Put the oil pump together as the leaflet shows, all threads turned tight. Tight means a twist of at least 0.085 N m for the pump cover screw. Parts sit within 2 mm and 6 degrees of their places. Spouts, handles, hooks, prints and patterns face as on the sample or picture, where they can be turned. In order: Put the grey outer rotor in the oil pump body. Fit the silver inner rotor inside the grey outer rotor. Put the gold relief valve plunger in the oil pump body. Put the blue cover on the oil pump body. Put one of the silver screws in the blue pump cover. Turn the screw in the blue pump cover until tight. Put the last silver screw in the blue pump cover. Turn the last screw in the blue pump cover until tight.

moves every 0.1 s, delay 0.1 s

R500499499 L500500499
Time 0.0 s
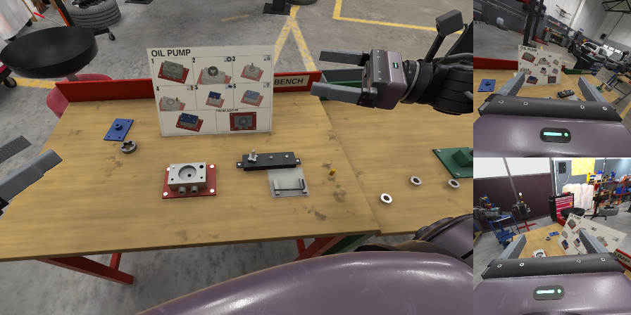C554 R542553340407507535535503594110e616594256 L431560301551507586584472453110e414609193

L499503502499499501500
L497508507498499502496
L495515515496498503500
L493523523494496504493
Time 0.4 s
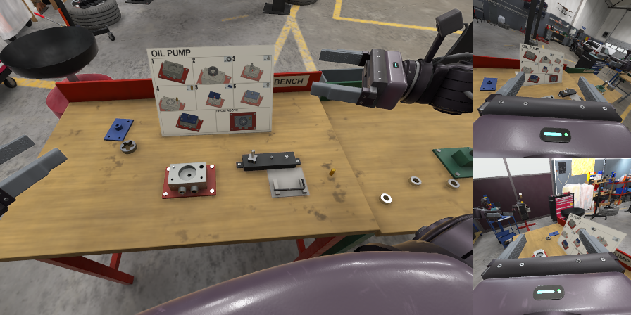C554 R542553340407507535535503594110e616594256 L430563304549510586585473455106e413608193

L491529530493495505500
L490534535491494507496
L489537537490494508500
L489538538490494507497e481491524
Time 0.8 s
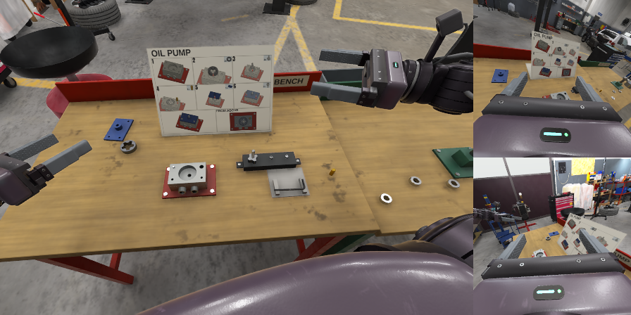C554 R542553340407507535535503594110e616594256 L427577318541525588590476464099e405605197

L489538538490493507500e485494528
L488537537490493508496e487495531
L488537537490494508500
L488537537490494508497
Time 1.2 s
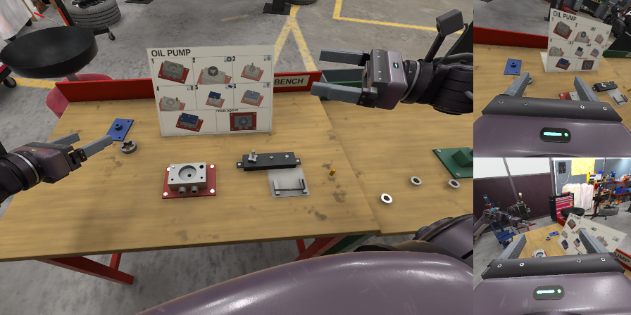C554 R542553340407507535535503594110e616594256 L422594335529542586595482476092e398601209

L488537538491494508500
L489536538491493507496e506502540
L489537537490493507500e509502541
L489536537490494507497e510500542
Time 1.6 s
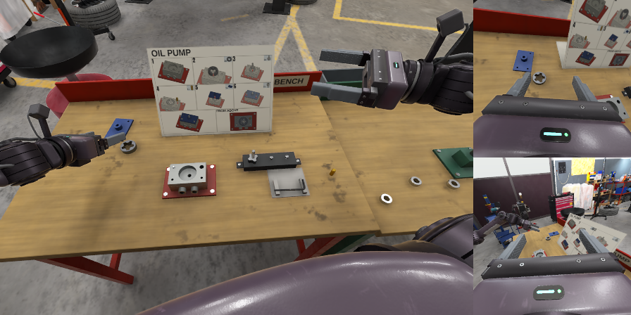C554 R542553340407507535535503594110e616595256 L417611352516557581599490488085e398601225

L490534534491494507500
L491531530492495507500
L494528521494496505500
L497524511
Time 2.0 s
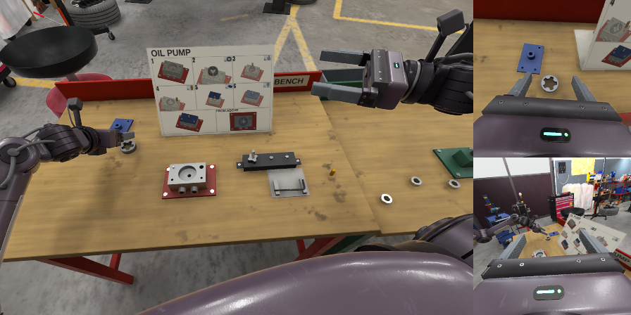C554 R542553339407507535535503594110e616594255 L413624365505568574600498495082e402600240

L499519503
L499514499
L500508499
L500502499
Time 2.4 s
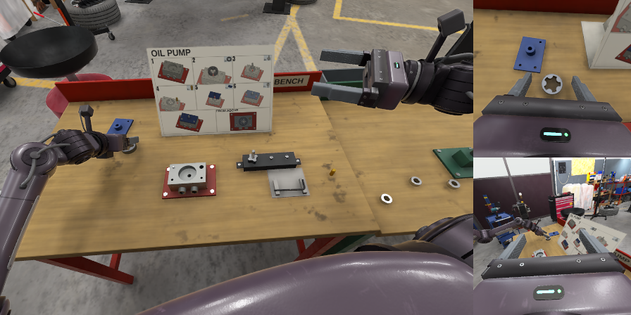C554 R542553339407507535535503594110e616595255 L412634368502569572600500497082e403600242

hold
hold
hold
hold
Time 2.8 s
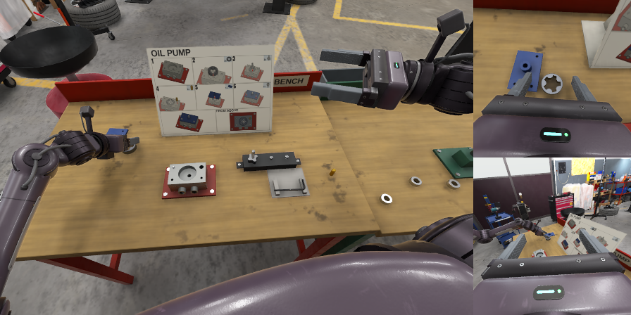C554 R542553339407507535535503594110e616594255 L412634368502569572600500497082e403600242

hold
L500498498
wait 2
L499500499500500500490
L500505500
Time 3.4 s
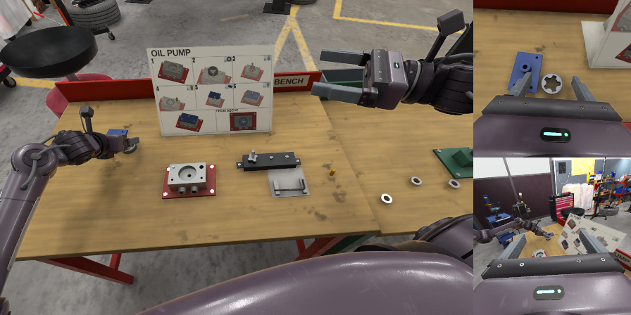C554 R542553339407507535535503594110e616594255 L412634368502569572600500497082e403600242

L501509500500500500484
L501510500
L500510500
L500508500
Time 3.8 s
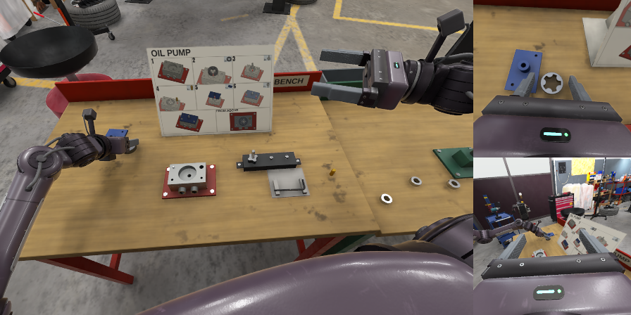C554 R542553339407507535535503594110e616594255 L412637369502569572600500497066e403601242

L500506499
hold
hold
hold
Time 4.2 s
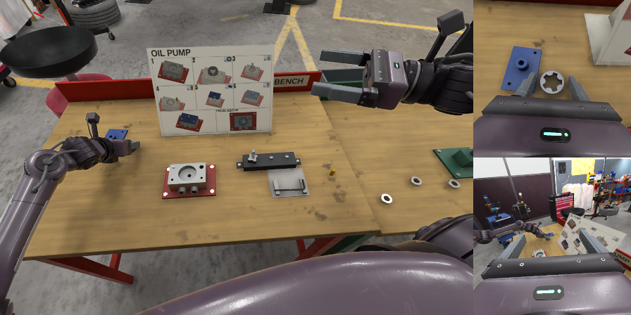C554 R542553339407507535535503594110e616594255 L412640369502569572600500497066e404601242

L500500499500500500474
hold
L500499499
hold
hold
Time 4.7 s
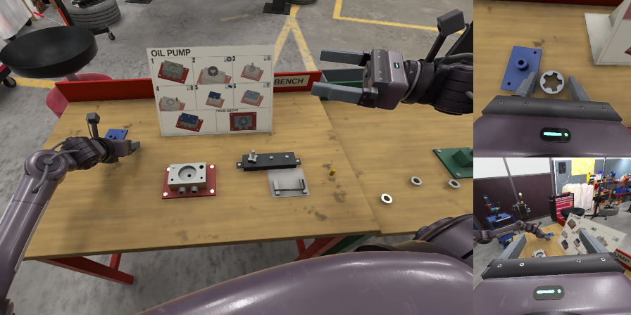C554 R542553339407507535535503594110e616594255 L412640369502569572600500497066e404601242

hold
hold
hold
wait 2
R495505500498501499490 L502492497e503502502
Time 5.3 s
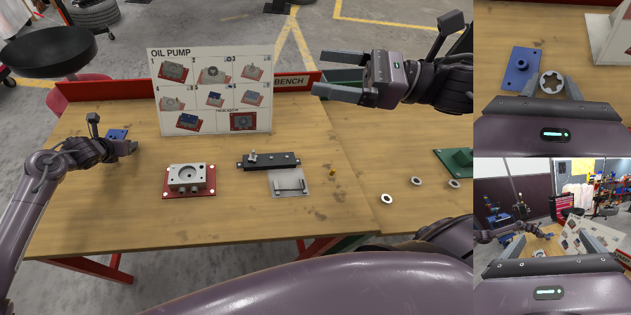C554 R542553339407507535535503594110e616594255 L412640369502569572600500497051e404601242

R490511503495502498467 L505485496500499500500
R484518507492503497500 L511476492
R479524510489505495460 L518470488500499500500
R474532512485506493460 L525466484500499500500
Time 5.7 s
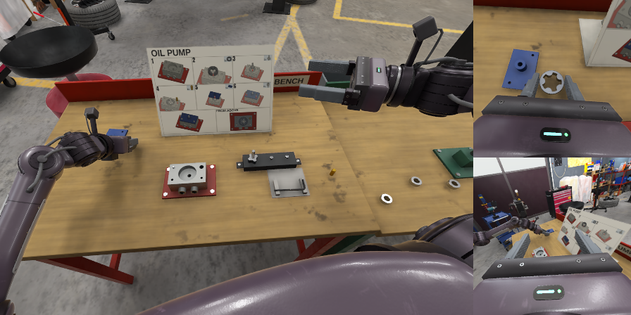C554 R537559342408514537539510592086e617594256 L416633366501570572600500498051e404602241

R471539513483508491470 L531466481500499500500
R470544512483509490500 L537473479500498500500e511508501
R471545509485510488500 L540481477e514511500
R476542506488510487500 L538490477500499500500e513511497
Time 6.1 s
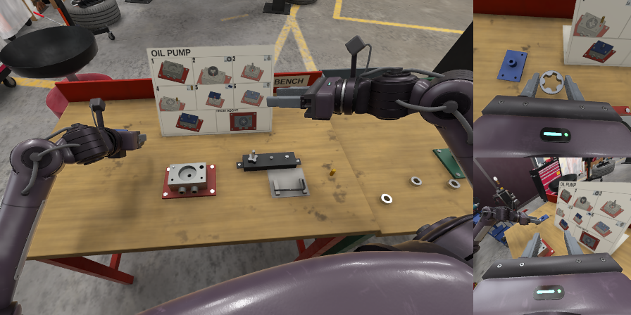C554 R526574348415533541549525583048e621587263 L428621359500570572600500500051e406604241

R482538503490510487500 L533495479500499500500
R486538501492511486500e500478531 L533498480500499499500
R492542501494514483500e486504533 L535499479500499500500
R496544501496516481500e473522535 L537499478500499500500
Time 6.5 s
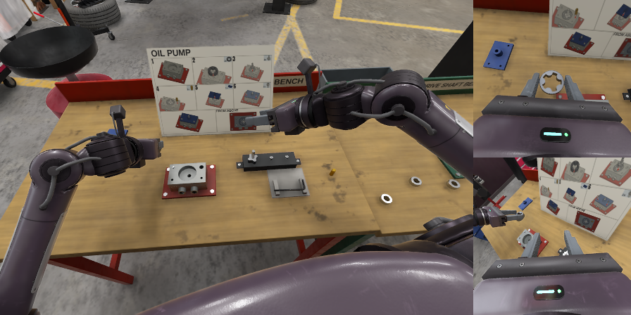C554 R517595350434558547569524568048e623575276 L445619349498570572600500502051e411608239

R501540500499515480500e472519533 L540499476500499500500
R505535500502514482500e475516526 L541499475500498500500
R506530499503510487500 L538502476
R503525498502505493500 L532505480
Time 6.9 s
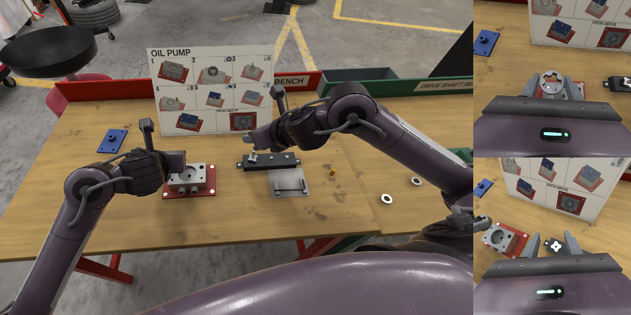C554 R518612351463572558586504550048e613582288 L463619339496570571600501505051e417611237

R501518499 L518508488
R500513499 L506511495
R500507499 L500511499
L499508500501500499500
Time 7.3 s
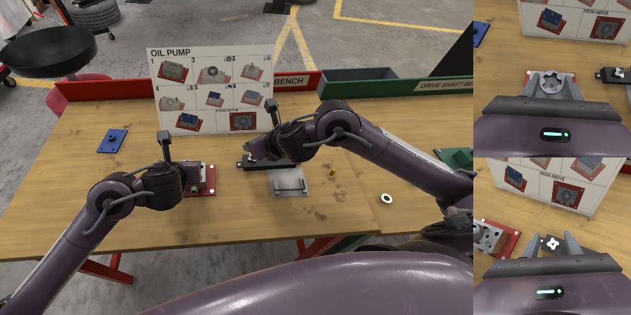C554 R518620351467573560588500548048e612585287 L470623335496570571600501505051e411608239

L499503499
hold
hold
hold
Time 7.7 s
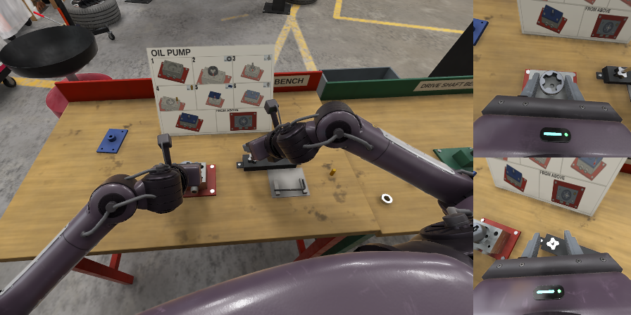C554 R518620351467573560588500548048e612584287 L470625335496569572600500505051e407604240

hold
hold
R499499498
R498498498
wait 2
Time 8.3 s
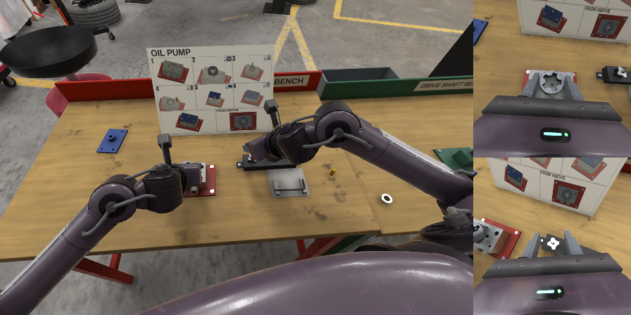C554 R518620351467573560588500548048e612585287 L470625335496569572600500505051e407604240

hold
L500502499
L499505499
L498505498
L499504498
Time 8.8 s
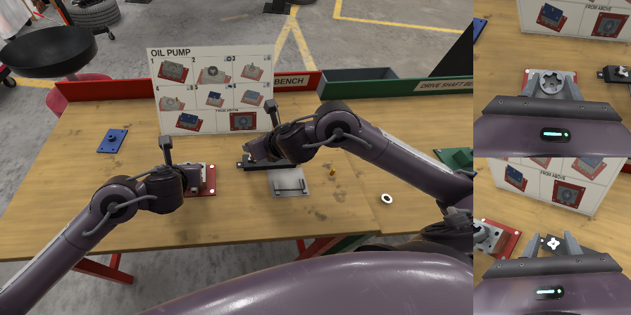C554 R518620351467573560588500548048e612585287 L470626335496570572600500505051e405603241

L500504499
R500499498 L500504499
L500503499
L499503498
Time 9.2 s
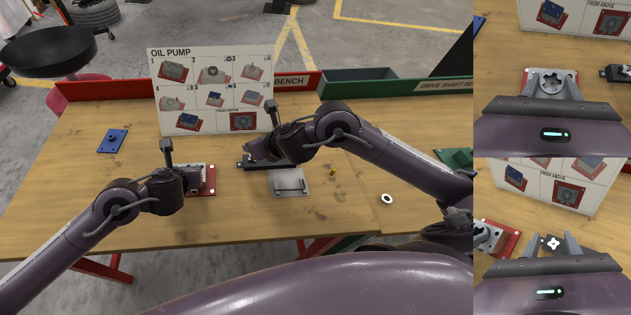C554 R518620351467573560588500548048e612585287 L470628335496569572600500505051e403601241

hold
hold
L500499499
hold
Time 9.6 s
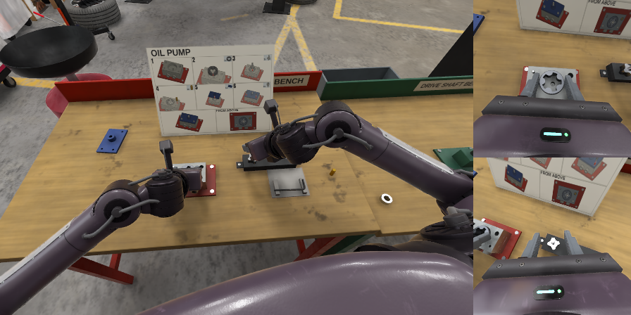C554 R518620351467573560588500548048e612585287 L469629335496570572600500505051e402600242

R499500499500500500483 L500499499500500500510
R499504499 L499499499500500500508
R499509499500500500476
R500511499
R500511499
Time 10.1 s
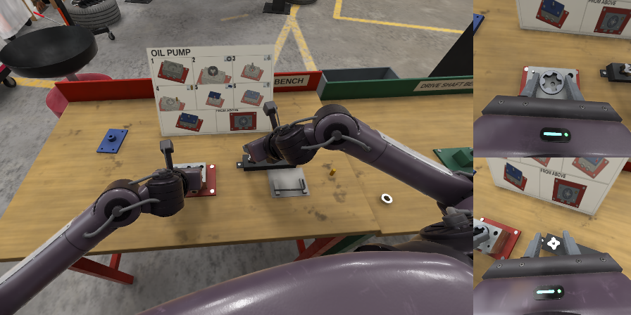C554 R518621351467573560588500548043e612585286 L469630335497570572600500505051e402600242

R500511498 L500500498
R500511498 L500499499
R500509499 L500491499
R500507499500500500476 L497485501
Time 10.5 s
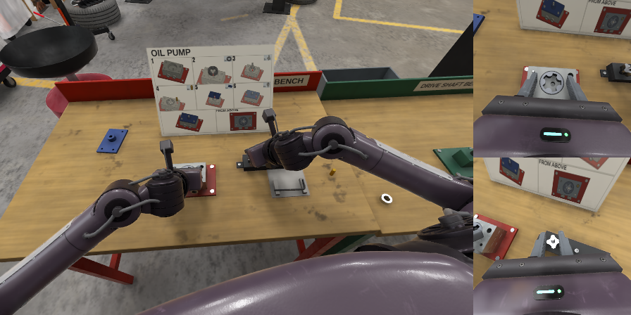C554 R518627351467573560588500548024e614585284 L469629335496570572600500505059e402600242

R500504498 L486485509
L474487519
R499499499 L465488527e507504501
L461489530e503499506
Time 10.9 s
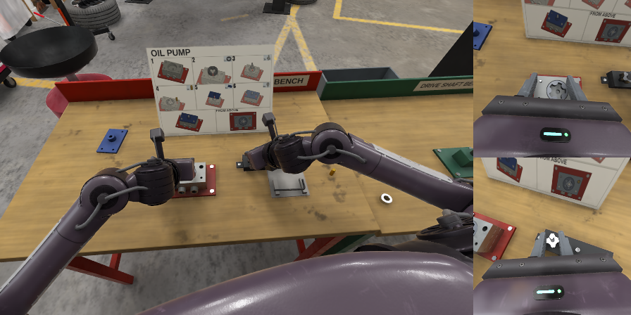C554 R518629351467573560588500548023e614585283 L464623340496570572600500505059e407605240

L463491527e498495510
L468491523e496493510
L476492517e497493508
L485494511e497495506
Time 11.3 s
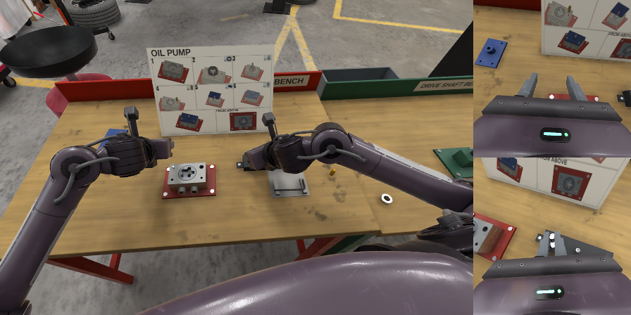C554 R518630351467573560588500548009e614585283 L448620352497570572600500505059e408604243

L493498504
L497499500
hold
hold
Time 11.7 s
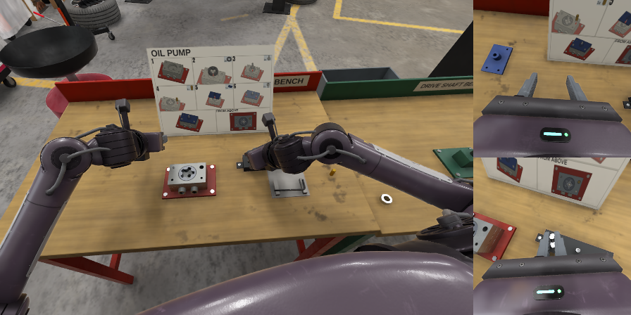C554 R518630351467573560588500548009e614585283 L444619355496570572600500505059e407603244

R499492499 L494500503500497500500
R497485498501498500500 L487501509500494500500
R491480497501493500500 L479502515501491500500
R485477495500488500500 L471503519501489500496
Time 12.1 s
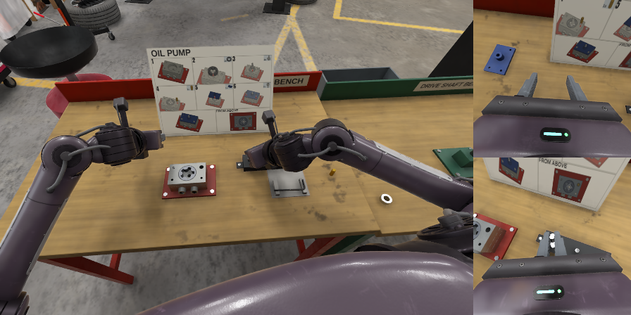C554 R517627351467573560587500549009e614585284 L441619358493570571600500509059e407602245

R481478493500484500500 L462505525500486501500
R479481491500483500500 L457506529500483501494
R478485491500483500500 L456506530501482500500
R476489490500483500500e484509512 L456505530501482500500
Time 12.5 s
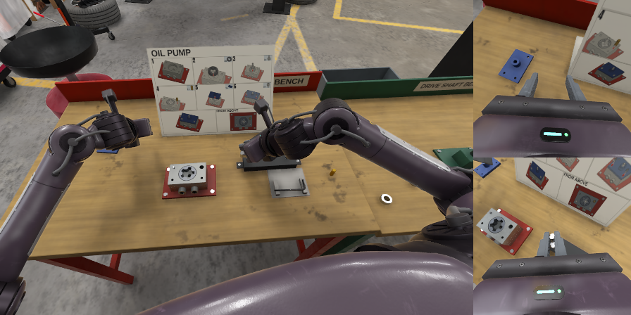C554 R510618348455573551574500567009e611585289 L426622369478569568595501530053e406597251

R474492490500483500500 L456505530501482500500
R472494489500482500500 L456505530501482500497
R472496489500482500500 L460505527501484501500
R472497489500483500500 L466507523501486501500
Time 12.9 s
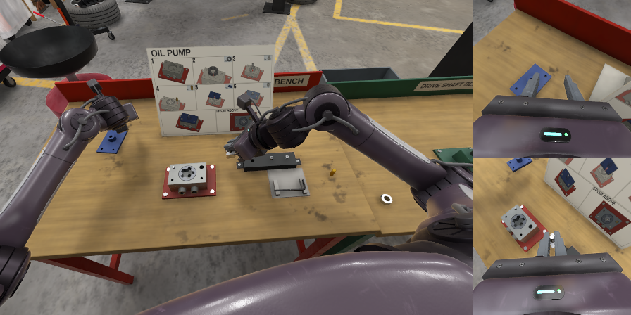C554 R498615344443573537554500584009e604588294 L407624383460569560584500555050e408590262

R472498488500483501500 L478512514501491500500
R472498488500483501500 L490517505501496500500
R472498488500483500500e479497518 L497516500
R472499487500482500500e478493520 L500511499
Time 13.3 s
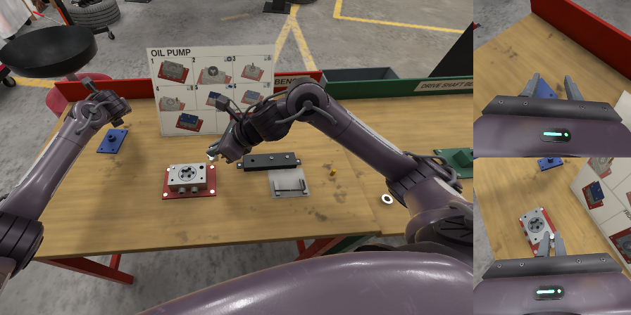C554 R486614340435573521530500595009e595590300 L396630390451568554575500566050e413585270

R472499488500482500500e477493519 L501505499500500500500
R473500489500483500500e478490519
R477503490500486500500e480492515
R482508491500489500500 L500499498
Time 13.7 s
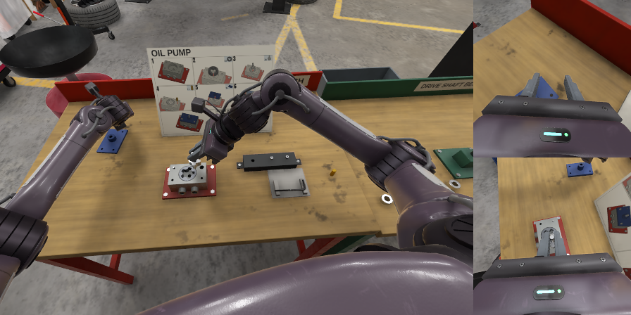C554 R474615335432573502504500600009e586587308 L396633390451568554575500567050e414585270

R490510494501493500500
R498511497
R501509499500500501500
R501507499
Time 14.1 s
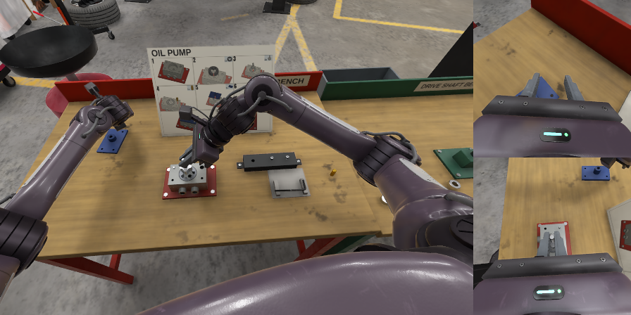C554 R469619333433574495493500600009e582587310 L396633390451568554575500566050e414585270

R501503499
hold
hold
hold
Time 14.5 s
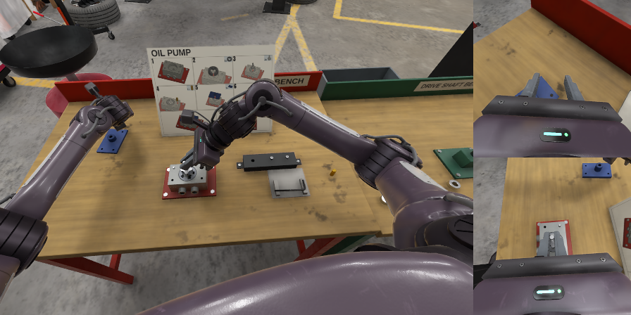C554 R469621333432573495493500600009e582588309 L396633390451568554575500566050e414585270

hold
hold
R501499499 L501499498
hold
L501499498
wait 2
R501500499
R502502499
R502503499
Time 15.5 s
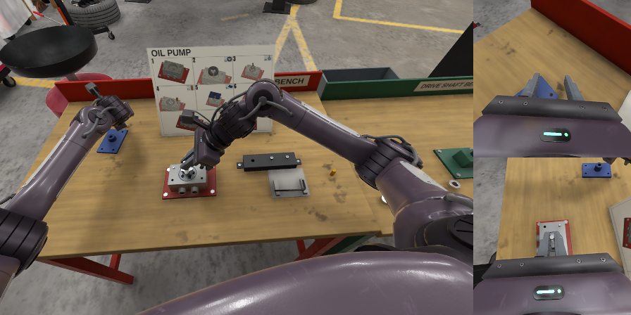C554 R469621333432573495493500600009e583588309 L396633390451568554575500566050e414585270

R501504499
R500504499
R500504499
hold
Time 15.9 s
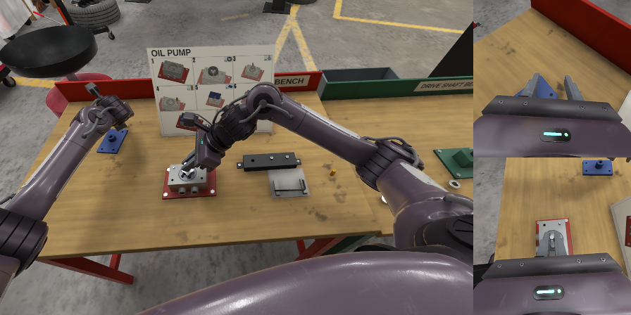C554 R469623333432573495493500600009e583588308 L396633390451568554575500566050e414585270

hold
hold
R501501499
R501504499
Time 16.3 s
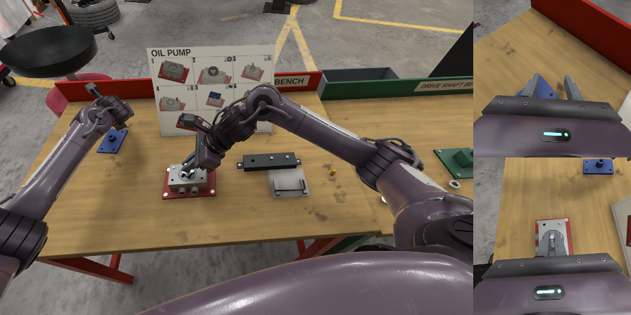C554 R469624333432573495493500600009e583589308 L396633390451568554575500566050e414585270

R500505499
R500504499500500499500
hold
hold
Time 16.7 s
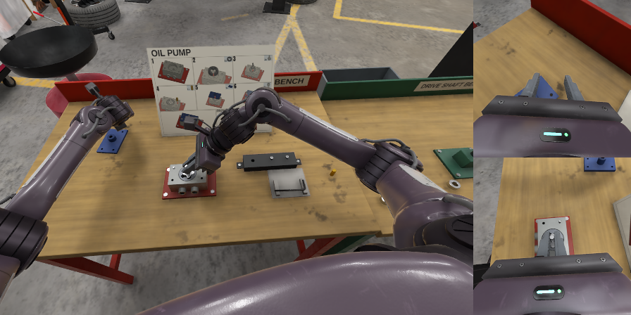C554 R469626333432574495493500600009e583589308 L396633390451568554575500566050e414585270

R501499498
hold
R501500499500500500512
hold
hold
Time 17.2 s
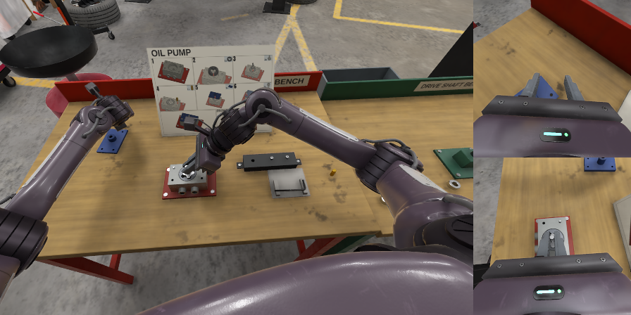C554 R469626333432573495493500600009e583589308 L396633390451568554575500566050e414585270

hold
hold
R500499499
R500498499
R500491499
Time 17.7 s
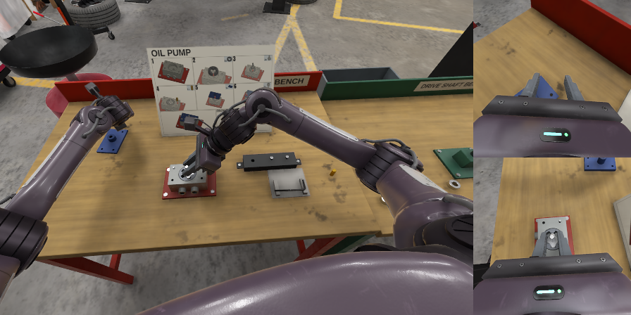C554 R469627333432574495493500600021e583589308 L396633390451568554575500566050e414585270

R501483498500501500500
R503480497498505501500
R506480496496511502504
R509485493494518504500
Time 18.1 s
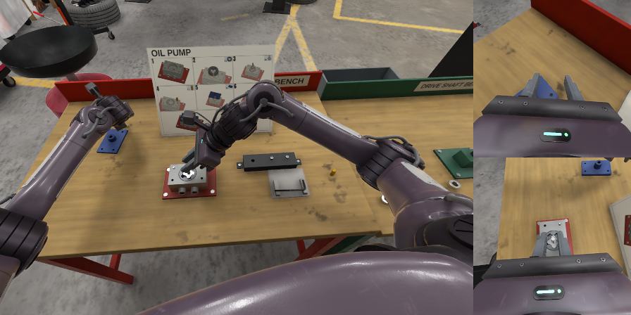C554 R470621333432573496496501600021e584588308 L396633390451568554575500566050e414585270

R512490491493522505507
R514494491492525505500
R514495491491526505510
R514496491491525505500
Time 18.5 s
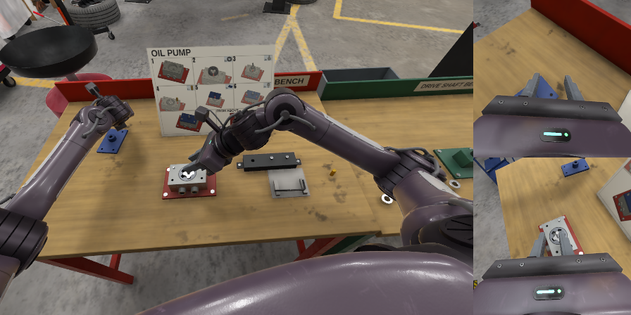C554 R475616330429569512527512595028e592590302 L396633390451568554575500566050e414585270

R516495492492525505504
R521496492492526504500
R528497493493525503500e518499483
R538499496494524502500e527490481
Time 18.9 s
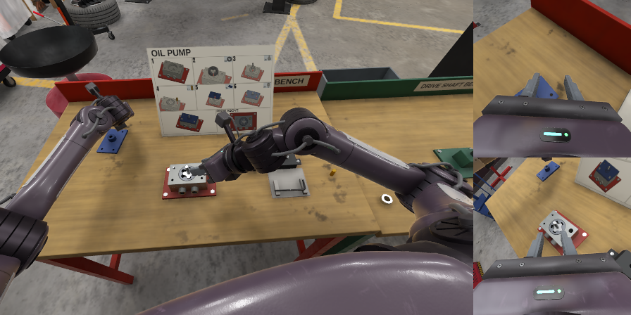C554 R482614326432567530560527575035e601590295 L396633390451568554575500566050e414585271

R548502500496521500500e536476479
R553504504499515498500
R551505507501508497500
R538504506501503497500e525469475
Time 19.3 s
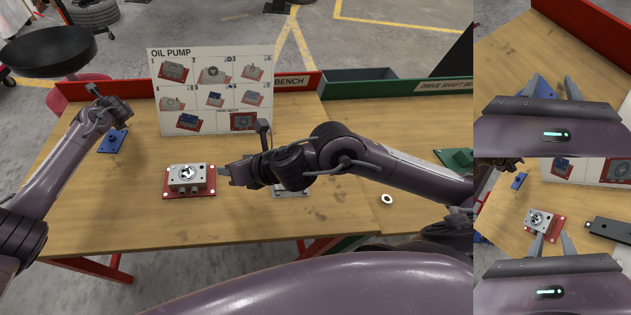C554 R502615327443568546580531552035e616580285 L396633390451568554575500566050e414585271

R523502503501500497500e508511472
R517502502501500497500e497538468
R519503503502501497500e494537465
R521503503e495526467
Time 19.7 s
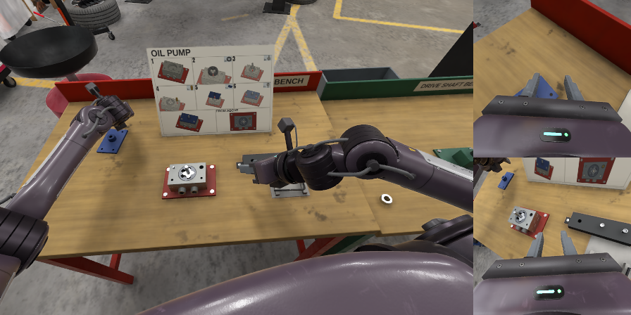C554 R514616329447570548582527551035e623578272 L396633390451568554575500566050e414585271

R524502503501502498500e497517471
R536504506502502496500e498512464
R548506509503502494500e500506456
R555506509503502494500
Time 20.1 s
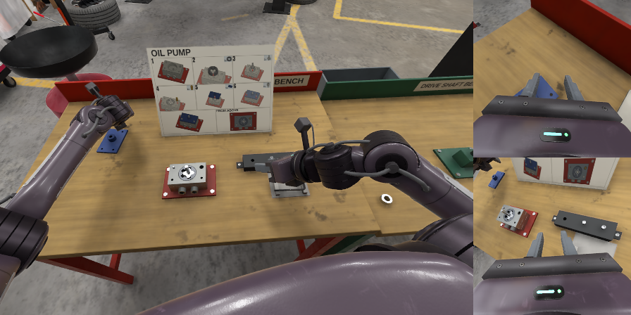C554 R526618331451571551584523550035e622586256 L396633390451568554575500566050e414585271

R555505510503502494500
R555506510503503494500
R554506511504503494500
R554506510503502494500
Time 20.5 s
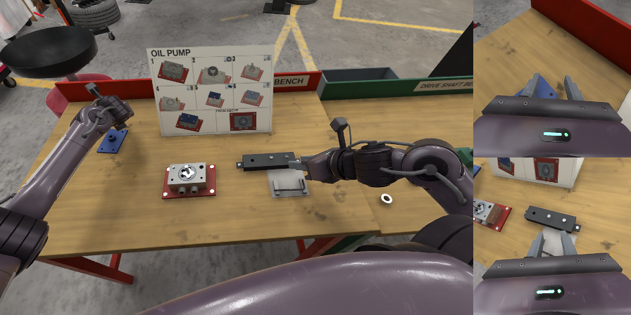C554 R550621336459573555587513548035e620587237 L396633390451568554575500566050e414585271

R553505510503502494500
R549505509503502494500
R542507508503502495500
R527514504
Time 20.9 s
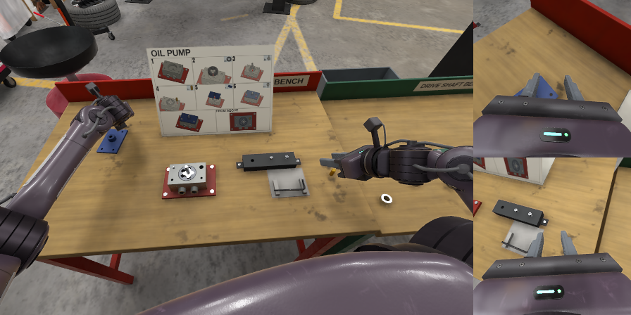C554 R573624340467573559589503546035e618586229 L396633390451568554575500566050e414585271

R513518501501501498500
R503515500
R500511499
R499505499500500500500
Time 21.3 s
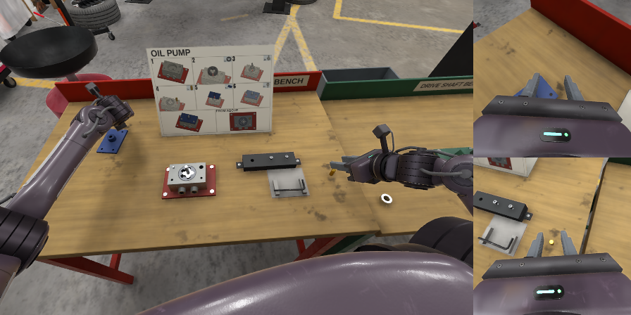C554 R581631342470573561590500545035e616587226 L396633390451568554575500566050e414585271

hold
hold
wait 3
R499498499
hold
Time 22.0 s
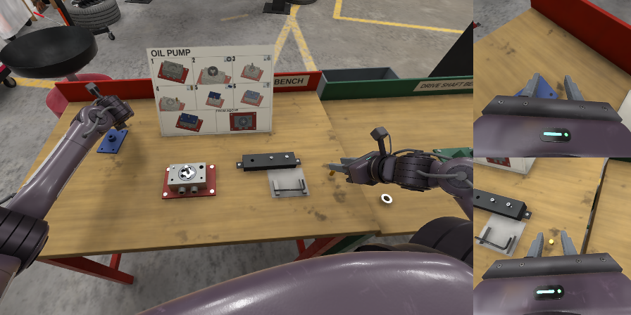C554 R581632342470573561590500545035e616588226 L396633390451568554575500566050e414585271

hold
R499500499500500500495
R498504498
R497508497500500500491
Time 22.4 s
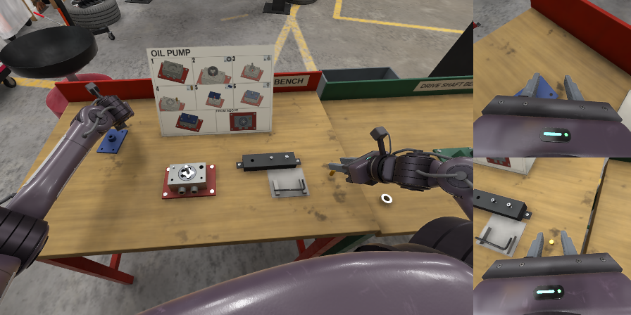C554 R581632342470573561589500545035e616588226 L396633390451568554575500566050e414585271

R498508497
R499507497501500500500
R499506498
R499505498
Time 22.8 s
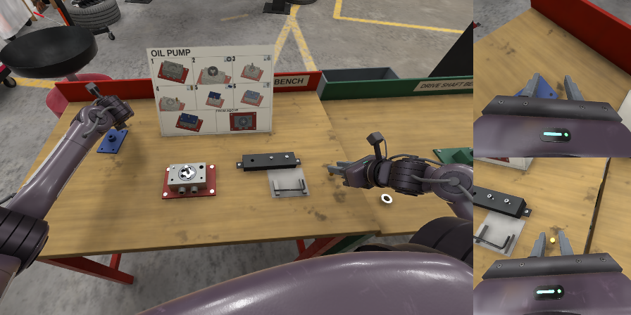C554 R580636341470573561590500544026e615588225 L396633390451568554575500566050e414585271

R499502499
hold
hold
R500499499500500500474
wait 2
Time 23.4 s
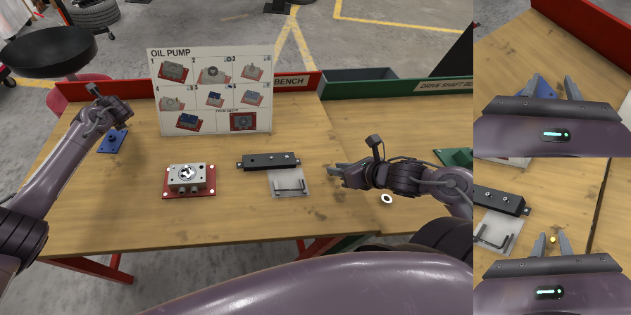C554 R580637341470573561590500544026e614589224 L396633390451568554575500566050e414585271

hold
hold
hold
hold
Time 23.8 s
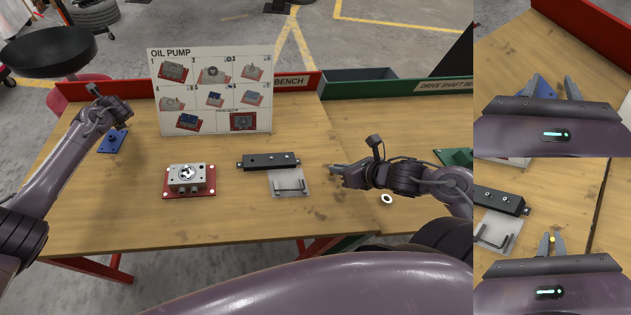C554 R580637341470573561590500544010e614589224 L396633390451568554575500566050e414585271

hold
R496492499500499500500
R492483499
R484474498500497500500
R475468498500495500500
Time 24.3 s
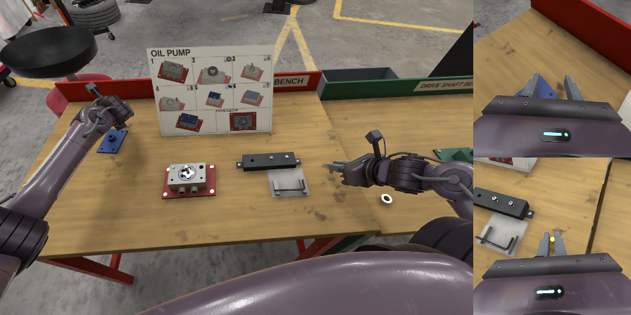C554 R578633341469573561589500546009e615588225 L396633390451568554575500566050e414585271

R467464498500494500500
R462463498500494500500
R456469498500493500500
R451476498500492500500
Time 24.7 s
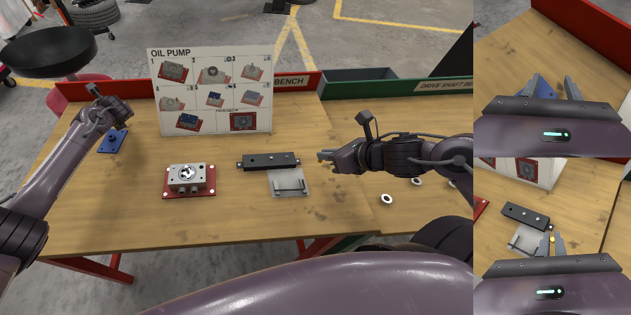C554 R565619341464573558585500552009e620585234 L396633390451568554575500566050e414585271

R446485498500492500500
R446493498500493500500
R452497497500494500500
R458498497501495501500
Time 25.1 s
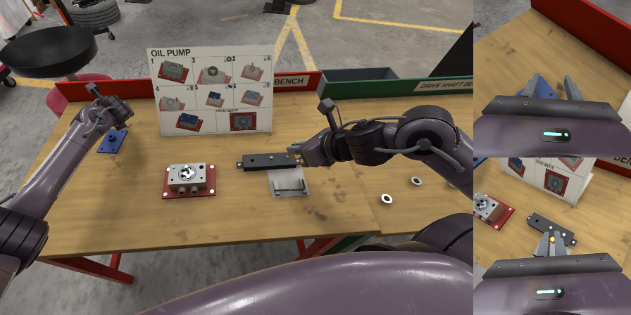C554 R540612341458574553578500562009e626577255 L396633390451568554575500566050e414585271

R462499498501495501500e505441550
R470499498
R479499499500498500500e488414544
R482499499500497501500e479432535
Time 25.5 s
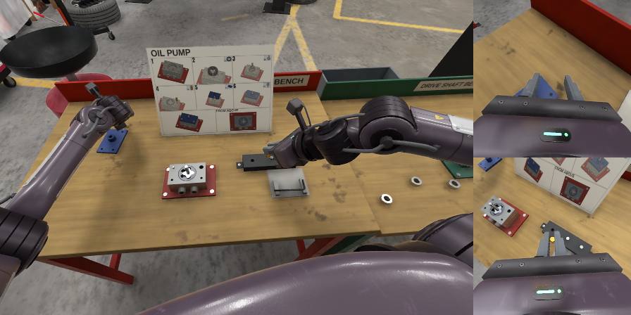C554 R526612340455573551575499566009e628551277 L396633390451568554575500566050e414585271

R479499497500497501500e477454531
R479499498500497500500e476472529
R471499498500496500500
R457498499500495500500
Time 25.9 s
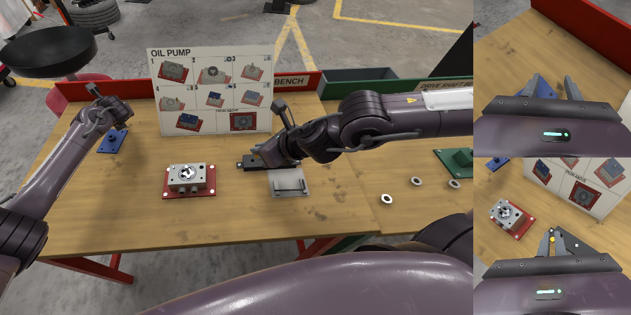C554 R517612340453573549572500570009e619530290 L396633390451568554575500566050e414585271

R446499498500494500500
R442500497500493500500
R445499497501493501500
R449499497501494501500
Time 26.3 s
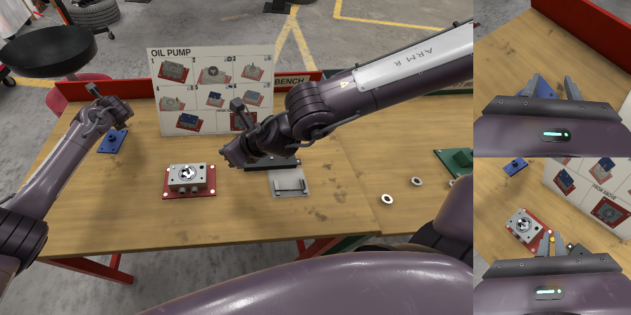C554 R494613340448573544565500576009e595517308 L396633390451568554575500566050e414585270

R461505497500495500500e460505519
R475515498500496500500e475515516
R489520499e487519512
R497518500e495519509
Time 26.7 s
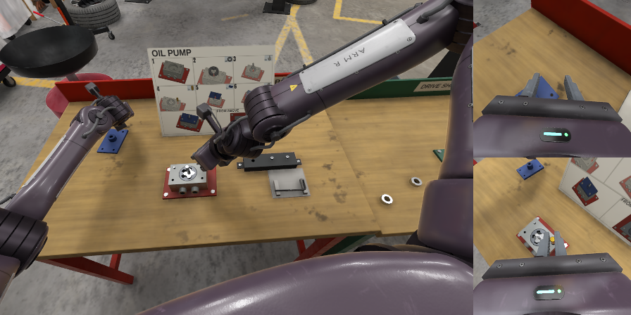C554 R479617339445573541560500580009e578518317 L396633390451568554575500566050e414585270

R501514499e498515506
R501510499e499510504
R501506499
hold
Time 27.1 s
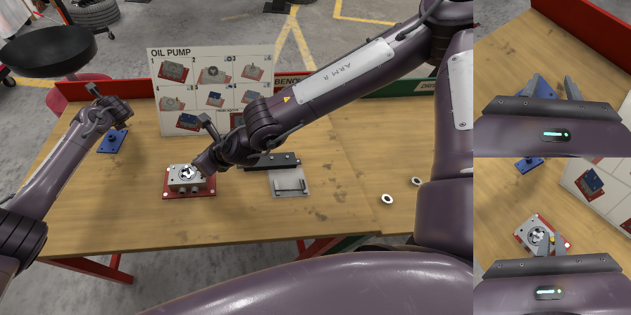C554 R478623339445573541560500580009e576524320 L396633390451568554575500566050e414585270

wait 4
R501499499
hold
hold
R501500498
hold
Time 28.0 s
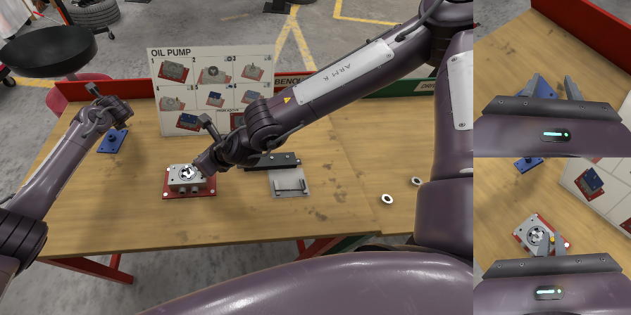C554 R478623339445573541560500580009e576524320 L396633390451568554575500566050e414585270

R500501498
R501502499
R501502499
R501501499
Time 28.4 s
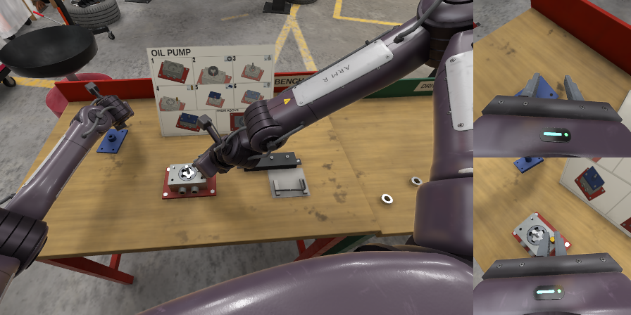C554 R479624339445573541560500580009e576525320 L396633390451568554575500566050e414585270

hold
hold
R500499498500495500500
R499497498499490500500
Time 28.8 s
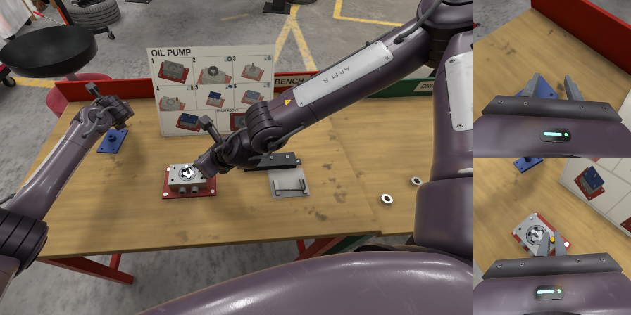C554 R479624339445573541559500581009e576525320 L396633390451568554575500566050e414585270

R499497498499487500500
R500497499500484500500
R500498499500482501500
R500499498500482501500
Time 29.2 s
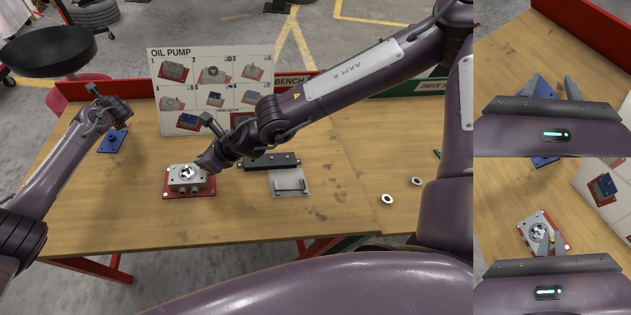C554 R478623339437573527540500592009e580524318 L396633390451568554575500566050e414585270

R500499498500485500500
R500499498500489500500
R500499499500494500500
hold
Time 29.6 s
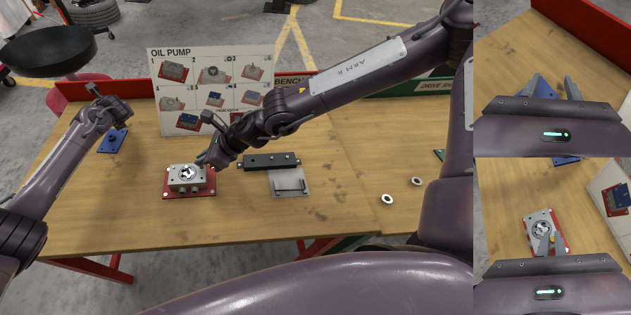C554 R478623338433573513521501598009e582524317 L396633390451568554575500566050e414585270

R500499499
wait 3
R500500499501500500500
R500501499
R500502499
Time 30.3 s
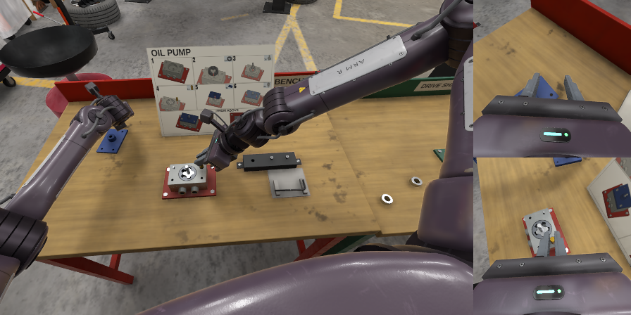C554 R478623338433573513520500598009e582524318 L396633390451568554575500566050e414585270

R500503499
R500504499
R500504499
hold
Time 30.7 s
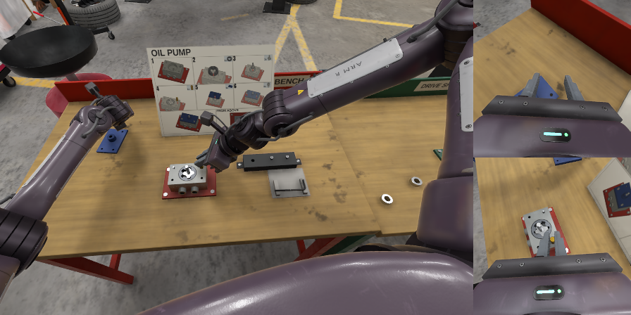C554 R478625338433573514520500598009e582525318 L396633390451568554575500566050e414585270

hold
hold
R500504499
R500508499
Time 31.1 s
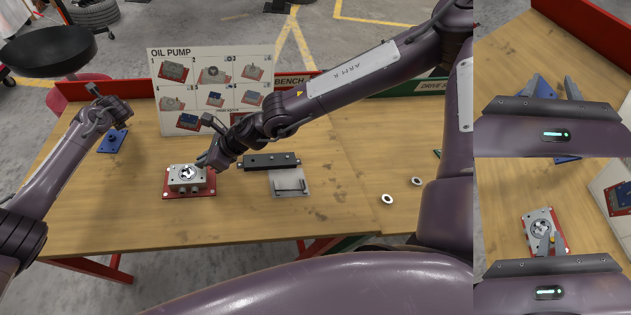C554 R478626339433573514520500598009e581525318 L396633390451568554575500566050e414585270

R500509499e491502504
R500506499e490499503
hold
R500500499
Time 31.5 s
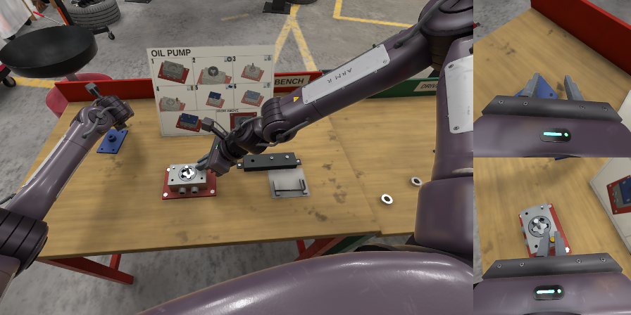C554 R478630338433573514520500598009e579526319 L396633390451568554575500566050e414585270

hold
hold
R500499499501500500510 L499498491
L499497482
L498498475499499499500e490513482
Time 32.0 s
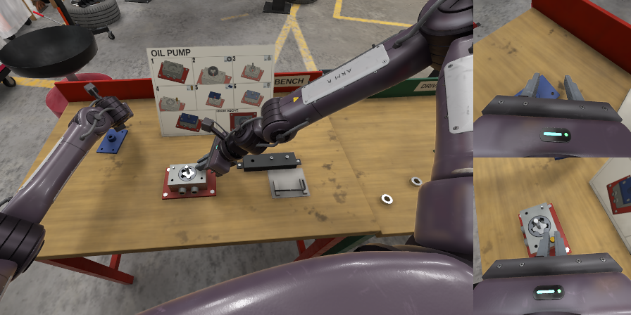C554 R478630338433573514520500598009e578526319 L396633388451568554575500566050e413586269

L498499473
L498500476
L498500482
L499500490
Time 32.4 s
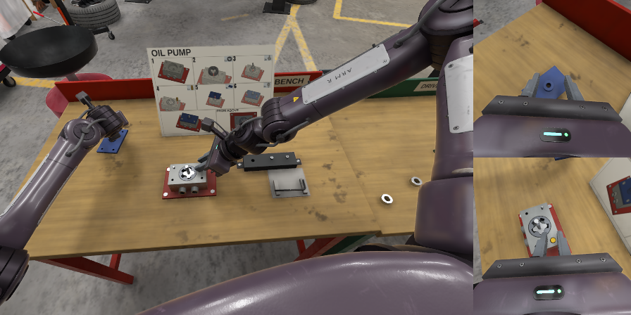C554 R478629339433573514520499598019e579526320 L396633379452569554574500567050e407591260

R501500499
hold
hold
R500491499 L500504500500500500491
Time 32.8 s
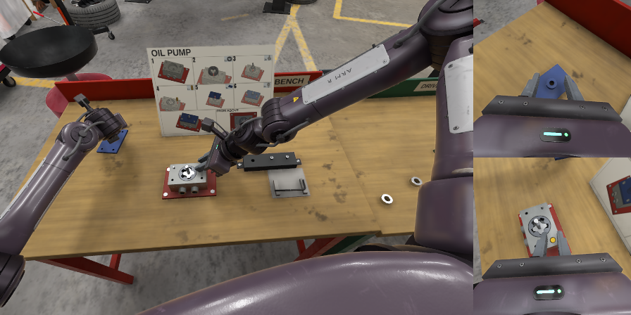C554 R478630339433573514520499598019e579526319 L395633376452569553574500567050e406592258

R501482499 L500510500500500500489
R503475499 L500511500
R509472498500501500503 L500510500
R523474497500503500500 L501509499
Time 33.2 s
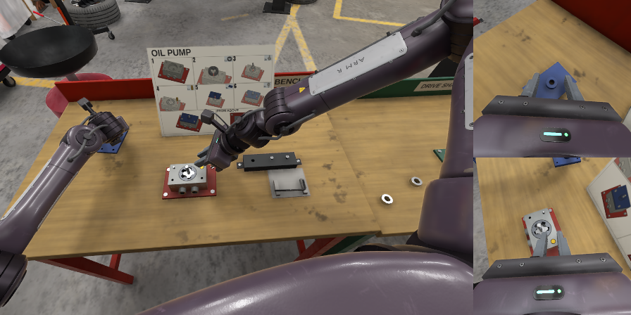C554 R479621339433573514520499598019e581522317 L395637377451569553574500567043e407592258

R538479496500504500505 L501508499500500499474
R547481496500505500500
R550482496500506500503
R551483496500506500500
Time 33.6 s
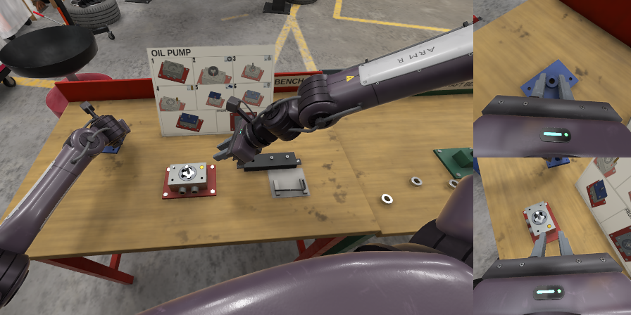C554 R493613338434573518526499597024e598517307 L395640377452570553574500567025e407592259

R548484496500506500500e553523454
R535488496500504500500e540526463
R523493497500503500500e524523475
R517495499e518525481
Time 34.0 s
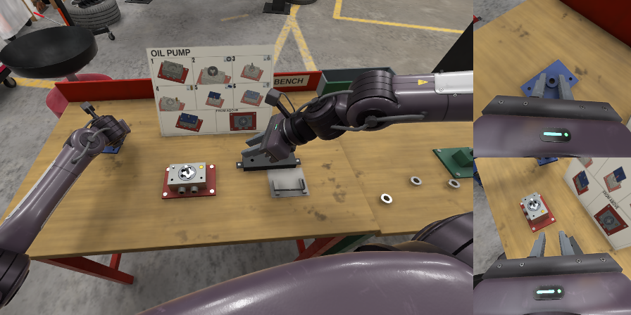C554 R513606336435572524534500594027e619526288 L395640377452570553574500567024e407592259

R517494499500502499503e516528481
R516494497500502500500e511519482
R514494496
R513495497500501500500
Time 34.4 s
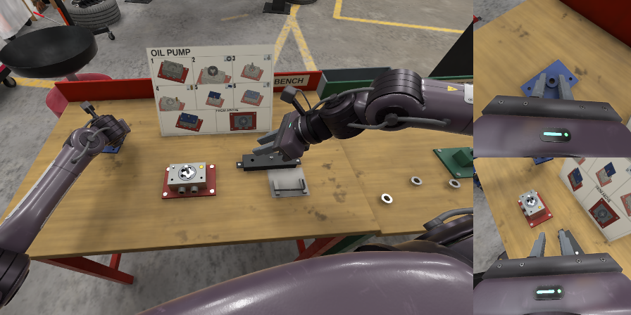C554 R519604335435572526537500593027e626537279 L395640377452570553574500567024e407592259

R508497498500501499500
hold
hold
hold
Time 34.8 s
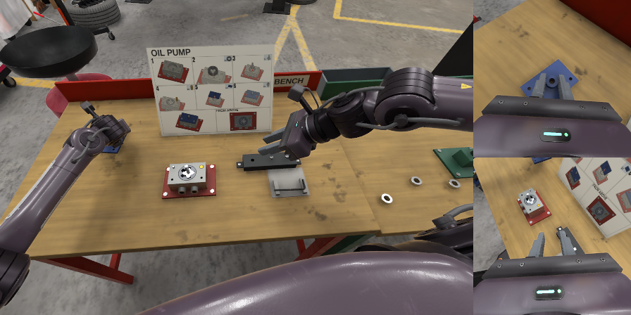C554 R522603335436572526538500593030e626530275 L395640377452570553574500567024e407592259

R501499498
hold
hold
hold
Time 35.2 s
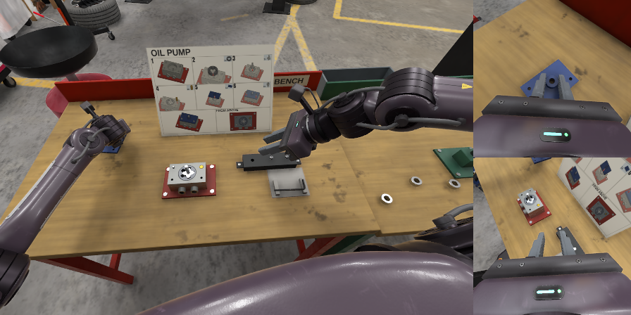C554 R522603335436572526538500593030e626530275 L395640377452570553574500567024e407592259

hold
hold
R499499498
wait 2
L500499498500501500500
L501494498500502500500
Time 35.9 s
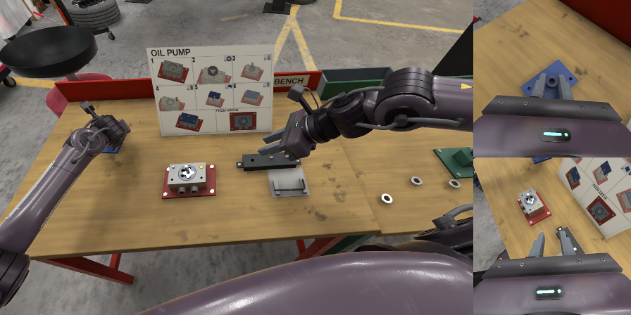C554 R522603335436572526538500593030e626530275 L395640377452570553574500567024e407592259

L504487497500503500500
R501499497 L510479494500507500500
L517475491500512500500
L521470489500515500500
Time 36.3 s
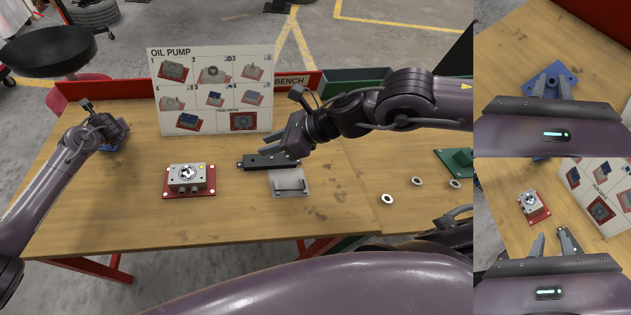C554 R522603335436572526538500593030e627530275 L397635376455570556578500562024e405592256

L523468488500517500500
L524468488500517500500
L525470487500517500500
L527473486500518500500
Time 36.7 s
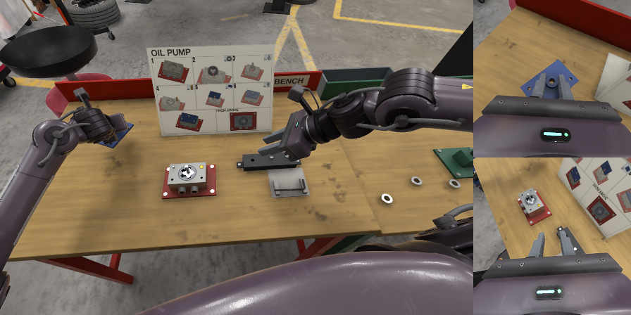C554 R522603335436572526538500593030e627530275 L407623371470570565591500541024e402594251

L529478484500518499500
L531483483500518499500e503505495
L533488482500518500500e503505495
L536492480500517500500e501505495
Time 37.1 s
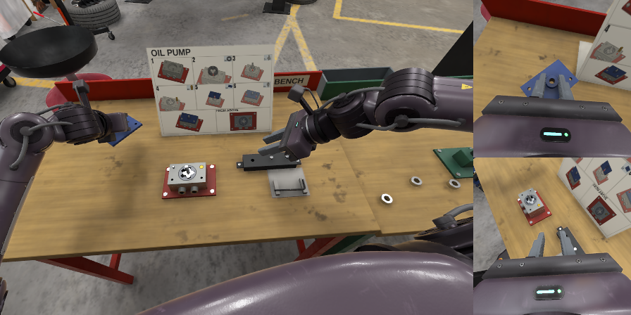C554 R522603335436572526538500593030e626530275 L420613365489570571599500516024e402596248

L537496479500517499500e500504494
L537497479500518499500e501504494
L538498478500518500500
L538499477500518500500
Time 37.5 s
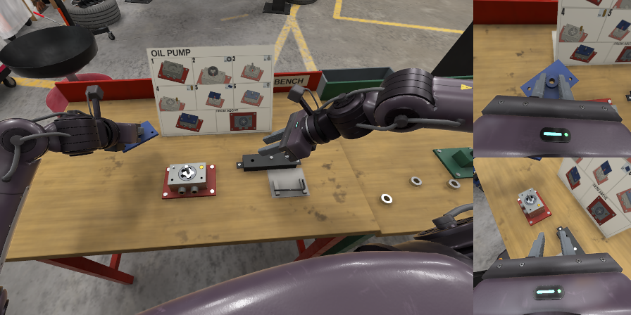C554 R522603335436572526538500593030e626530275 L435611356508570571599500489024e402598245

L538500477500518500500
L537499477500518500500
L537499477500517499500e494495500
L537499477500517499500e491491501
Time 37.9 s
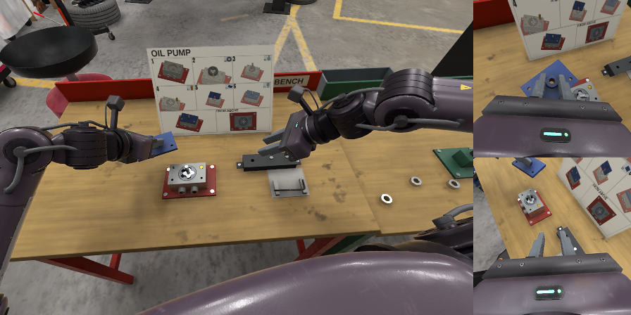C554 R522603335436572526538500593030e626530275 L452611347526570567593500463024e402599243

L535499477500517500500e491489502
L531502479500516500500e495494502
L526505483500513499500
L515509490500507500500
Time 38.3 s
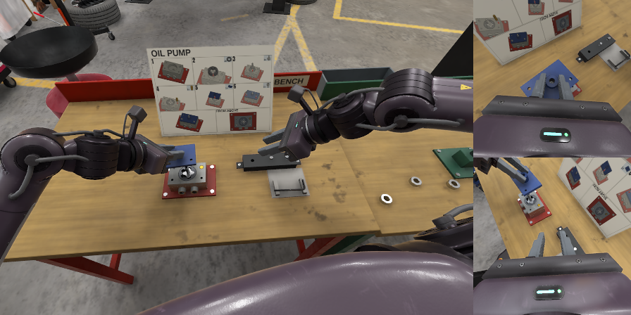C554 R522603335436572526538500593030e626530275 L466612338541570559582500443024e399596243

L505511496500502500500
L500510498
L499507498
L499503499
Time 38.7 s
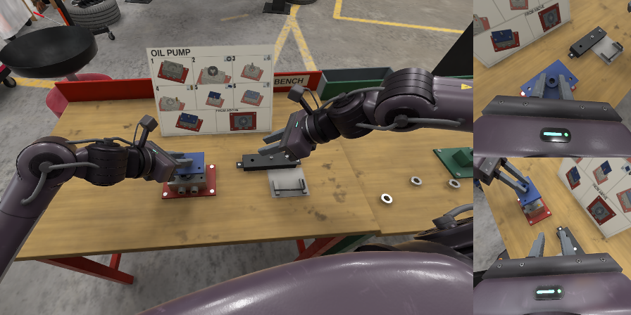C554 R522603335436572526538500593030e626530275 L472616335546570555577500436024e400597241

L499500499
hold
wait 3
L498499499
hold
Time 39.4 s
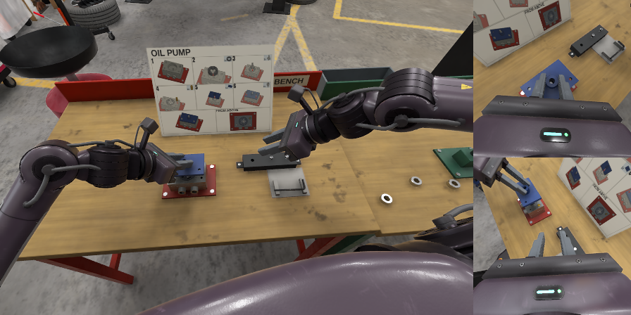C554 R522603335436572526538500593030e626530275 L472617335546570555577500436024e400598241

hold
hold
L500500499
L500501499
L500502499501500500500
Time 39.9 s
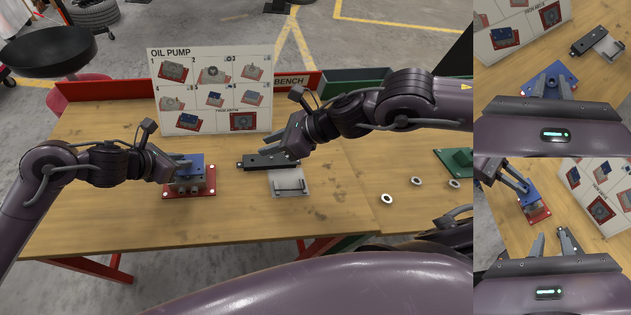C554 R522603335436572526538500593030e626530275 L471618335546570555577500436024e400598241

L500503499
L500504499
L499504499
L499502498
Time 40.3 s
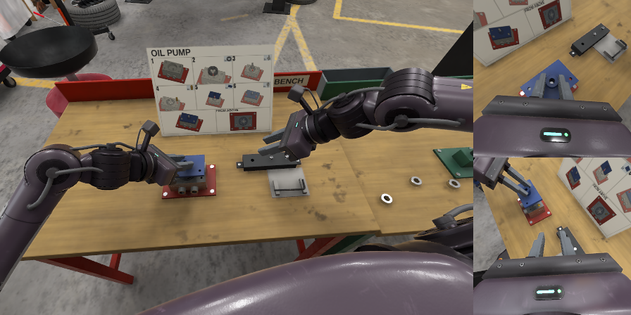C554 R522603335436572526538500593030e626530275 L472620335546570555577500436024e400598240

hold
hold
hold
L499503499
L499507499
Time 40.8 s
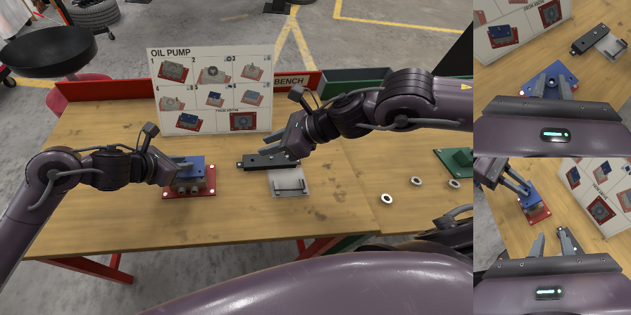C554 R522603335436572526538500593030e626530275 L472620335546570555577500436024e400599239

L500509499
L500509498
L500508498
L499507499
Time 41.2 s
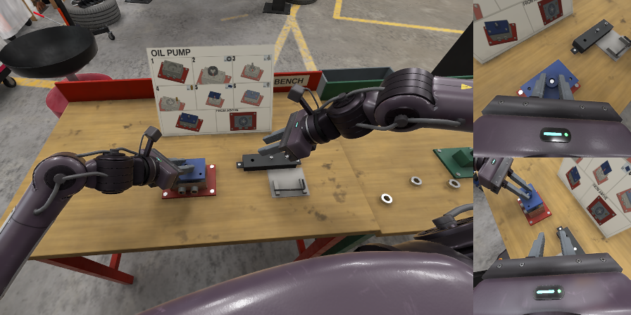C554 R522603335436572526538500593030e626530275 L472624335546570555577500436024e400600237

L499505499
L500504498
hold
L499500499
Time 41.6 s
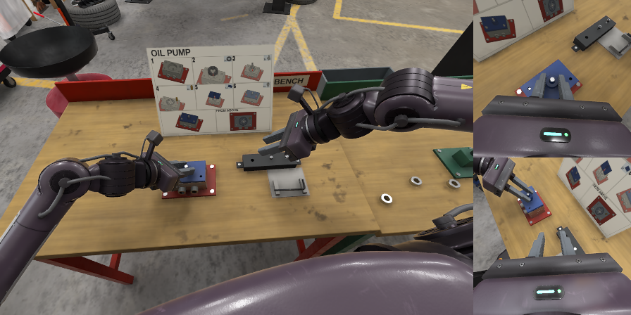C554 R522603335436572526538500593030e626530275 L472627335546570555577500436024e400600236

hold
L499500499500500500500
hold
R500499499
R502500501500501500500
R503501502e502508500
R504502503500501500500e503512500
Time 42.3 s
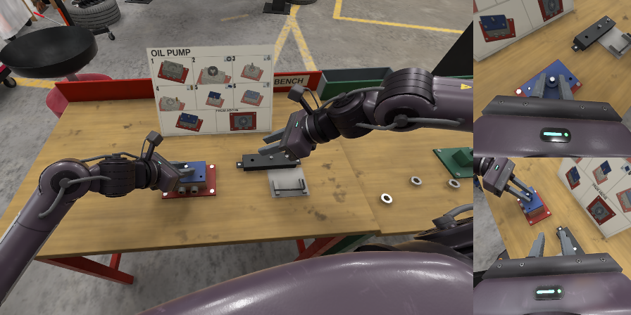C554 R523603336436572527538500592030e626530276 L471627335546569555577500436024e400600236

R506503505500501500500e503513500
R507503506500501499500e502515501
R506505506499501499500e503518502
R505506505e502520502
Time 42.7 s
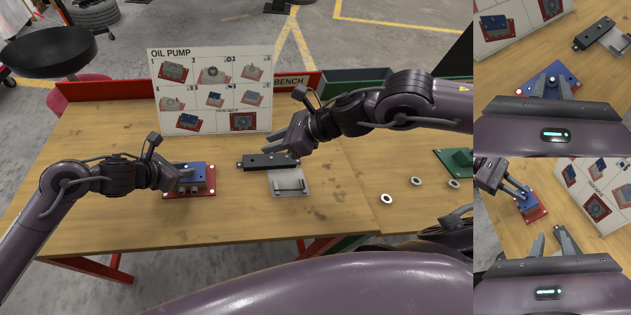C554 R525605338437572527539500592030e627535275 L471627335546569555577500436024e400600236

R505508505499500499500e502522503
R503509504498499499500e500525507
R500510503498498499500
R497511502498496498500
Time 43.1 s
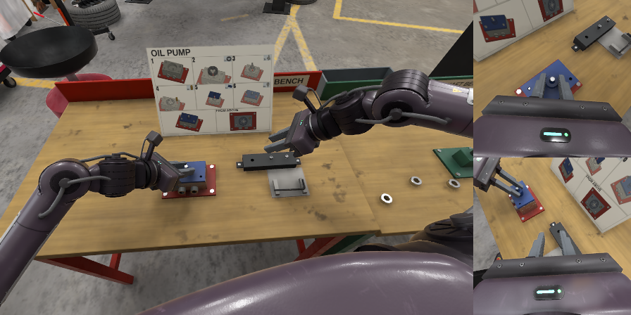C554 R527608341437574526539502592030e628543276 L471627335546569555577500436024e400600236

R496513500497495497500e494524515
R493513499498494497500e492521517 Le502502501
R491513498498492496500e490517520
R489512497498490495500e487516523
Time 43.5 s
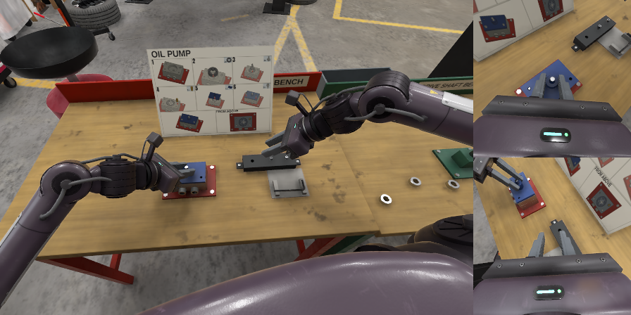C554 R525615342438576518533504594030e626552282 L471628335546569555577500436024e400601236

R489511496498489494500e484512526
R490511496499489493500e483508526
R491509497500488491500e481505527
R494508497500487490500e480500527
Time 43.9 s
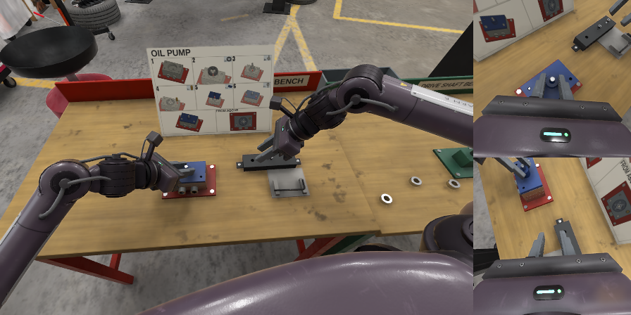C554 R521620341443582506517504598030e620557292 L471627335546569555577500436024e401601236

R497506498500487489500e479494527
R501504500501488488500e480490524
R504503503502488488500e480487522
R507501505503489487500e480485520
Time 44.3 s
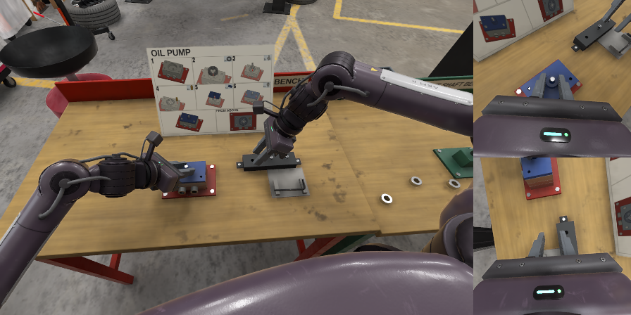C554 R520623340455589497501503600030e612555303 L472627335546569555577500436024e401601236

R510498506503490487500e480484520
R512495508503492487500e481481516 Le501500501
R514494509503493487500e483481514
R515492509503494488500e483482511
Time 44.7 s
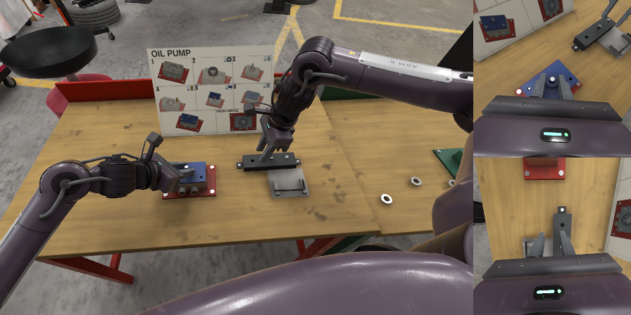C554 R524623344476597495483501599030e604548310 L472628335546569555576500436024e401601235

R515491509503495489500e484482509
R513491509503496490500e488485507
R511492508502497492500e488487506
R510493506502498494500e491490504
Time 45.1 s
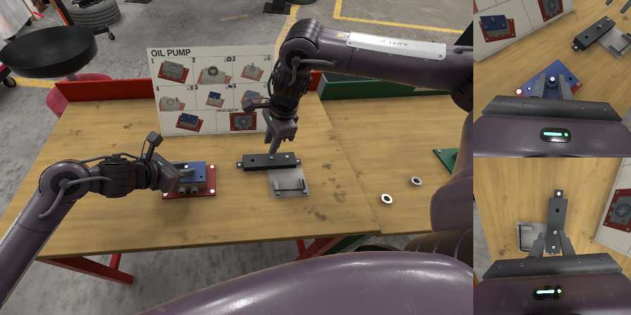C554 R531620348492600498476500597030e599540313 L472627335547569555576500436024e401601235

R508494504501498495500e493492503
R504496501501499497500e493495503
hold
R500499499
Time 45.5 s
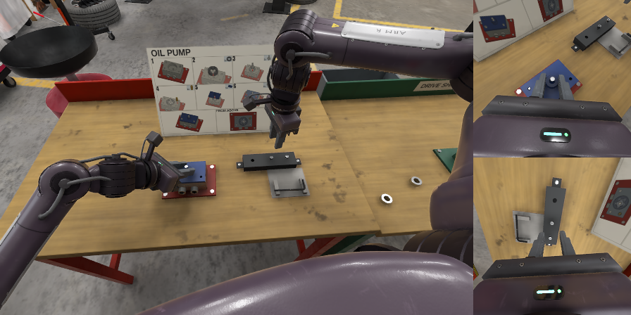C554 R534617351500600500473500596030e596536314 L472627335547569555576500436024e401601235

hold
hold
R500505498 L500500499500500500511
R500512498e496499502
R500519499e494498503
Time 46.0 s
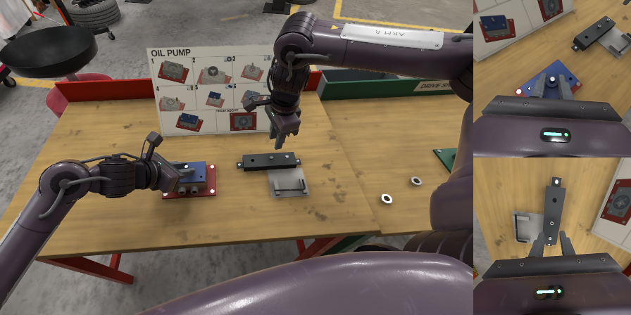C554 R534619351500600500473500596030e596536314 L472627335547569555576500436024e401601235

R499522499e492499504
R499521499500500500500e493500504
R500517499e493502504 L500498499
R500512499e495502503 L500492499
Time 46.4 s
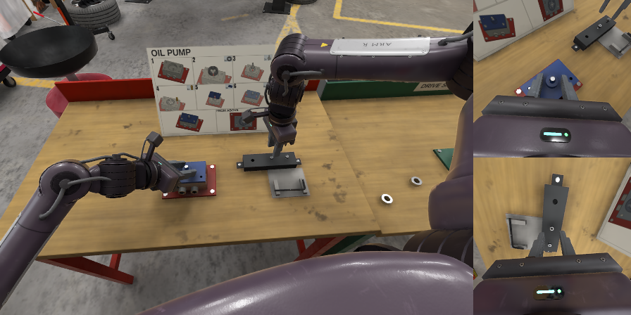C554 R534628351500600500473500596030e594536315 L472628335547569555576500436035e401601235

R500508499 L499485499
R500503499 L496478497
L490476494
L477481489
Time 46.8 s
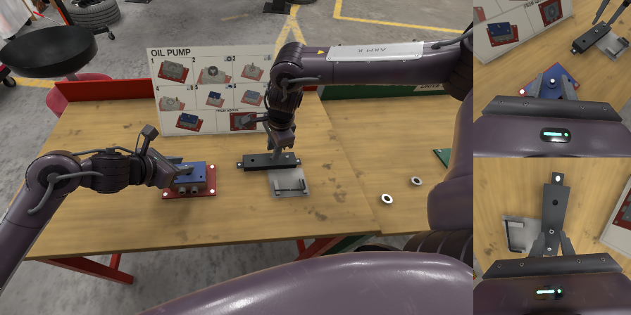C554 R534631351500600500473500596030e594536316 L470620334546569555577500436035e400599237

L465487485
L459490482
L458491481
L463492483
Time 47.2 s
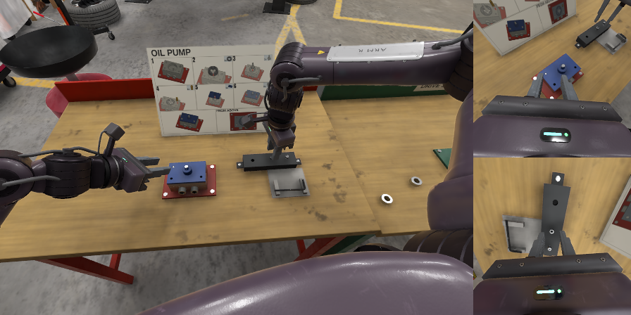C554 R534631351500600500473500596030e594536316 L455615328546569555577500436035e392593230

L469493486e490487479
L478495490
L486497493
L493498496
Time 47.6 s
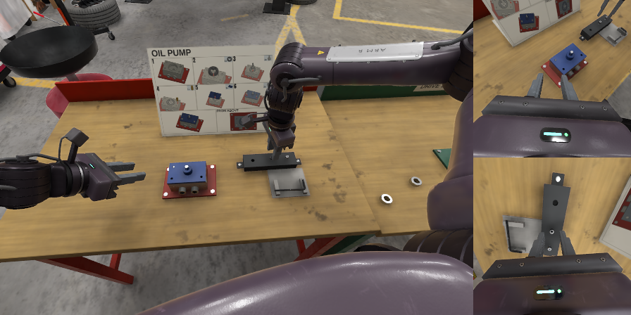C554 R534631351500600500473500596030e594536316 L443612323547569555576500436035e386587219

hold
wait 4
R501500500 L501500499
hold
hold
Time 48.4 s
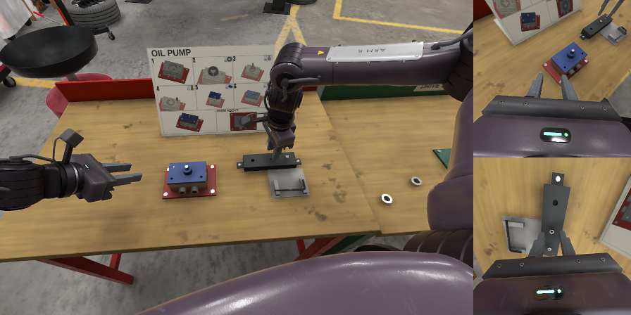C554 R534632351500600500473500596030e594536316 L442612322547569555576500436035e386586217

hold
R500503498500500500493
R500508498500500500489
R500509498
R500507498
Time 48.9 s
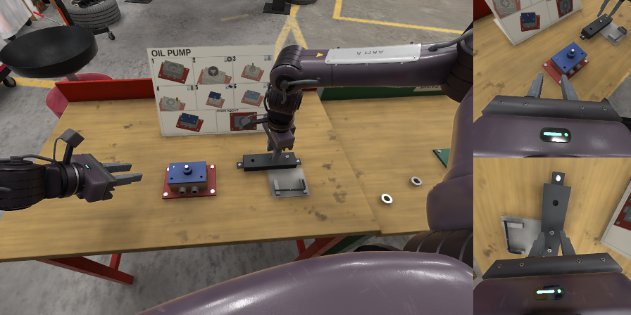C554 R534633351500600500473500596030e594537316 L442612322547569555576500436035e386586218

R500506498
R500505499
hold
hold
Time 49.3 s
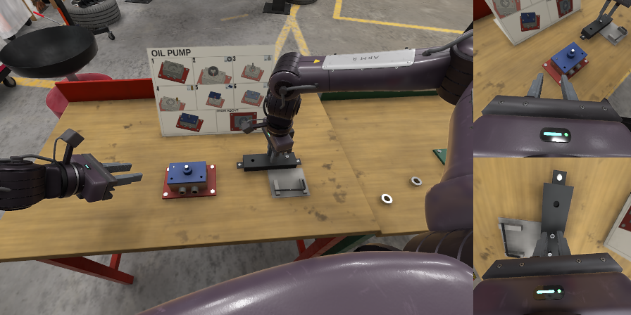C554 R534637350500600500473500596019e593539317 L442612322547569555576500436035e386586217

R501499499500500500481
hold
hold
hold
hold
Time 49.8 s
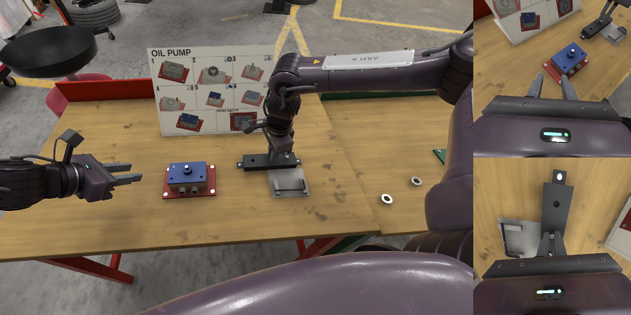C554 R534637350500600500473500596009e593539317 L442612322547569555576500436035e386586217

hold
hold
R500500499
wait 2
R499492499500499500500 L496497497500497500500
R496484498500498500500 L490493496500493500500
R488476495501494500500 L483489493500489500500
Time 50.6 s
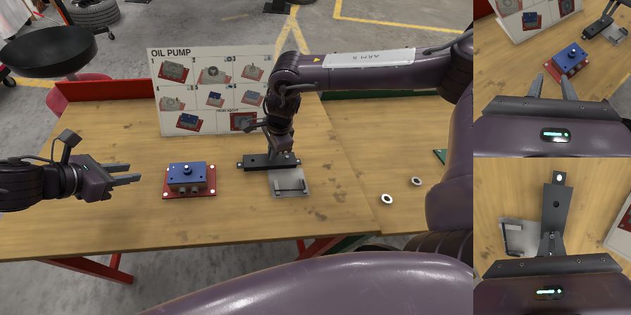C554 R534635350500600500472501596008e593538316 L441612322545569556579500438035e385585216

R480471492500490500500e488482503 L477486491500486500500
R472467489500487500500e478475505 L473485490500484501500
R464467487500485500500e471471505 L471486490499483500500
R458474486500484500500e463473506 L471487489499482500500
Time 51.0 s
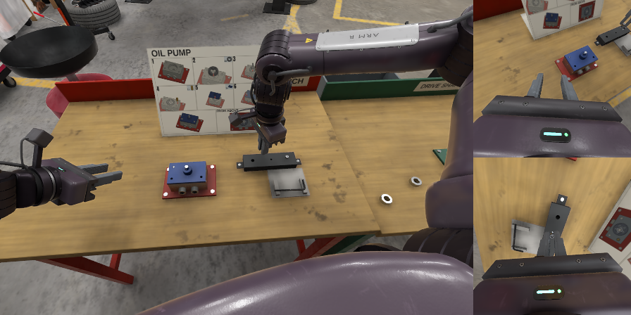C554 R523622347500600500457500590008e589531318 L430606319531570565590500457035e383579209

R453483485500483500500e458482507 L471488489500482500500e498486482
R451492484500483500500 L471489489500483501500e500491484
R450497484500484500500 L471491488500483501500
R450499483500485500500 L471492488500482500500
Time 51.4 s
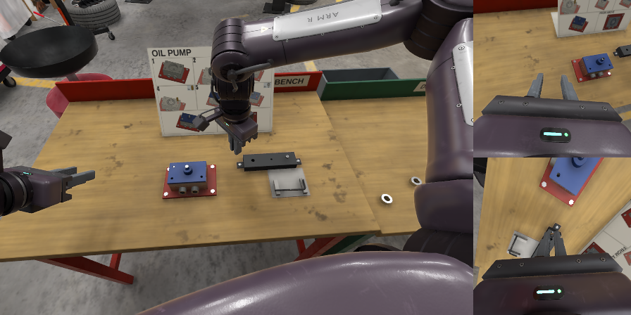C554 R502616341501600500435500576008e572522320 L417601315513570570598500482035e382572200

R450500483500485500500 L472493488499482500500
R450500483500484501500 L473493488499483501500
R451500484500485501500 L476495489500485501500
R452499484500485501500 L483497491500488500500
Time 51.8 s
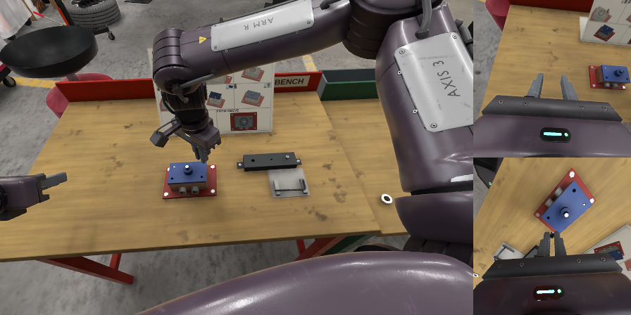C554 R483616335501600500421501561008e551522321 L406599310496571571600500506035e383573196

R455500484500486500500 L489498494500492500500
R465507488500489500500 L495498497
R477514492500492501500
R490516496500496501500
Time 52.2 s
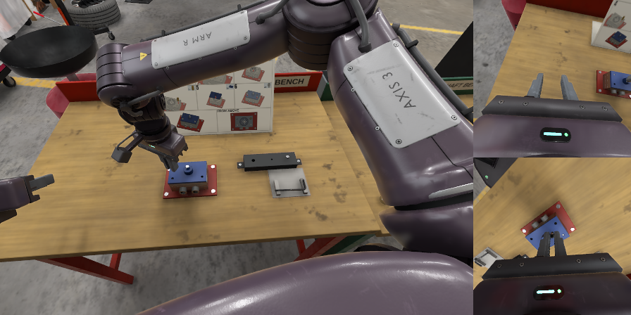C554 R462618329501600500410501543008e533523318 L400598308488571570598499518035e385574195

R499515499
R501511500 L502499499
R502507499
R502503499
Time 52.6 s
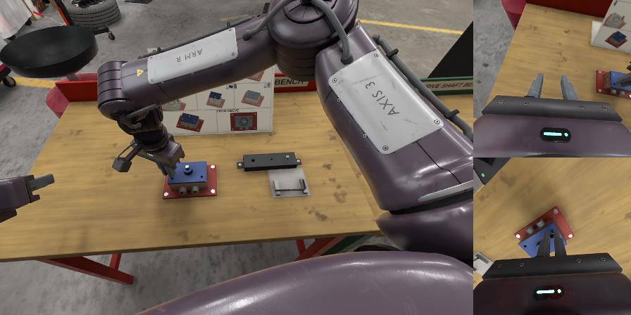C554 R460624328501600500409500541008e529527317 L400598308488571570598500518035e384574195

hold
hold
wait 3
L502498499
R502499499
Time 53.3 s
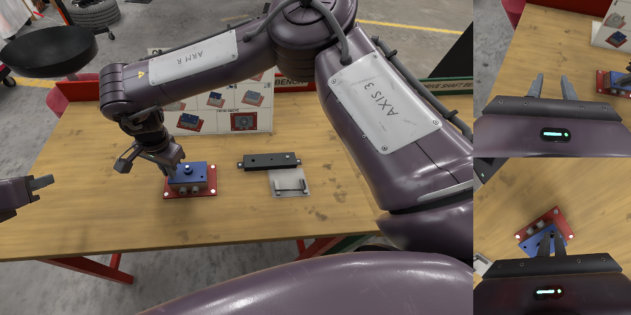C554 R460625328501600500409500541008e529527317 L400598308488571570598500518035e384574195

hold
hold
hold
R501501500
R501502501
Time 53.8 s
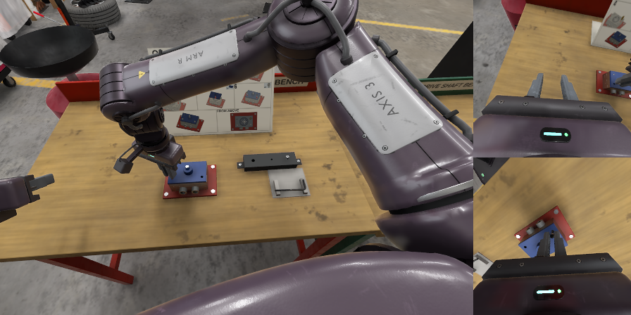C554 R460625328501600500409500541008e529527317 L400598308488571570598500518035e384574195

R501503500
R501503499
R501503499
R502503499
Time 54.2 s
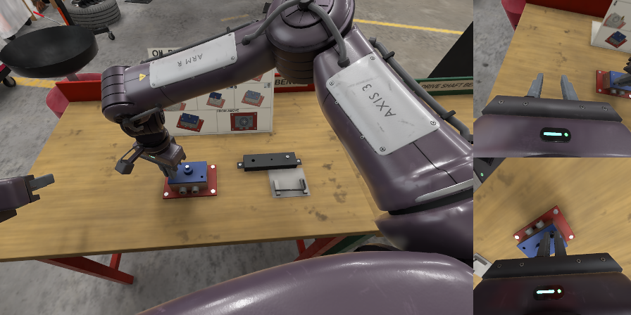C554 R460626328501600500409501541008e529528317 L400598308488571570598500518035e384574195

R502502499
R502501499
hold
R501501499
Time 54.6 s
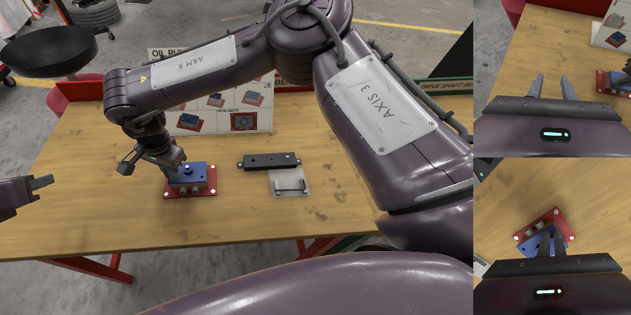C554 R460627328501600500409500541008e529529318 L400598308488571570598500518035e384574195

R501501499
R502502499
hold
hold
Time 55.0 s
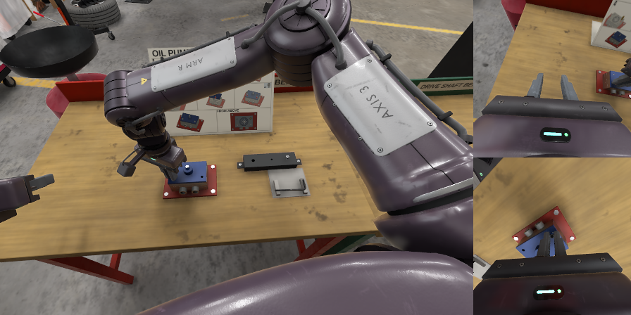C554 R460628328501600500409500541008e528529318 L400598308488571570598500518035e384574195

hold
R501499499500522501500
R501499499500544501500
R501499499500552501500
R501499499500554500500e500506501
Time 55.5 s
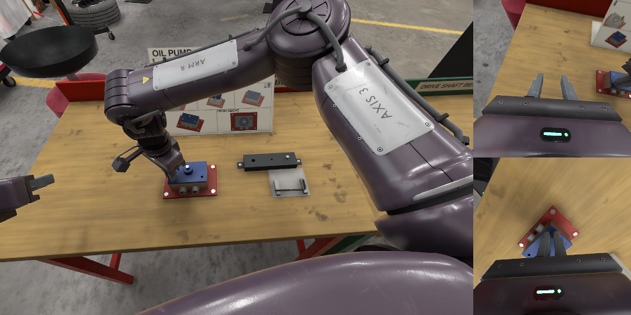C554 R461628328501600500427500568008e529532319 L401598308488571570598500518035e384574195

R501499499501555500500e497502499
R501499499501554500500e498501499 L501499499
R501499499501554500500e497498498
R501499499501555500500e498500499
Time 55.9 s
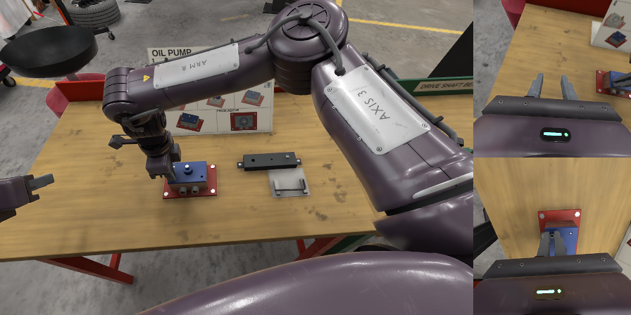C554 R460628328501600500500500600008e530534319 L400597308488571570598500518035e384574195

R501499500501555500500e497500499
R501498500501555500500e497500499
R501498500501555500500e499502500
R501499500501555500500e497501499
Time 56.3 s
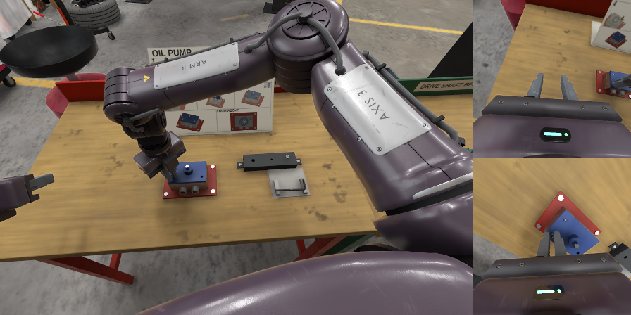C554 R460628328500600499574500567008e530533319 L400598308488571570598500518035e384574195

R501499500501555500500e496498498
R501499500501555499500e496500498
R501499500501555499500e496500498
R502498500501555499500e497502499
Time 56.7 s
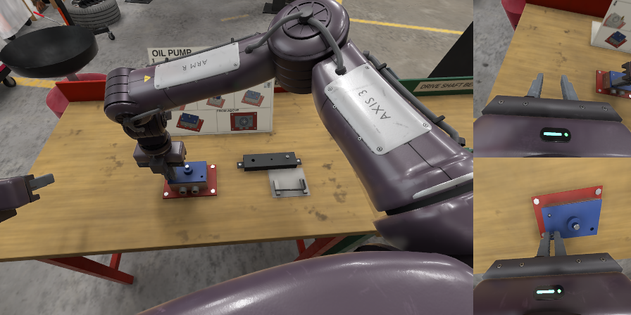C554 R460628328500600499600500491008e530533319 L400598308488571570598500518035e384574196

R502498500501555500500e497500499
R502499500501555500500e497500499
R502499500500555500500e497500499
R502499500500555500500e497501499
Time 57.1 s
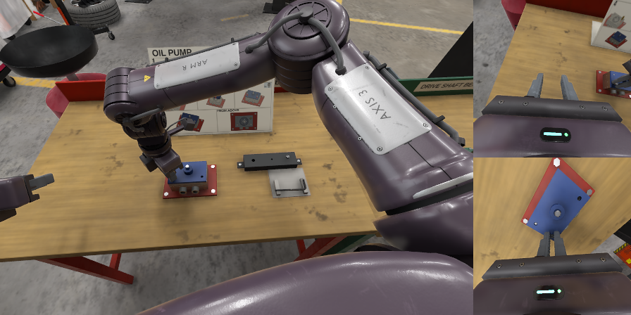C554 R460628328500600500560500420008e530533319 L400598308488571570598500518035e384574195

R502499500501555499500e496500498
R502498499501555499510e497502499
R502498499501554500508e497500499
R502498499500546500500
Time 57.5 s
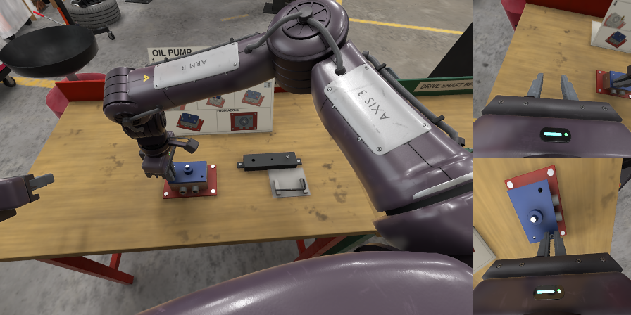C554 R460628328500600500481500402008e530534319 L401598308488571570598500518035e384574195

R502498499500508500500e496498498
R502498499500469500500
R502499499500450500500
R501500499500446500500
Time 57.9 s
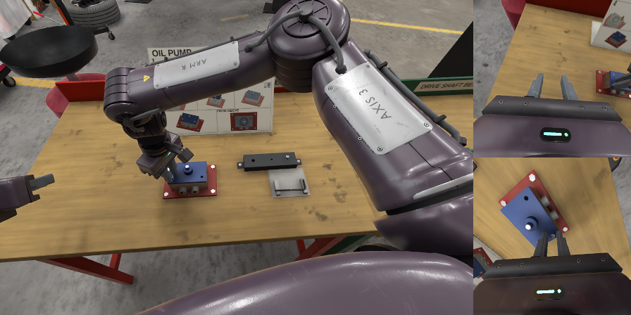C554 R460628328500600500466500406016e529532319 L401598308488571570598500518035e384574195

R501499499500445500500
R501499499500445500500
R501499499499445500500
R501499499499445500500e492485490
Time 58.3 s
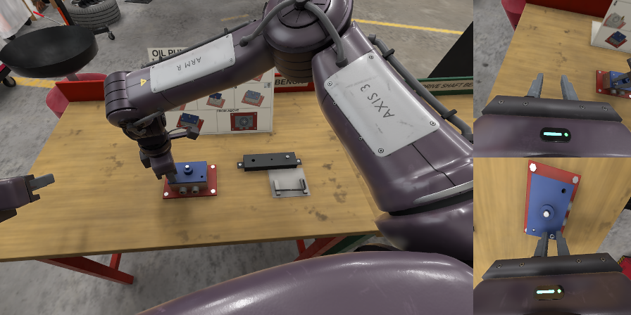C554 R460628328501600500547500411016e528527316 L400598308488571570598500518035e384574195

R502499499500445501500
R502499499500445501500
R501499500500445500500e495497496
R501499499500446500500e497503500
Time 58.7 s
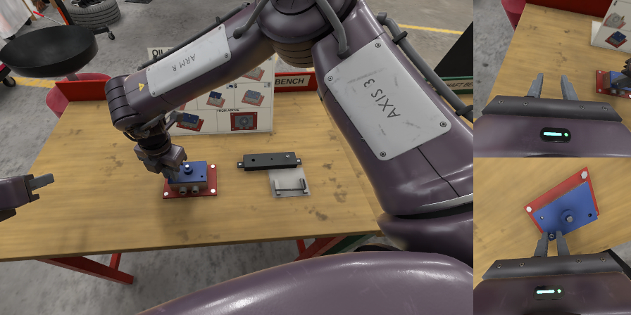C554 R460628328500600500597500476016e525520313 L401597308488571570598500518035e384573196

R501500499499445500500e498504501
R502499500499445500500e499503501
R502499499500445500500e498502500
R501499499500445501500e498500499
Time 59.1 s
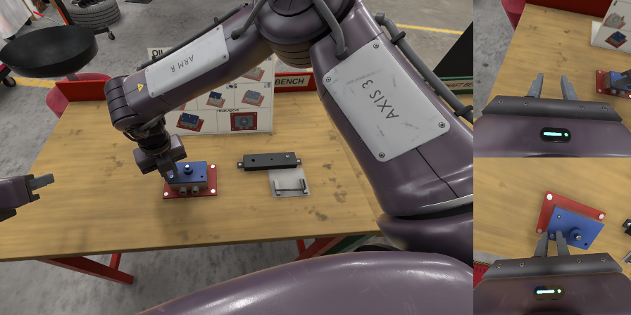C554 R460628328501600500583499555016e525520313 L401598308488571570598500518035e384574195

R501499499500445501500e498500499
R501500499500445500500e498501499
R501500500499445500500e498503500
R501499500499446500500e498502500
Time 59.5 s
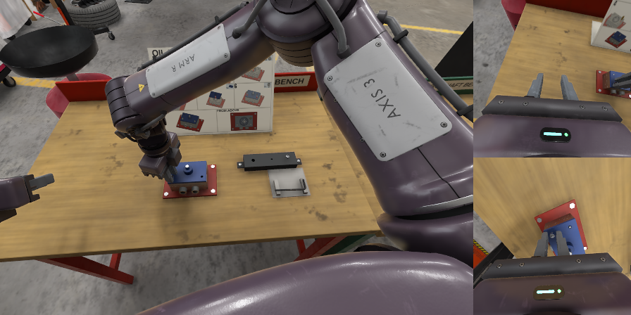C554 R460628328500600501515499599016e525520313 L400598308488571570598500518035e384574196

R502499499500445500500e498500499
R502499499500445500484e498501499
R501499499500447500500e498502500
R501499499499455500500
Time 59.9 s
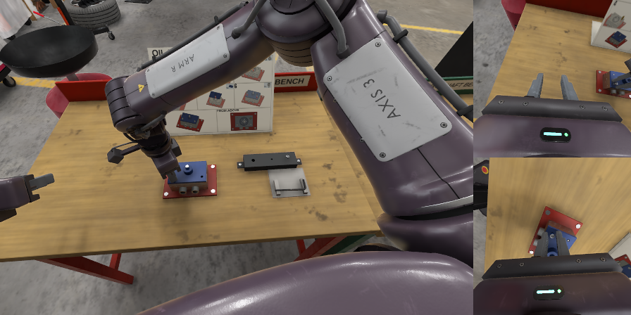C554 R460628328501600500437500578016e525520313 L401598308488571570598500518035e384574196

R501500499500491500500e500505502
R501500499500531500500
R501500499500550500500
R501500499500555500500
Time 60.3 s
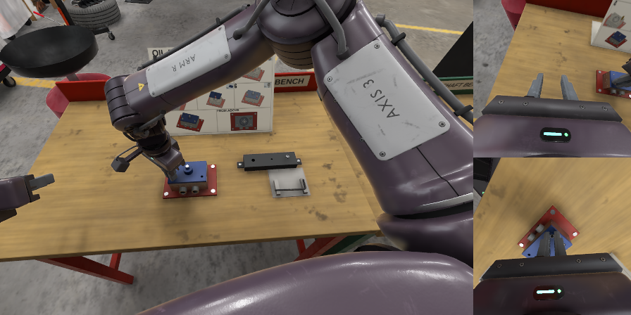C554 R460628328501600500426500568008e526522314 L401598308488571570598500518035e384574196

R502500499500556500500
R502500500501555500500
R502500500501555500500e501512504
R502500499501555500500
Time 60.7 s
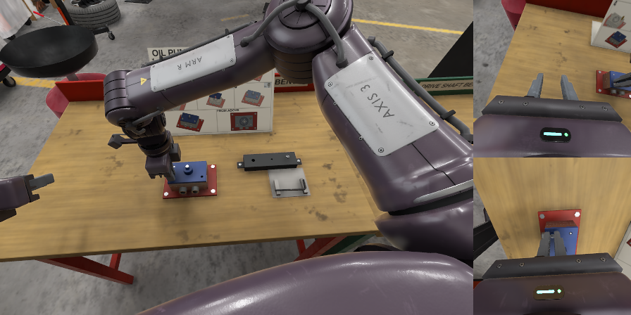C554 R460628328501600500500500600008e528529317 L400598308488571570598500518035e384574195

R501499499501555500500
R501499499501555500500e499511502
R501499499501555500500e497502499
R502499499501554500500e498500499
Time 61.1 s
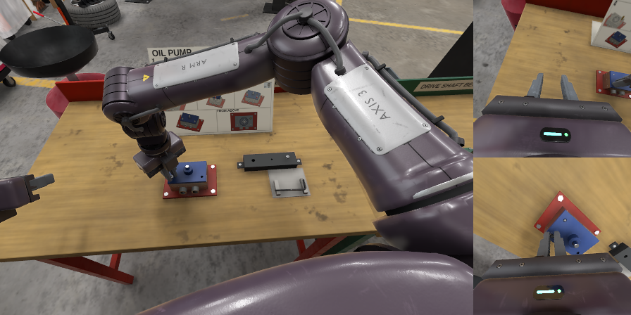C554 R460628328501600500575500567008e530534319 L401598308488571570598500518035e384574195

R502500499501554500500e498500499
R502500499500555500500e497500499
R501499499500555500500e497501499
R501499499500555499500e495501498
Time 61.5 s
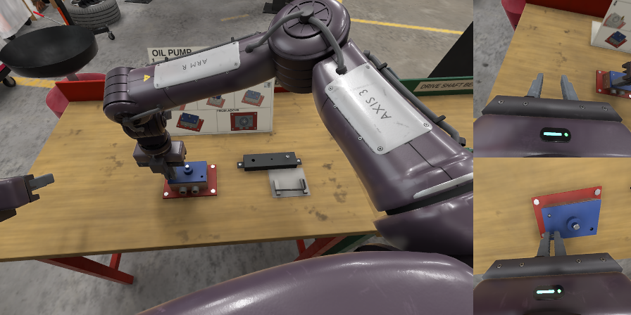C554 R460628328500600500600500490008e530533319 L401598308488571570598500518035e384574195

R501499499500555500500e496499498
R501499499500555500500e497501499
R501500499500555499500e497502499
R501500499501555500500e498504500
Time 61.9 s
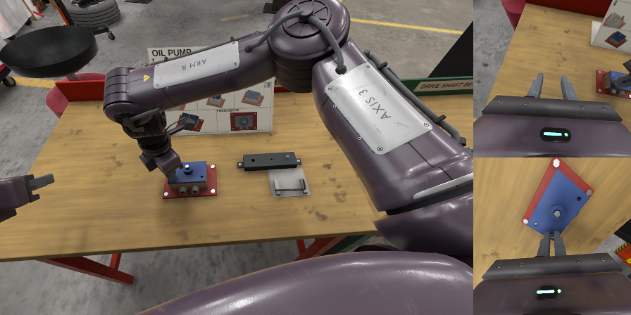C554 R460628328500600500560500420008e530533319 L400598308488571570598500518035e384574195

R501499499501555500500e498504500
R501499499500554500510e499503500
R501499499500553500508e499498499
R501499499500549500500
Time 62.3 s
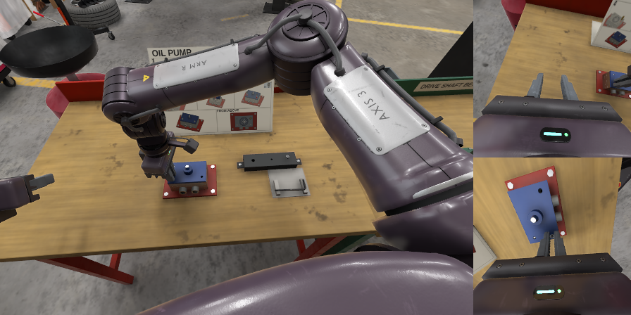C554 R460628328501600500481500402008e530534319 L400598308488571570598500518035e384574195

R501499499500530500500e499503500
R501499499500510500500
hold
hold
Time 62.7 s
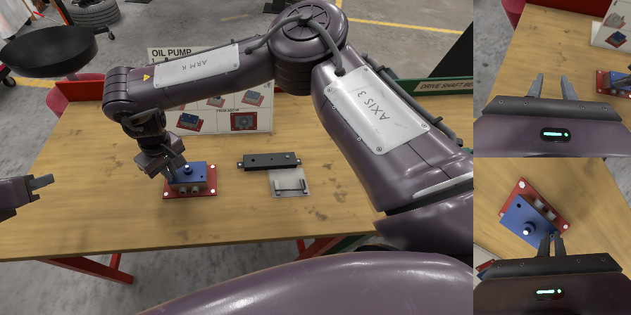C554 R460628328501600500439500421008e530534319 L400598308488571570598500518035e384574195

hold
R502500500
hold
hold
hold
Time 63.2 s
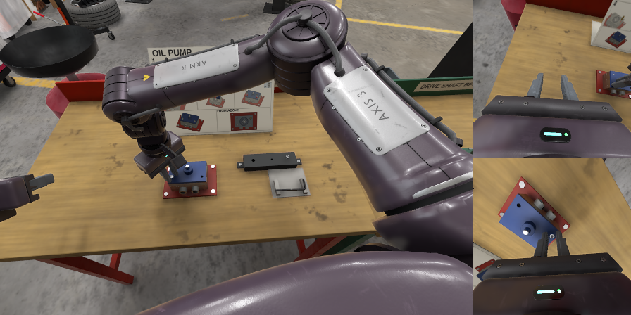C554 R460628328501600500439500421016e530534319 L400598308488571570598500518035e384574195

R501499499500479500500
R501499499500457501500
R502499499500447501500e494485494
R502499499500446500500
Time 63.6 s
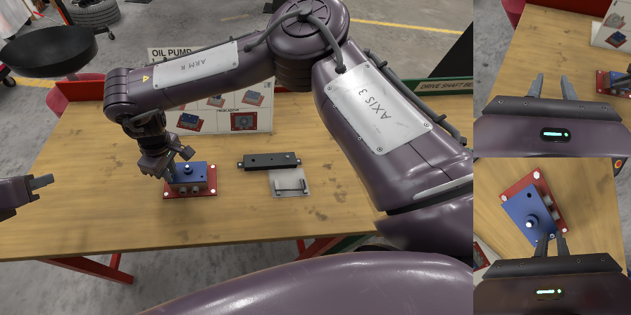C554 R460628328500600500476500403016e529532319 L400598308488571570598500518035e384574195

R502498499500446500500
R502499499499445500500
R501499500500445500500e491485490
R501499500500445500500
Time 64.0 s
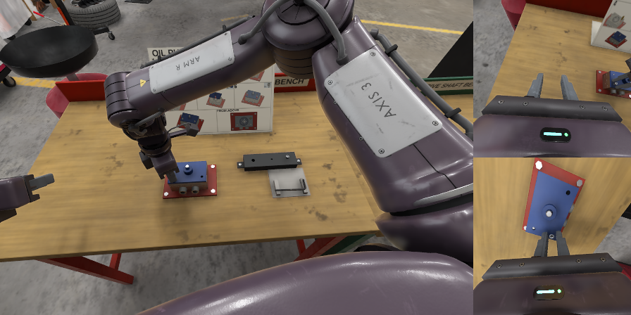C554 R460628328501600500556499417016e527526316 L400598308488571570598500518035e384574195

R502499499500445500500
R501500499499446501500e496495496
R501499499499446501500e498501500
R502499500500445500500e499503501
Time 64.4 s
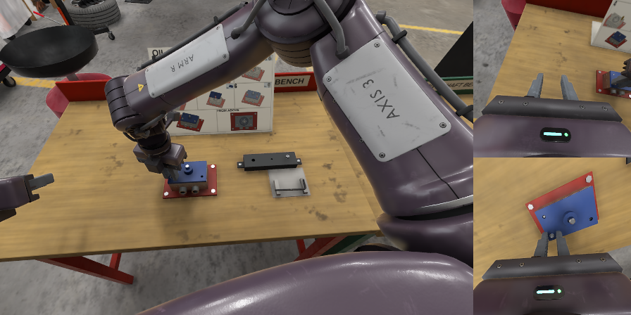C554 R460628328501600499599499485016e525520313 L401597308488571570598500518035e384574196

R502500500500445500500e498503500
R501500499500445500500e498502500
R501499499500445500500e498500499
R501499499499445500500e498501499
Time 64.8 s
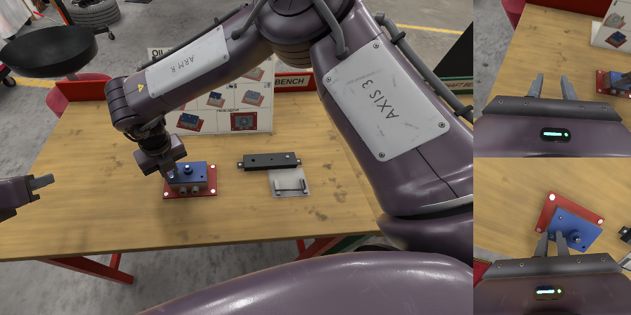C554 R460628328501600500577499563016e525520313 L401598308488571570598500518035e384574195

R501499499499445500500e499502500
R501499499500445501500e499501500
R501499499500445501500e499501500
R502499500499445500500e498501499
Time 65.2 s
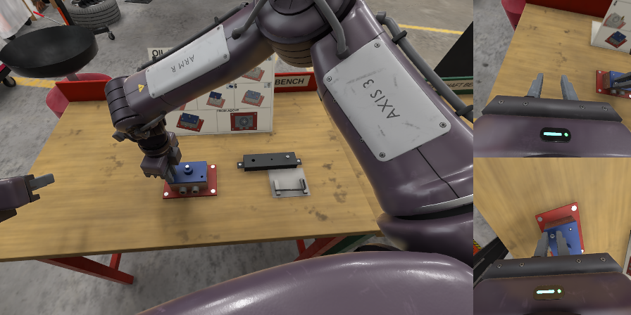C554 R460628328500600500505500600016e525520313 L401598308488571570598500518035e384574195

R502499500499445500500e497500498
R501499499500446500484e497501499
R501499499500447500500e498503501
R501500499500455500500
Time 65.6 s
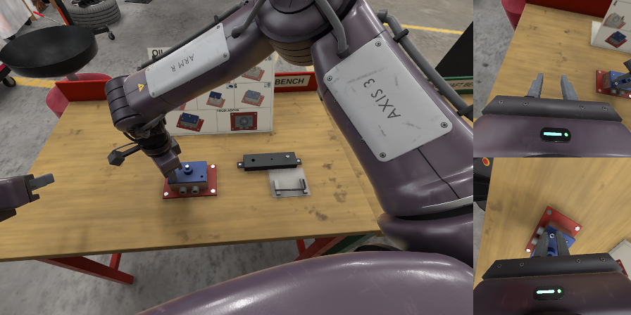C554 R460628328500600500430500571016e525520312 L401598308488571570598500518035e384574196

R501500499500492500500
R501499499500531500500
R501499500500549500500
R502499500500554500500
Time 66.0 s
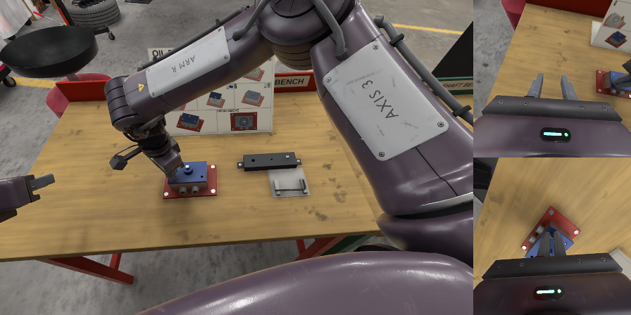C554 R460628328501600500434500575007e525521313 L401598308488571570598500518035e384574195

R502499500501555500500
R502499499501555500500
R502499499501555500500
R502499499500555500500e502513504
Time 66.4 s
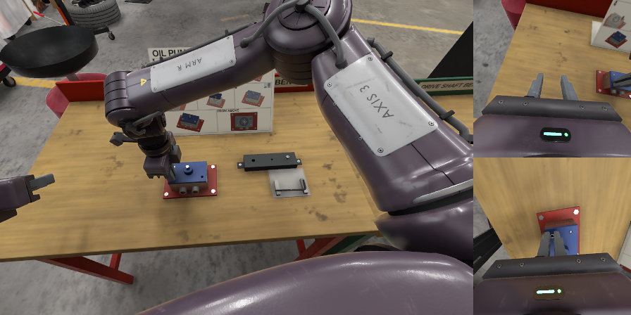C554 R460628328501600500511500599007e528528317 L401598308488571570598500518035e384574195

R502499499501554501500
R502499499501555500500e501512503
R502499499500555500500e497505500
R502499499500555500500e495500498
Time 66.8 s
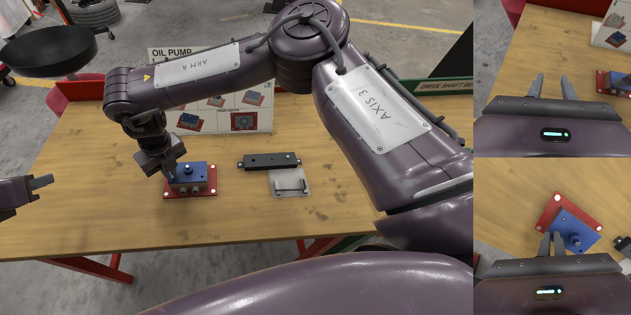C554 R460628328500600500581500559007e530534319 L401598308488571570598500518035e384574195

R502499499501555500500e496499498
R502499499501554500500e495499498
R502499499500554500500e498503500
R501499499500555500500e496502499
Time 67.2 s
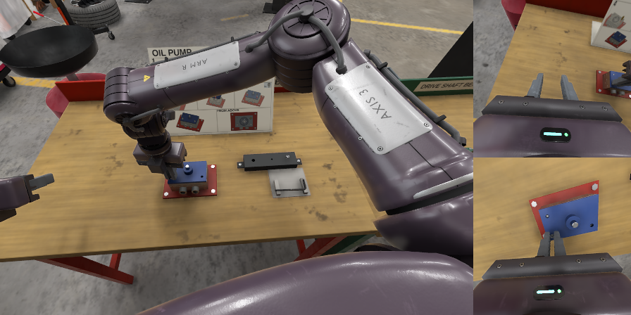C554 R460628328500600500598500480007e530533319 L401598308488571570598500518035e384574195

R501499499500555499500e497503499
R501499499500555500500e497502499
R501499499500555500500e497497498
R501499499500555500500e496498498
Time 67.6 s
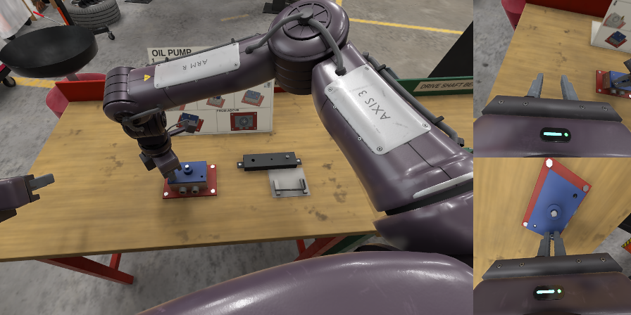C554 R460628328500600500551500414007e530534319 L400598308488571570598500518035e384574195

R501499499501555500500e497501499
R501499499501555500510e498504500
R501499499500554500509e498504500
R501499499500545500500e497501499
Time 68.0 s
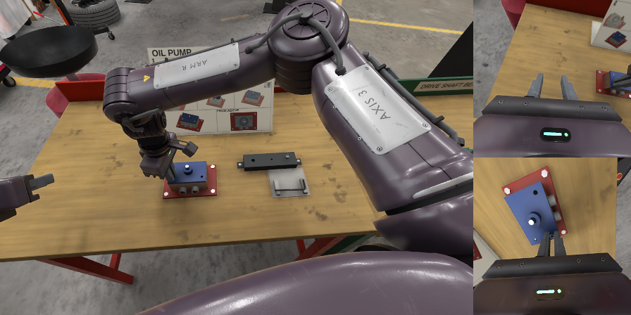C554 R460628328500600500471500404008e530534319 L400598308488571570598500518035e384574195

R502499499500508500500
R502499499500469500500
R502500500500450500500
R501500499500446500500
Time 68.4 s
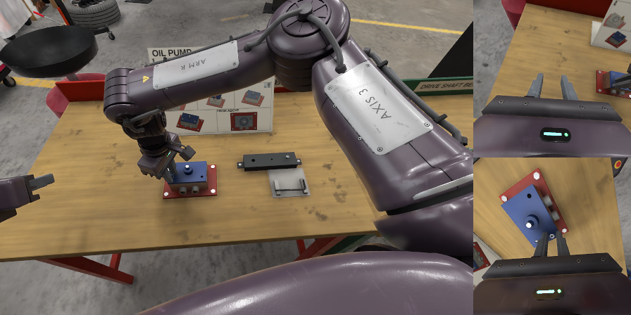C554 R460628328501600500476500403016e529532319 L400598308488571570598500518035e384574195

R501499499500446500500
R501499499499445500500
R502499499499445500500e493484491
R502499500500445501500
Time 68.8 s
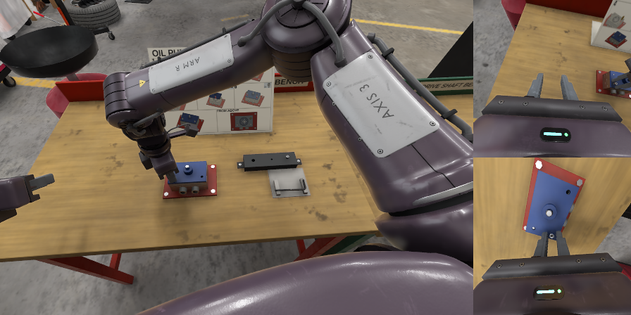C554 R460628328501600500556499417016e527527316 L400598308488571570598500518035e384574195

R501499500500445501500
R501499499500445500500e494494494
R501499500500446500500e496498497
R502500499499446500500e497500499
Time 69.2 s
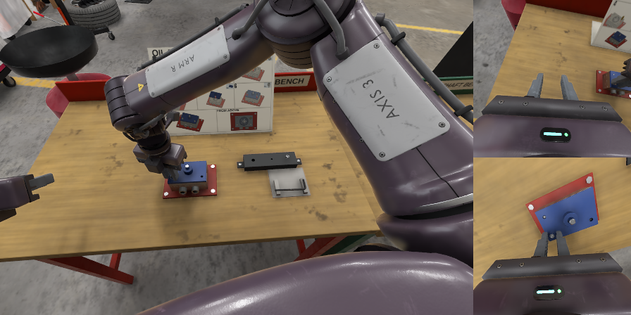C554 R460628328501600500599499486016e525520313 L400597308488571570598500518035e384574196

R502499499499445500500e498501500
R501499499500445500500e498503500
R501499499500446501500e498499498
R501500499499445500500e498501499
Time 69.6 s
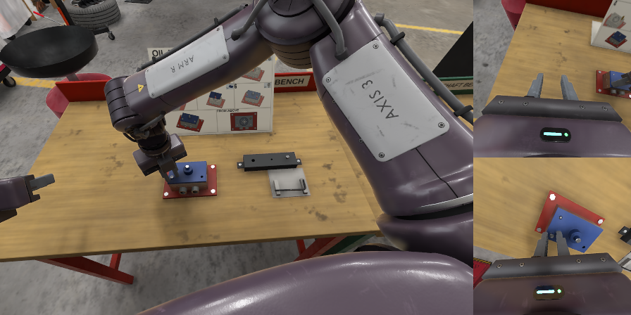C554 R460628328501600500577499563016e525520313 L400598308488571570598500518035e384574195

R501499500500445500500e498502500
R501499499500445500500e499502500
R502499499499445500500e499501500
R502500499499445500500e498500499
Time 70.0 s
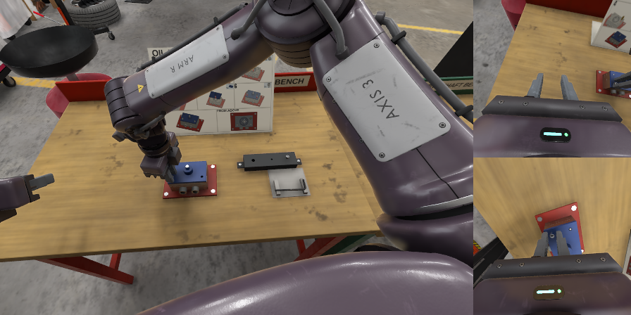C554 R460628328501600501516499599016e525520313 L401598308488571570598500518035e384574195

R501500500500445501500e499501500
R501499499500446501484e499502500
R502499499499447500500e498503500
R502499499500451500500
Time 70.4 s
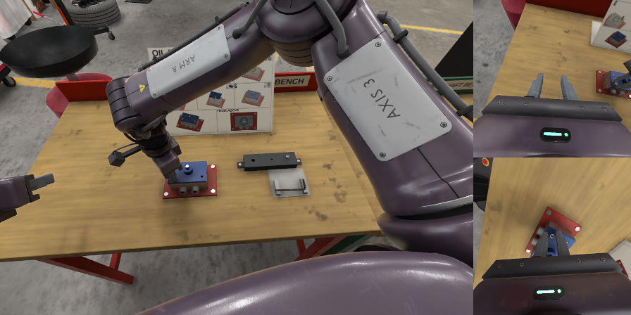C554 R460628328500600500430500571016e525520313 L401598308488571570598500518035e384574196

R501499499500470500500
R501499499500489500500
hold
hold
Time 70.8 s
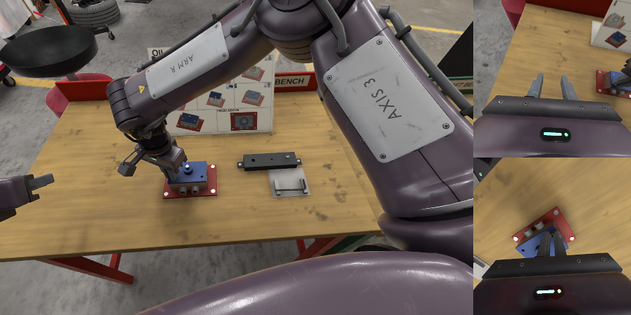C554 R460628328500600500409500541008e525518311 L401597308488571570598500518035e384574195

hold
hold
R501499499500522500500
R501499499500544500500
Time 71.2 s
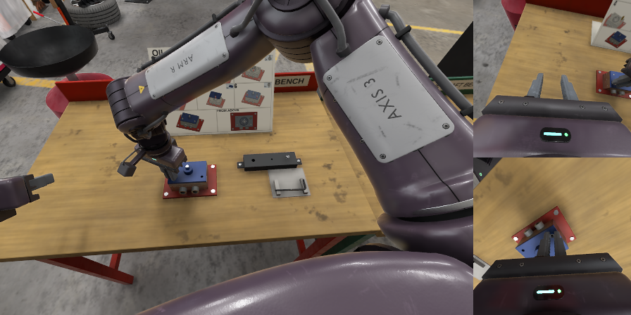C554 R460628328500600500410500545008e524518311 L401598308488571570598500518035e384574195

R501499499500553500500
R501499499500555500500
R501499499500555500500
R501499499500555500500
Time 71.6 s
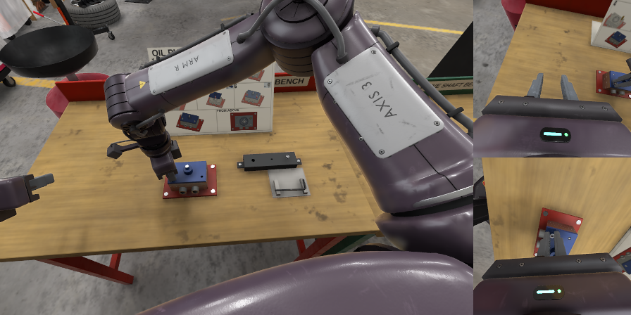C554 R460628328501600500470500595008e527524315 L401597308488571570598500518035e384574195

R501499499501554500500
R501499499501554500500
R501499499501555501500
R501499499501555501500e500508502
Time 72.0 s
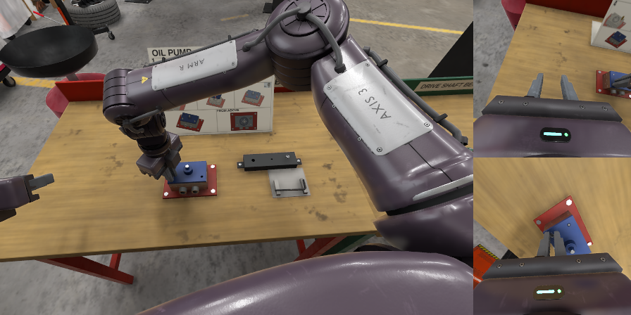C554 R460628328501600500550500587008e529532318 L400597308488571570598500518035e384574195

R501499500501555500500e497501499
R501499500501555500500e497501499
R501499500501555500500e498500499
R501499500501555500500e496498498
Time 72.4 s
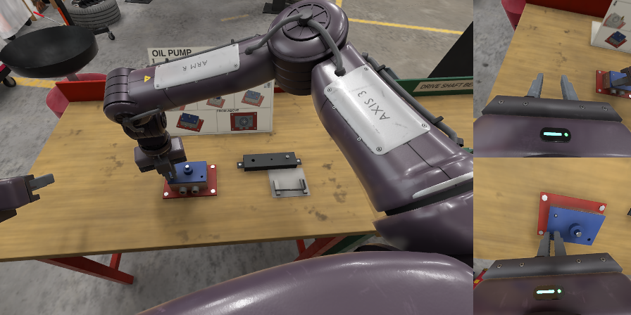C554 R460628328500600500598500521008e530534320 L400598308488571570598500518035e384574196

R501499500500555499500e496500498
R502499500500554499500e496500498
R502499500501555499500e497501499
R502499500501555499500e497501499
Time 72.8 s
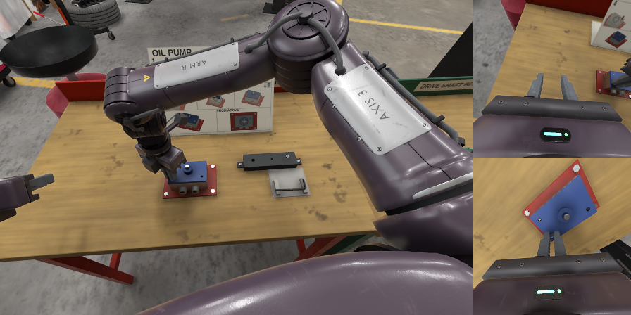C554 R460628328500600499587499451008e530533319 L400598308488571570598500518035e384574196

R502499500501555500500e497501499
R502499500501555500500e499503500
R502499500500555500500e497501499
R502499499500555500510e497501499
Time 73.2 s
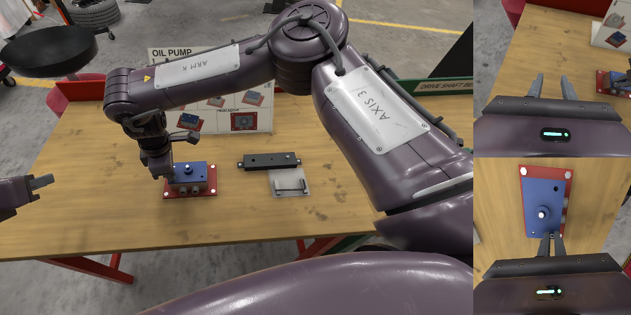C554 R460628328500600500512500401008e530534320 L401598308488571570598500518035e384574196

R502499499500553500508e497500499
R502499499500545500500e498499499
R502499499500508500500
R502499499500469500500
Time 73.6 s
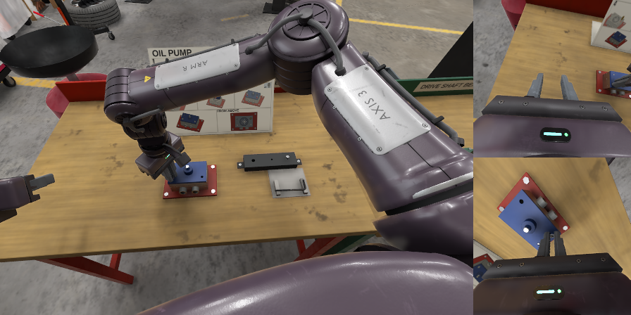C554 R460629328500600500447500415014e530534319 L401598308488571570598500518035e384574195

R501499499500450500500
R501499499500446500500
R501499499500445500500
R501499499499445500500
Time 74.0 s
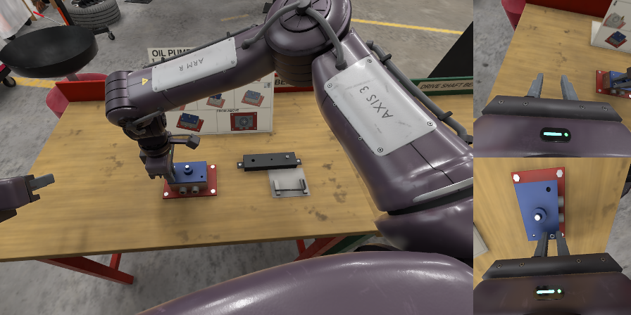C554 R460628328500600500517500402016e529529318 L400598308488571570598500518035e384574195

R501500499499445500500e490485490
R502499499500446500500
R502499499500446500500
R502499499500445500500e495495495
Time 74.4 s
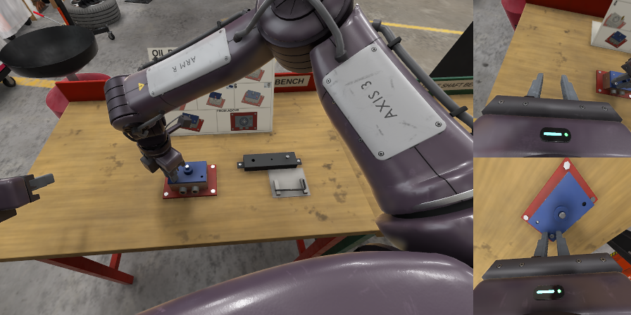C554 R460628328501600500584499446016e526522314 L401598308488571570598500518035e384574195

R501499500500445501500e498498498
R501500500499446501500e498500499
R501500500499445500500e498502500
R501499499500445500500e499504501
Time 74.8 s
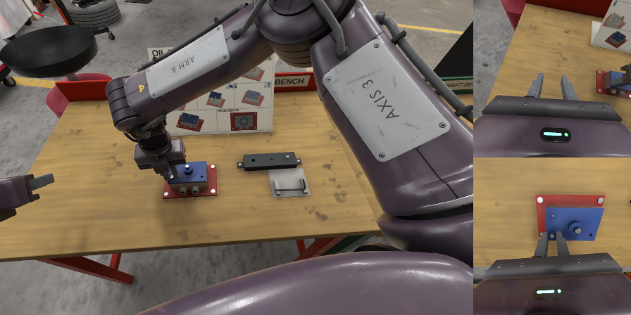C554 R460628328501600500596500527016e525520313 L401598308488571570598500518035e384574196

R501499499500446500500e499502500
R502499499500445500500e498500499
R501499499500445500500e498500499
R501499499499445500500e498501499
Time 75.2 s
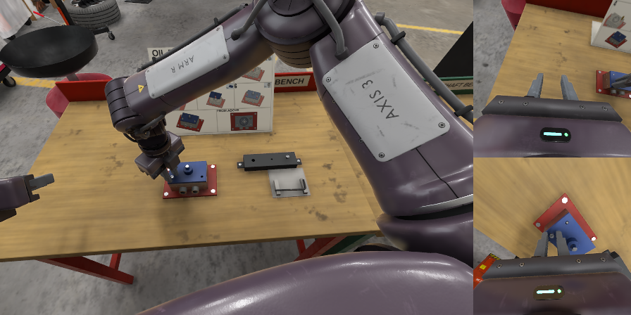C554 R460628328501600501545499589016e525520313 L400598308488571570598500518035e384574196

R501500499499445500500e500503501
R501499500500445500500e498502500
R502499499500445500500e498500499
R502499499499446500484e498500499
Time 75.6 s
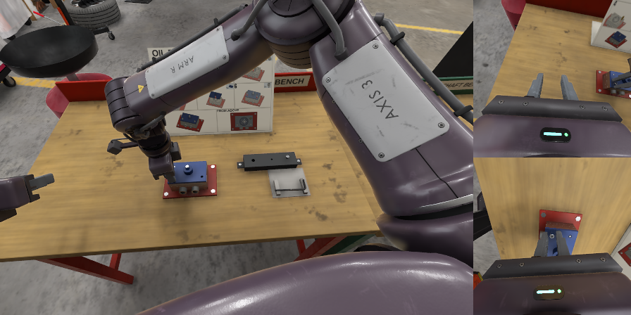C554 R460628328501600501464500593016e525520313 L400598308488571570598500518035e384574195

R501499499499447500500e499501500
R501500500500455501500
R501500499500491500500
R502499499500530500500
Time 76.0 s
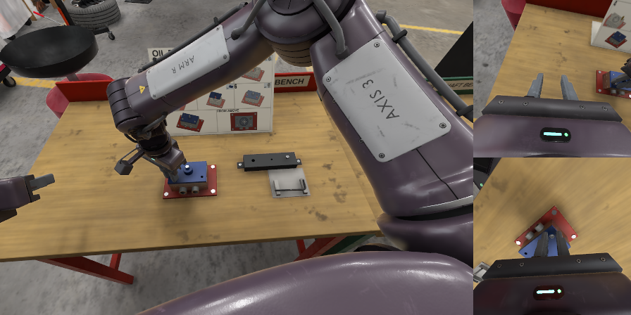C554 R461629328500600500414500550015e525520312 L401598308488571570598500518035e384574195

R501499499500550500500
R501499499500555500500
R501499499500555500500
R501499499501555500500
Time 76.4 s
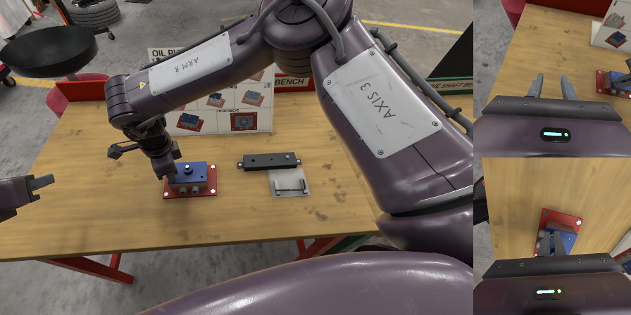C554 R460629328501600500470500595007e527525315 L401598308488571570598500518035e384574195

R501499499501555500500
R501499499501555501500e502512504
R501499499501555501500
R501499499500555500500
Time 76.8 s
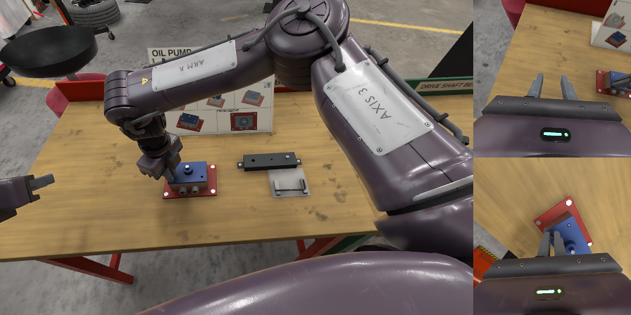C554 R460629328501600500550499586007e529531318 L401598308488571570598500518035e384574195

R501499499500554500500e500506501
R501499499501554500500e498500499
R501499499501555500500e496498498
R502499499500555500500e497501499
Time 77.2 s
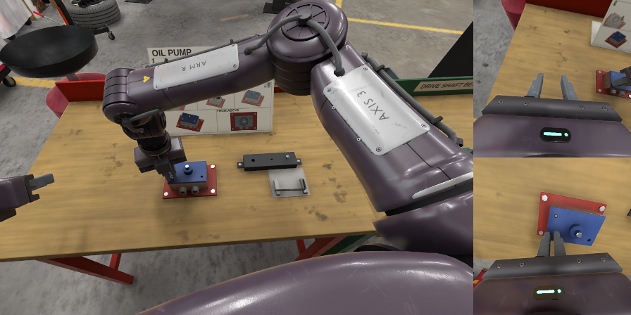C554 R460629328501600500598499521007e529534319 L400598308488571570598500518035e384574195

R502499499500555500500e497501499
R502499499501555500500e498499499
R502499499501555500500e497501499
R502499499500555500500e497501499
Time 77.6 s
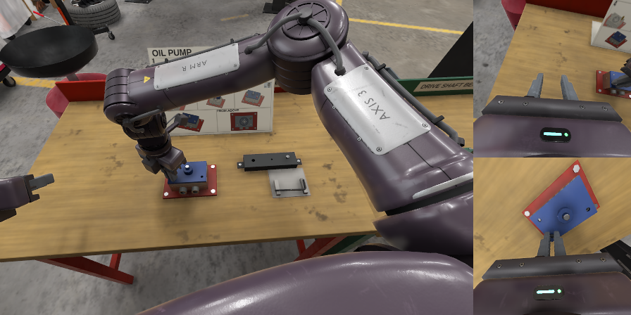C554 R460629328500600500582500442007e530534319 L400598308488571570598500518035e384574195

R502499499500555500500e497501499
R502499499500554500500e498504500
R502499499500555500500e497501499
R502499499500555500510e497501499
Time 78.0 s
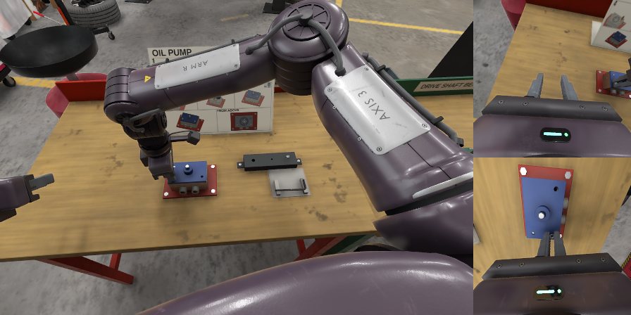C554 R460629328500600500512500401007e530534319 L401598308488571570598500518035e384574195

R502499499500554500509e496502499
R502499499500549500500e496502499
R502499499500530500500
hold
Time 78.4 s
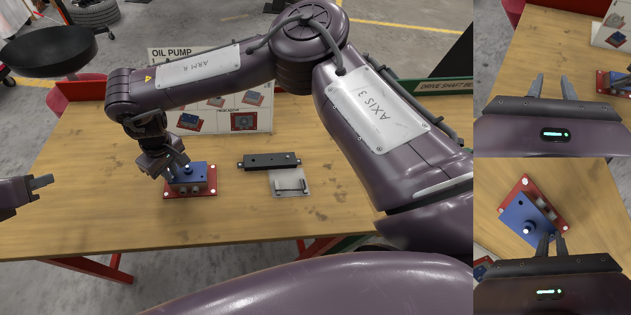C554 R460629328500600500446500416013e530534319 L401598308488571570598500518035e384574195

hold
R501499500500500500500
hold
R501499499
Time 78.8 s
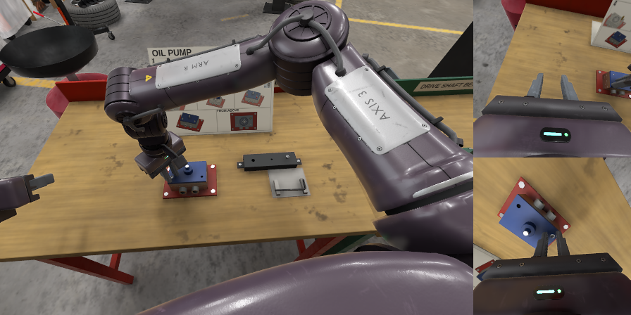C554 R460629328500600500438500421016e530534320 L400598308488571570598500518035e384574195

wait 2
R501499499500478500500
R501499499500456500500e492488494
R501499499500448500500
R502499499500446500500
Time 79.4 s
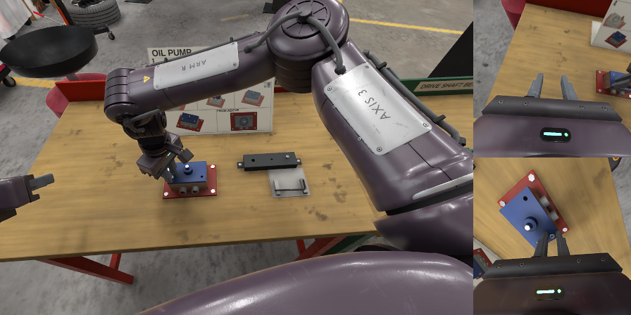C554 R460628328500600499467500406016e529532319 L400598308488571570598500518035e384574195

R502500500500445500500e493485492
R502500500500445500500
R501499499500445500500
R501499499499446501500e492485490
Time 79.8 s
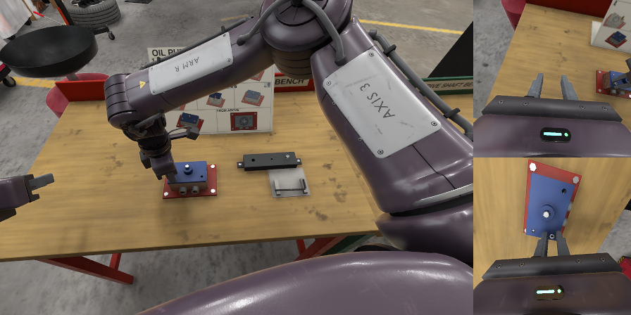C554 R460628328501600500538500407016e527525315 L400597308488571570598500518035e384574196

R501499499499446500500e494490493
R502499500500445500500e497498498
R501500499500445501500e499503501
R502500499500445500500e499502500
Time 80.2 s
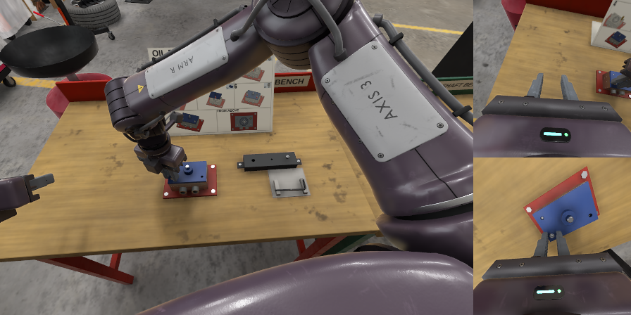C554 R460629328501600500597499475016e525521313 L401598308488571570598500518035e384574196

R502499500500446500500e497500498
R501499500499445500500e498500499
R501499499499445500500e498502500
R501499499500445500500e499503501
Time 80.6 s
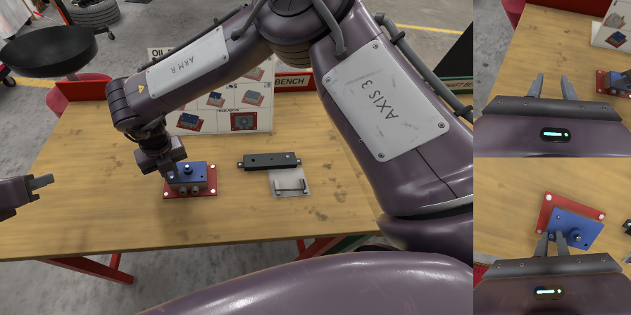C554 R461629328501600500583499555016e525520313 L400598308488571570598500518035e384574196

R501499499500445501500e499502500
R501499499499445501500e498500499
R502499499499445500500e498501499
R501499499500446500500e497501499
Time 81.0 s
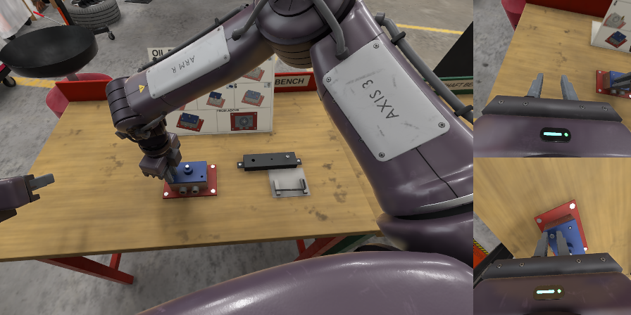C554 R460628328500600500515500599016e525520313 L401598308488571570598500518035e384574195

R501500499500445500500e498503500
R501500500500445500484e498502500
R502500500499447500500e498501499
R502499499499455500500
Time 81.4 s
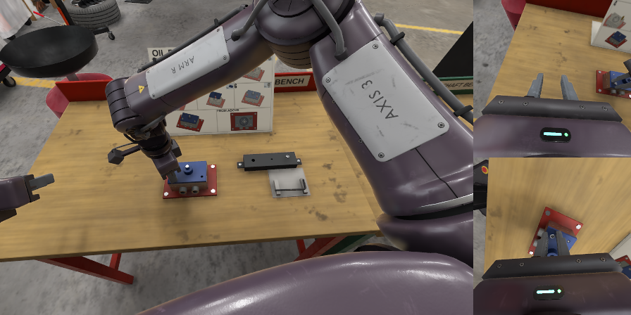C554 R460629328501600500437500578016e525520313 L401598308488571570598500518035e384574196

R501499499500491500500
R500498499501531500500
R501499499500550501500
R501498499500555501500
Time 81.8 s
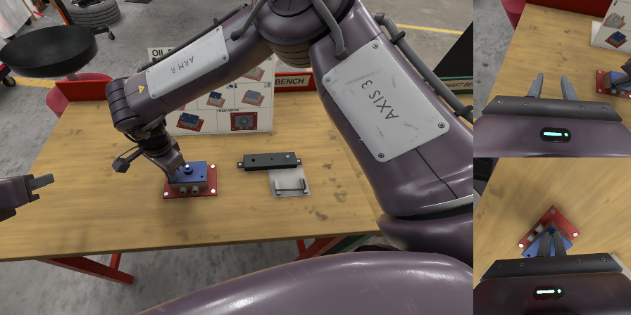C554 R461629328501600500426500568008e525521313 L401597308488571570598500518035e384574196

R501498499501556500500
R501498499501555500500
R501498499500555500500
R501498499500555500500e501512504
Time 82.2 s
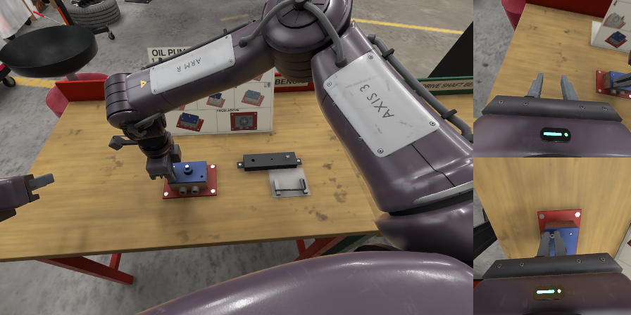C554 R461629328501600500500500600008e528528317 L401597308488571570598500518035e384574195

R501498499501555500500
R501498500501555500500
R501498500501554500500e499508501
R501498500501554500500e496499498
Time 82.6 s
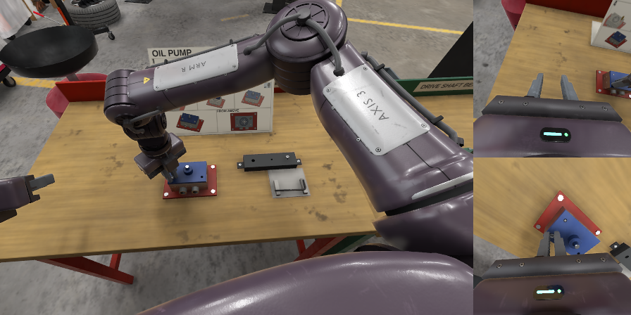C554 R460629328501600499575500566008e530535319 L401598308488571570598500518035e384574195

R501498500501555500500e497497498
R501498500501555499500e496499498
R501498500501555499500e495500498
R501498500501555499500e496499498
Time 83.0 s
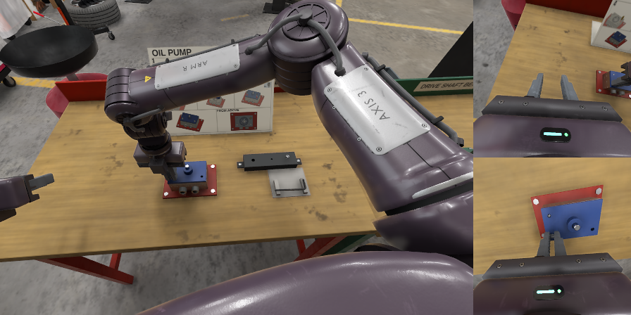C554 R460629328500600499599500490008e530534319 L400597308488571570598500518035e384574196

R502498500501555499500e497501499
R502498500501554499500e498500499
R502498500501555499500e497501499
R502498500501555499500e498500499
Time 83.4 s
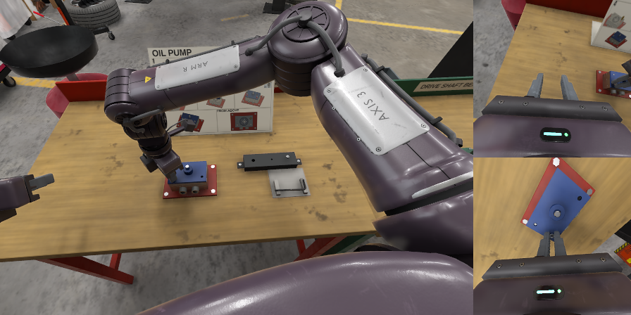C554 R460629328500600500560500420008e530534320 L400598308488571570598500518035e384574195

R502498500500555500500e497497498
R502498499500555500510e498500499
R502498499501553500508e497500499
R502498499500545500500
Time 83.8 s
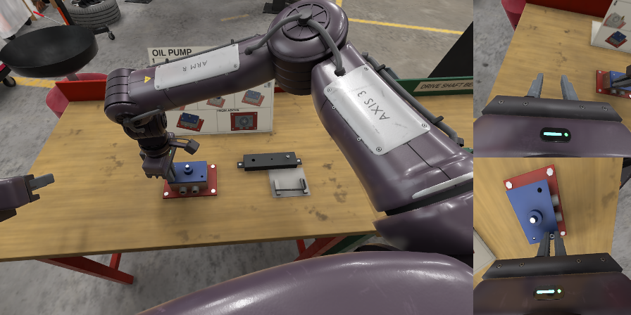C554 R460629328500600500480500402008e530534319 L401598308488571570598500518035e384574196

R502498499500508500500
R502498499500469500500e493490495
R501500499500450500500
R501500499500446500500
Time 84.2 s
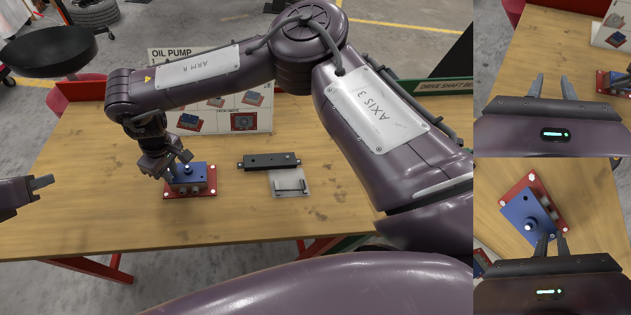C554 R460629328500600500466500406016e529533319 L401598308488571570598500518035e384574195

R501499499500445500500
R502499499499445500500
R502499499499445500500
R501499499500445500500
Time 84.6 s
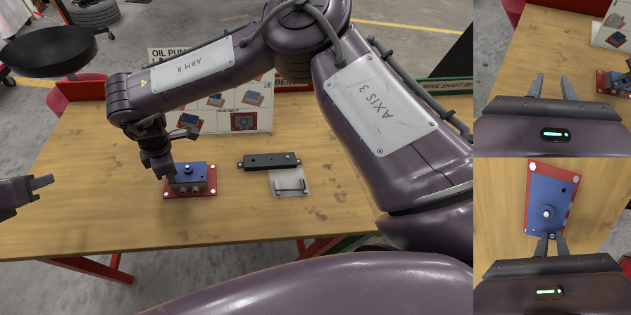C554 R460629328501600500547499412016e527527317 L400598308488571570598500518035e384574195

R501500499500445500500
R502500499500445500500
R502499500499445501500e496494495
R501499500499446501500e498500499
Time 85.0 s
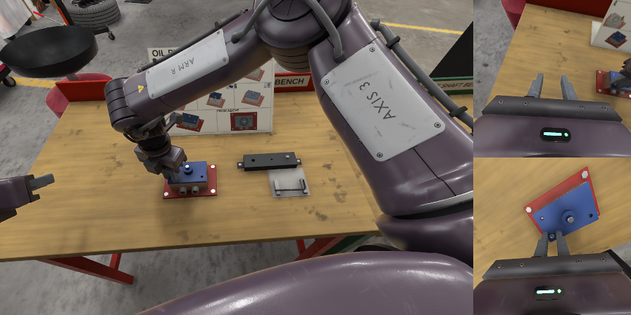C554 R460629328501600500597499475016e525521313 L400598308488571570598500518035e384574196

R501499500500446500500e499503501
R501499499500445500500e498502500
R502500499500445500500e499500499
R502499499500445500500e499500499
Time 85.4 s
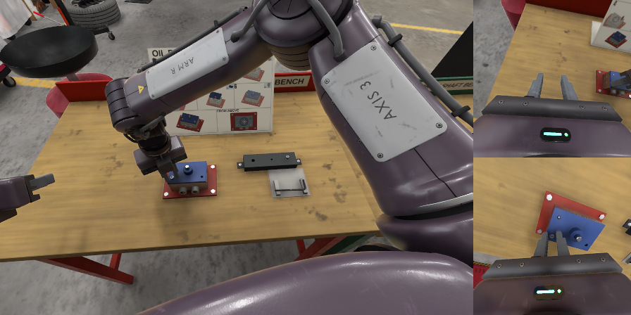C554 R460629328501600500584499555016e525521313 L401598308488571570598500518035e384574195

R501499499499445500500e499502500
R501499499499445500500e499503501
R501499499499445501500e499501500
R501499500500445501500e498500499
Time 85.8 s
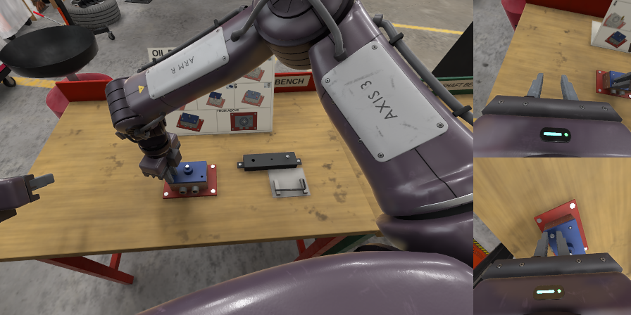C554 R460629328501600500515500599016e525521313 L401598308488571570598500518035e384574196

R501499500500445500500e498501499
R502500499500445500484e497500498
R501500499499447500500e498501499
R501499499499452500500
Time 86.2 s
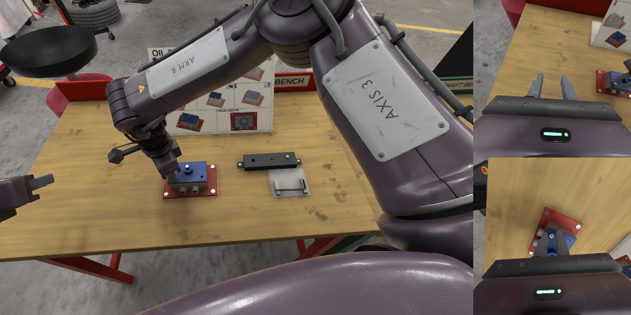C554 R460629328500600500437500578016e525520313 L400598308488571570598500518035e384574196

R502499499500470500500
R502499499501489500500
hold
hold
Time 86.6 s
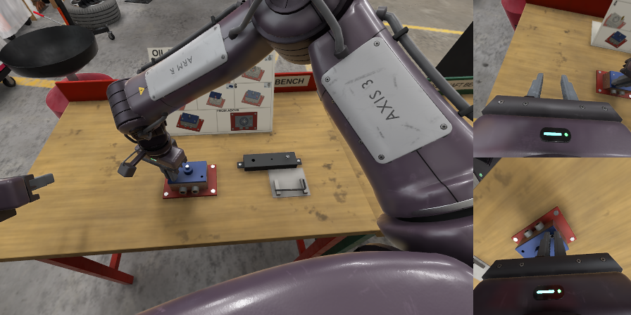C554 R460629328500600500409500541008e524518311 L401598308488571570598500518035e384574196

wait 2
R501499499500522500500
R501499499500544500500
R501499499500552500500
R501499499500554500500
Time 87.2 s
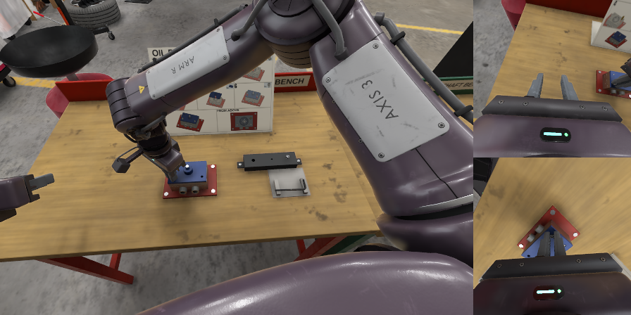C554 R460629328501600500427500568007e525521313 L401598308488571570598500518035e384574196

R501499499500555500500
R501499499501555500500
R501499499501555500500
R501499499501555501500
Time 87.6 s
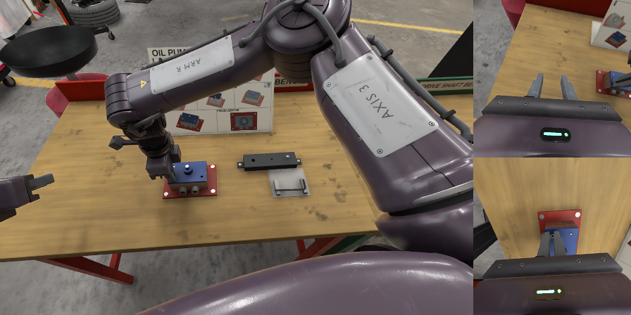C554 R460629328501600500501500600007e528528317 L401597308488571570598500518035e384574195

R501499499501554501500
R501499499500554500500e501508502
R501499499500555500500e498500499
R501499499501555500500e498500499
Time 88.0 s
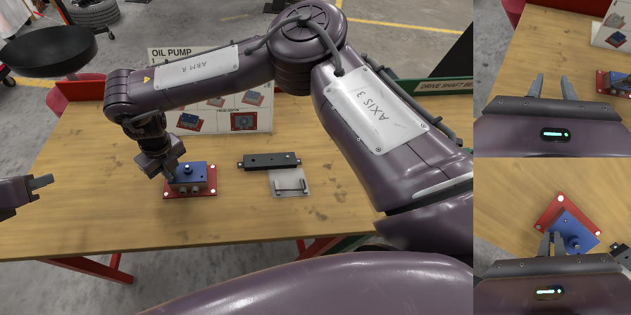C554 R460629328501600500574500567007e529534319 L400598308488571570598500518035e384574195

R501499499501555500500e498500499
R501499499501555500500e497501499
R502499499501554500500e497501499
R502499499500555500500e497501499
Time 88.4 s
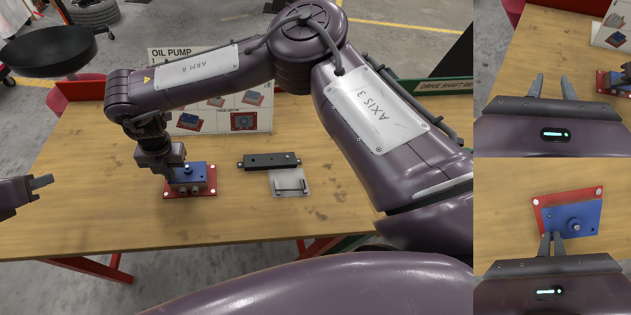C554 R460629328500600500599500490007e530534319 L400598308488571570598500518035e384574195

R502499499500555500500e498503500
R502499499500555500500e497501499
R502499499500556500500e496499498
R502499499500556499500e497502499
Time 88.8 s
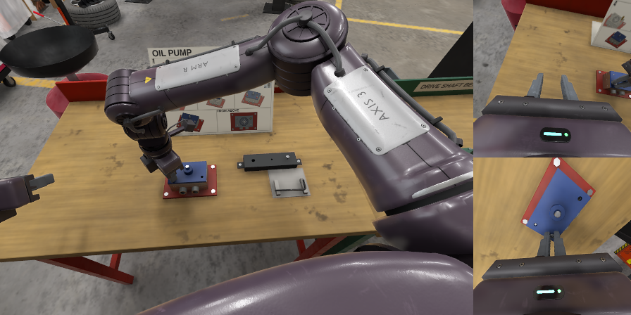C554 R460629328500600500560500420007e530534319 L400598308488571570598500518035e384574195

R502499499500556499500e497501499
R501499499500556500500e497501499
R501499499500554500500e497502499
R501499499500549500500e499503500
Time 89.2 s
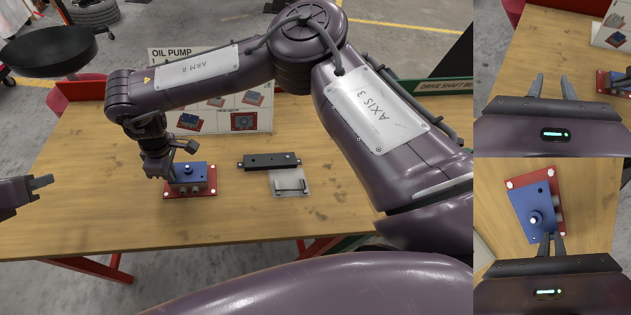C554 R460629328500600500481500402008e530534319 L401598308488571570598500518035e384574195

R502499499500530500500
R502499499500511500500
hold
R502499499500502500500
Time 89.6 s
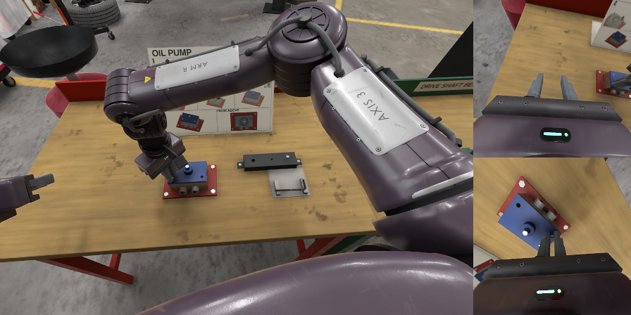C554 R460629328500600500440500420007e530535319 L401598308488571570598500518035e384574195

hold
R501499499500501500510
hold
hold
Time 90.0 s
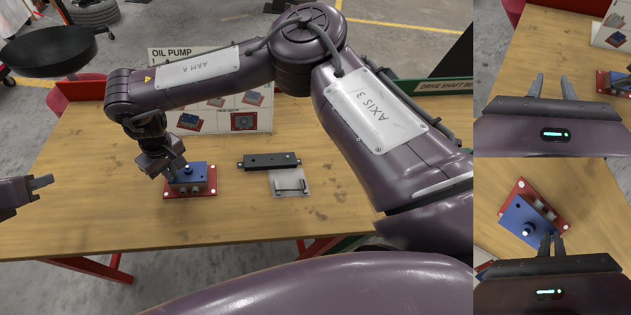C554 R460629328500600500439500421007e530535320 L401598308488571570598500518035e384574195

hold
R501498499
R502492499
R502485500e501489498
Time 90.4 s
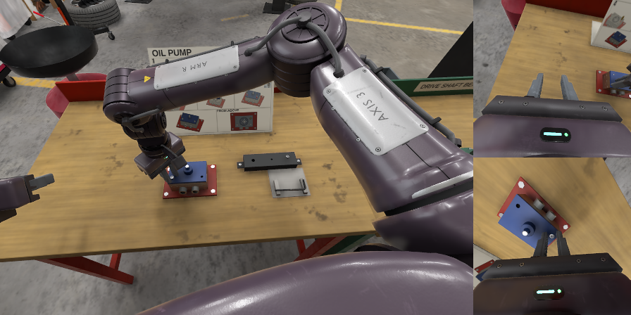C554 R460628328501600500439500421017e530535320 L400598308488571570598500518035e384574195

R506481501500497500500e502483497
R511481502500493500503e507478497
R520488505500488500500e514482500
R528496507500481500505
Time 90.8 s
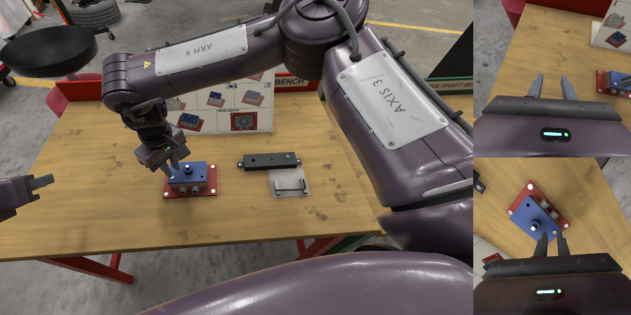C554 R463621329500600500445500417017e532528319 L401598308488571570598500518035e384574196

R537500510500475500500
R542501511500471501503
R547502512500468500500e536488503
R549502513500466500504e535485499
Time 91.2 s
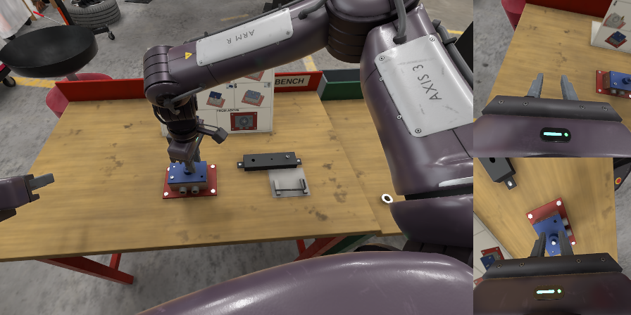C554 R479621333500600500481500402025e545523321 L400597308488571570598500518035e384574195

R549502512500466500500
R549502512500466500500
R549501513500466500500e539502498
R549502513500465500500e544513500
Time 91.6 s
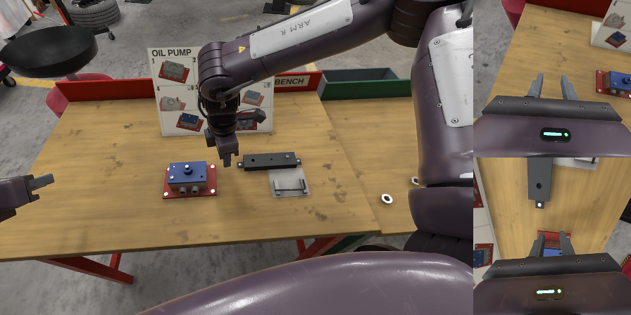C554 R501622339500600500532500405029e562517320 L400598308488571570598500518035e384574195

R549502513500465500500e544517498
R550502513500465500500e541515494
R550502513500465499500e537511491
R549502513500466499500e533507489
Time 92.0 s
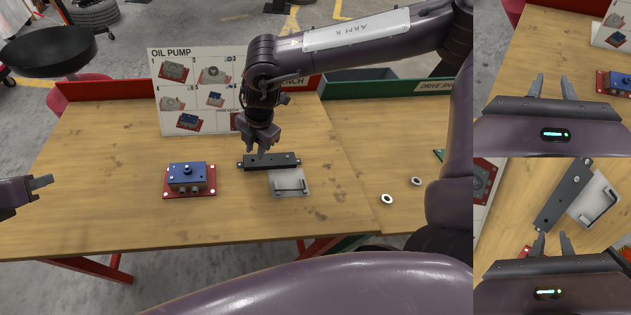C554 R522624345500600500576500434029e582523318 L400598308488571570598500518035e384574195

R545501512500468500500e530509488
R541502510500471500500e526508488
R535503509500475500500
R527505508500480500500e513507494
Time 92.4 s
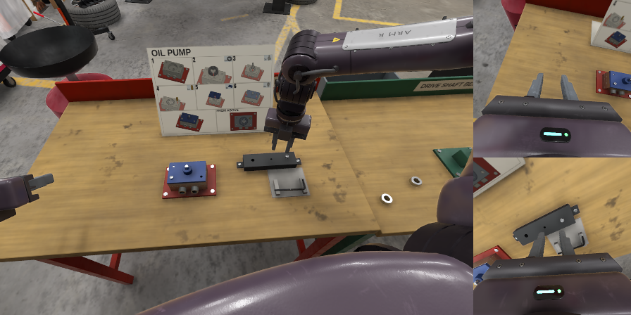C554 R541625350500600500597500475029e596526312 L400597308488571570598500518035e384574195

R516511504500488500500e508513499
R507516500500495499500
R503515500501498499500
R501511500
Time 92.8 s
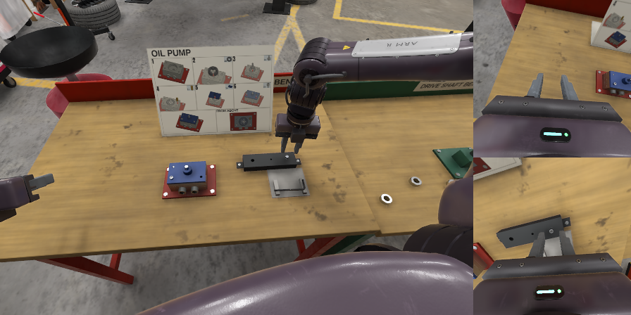C554 R547630352501600499600499490029e600531311 L400598308487571570598500518035e384574195

R500505499
hold
hold
hold
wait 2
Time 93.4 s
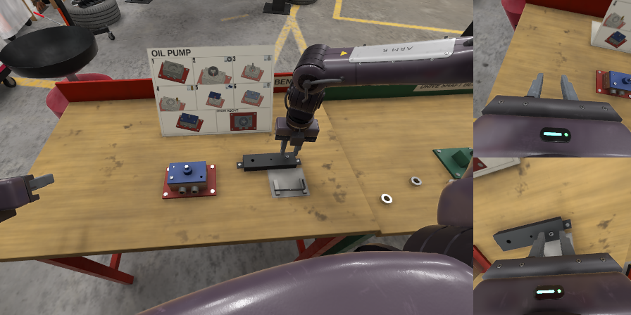C554 R547632352501600500600499491029e600532311 L400598308488571570598500518035e384574195

hold
R499500499
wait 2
R501499499
hold
R501501498500500501492
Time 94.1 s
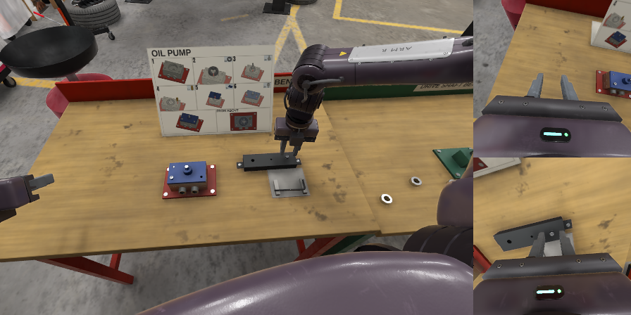C554 R547633352501600500600499491029e600532311 L400598308488571570598500518035e384574195

R500505497
R500507497500500500490e500508502
R500506498
R500505499
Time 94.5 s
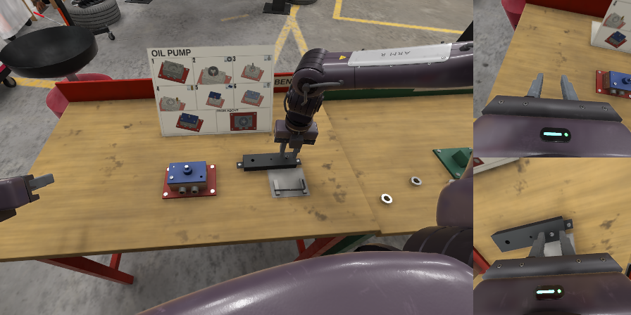C554 R546635351500600500600500491028e600533311 L400598308488571570598500518035e384574195

R500504499
R501503498
R501501499
hold
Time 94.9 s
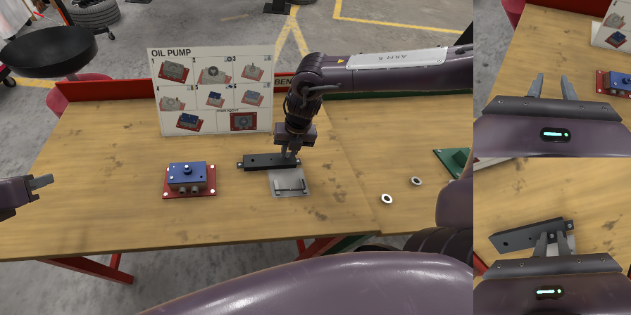C554 R547637351500600500600500491019e600535312 L400598308488571570598500518035e384574195

R500499499500500501481
hold
hold
hold
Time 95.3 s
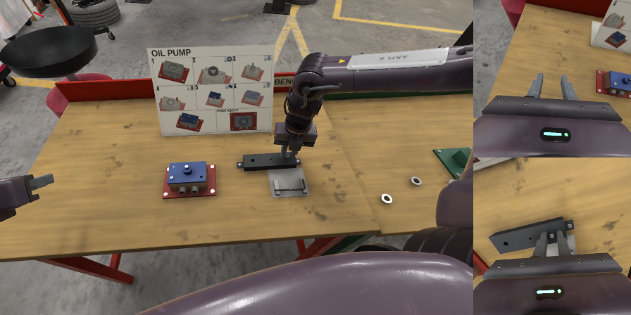C554 R546636351499600500600501491019e601535312 L400598308488571570598500518035e384574195

hold
hold
hold
hold
R500493499500499500500
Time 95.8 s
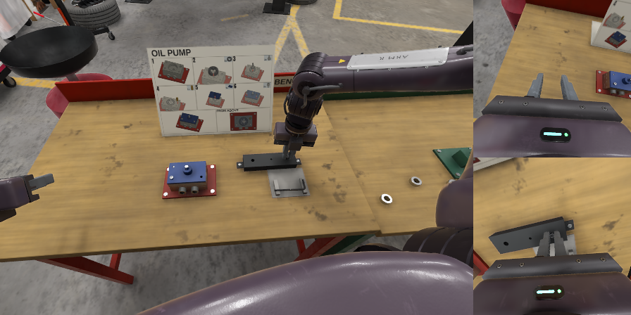C554 R546636351499600500600501491008e601535312 L400598308488571570598500518035e384574195

R499487499500496500500
R495484497500489500500
R490483495500482500500
R486480495500475500500
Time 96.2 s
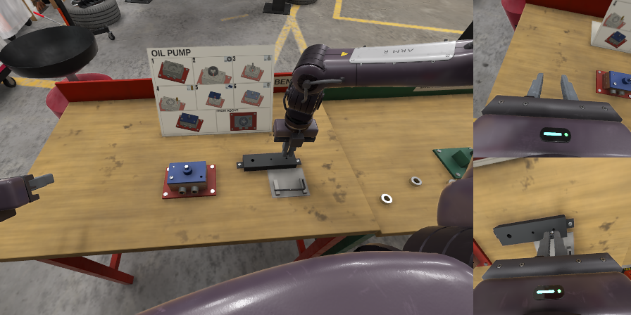C554 R545631351499600500600501503008e601533311 L400598308487571570598500518035e384574195

R483477494500469500500e489484503
R480476492500464500500e485482504
R477477491500461500500e483483505
R474481489499459500500e480485506
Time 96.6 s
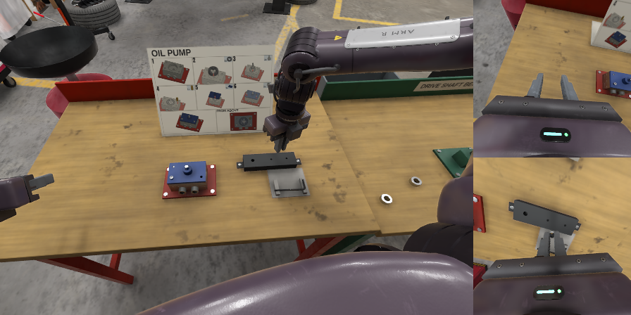C554 R537622348500600500587500550008e597527312 L400598308487571570598500518035e384574195

R471485489499459500500e477486507
R469490489500459500500e475488508
R468494488500459500500e472489508
R466497487500458501500e469491508
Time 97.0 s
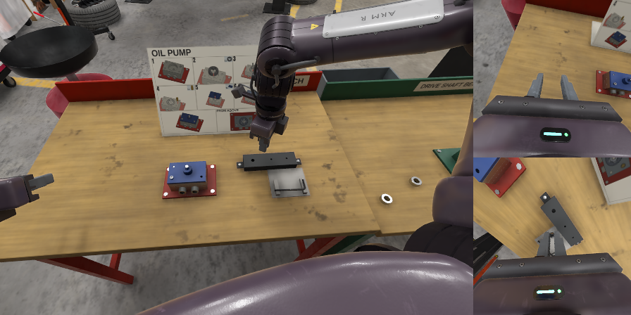C554 R523616344500600499540500591008e588520315 L400598308487571570598500518035e384574195

R465499487499458501500e468491507
R465499487499459501500
R466500487500459500500
R466500487500459500500
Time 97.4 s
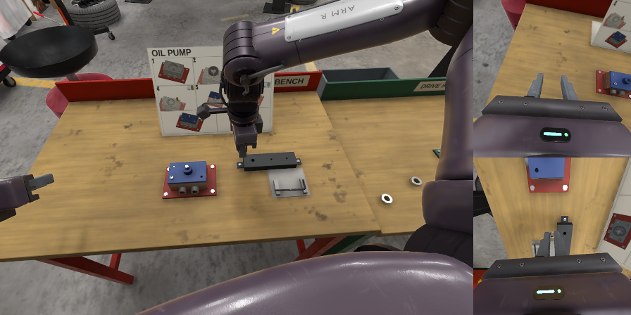C554 R508615338501600499478501598008e574516317 L400598308488571570598500518035e384574195

R466500487500459501500
R466499488500459501500
R468499489500461501500
R472500489500465500500e467493495
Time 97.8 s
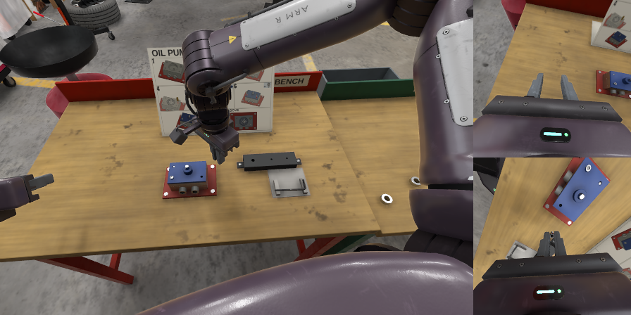C554 R492615333501600500425501566008e559513318 L400598308488571570598500518035e384574195

R476501490500470500500e470494494
R482507493500478500500
R488514495500485501500
R495516498500492501500
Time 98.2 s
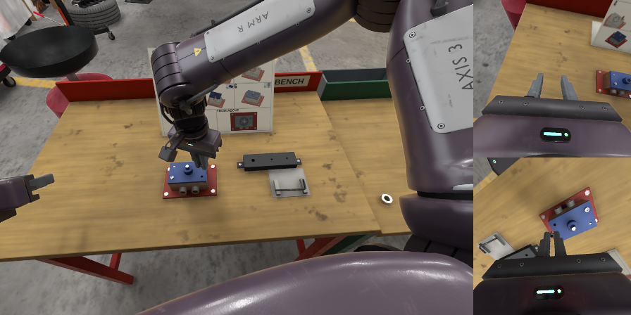C554 R482618330502600500405502531008e547511316 L400598308488571570598500518035e384574196

R500514499
R502511499
R502507499
R501503499
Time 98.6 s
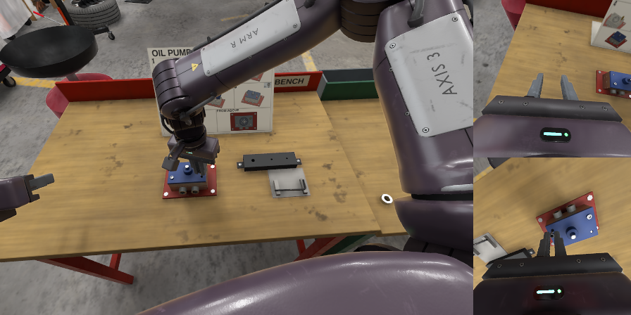C554 R481624329501600500404501527008e544514317 L400598308488571570598500518035e384574195

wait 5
R502499500
hold
hold
hold
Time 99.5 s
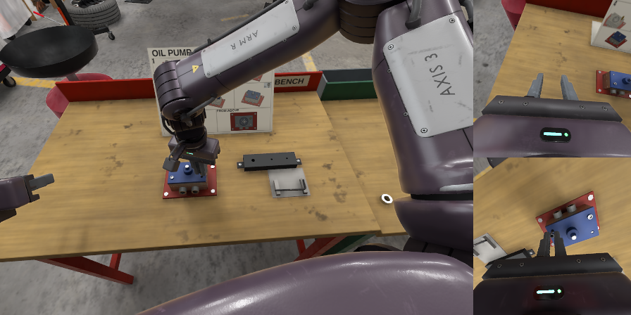C554 R481624330501600500404501527008e544515318 L400598308488571570598500518035e384574195

R501501499
R500502498
R500503499
R501503499
R502504499
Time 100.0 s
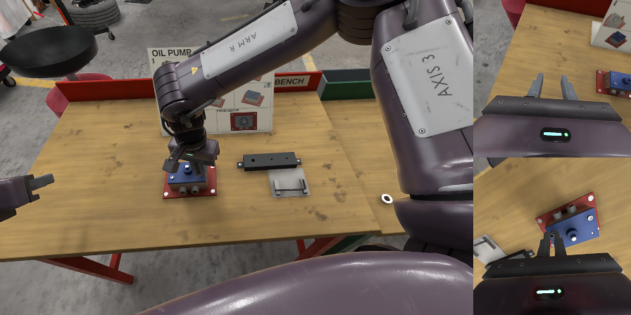C554 R481625329501600500404501527008e544516318 L400598308488571570598500518035e384574196

R501504499
R501504499
R501504500
hold
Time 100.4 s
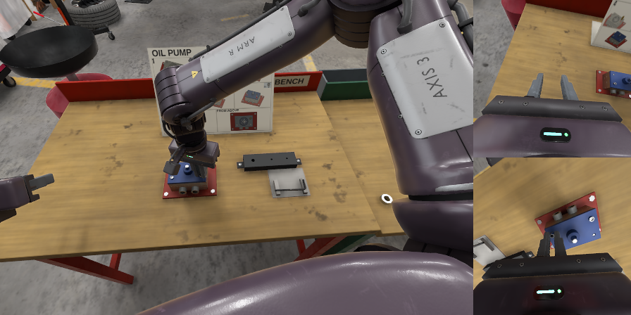C554 R481627329501600500404501527008e543517318 L400598308488571570598500518035e384574195

hold
hold
R501501498500521501500
R501501498500543501500
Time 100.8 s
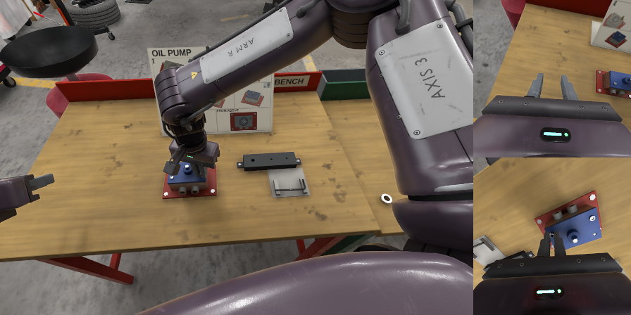C554 R481628330501600500404501528007e543517318 L400598308488571570598500518035e384574196

R501501498500552500500
R501501498500554500500
R501501498500555500500
R500501498500556500500
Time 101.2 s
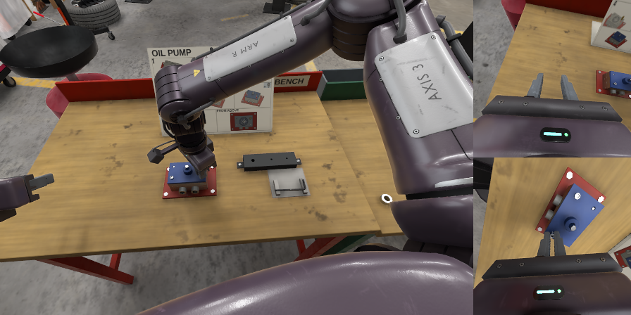C554 R481628330501600500446501584007e546523321 L400598308488571570598500518035e384574195

R500501498501556500500
R500501498501556501500e503514504
R500501498500555501500
R500501498500555500500e501512503
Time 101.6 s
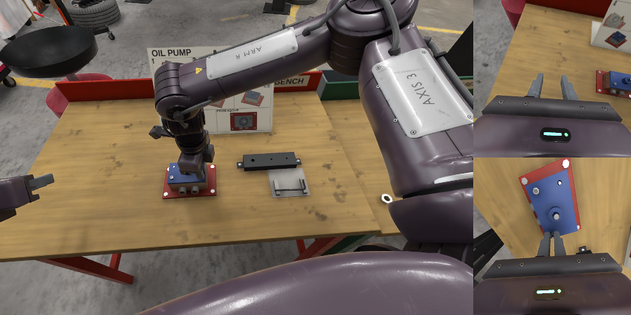C554 R481628329501600500526500596007e548529323 L400598308488571570598500518035e384574195

R500501498501555500500e500504501
R500501498501555500500e501503501
R501501499501556500500e499501500
R501501499500556500500e499501500
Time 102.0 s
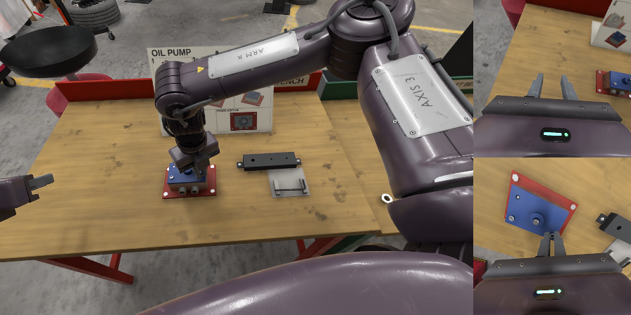C554 R481628329501600500589499546007e549532324 L400597308488571570598500518035e384574195

R501501499501555500500e498500500
R501501499501555500500e498501500
R501501499501556500500e499500500
R501501499500556500500e498502500
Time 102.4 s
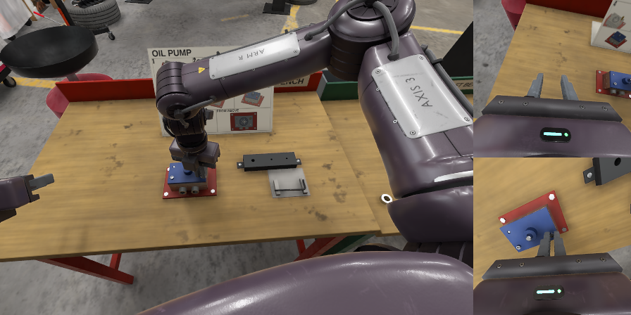C554 R481628330501600500594499465007e549531324 L400598308488571570598500518035e384574196

R501501499500555500500e497501500
R501501498500555500500e498502500
R501501498501555500500e498502500
R501500498501555499510e497502500
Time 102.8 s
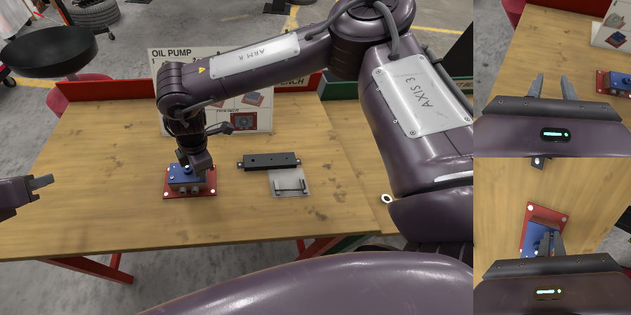C554 R481628330500600500537500407007e550531324 L400598308488571570598500518035e384574196

R501501498500554500509e497501500
R501501498500545500500
R501500498500508500500e496498499
R501500499500470500500
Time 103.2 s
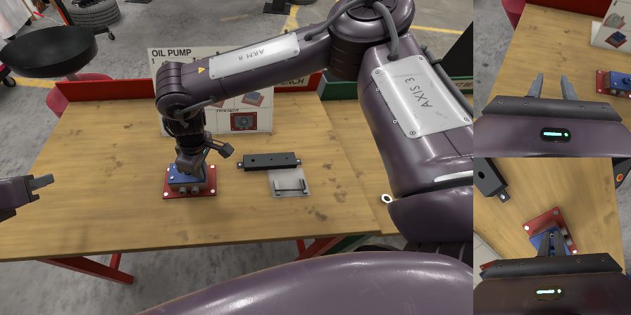C554 R481628329501600500462500408012e549532324 L400598308488571570598500518035e384574195

R501499500500451501500
R502499499499446500500
R502499499499445500500
R501499499499445500500
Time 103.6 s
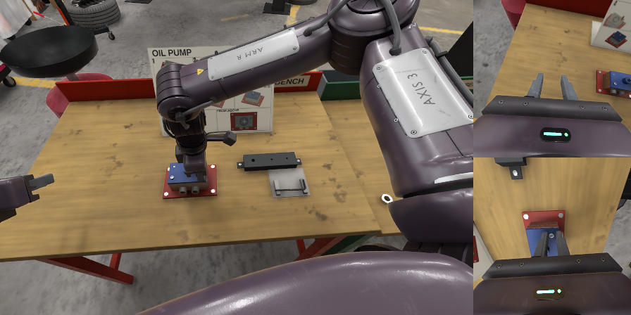C554 R481628329500600500511500401016e548528323 L400598308488571570598500518035e384574196

R501499499500445501500
R501499499500445501500e493486494
R502500500500445500500
R502499500499445500500
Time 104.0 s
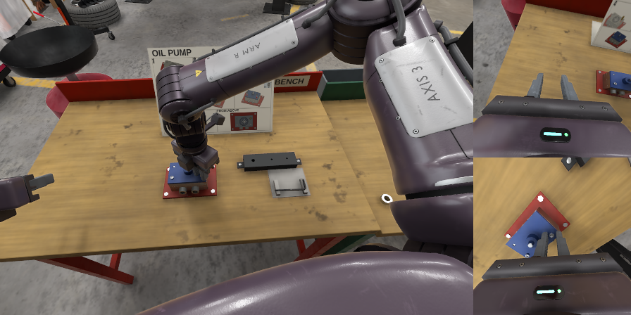C554 R481628329500600500587499451016e546522321 L400598308488571570598500518035e384574195

R501499499499445500500e491486492
R501499499500445501500
R501499499500445501500e494492495
R501499499499446500500e497499499
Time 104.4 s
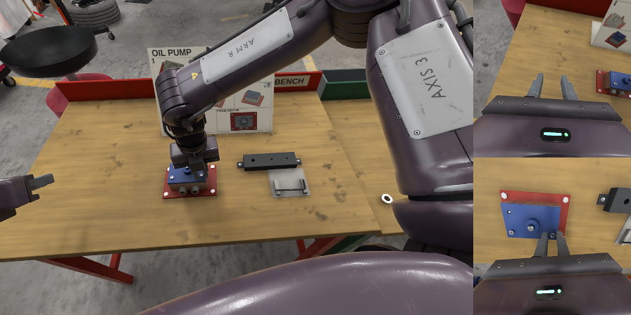C554 R481628329501600500595499532016e543516318 L400598308488571570598500518035e384574195

R502500500499446500500e500504502
R502500500500446500500e499501500
R501500500500445501500e497499499
R501499499499445500500e498500500
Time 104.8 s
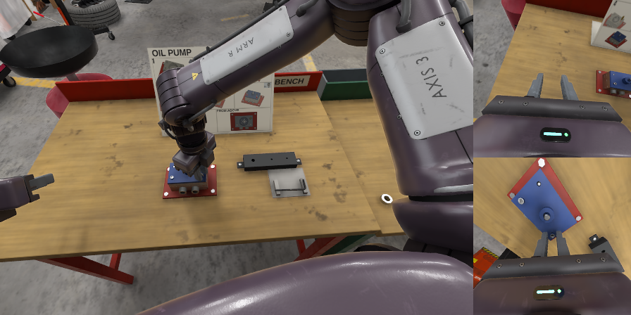C554 R481628329501600500541500591016e542515317 L400598308488571570598500518035e384574195

R501499499499445500500e498501500
R501500499499445500500e499501500
R502499500500445501500e499502500
R501499500500445501484e499501500
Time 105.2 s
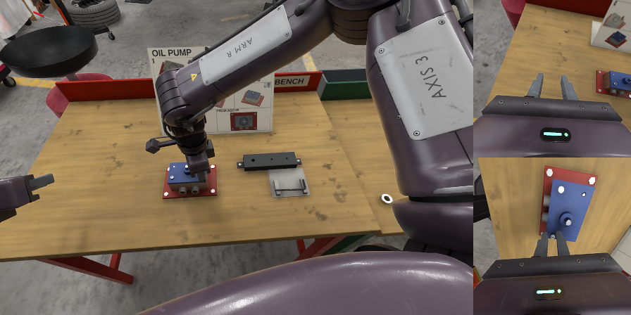C554 R481628329501600500460501592016e542515317 L400598308488571570598500518035e384574196

R501499499499447500500e498502501
R501499499499455500500
R501500499500492500500
R501500500501531500500
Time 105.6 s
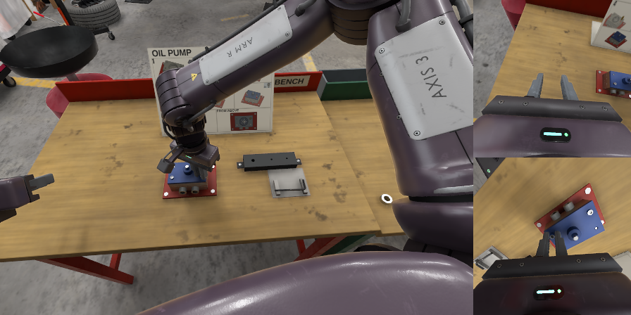C554 R481628329501600499407501538009e542515317 L400598308488571570598500518035e384574195

R501500500501550500500
R502500499501554500500
R502500499501555500500
R502500499500555500500
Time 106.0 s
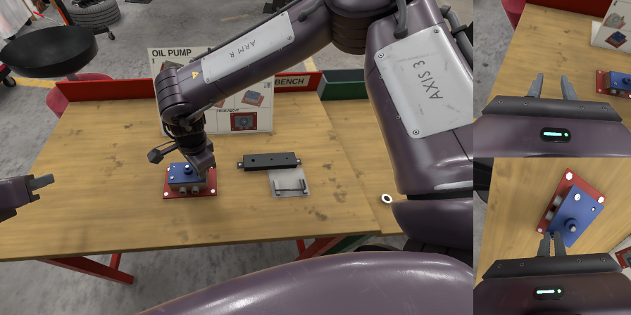C554 R481628329501600500446501584008e545520320 L400598308488571570598500518035e384574195

R502500499500555500500
R502500498501555500500
R502500498501555500500e502510503
R502500498500555500500
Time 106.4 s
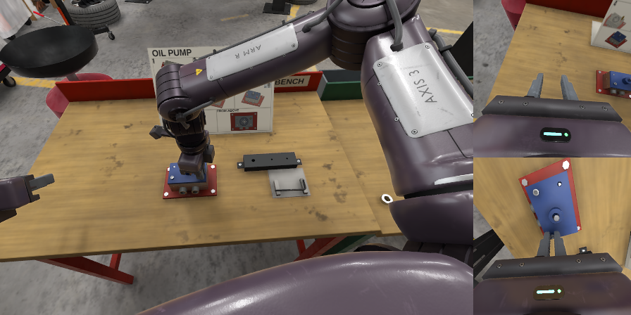C554 R481628329501600500527500596008e548527323 L400598308488571570598500518035e384574195

R502500498500554500500
R502500497500554500500e500512503
R502500497500554499500e497506501
R501500497500555499500e496502500
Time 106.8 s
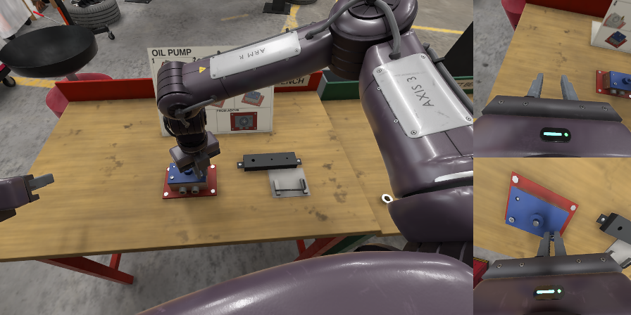C554 R481628330500600500589500545008e550531324 L400598308488571570598500518035e384574195

R501500497501555499500e497501500
R501500497501554499500e495499499
R501500497500554500500e496499499
R500500497500555500500e498501500
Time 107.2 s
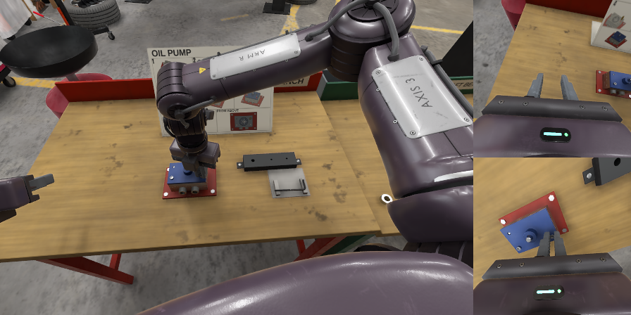C554 R481628330500600500593500464008e550532324 L400598308488571570598500518035e384574195

R500500497500555500500e497502500
R500500497500555500500e497501500
R500500498500554500500e497501500
R500500498500554500510e498502500
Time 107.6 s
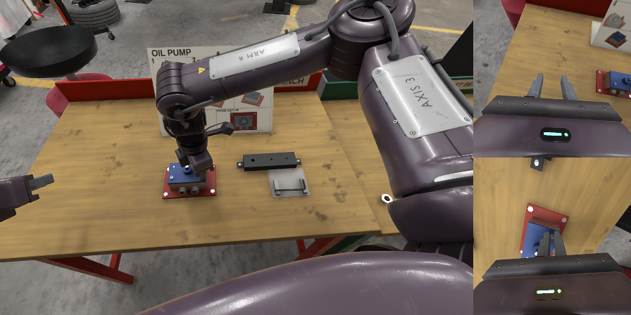C554 R481628329501600500536500407008e549532324 L400598308488571570598500518035e384574195

R499500498500553501508e497498499
R499500498500548501500e498497499
R500500499500530500500
R501499499
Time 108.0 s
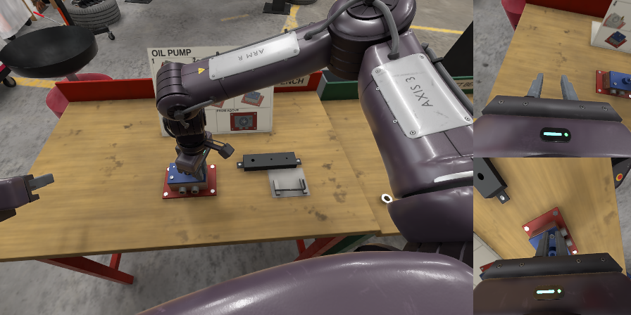C554 R481628329501600500459500409018e549531324 L400598308488571570598500518035e384574195

hold
hold
hold
hold
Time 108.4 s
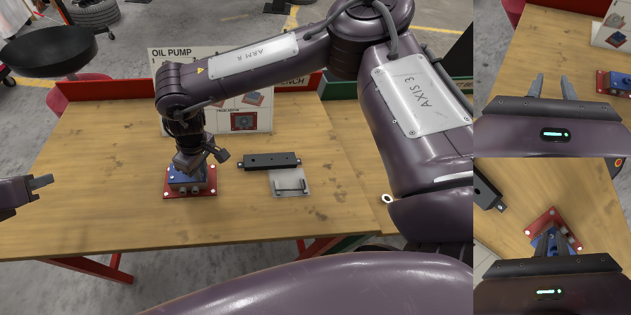C554 R481628329501600499451500413016e549531324 L400598308488571570598500518035e384574195

R501500500500479501500
R501500500500457501500
R502499499500447500500e493488496
R501499499500446500500
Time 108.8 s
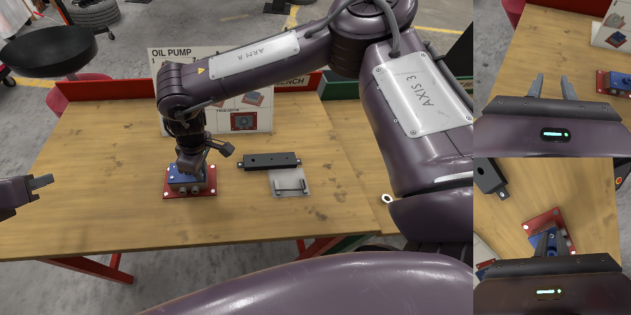C554 R481628329500600500481500402016e549530324 L400597308488571570598500518035e384574195

R501500499500445500500e492485494
R502500499500445500500
R502499499499445500500
R501499499499446500500e491486493
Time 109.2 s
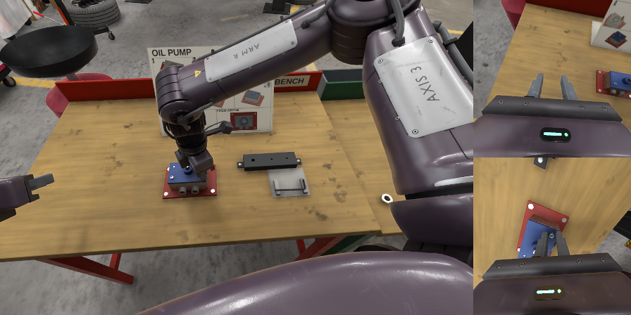C554 R481628329501600500560500420016e546523321 L400597308488571570598500518035e384574196

R501499500499446501500
R501499499499445501500
R502500499500445500500e493492495
R501499500500445500500e495495497
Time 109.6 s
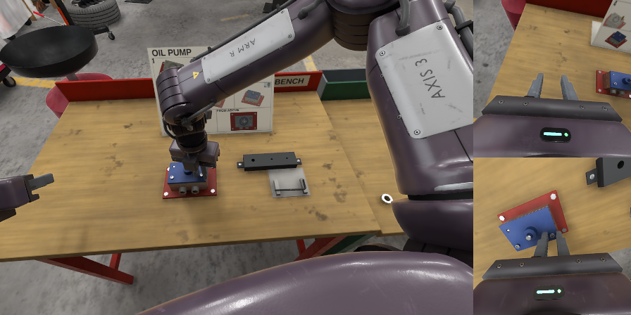C554 R481628329501600499599499490016e543517318 L400597308488571570598500518035e384574196

R501499500499445501500e497499499
R501500500499445501500e499501500
R502500499500446500500e499501500
R501499499500446500500e498501500
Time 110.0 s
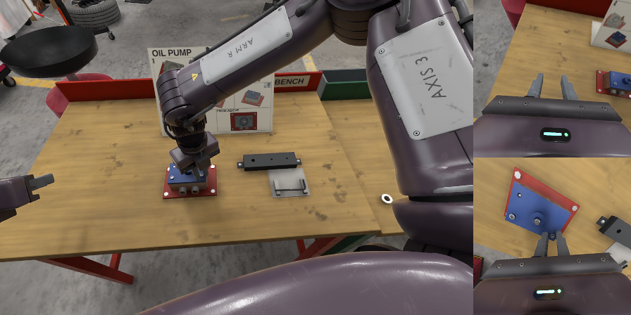C554 R481628329501600499574500567016e542516317 L400598308488571570598500518035e384574196

R501499499500445501500e499501500
R501499499499445501500e499501500
R502499500499445500500e498502501
R501499500500445500500e498502501
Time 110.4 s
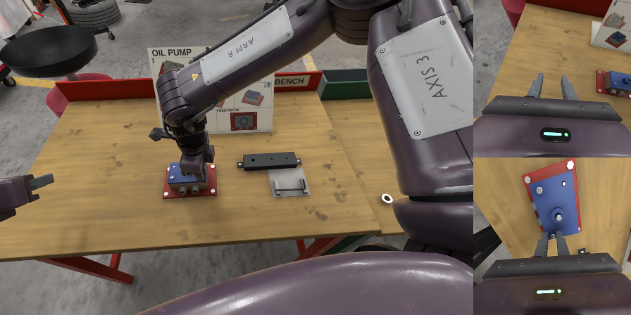C554 R481628329501600500501500600016e542515317 L400597308488571570598500518035e384574196

R501500499500445500500e497499499
R501500499499446500484e498500499
R501499499499446500500
R501499500499455500500
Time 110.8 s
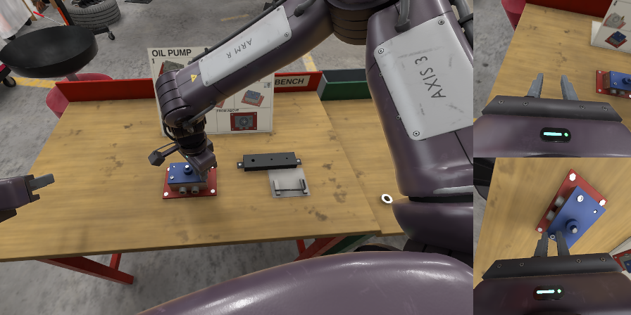C554 R481628329501600500426501568016e542515317 L400598308488571570598500518035e384574196

R501499499500492500500
R502500499501531500500
R501500499501550501500
R502500499500554501500
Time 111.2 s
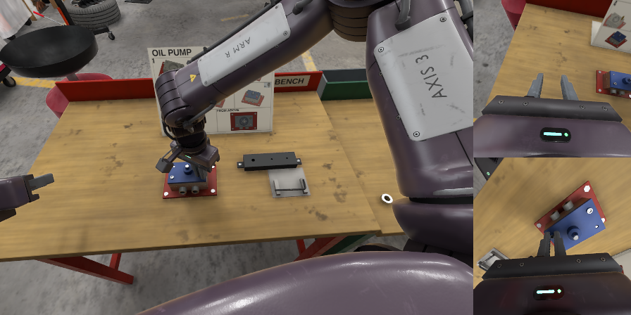C554 R481628329501600500417501556007e542515317 L400597308488571570598500518035e384574196

R502500499500555500500
R502499499501555500500
R502499499501555500500
R502499498500555500500
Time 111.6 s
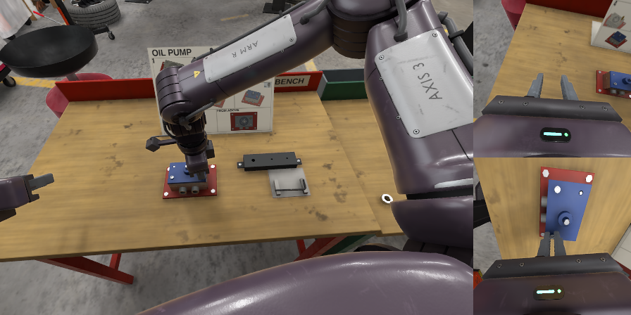C554 R481628329501600500485500599007e546522321 L400597308488571570598500518035e384574195

R502499498500555500500
R502499498500554499500
R502499498500555499500e501514504
R502499497501555500500
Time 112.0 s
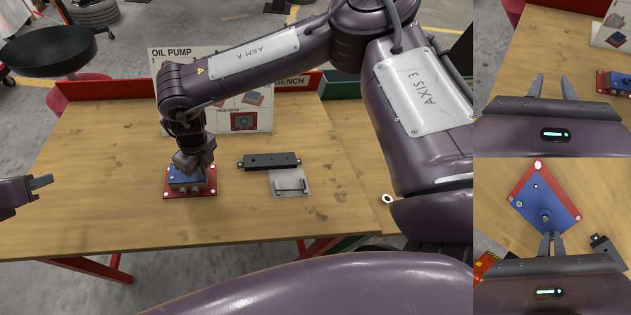C554 R481628329501600500563500577007e549529323 L400597308488571570598500518035e384574195

R501499497501554500500e498506501
R501499497500554500500e498501500
R501499497500555500500e495499499
R501499497500555500500e497502500
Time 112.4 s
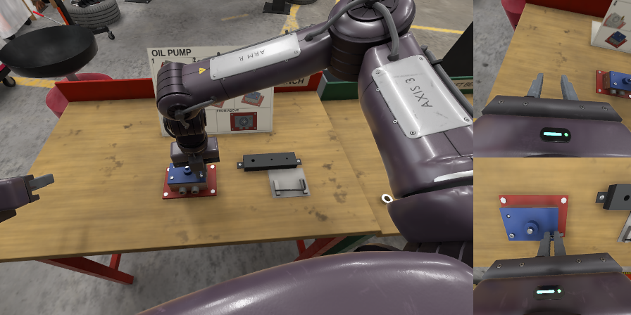C554 R481628329500600500600500505007e550532324 L400598308488571570598500518035e384574195

R501499497500554500500e497502500
R500499497500554500500e497501500
R500499497500555500500e496499499
R500499497500554500500e496499499
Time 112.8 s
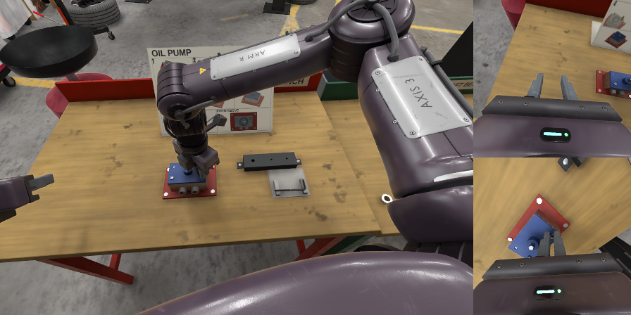C554 R481628329500600500571500429007e550532324 L400598308488571570598500518035e384574195

R500499498500554500500e496499499
R500499498500554500510e497501500
R500499498501553500509e497501500
R500499498501545500500e496498499
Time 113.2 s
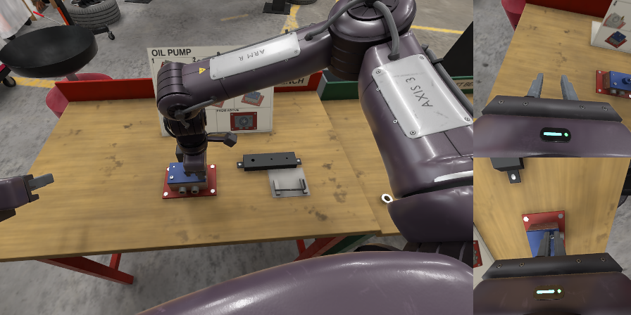C554 R481628329501600500496500400007e550532324 L400597308488571570598500518035e384574195

R500499498500508500500
R500499499500469500500
R500499499499450500500
R501500499499445500500
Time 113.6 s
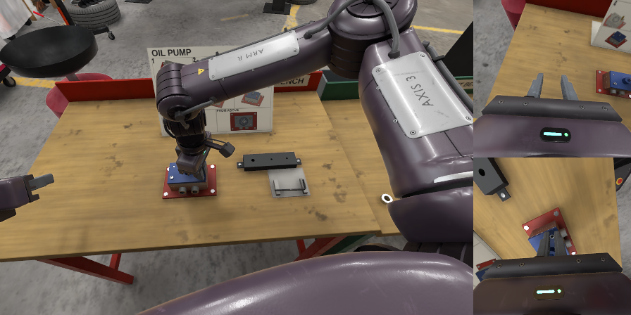C554 R481628329501600500481500402016e549530324 L400598308488571570598500518035e384574195

R501500499500445501500
R501499499500445501500
R502499500499445500500e492485494
R501499500499445500500
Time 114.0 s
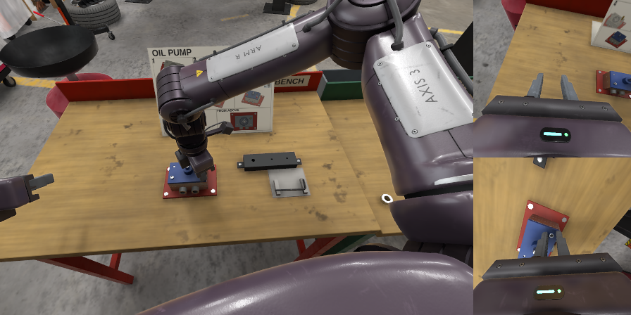C554 R481628329500600500560500420016e547525322 L400598308488571570598500518035e384574195

R501499499500445500500
R501500499500445501500e491486492
R501500499499446501500
R502499500500445500500
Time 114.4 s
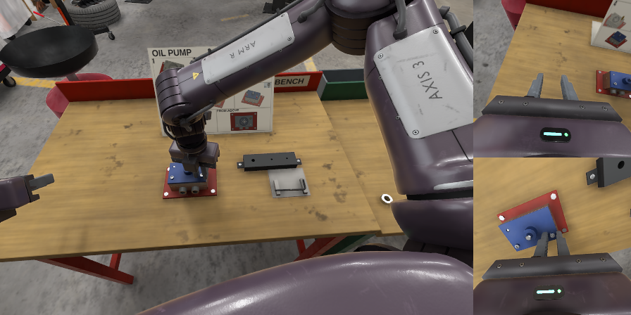C554 R481628329501600500600499490016e544518319 L400598308488571570598500518035e384574196

R502499500500445500500e497497498
R501499499499445500500e501504503
R501499499499446501500e499502501
R502500500499446501500e499501500
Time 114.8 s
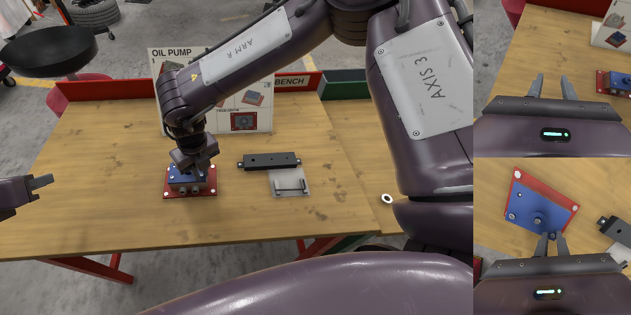C554 R481628329501600500574499567016e542516318 L400598308488571570598500518035e384574196

R502500499500445500500e499503501
R501499499500445500500e498501500
R501499499499445500500e498501500
R501499500499445500500e497499499
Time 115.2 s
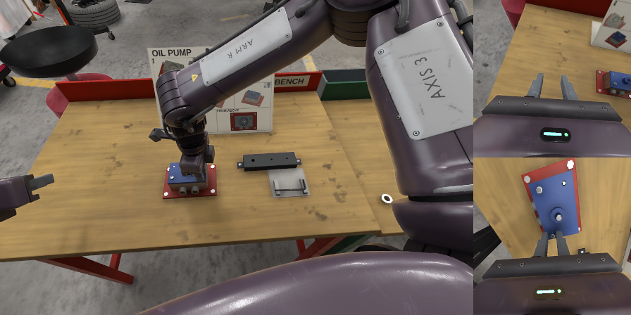C554 R481628329501600500511500599016e542516317 L400598308488571570598500518035e384574195

R501499500499445501500e498499499
R501499499500446501484e500502501
R502500499500447500500
R502500499500451500500
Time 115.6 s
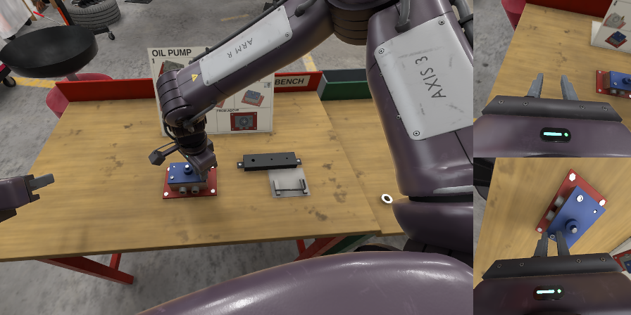C554 R481628329501600500427501568016e542515317 L400598308488571570598500518035e384574196

R501499499499470500500
R501499499499489500500
hold
hold
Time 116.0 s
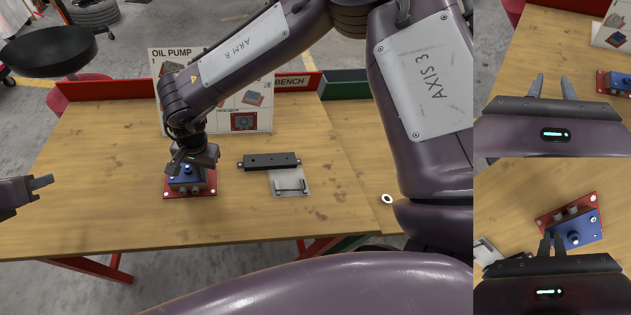C554 R481629329501600500404501527008e540513315 L400598308488571570598500518035e384574195

hold
hold
R501499499500522500500
R501499499501544500500
R501499499501553500500
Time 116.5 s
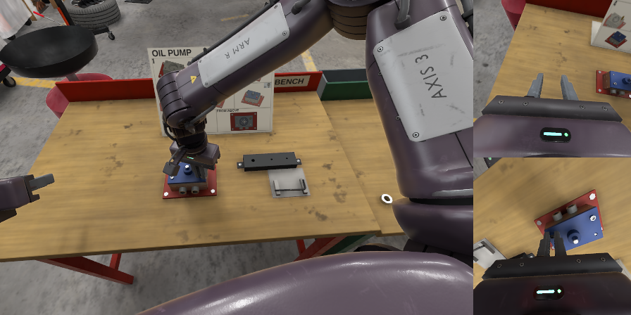C554 R481629329501600500408501539008e541514316 L400598308488571570598500518035e384574195

R501499499501554500500
R501499499501554500500
R501499498500555500500
R501499498500555500500
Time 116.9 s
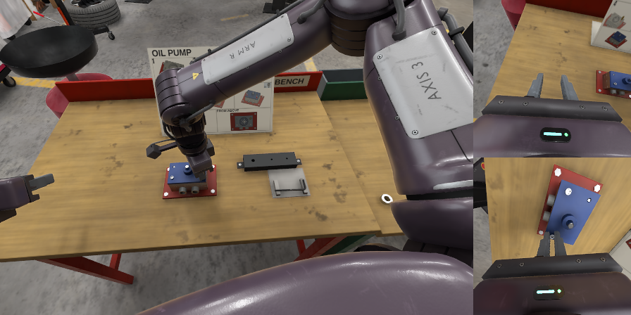C554 R481629329501600500465500594008e545521320 L400598308488571570598500518035e384574195

R501499498501554500500
R501499498501554500500
R501499498501555500500
R501499498501555500500e504514504
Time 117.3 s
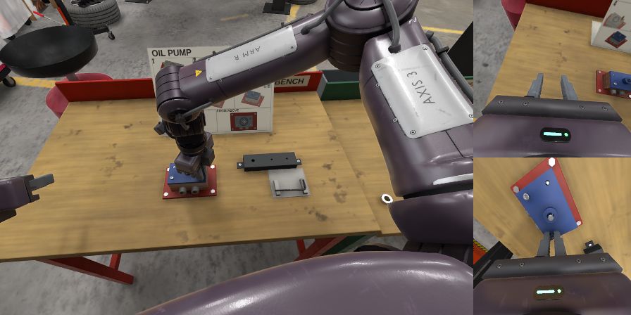C554 R481629329501600500546500589008e548528323 L400598308488571570598500518035e384574195

R501499498501555500500
R501499498500555500500e500504501
R501499498500554500500e499500500
R501499498501554500500e497498499
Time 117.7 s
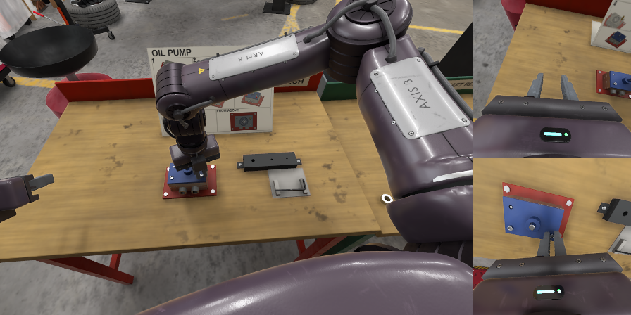C554 R481629329501600499597499525008e549532324 L400598308488571570598500518035e384574195

R501499498501555500500e498501500
R501499498501555500500e496498499
R501499498500555500500
R500499498500555500500e498501500
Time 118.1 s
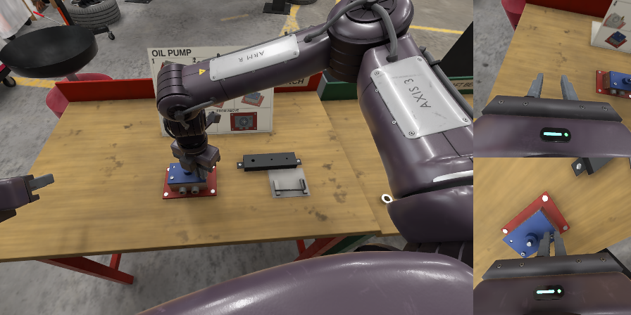C554 R481629329501600500584500446008e549532324 L400598308488571570598500518035e384574195

R500499498500554500500e498500500
R500499498500554500500e497498499
R500499498500555500510e499501500
R500499498501554500508e499500500
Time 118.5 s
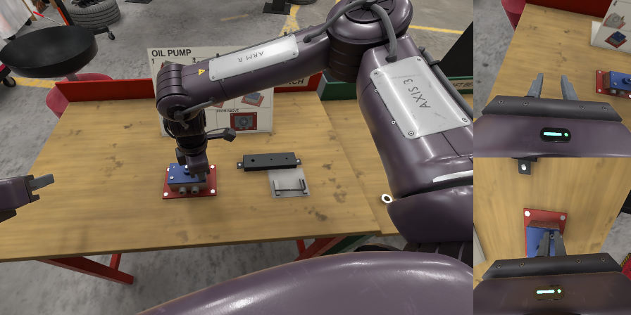C554 R481629329501600500517500401008e549532324 L400598308488571570598500518035e384574195

R500499498501545500500e498500500
R500499498500508500500
R501499499500469500500
R502499500499450501500
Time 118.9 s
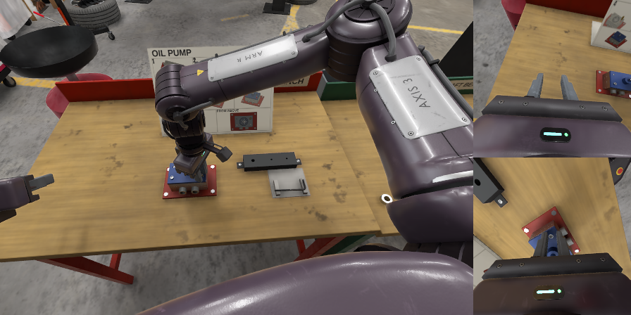C554 R481629329501600500465500406016e549532324 L400598308488571570598500518035e384574195

R502500500499446501500
R501499500500446501500
R501499499500445500500
R501499499500445500500e490484493
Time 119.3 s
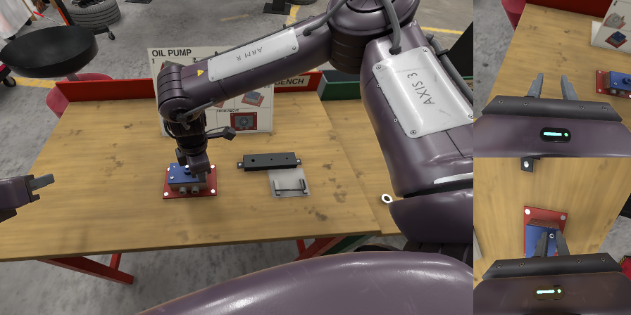C554 R481629329500600500532500405016e548527323 L400598308488571570598500518035e384574195

R501499499500445500500
R502499500500445500500
R502499499499446500500
R502499499499446500500e490486492
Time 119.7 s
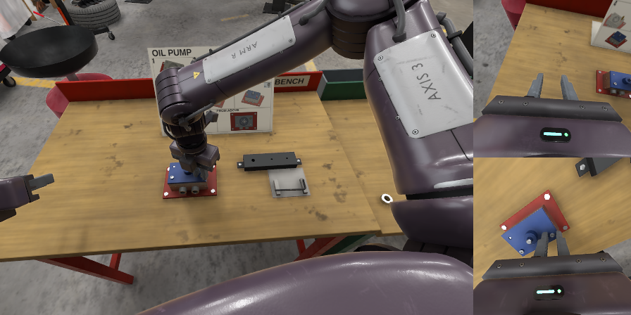C554 R481628329501600500595499470016e545520320 L400598308488571570598500518035e384574196

R501500499499445501500
R501499499499445501500e497497498
R501499500500445500500e499501500
R502500500500445500500e498501500
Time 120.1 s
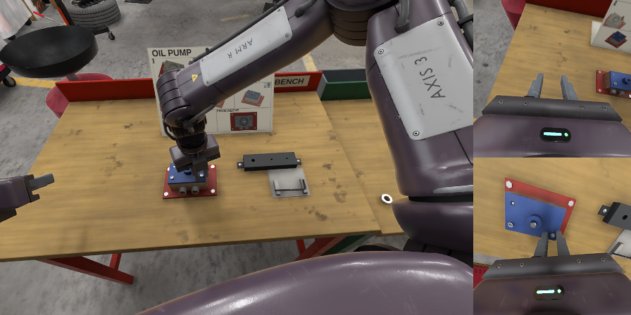C554 R481628329501600499586500550016e542516318 L400598308488571570598500518035e384574196

R501500500499445501500e498501500
R501499499499446501500e499501500
R501499499500446500500e499501500
R501499499500445500500e498502501
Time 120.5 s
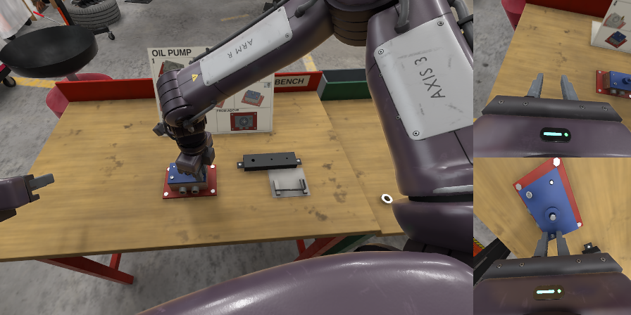C554 R481628329501600499521500598016e542516317 L400598308488571570598500518035e384574196

R501499500499445500500e498501500
R502499500499445500500e499501500
R502500499500445501484e498499499
R501500499499447501500
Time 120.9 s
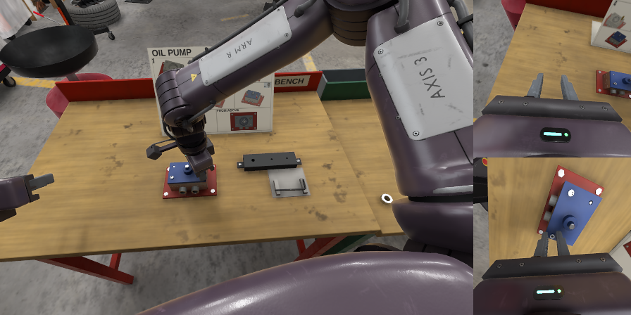C554 R481628329501600500442501581016e542516317 L400598308488571570598500518035e384574196

R501499499499455500500
R501499499500492500500
R501499499501531500500
R501500500501550500500
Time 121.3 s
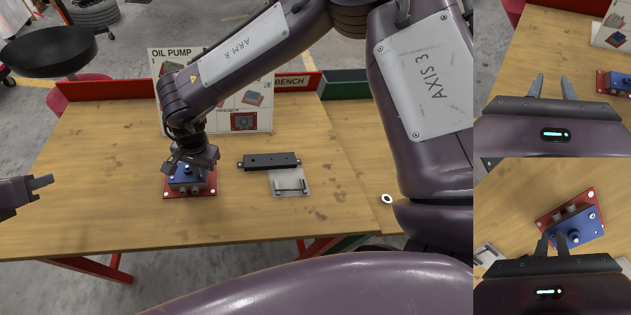C554 R481628329501600500409501541016e541513316 L400598308488571570598500518035e384574196

R502500500500554500500
R502500500501554500500
R502500499501555500500
R502500499500555500500
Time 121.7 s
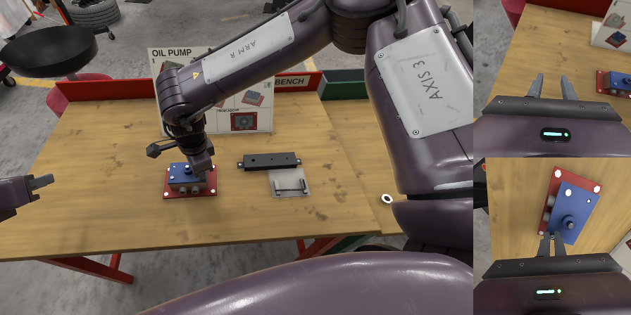C554 R481628329501600500465500594008e545520320 L400598308488571570598500518035e384574195

R503500499500555500500
R503500498500555500500
R502500498500555500500
R502500497500555499500e500512503
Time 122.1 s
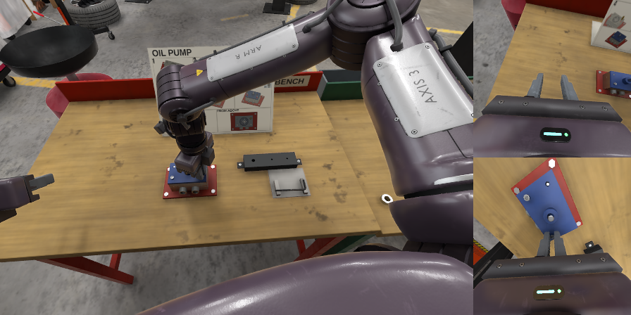C554 R481628330500600500546500589008e548527323 L401598308488571570598500518035e384574195

R502500497500554499500
R502500497500554499500e500508502
R502500497500555499500e498505501
R501500496500555499500e497501500
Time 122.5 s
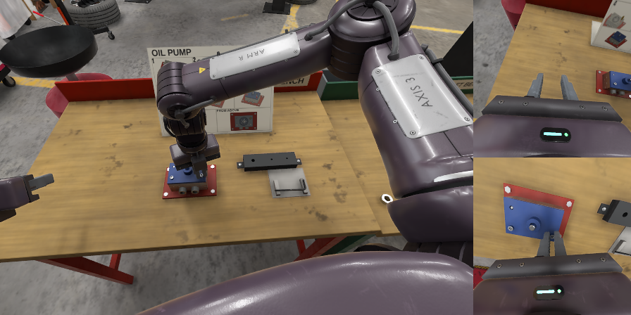C554 R481628330500600500597500526008e550532324 L400598308488571570598500518035e384574195

R501500496500555499500e497501500
R500500496500554499500e495498499
R500500497500554500500e495499499
R500500497500555500500e498502500
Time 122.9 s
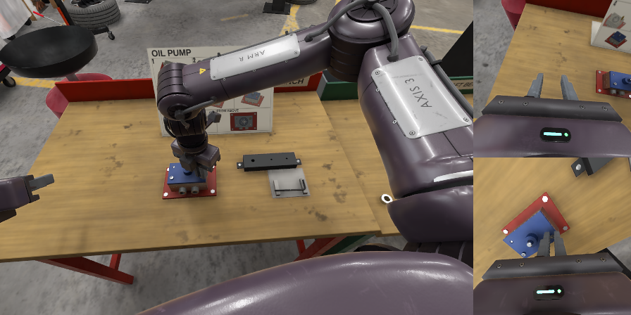C554 R481629330500600500584500446008e549532324 L400598308488571570598500518035e384574195

R500500497500555500500e498502500
R499500497500554500500e498501500
R499500498500554500510e497502500
R499500498500553500508e499504501
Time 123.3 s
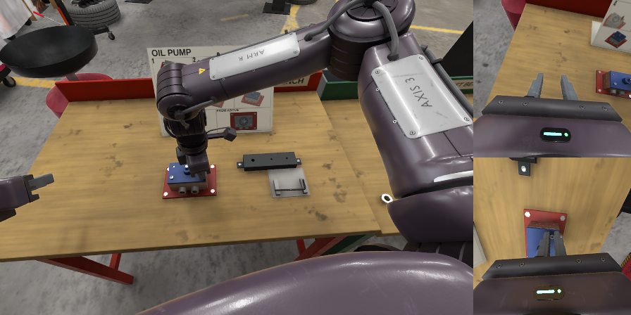C554 R481628330501600500516500401008e549532324 L400597308488571570598500518035e384574195

R499500498501548501500e499500500
R499500499501530501500
hold
hold
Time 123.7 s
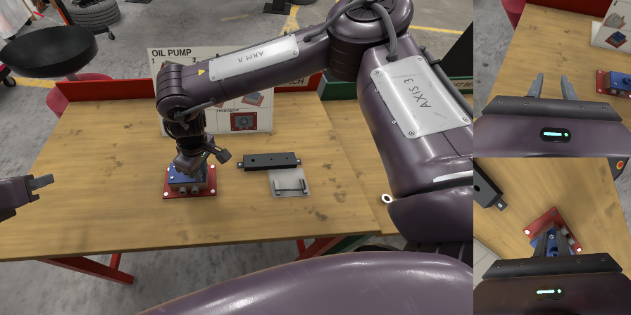C554 R481629329501600500452501412018e549532324 L400598308488571570598500518035e384574195

hold
R501499499500500500500
R501499499
hold
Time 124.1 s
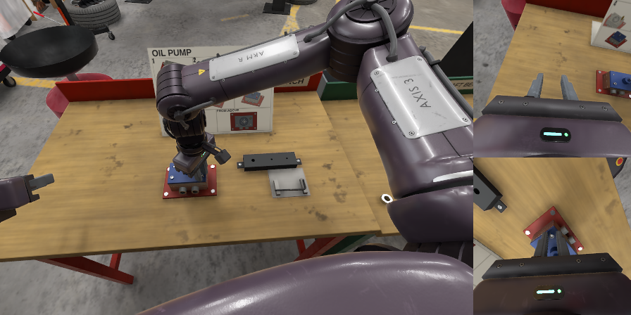C554 R481629329501600500451500413016e549532324 L400598308488571570598500518035e384574195

hold
R501499499500478500500
R501499499499456500500e494487496
R501499499499447500500
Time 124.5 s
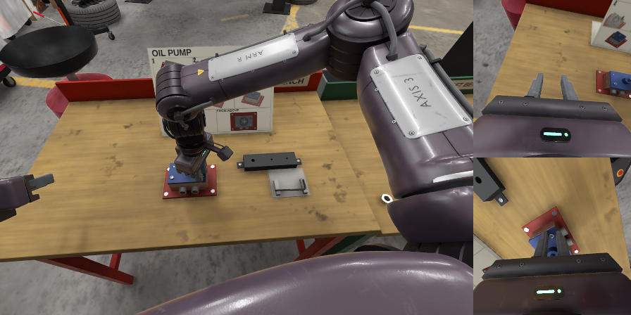C554 R481629329501600500472500404016e549531324 L400598308488571570598500518035e384574195

R502500499500446500500
R501500499499446501500e494486495
R501499500499446501500
R502499500500445500500
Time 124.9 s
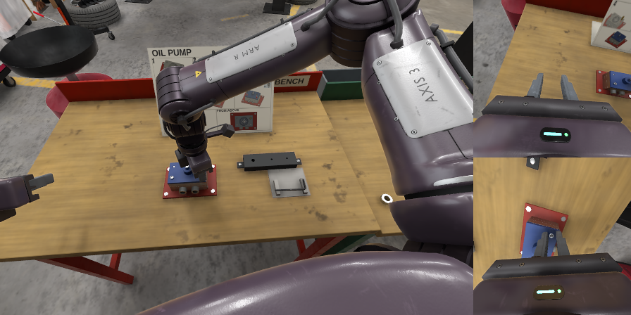C554 R481629329501600499551499414016e547525322 L400598308488571570598500518035e384574196

R502500499500445500500e491486493
R501500499499445500500
R501499499499445500500
R501499499500446501500e495494496
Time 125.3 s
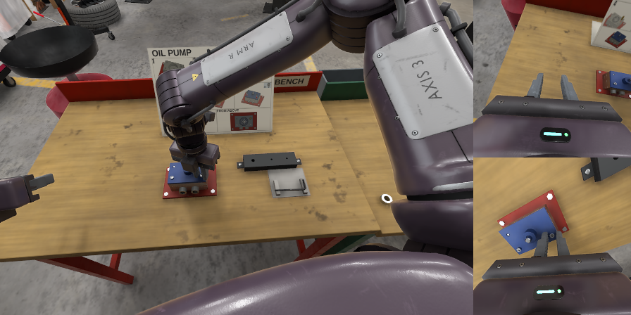C554 R481629329501600499598499480016e543518319 L400598308488571570598500518035e384574196

R502499499500445501500e499499499
R502499500499445501500e498499499
R501499500499446500500e498501500
R501500500500445500500e496500499
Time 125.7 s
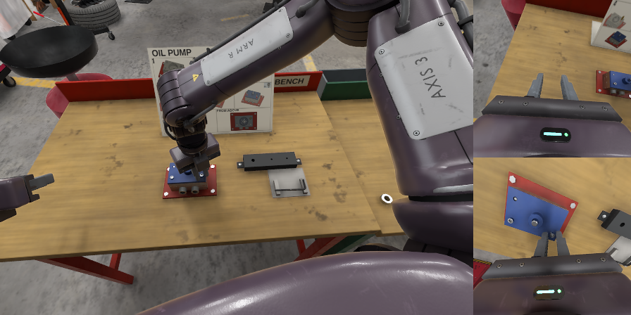C554 R481628329501600499581500559016e542516318 L400598308488571570598500518035e384574196

R501500499500445500500e498500500
R501499499499445500500e500504502
R502499499499445501500
R502500500499446501500e498499499
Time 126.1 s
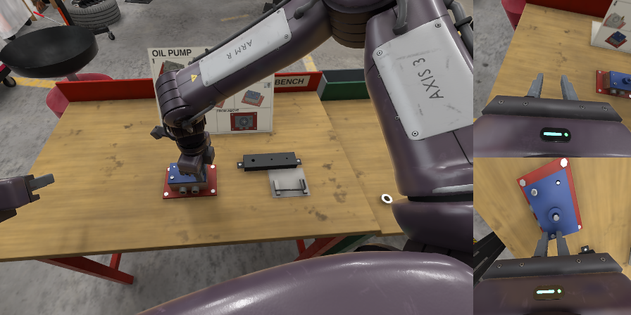C554 R481629329501600500521500598016e542516318 L400598308488571570598500518035e384574196

R501499499500445500500e499503501
R500499499500445500500e497502500
R501500500499446500484e498500500
R501500500499447500500
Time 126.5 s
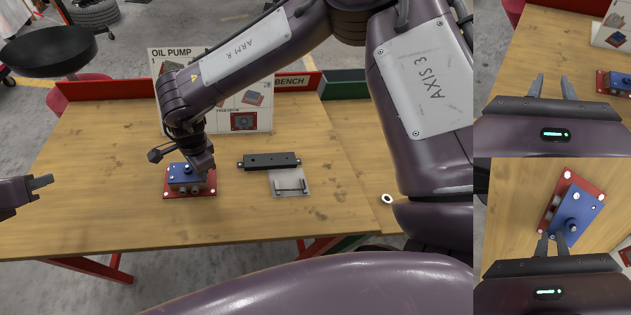C554 R481629329501600500434501575016e542516317 L400598308488571570598500518035e384574196

R502500499500455500500
R502499499500492500500
R501499499500531500500
R501499499500550501500
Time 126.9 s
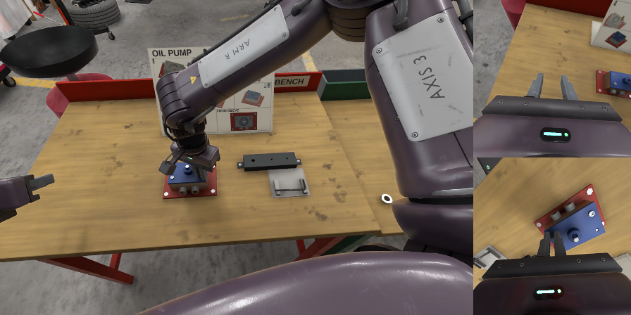C554 R481629330501600500412501548008e541514316 L400598308488571570598500518035e384574196

R501499499501554501500
R501499499501555500500
R501499499500555500500
R501499498500555500500
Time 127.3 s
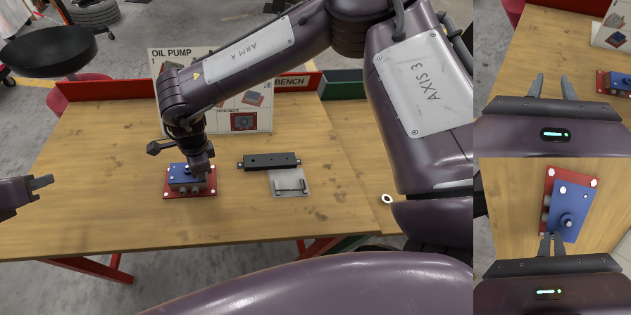C554 R481629329501600500475500597007e545521320 L400598308488571570598500518035e384574195

R501499498500555500500
R501499498501554500500
R501499498501555500500e503513504
R501499498500555500500
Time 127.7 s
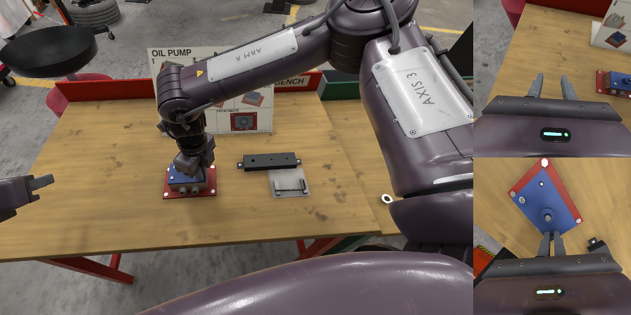C554 R481629329501600500555500584007e548528323 L400598308488571570598500518035e384574195

R501499498500554500500
R501499498500555500500e499506501
R501499498501555500500e498501500
R501499498501554499500e498501500
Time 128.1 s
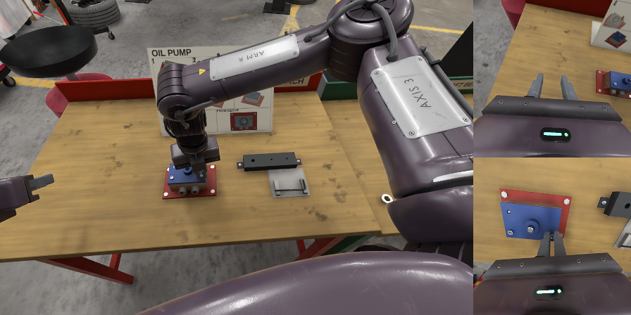C554 R481629329500600499599500515007e549532324 L400598308488571570598500518035e384574195

R501499498500554500500e498502500
R501499498500555500500e497498499
R500499498500555500500e498501500
R500499498501555500500e498500500
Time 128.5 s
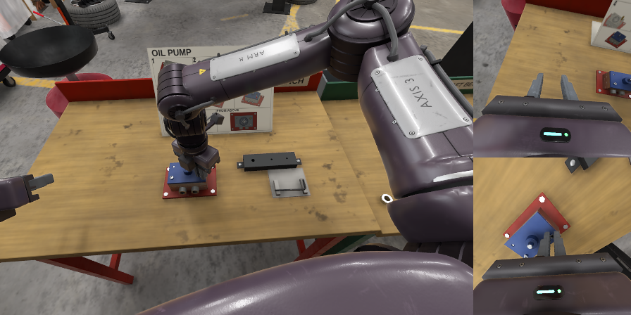C554 R481629329500600500578499437007e550532324 L400597308488571570598500518035e384574195

R500499498501555500500e498501500
R500499498500555500500e496499499
R500499498500554500510e498501500
R500499498500553500509e498500500
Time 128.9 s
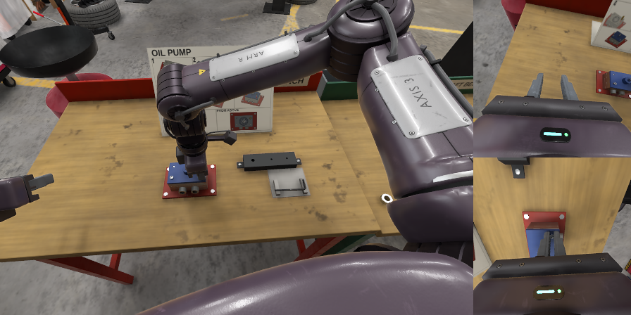C554 R481629329501600500506500400007e549532324 L400597308488571570598500518035e384574195

R500499498500545500500e497497499
R501499499500508500500
R501499500500469500500
R502499500500451500500
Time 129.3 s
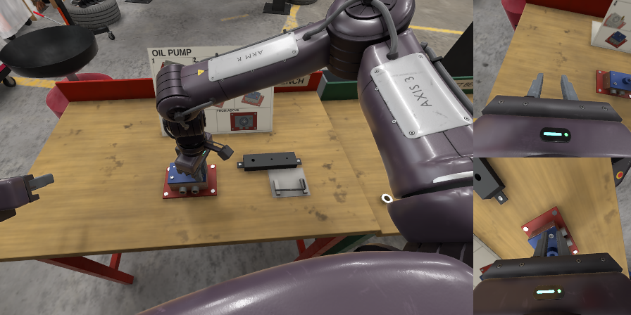C554 R481629329501600500472500404017e549531324 L400598308488571570598500518035e384574196

R501499499499446500500
R502500499499445500500
R501500499500445501500
R501499499500445501500
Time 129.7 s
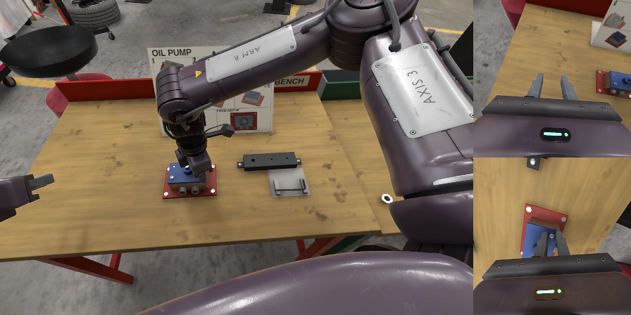C554 R481629329501600500551499414016e547526322 L400598308488571570598500518035e384574196

R501499499499445500500e491485493
R501499500499445500500
R501499500500445500500
R502500499500446501500e491486492
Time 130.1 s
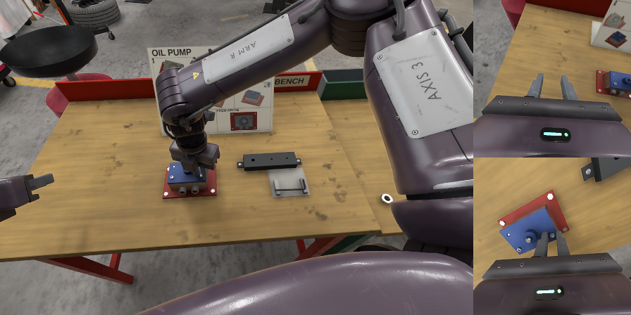C554 R481629329501600500598499480016e544520320 L400597308488571570598500518035e384574196

R502500499499446501500e494491495
R502499499499445500500e497499499
R501499500500445500500e498503501
R501499500500445501500e498501500
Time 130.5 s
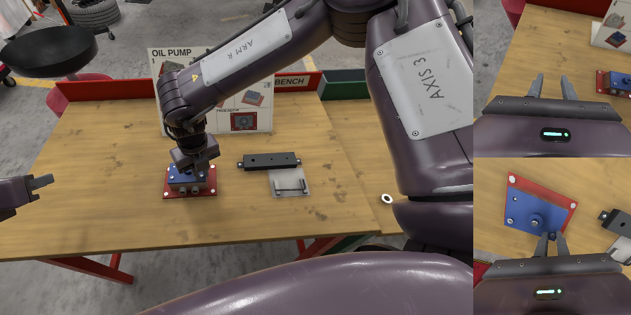C554 R481629329501600499581500559016e542516318 L400598308488571570598500518035e384574196

R501499499499445501500e499501500
R502499499499445500500e498502500
R501500499500445500500e497500499
R501500499500446501500e497501500
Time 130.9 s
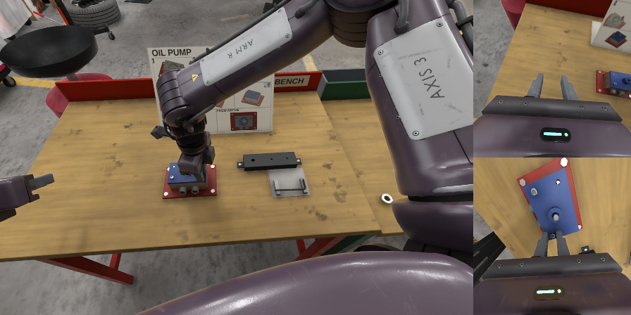C554 R481629329501600499510500599016e542516318 L400597308488571570598500518035e384574196

R501499500499445500500e499502501
R502499500499445500500e498500500
R502500499500445500484e498501500
R501499499500446501500
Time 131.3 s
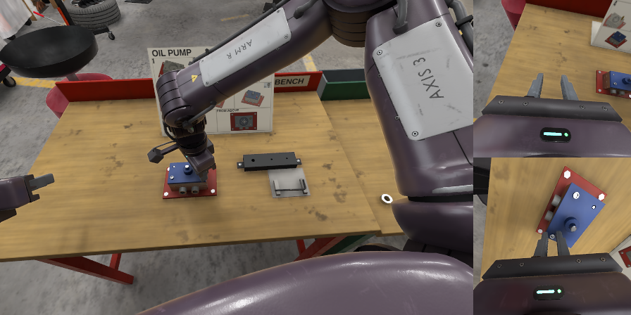C554 R481629329501600500434501575016e542516317 L400598308488571570598500518035e384574195

R501499499499452500500
R501499499500470500500
hold
hold
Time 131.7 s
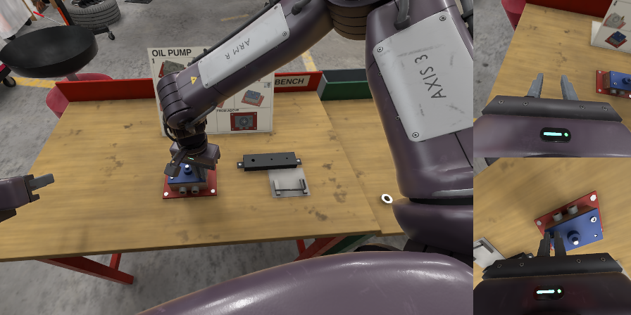C554 R481629329501600500404501527008e540513316 L400598308488571570598500518035e384574196

hold
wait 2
R501499499500521500500
R501499499500543500500
R501499500500553500500
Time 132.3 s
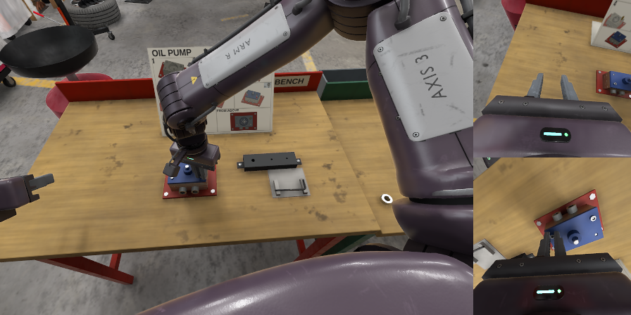C554 R481629329501600500408500539008e541514316 L400598308488571570598500518035e384574195

R502499499500554500500
R502499499500555500500
R502499499501555500500
R502499499501555500500
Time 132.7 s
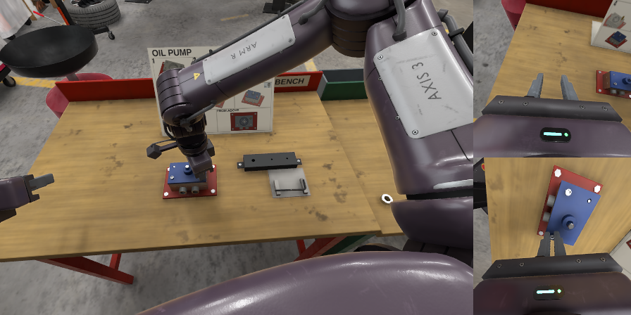C554 R481629329501600500465501594007e545521320 L400598308488571570598500518035e384574195

R502499498500555500500
R502499498500555500500
R502499498500554500500e502513504
R502499498500554500500
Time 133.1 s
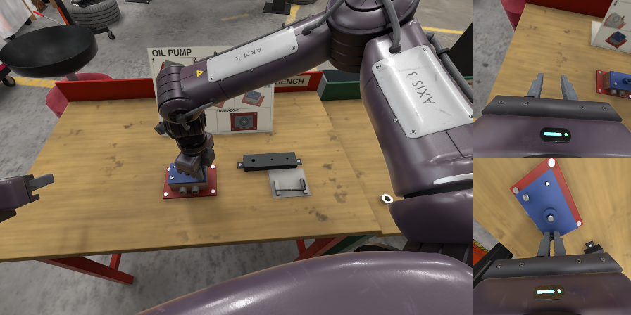C554 R481629329501600500546500589007e548528323 L400598308488571570598500518035e384574195

R502499497500554500500
R502499497500555500500e499506501
R501499497500555499500e498501500
R501499497500554499500e496498499
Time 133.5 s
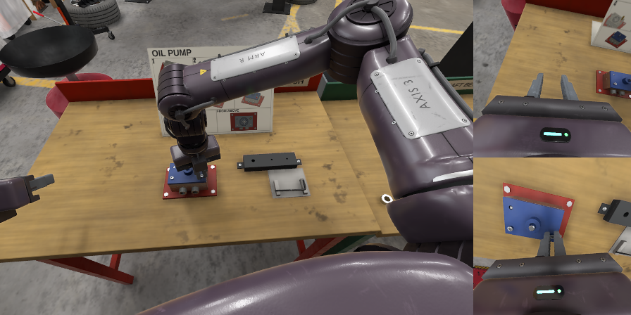C554 R481629329500600500597500525007e550533324 L400598308488571570598500518035e384574195

R501499497501555499500e498501500
R501499497501555499500e496498499
R500499497500554500500
R500499497500554500500e496498499
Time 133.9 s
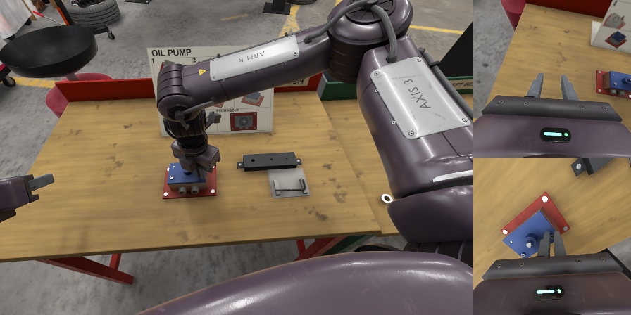C554 R481629329501600500584500445007e549532324 L400597308488571570598500518035e384574195

R500499497500554500500
R500499498500555500500e496498499
R500499498500555500500
R499499498501553500500e496498499
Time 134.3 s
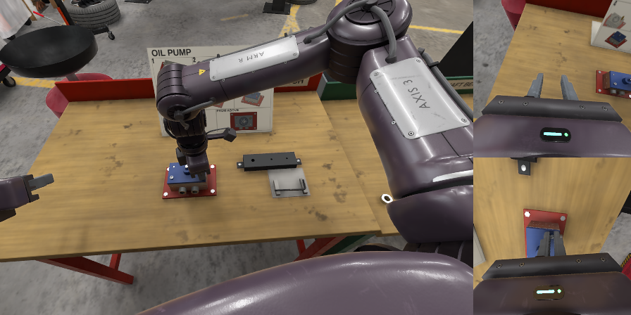C554 R481629329501600500516500401007e549532324 L400597308488571570598500518035e384574195

R500499498500549501500
R500499498500531501500e499501500
hold
R500499499500503500500
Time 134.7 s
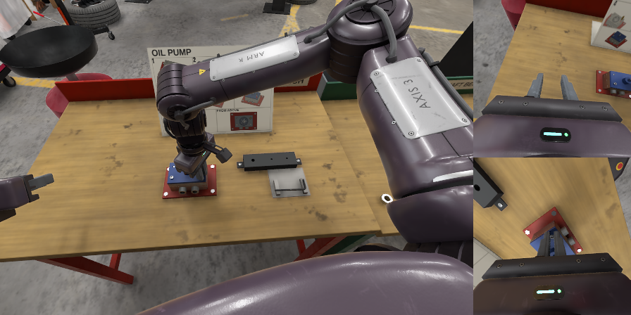C554 R481629329501600500453500412007e549532324 L400597308488571570598500518035e384574195

hold
hold
R500499499501500501510
hold
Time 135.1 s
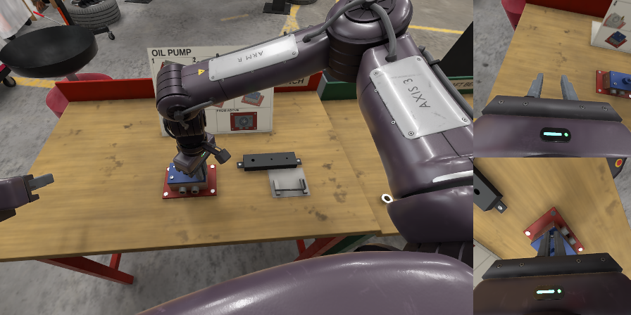C554 R481629329501600499451500413007e549532324 L400597308488571570598500518035e384574195

hold
R500499499500500500500
R501498499
R501493499
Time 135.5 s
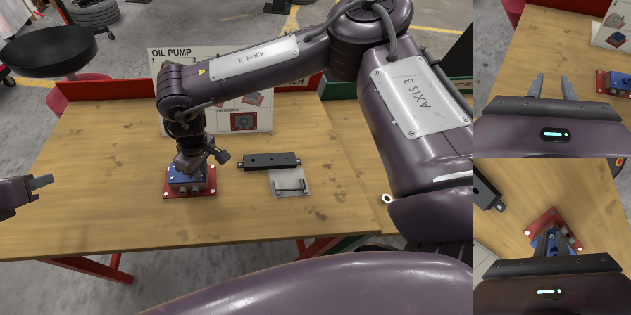C554 R481629329501600500451500413017e549532324 L400597308488571570598500518035e384574196

R502486500
R506479500500499500500e504482496
R512476498500496500509e508476494
R521477498500491500500e518479495
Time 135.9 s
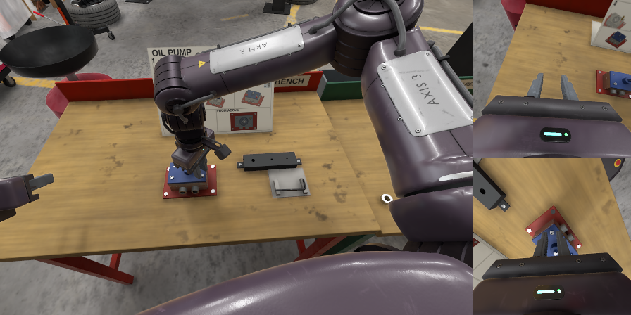C554 R482623329501600500452500412017e551528323 L400597308488571570598500518035e384574195

R530481498500486500517
R536483499500484500500
R537484499500484500512
R537484498500484500500
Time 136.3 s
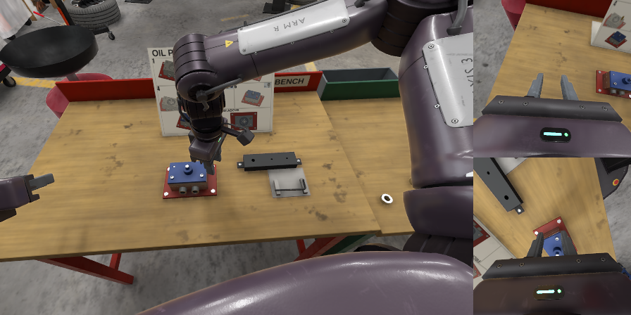C554 R493615329500600500469500405034e563520321 L400598308488571570598500518035e384574196

R535484498500484499505
R531485498499486499500e526489489
R526488498499489500503e521488488
R519492499500492500500e515491491
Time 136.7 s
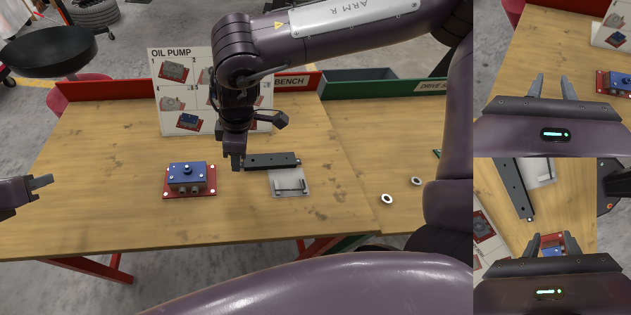C554 R508608328501600500492500400047e577516317 L400597308488571570598500518035e384574196

R513494499500494500500
hold
hold
hold
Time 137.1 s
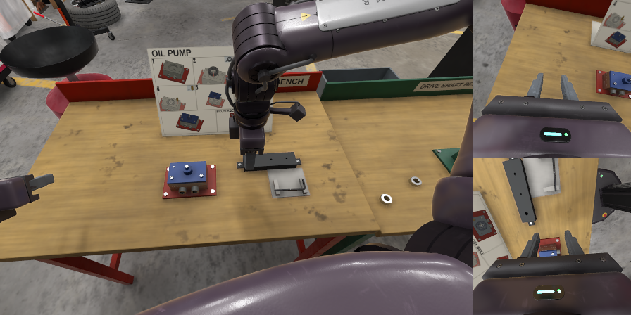C554 R513605328500600500501500400050e582514314 L400598308488571570598500518035e384574196

hold
hold
hold
hold
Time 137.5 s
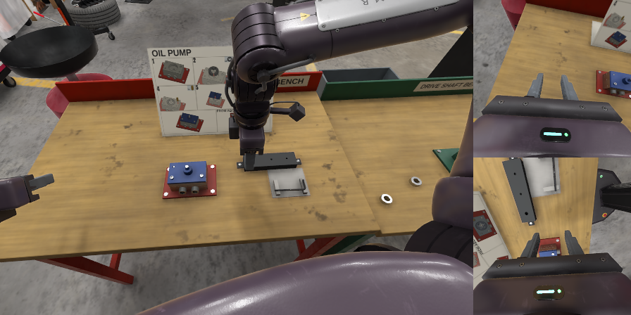C554 R513606328501600500501500400050e582514314 L400598308488571570598500518035e384574196

hold
hold
hold
hold
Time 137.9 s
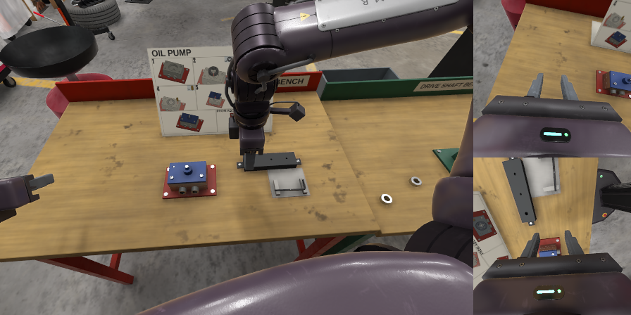C554 R513606328501600500501500400050e582514314 L400598308488571570598500518035e384574195

hold
hold
hold
hold
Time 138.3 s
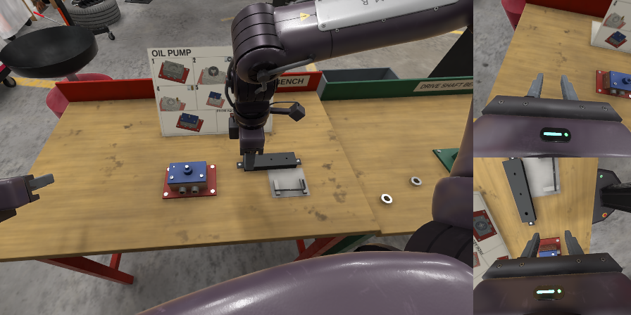C554 R513606328501600500501500400050e582514314 L400598308488571570598500518035e384574195

done
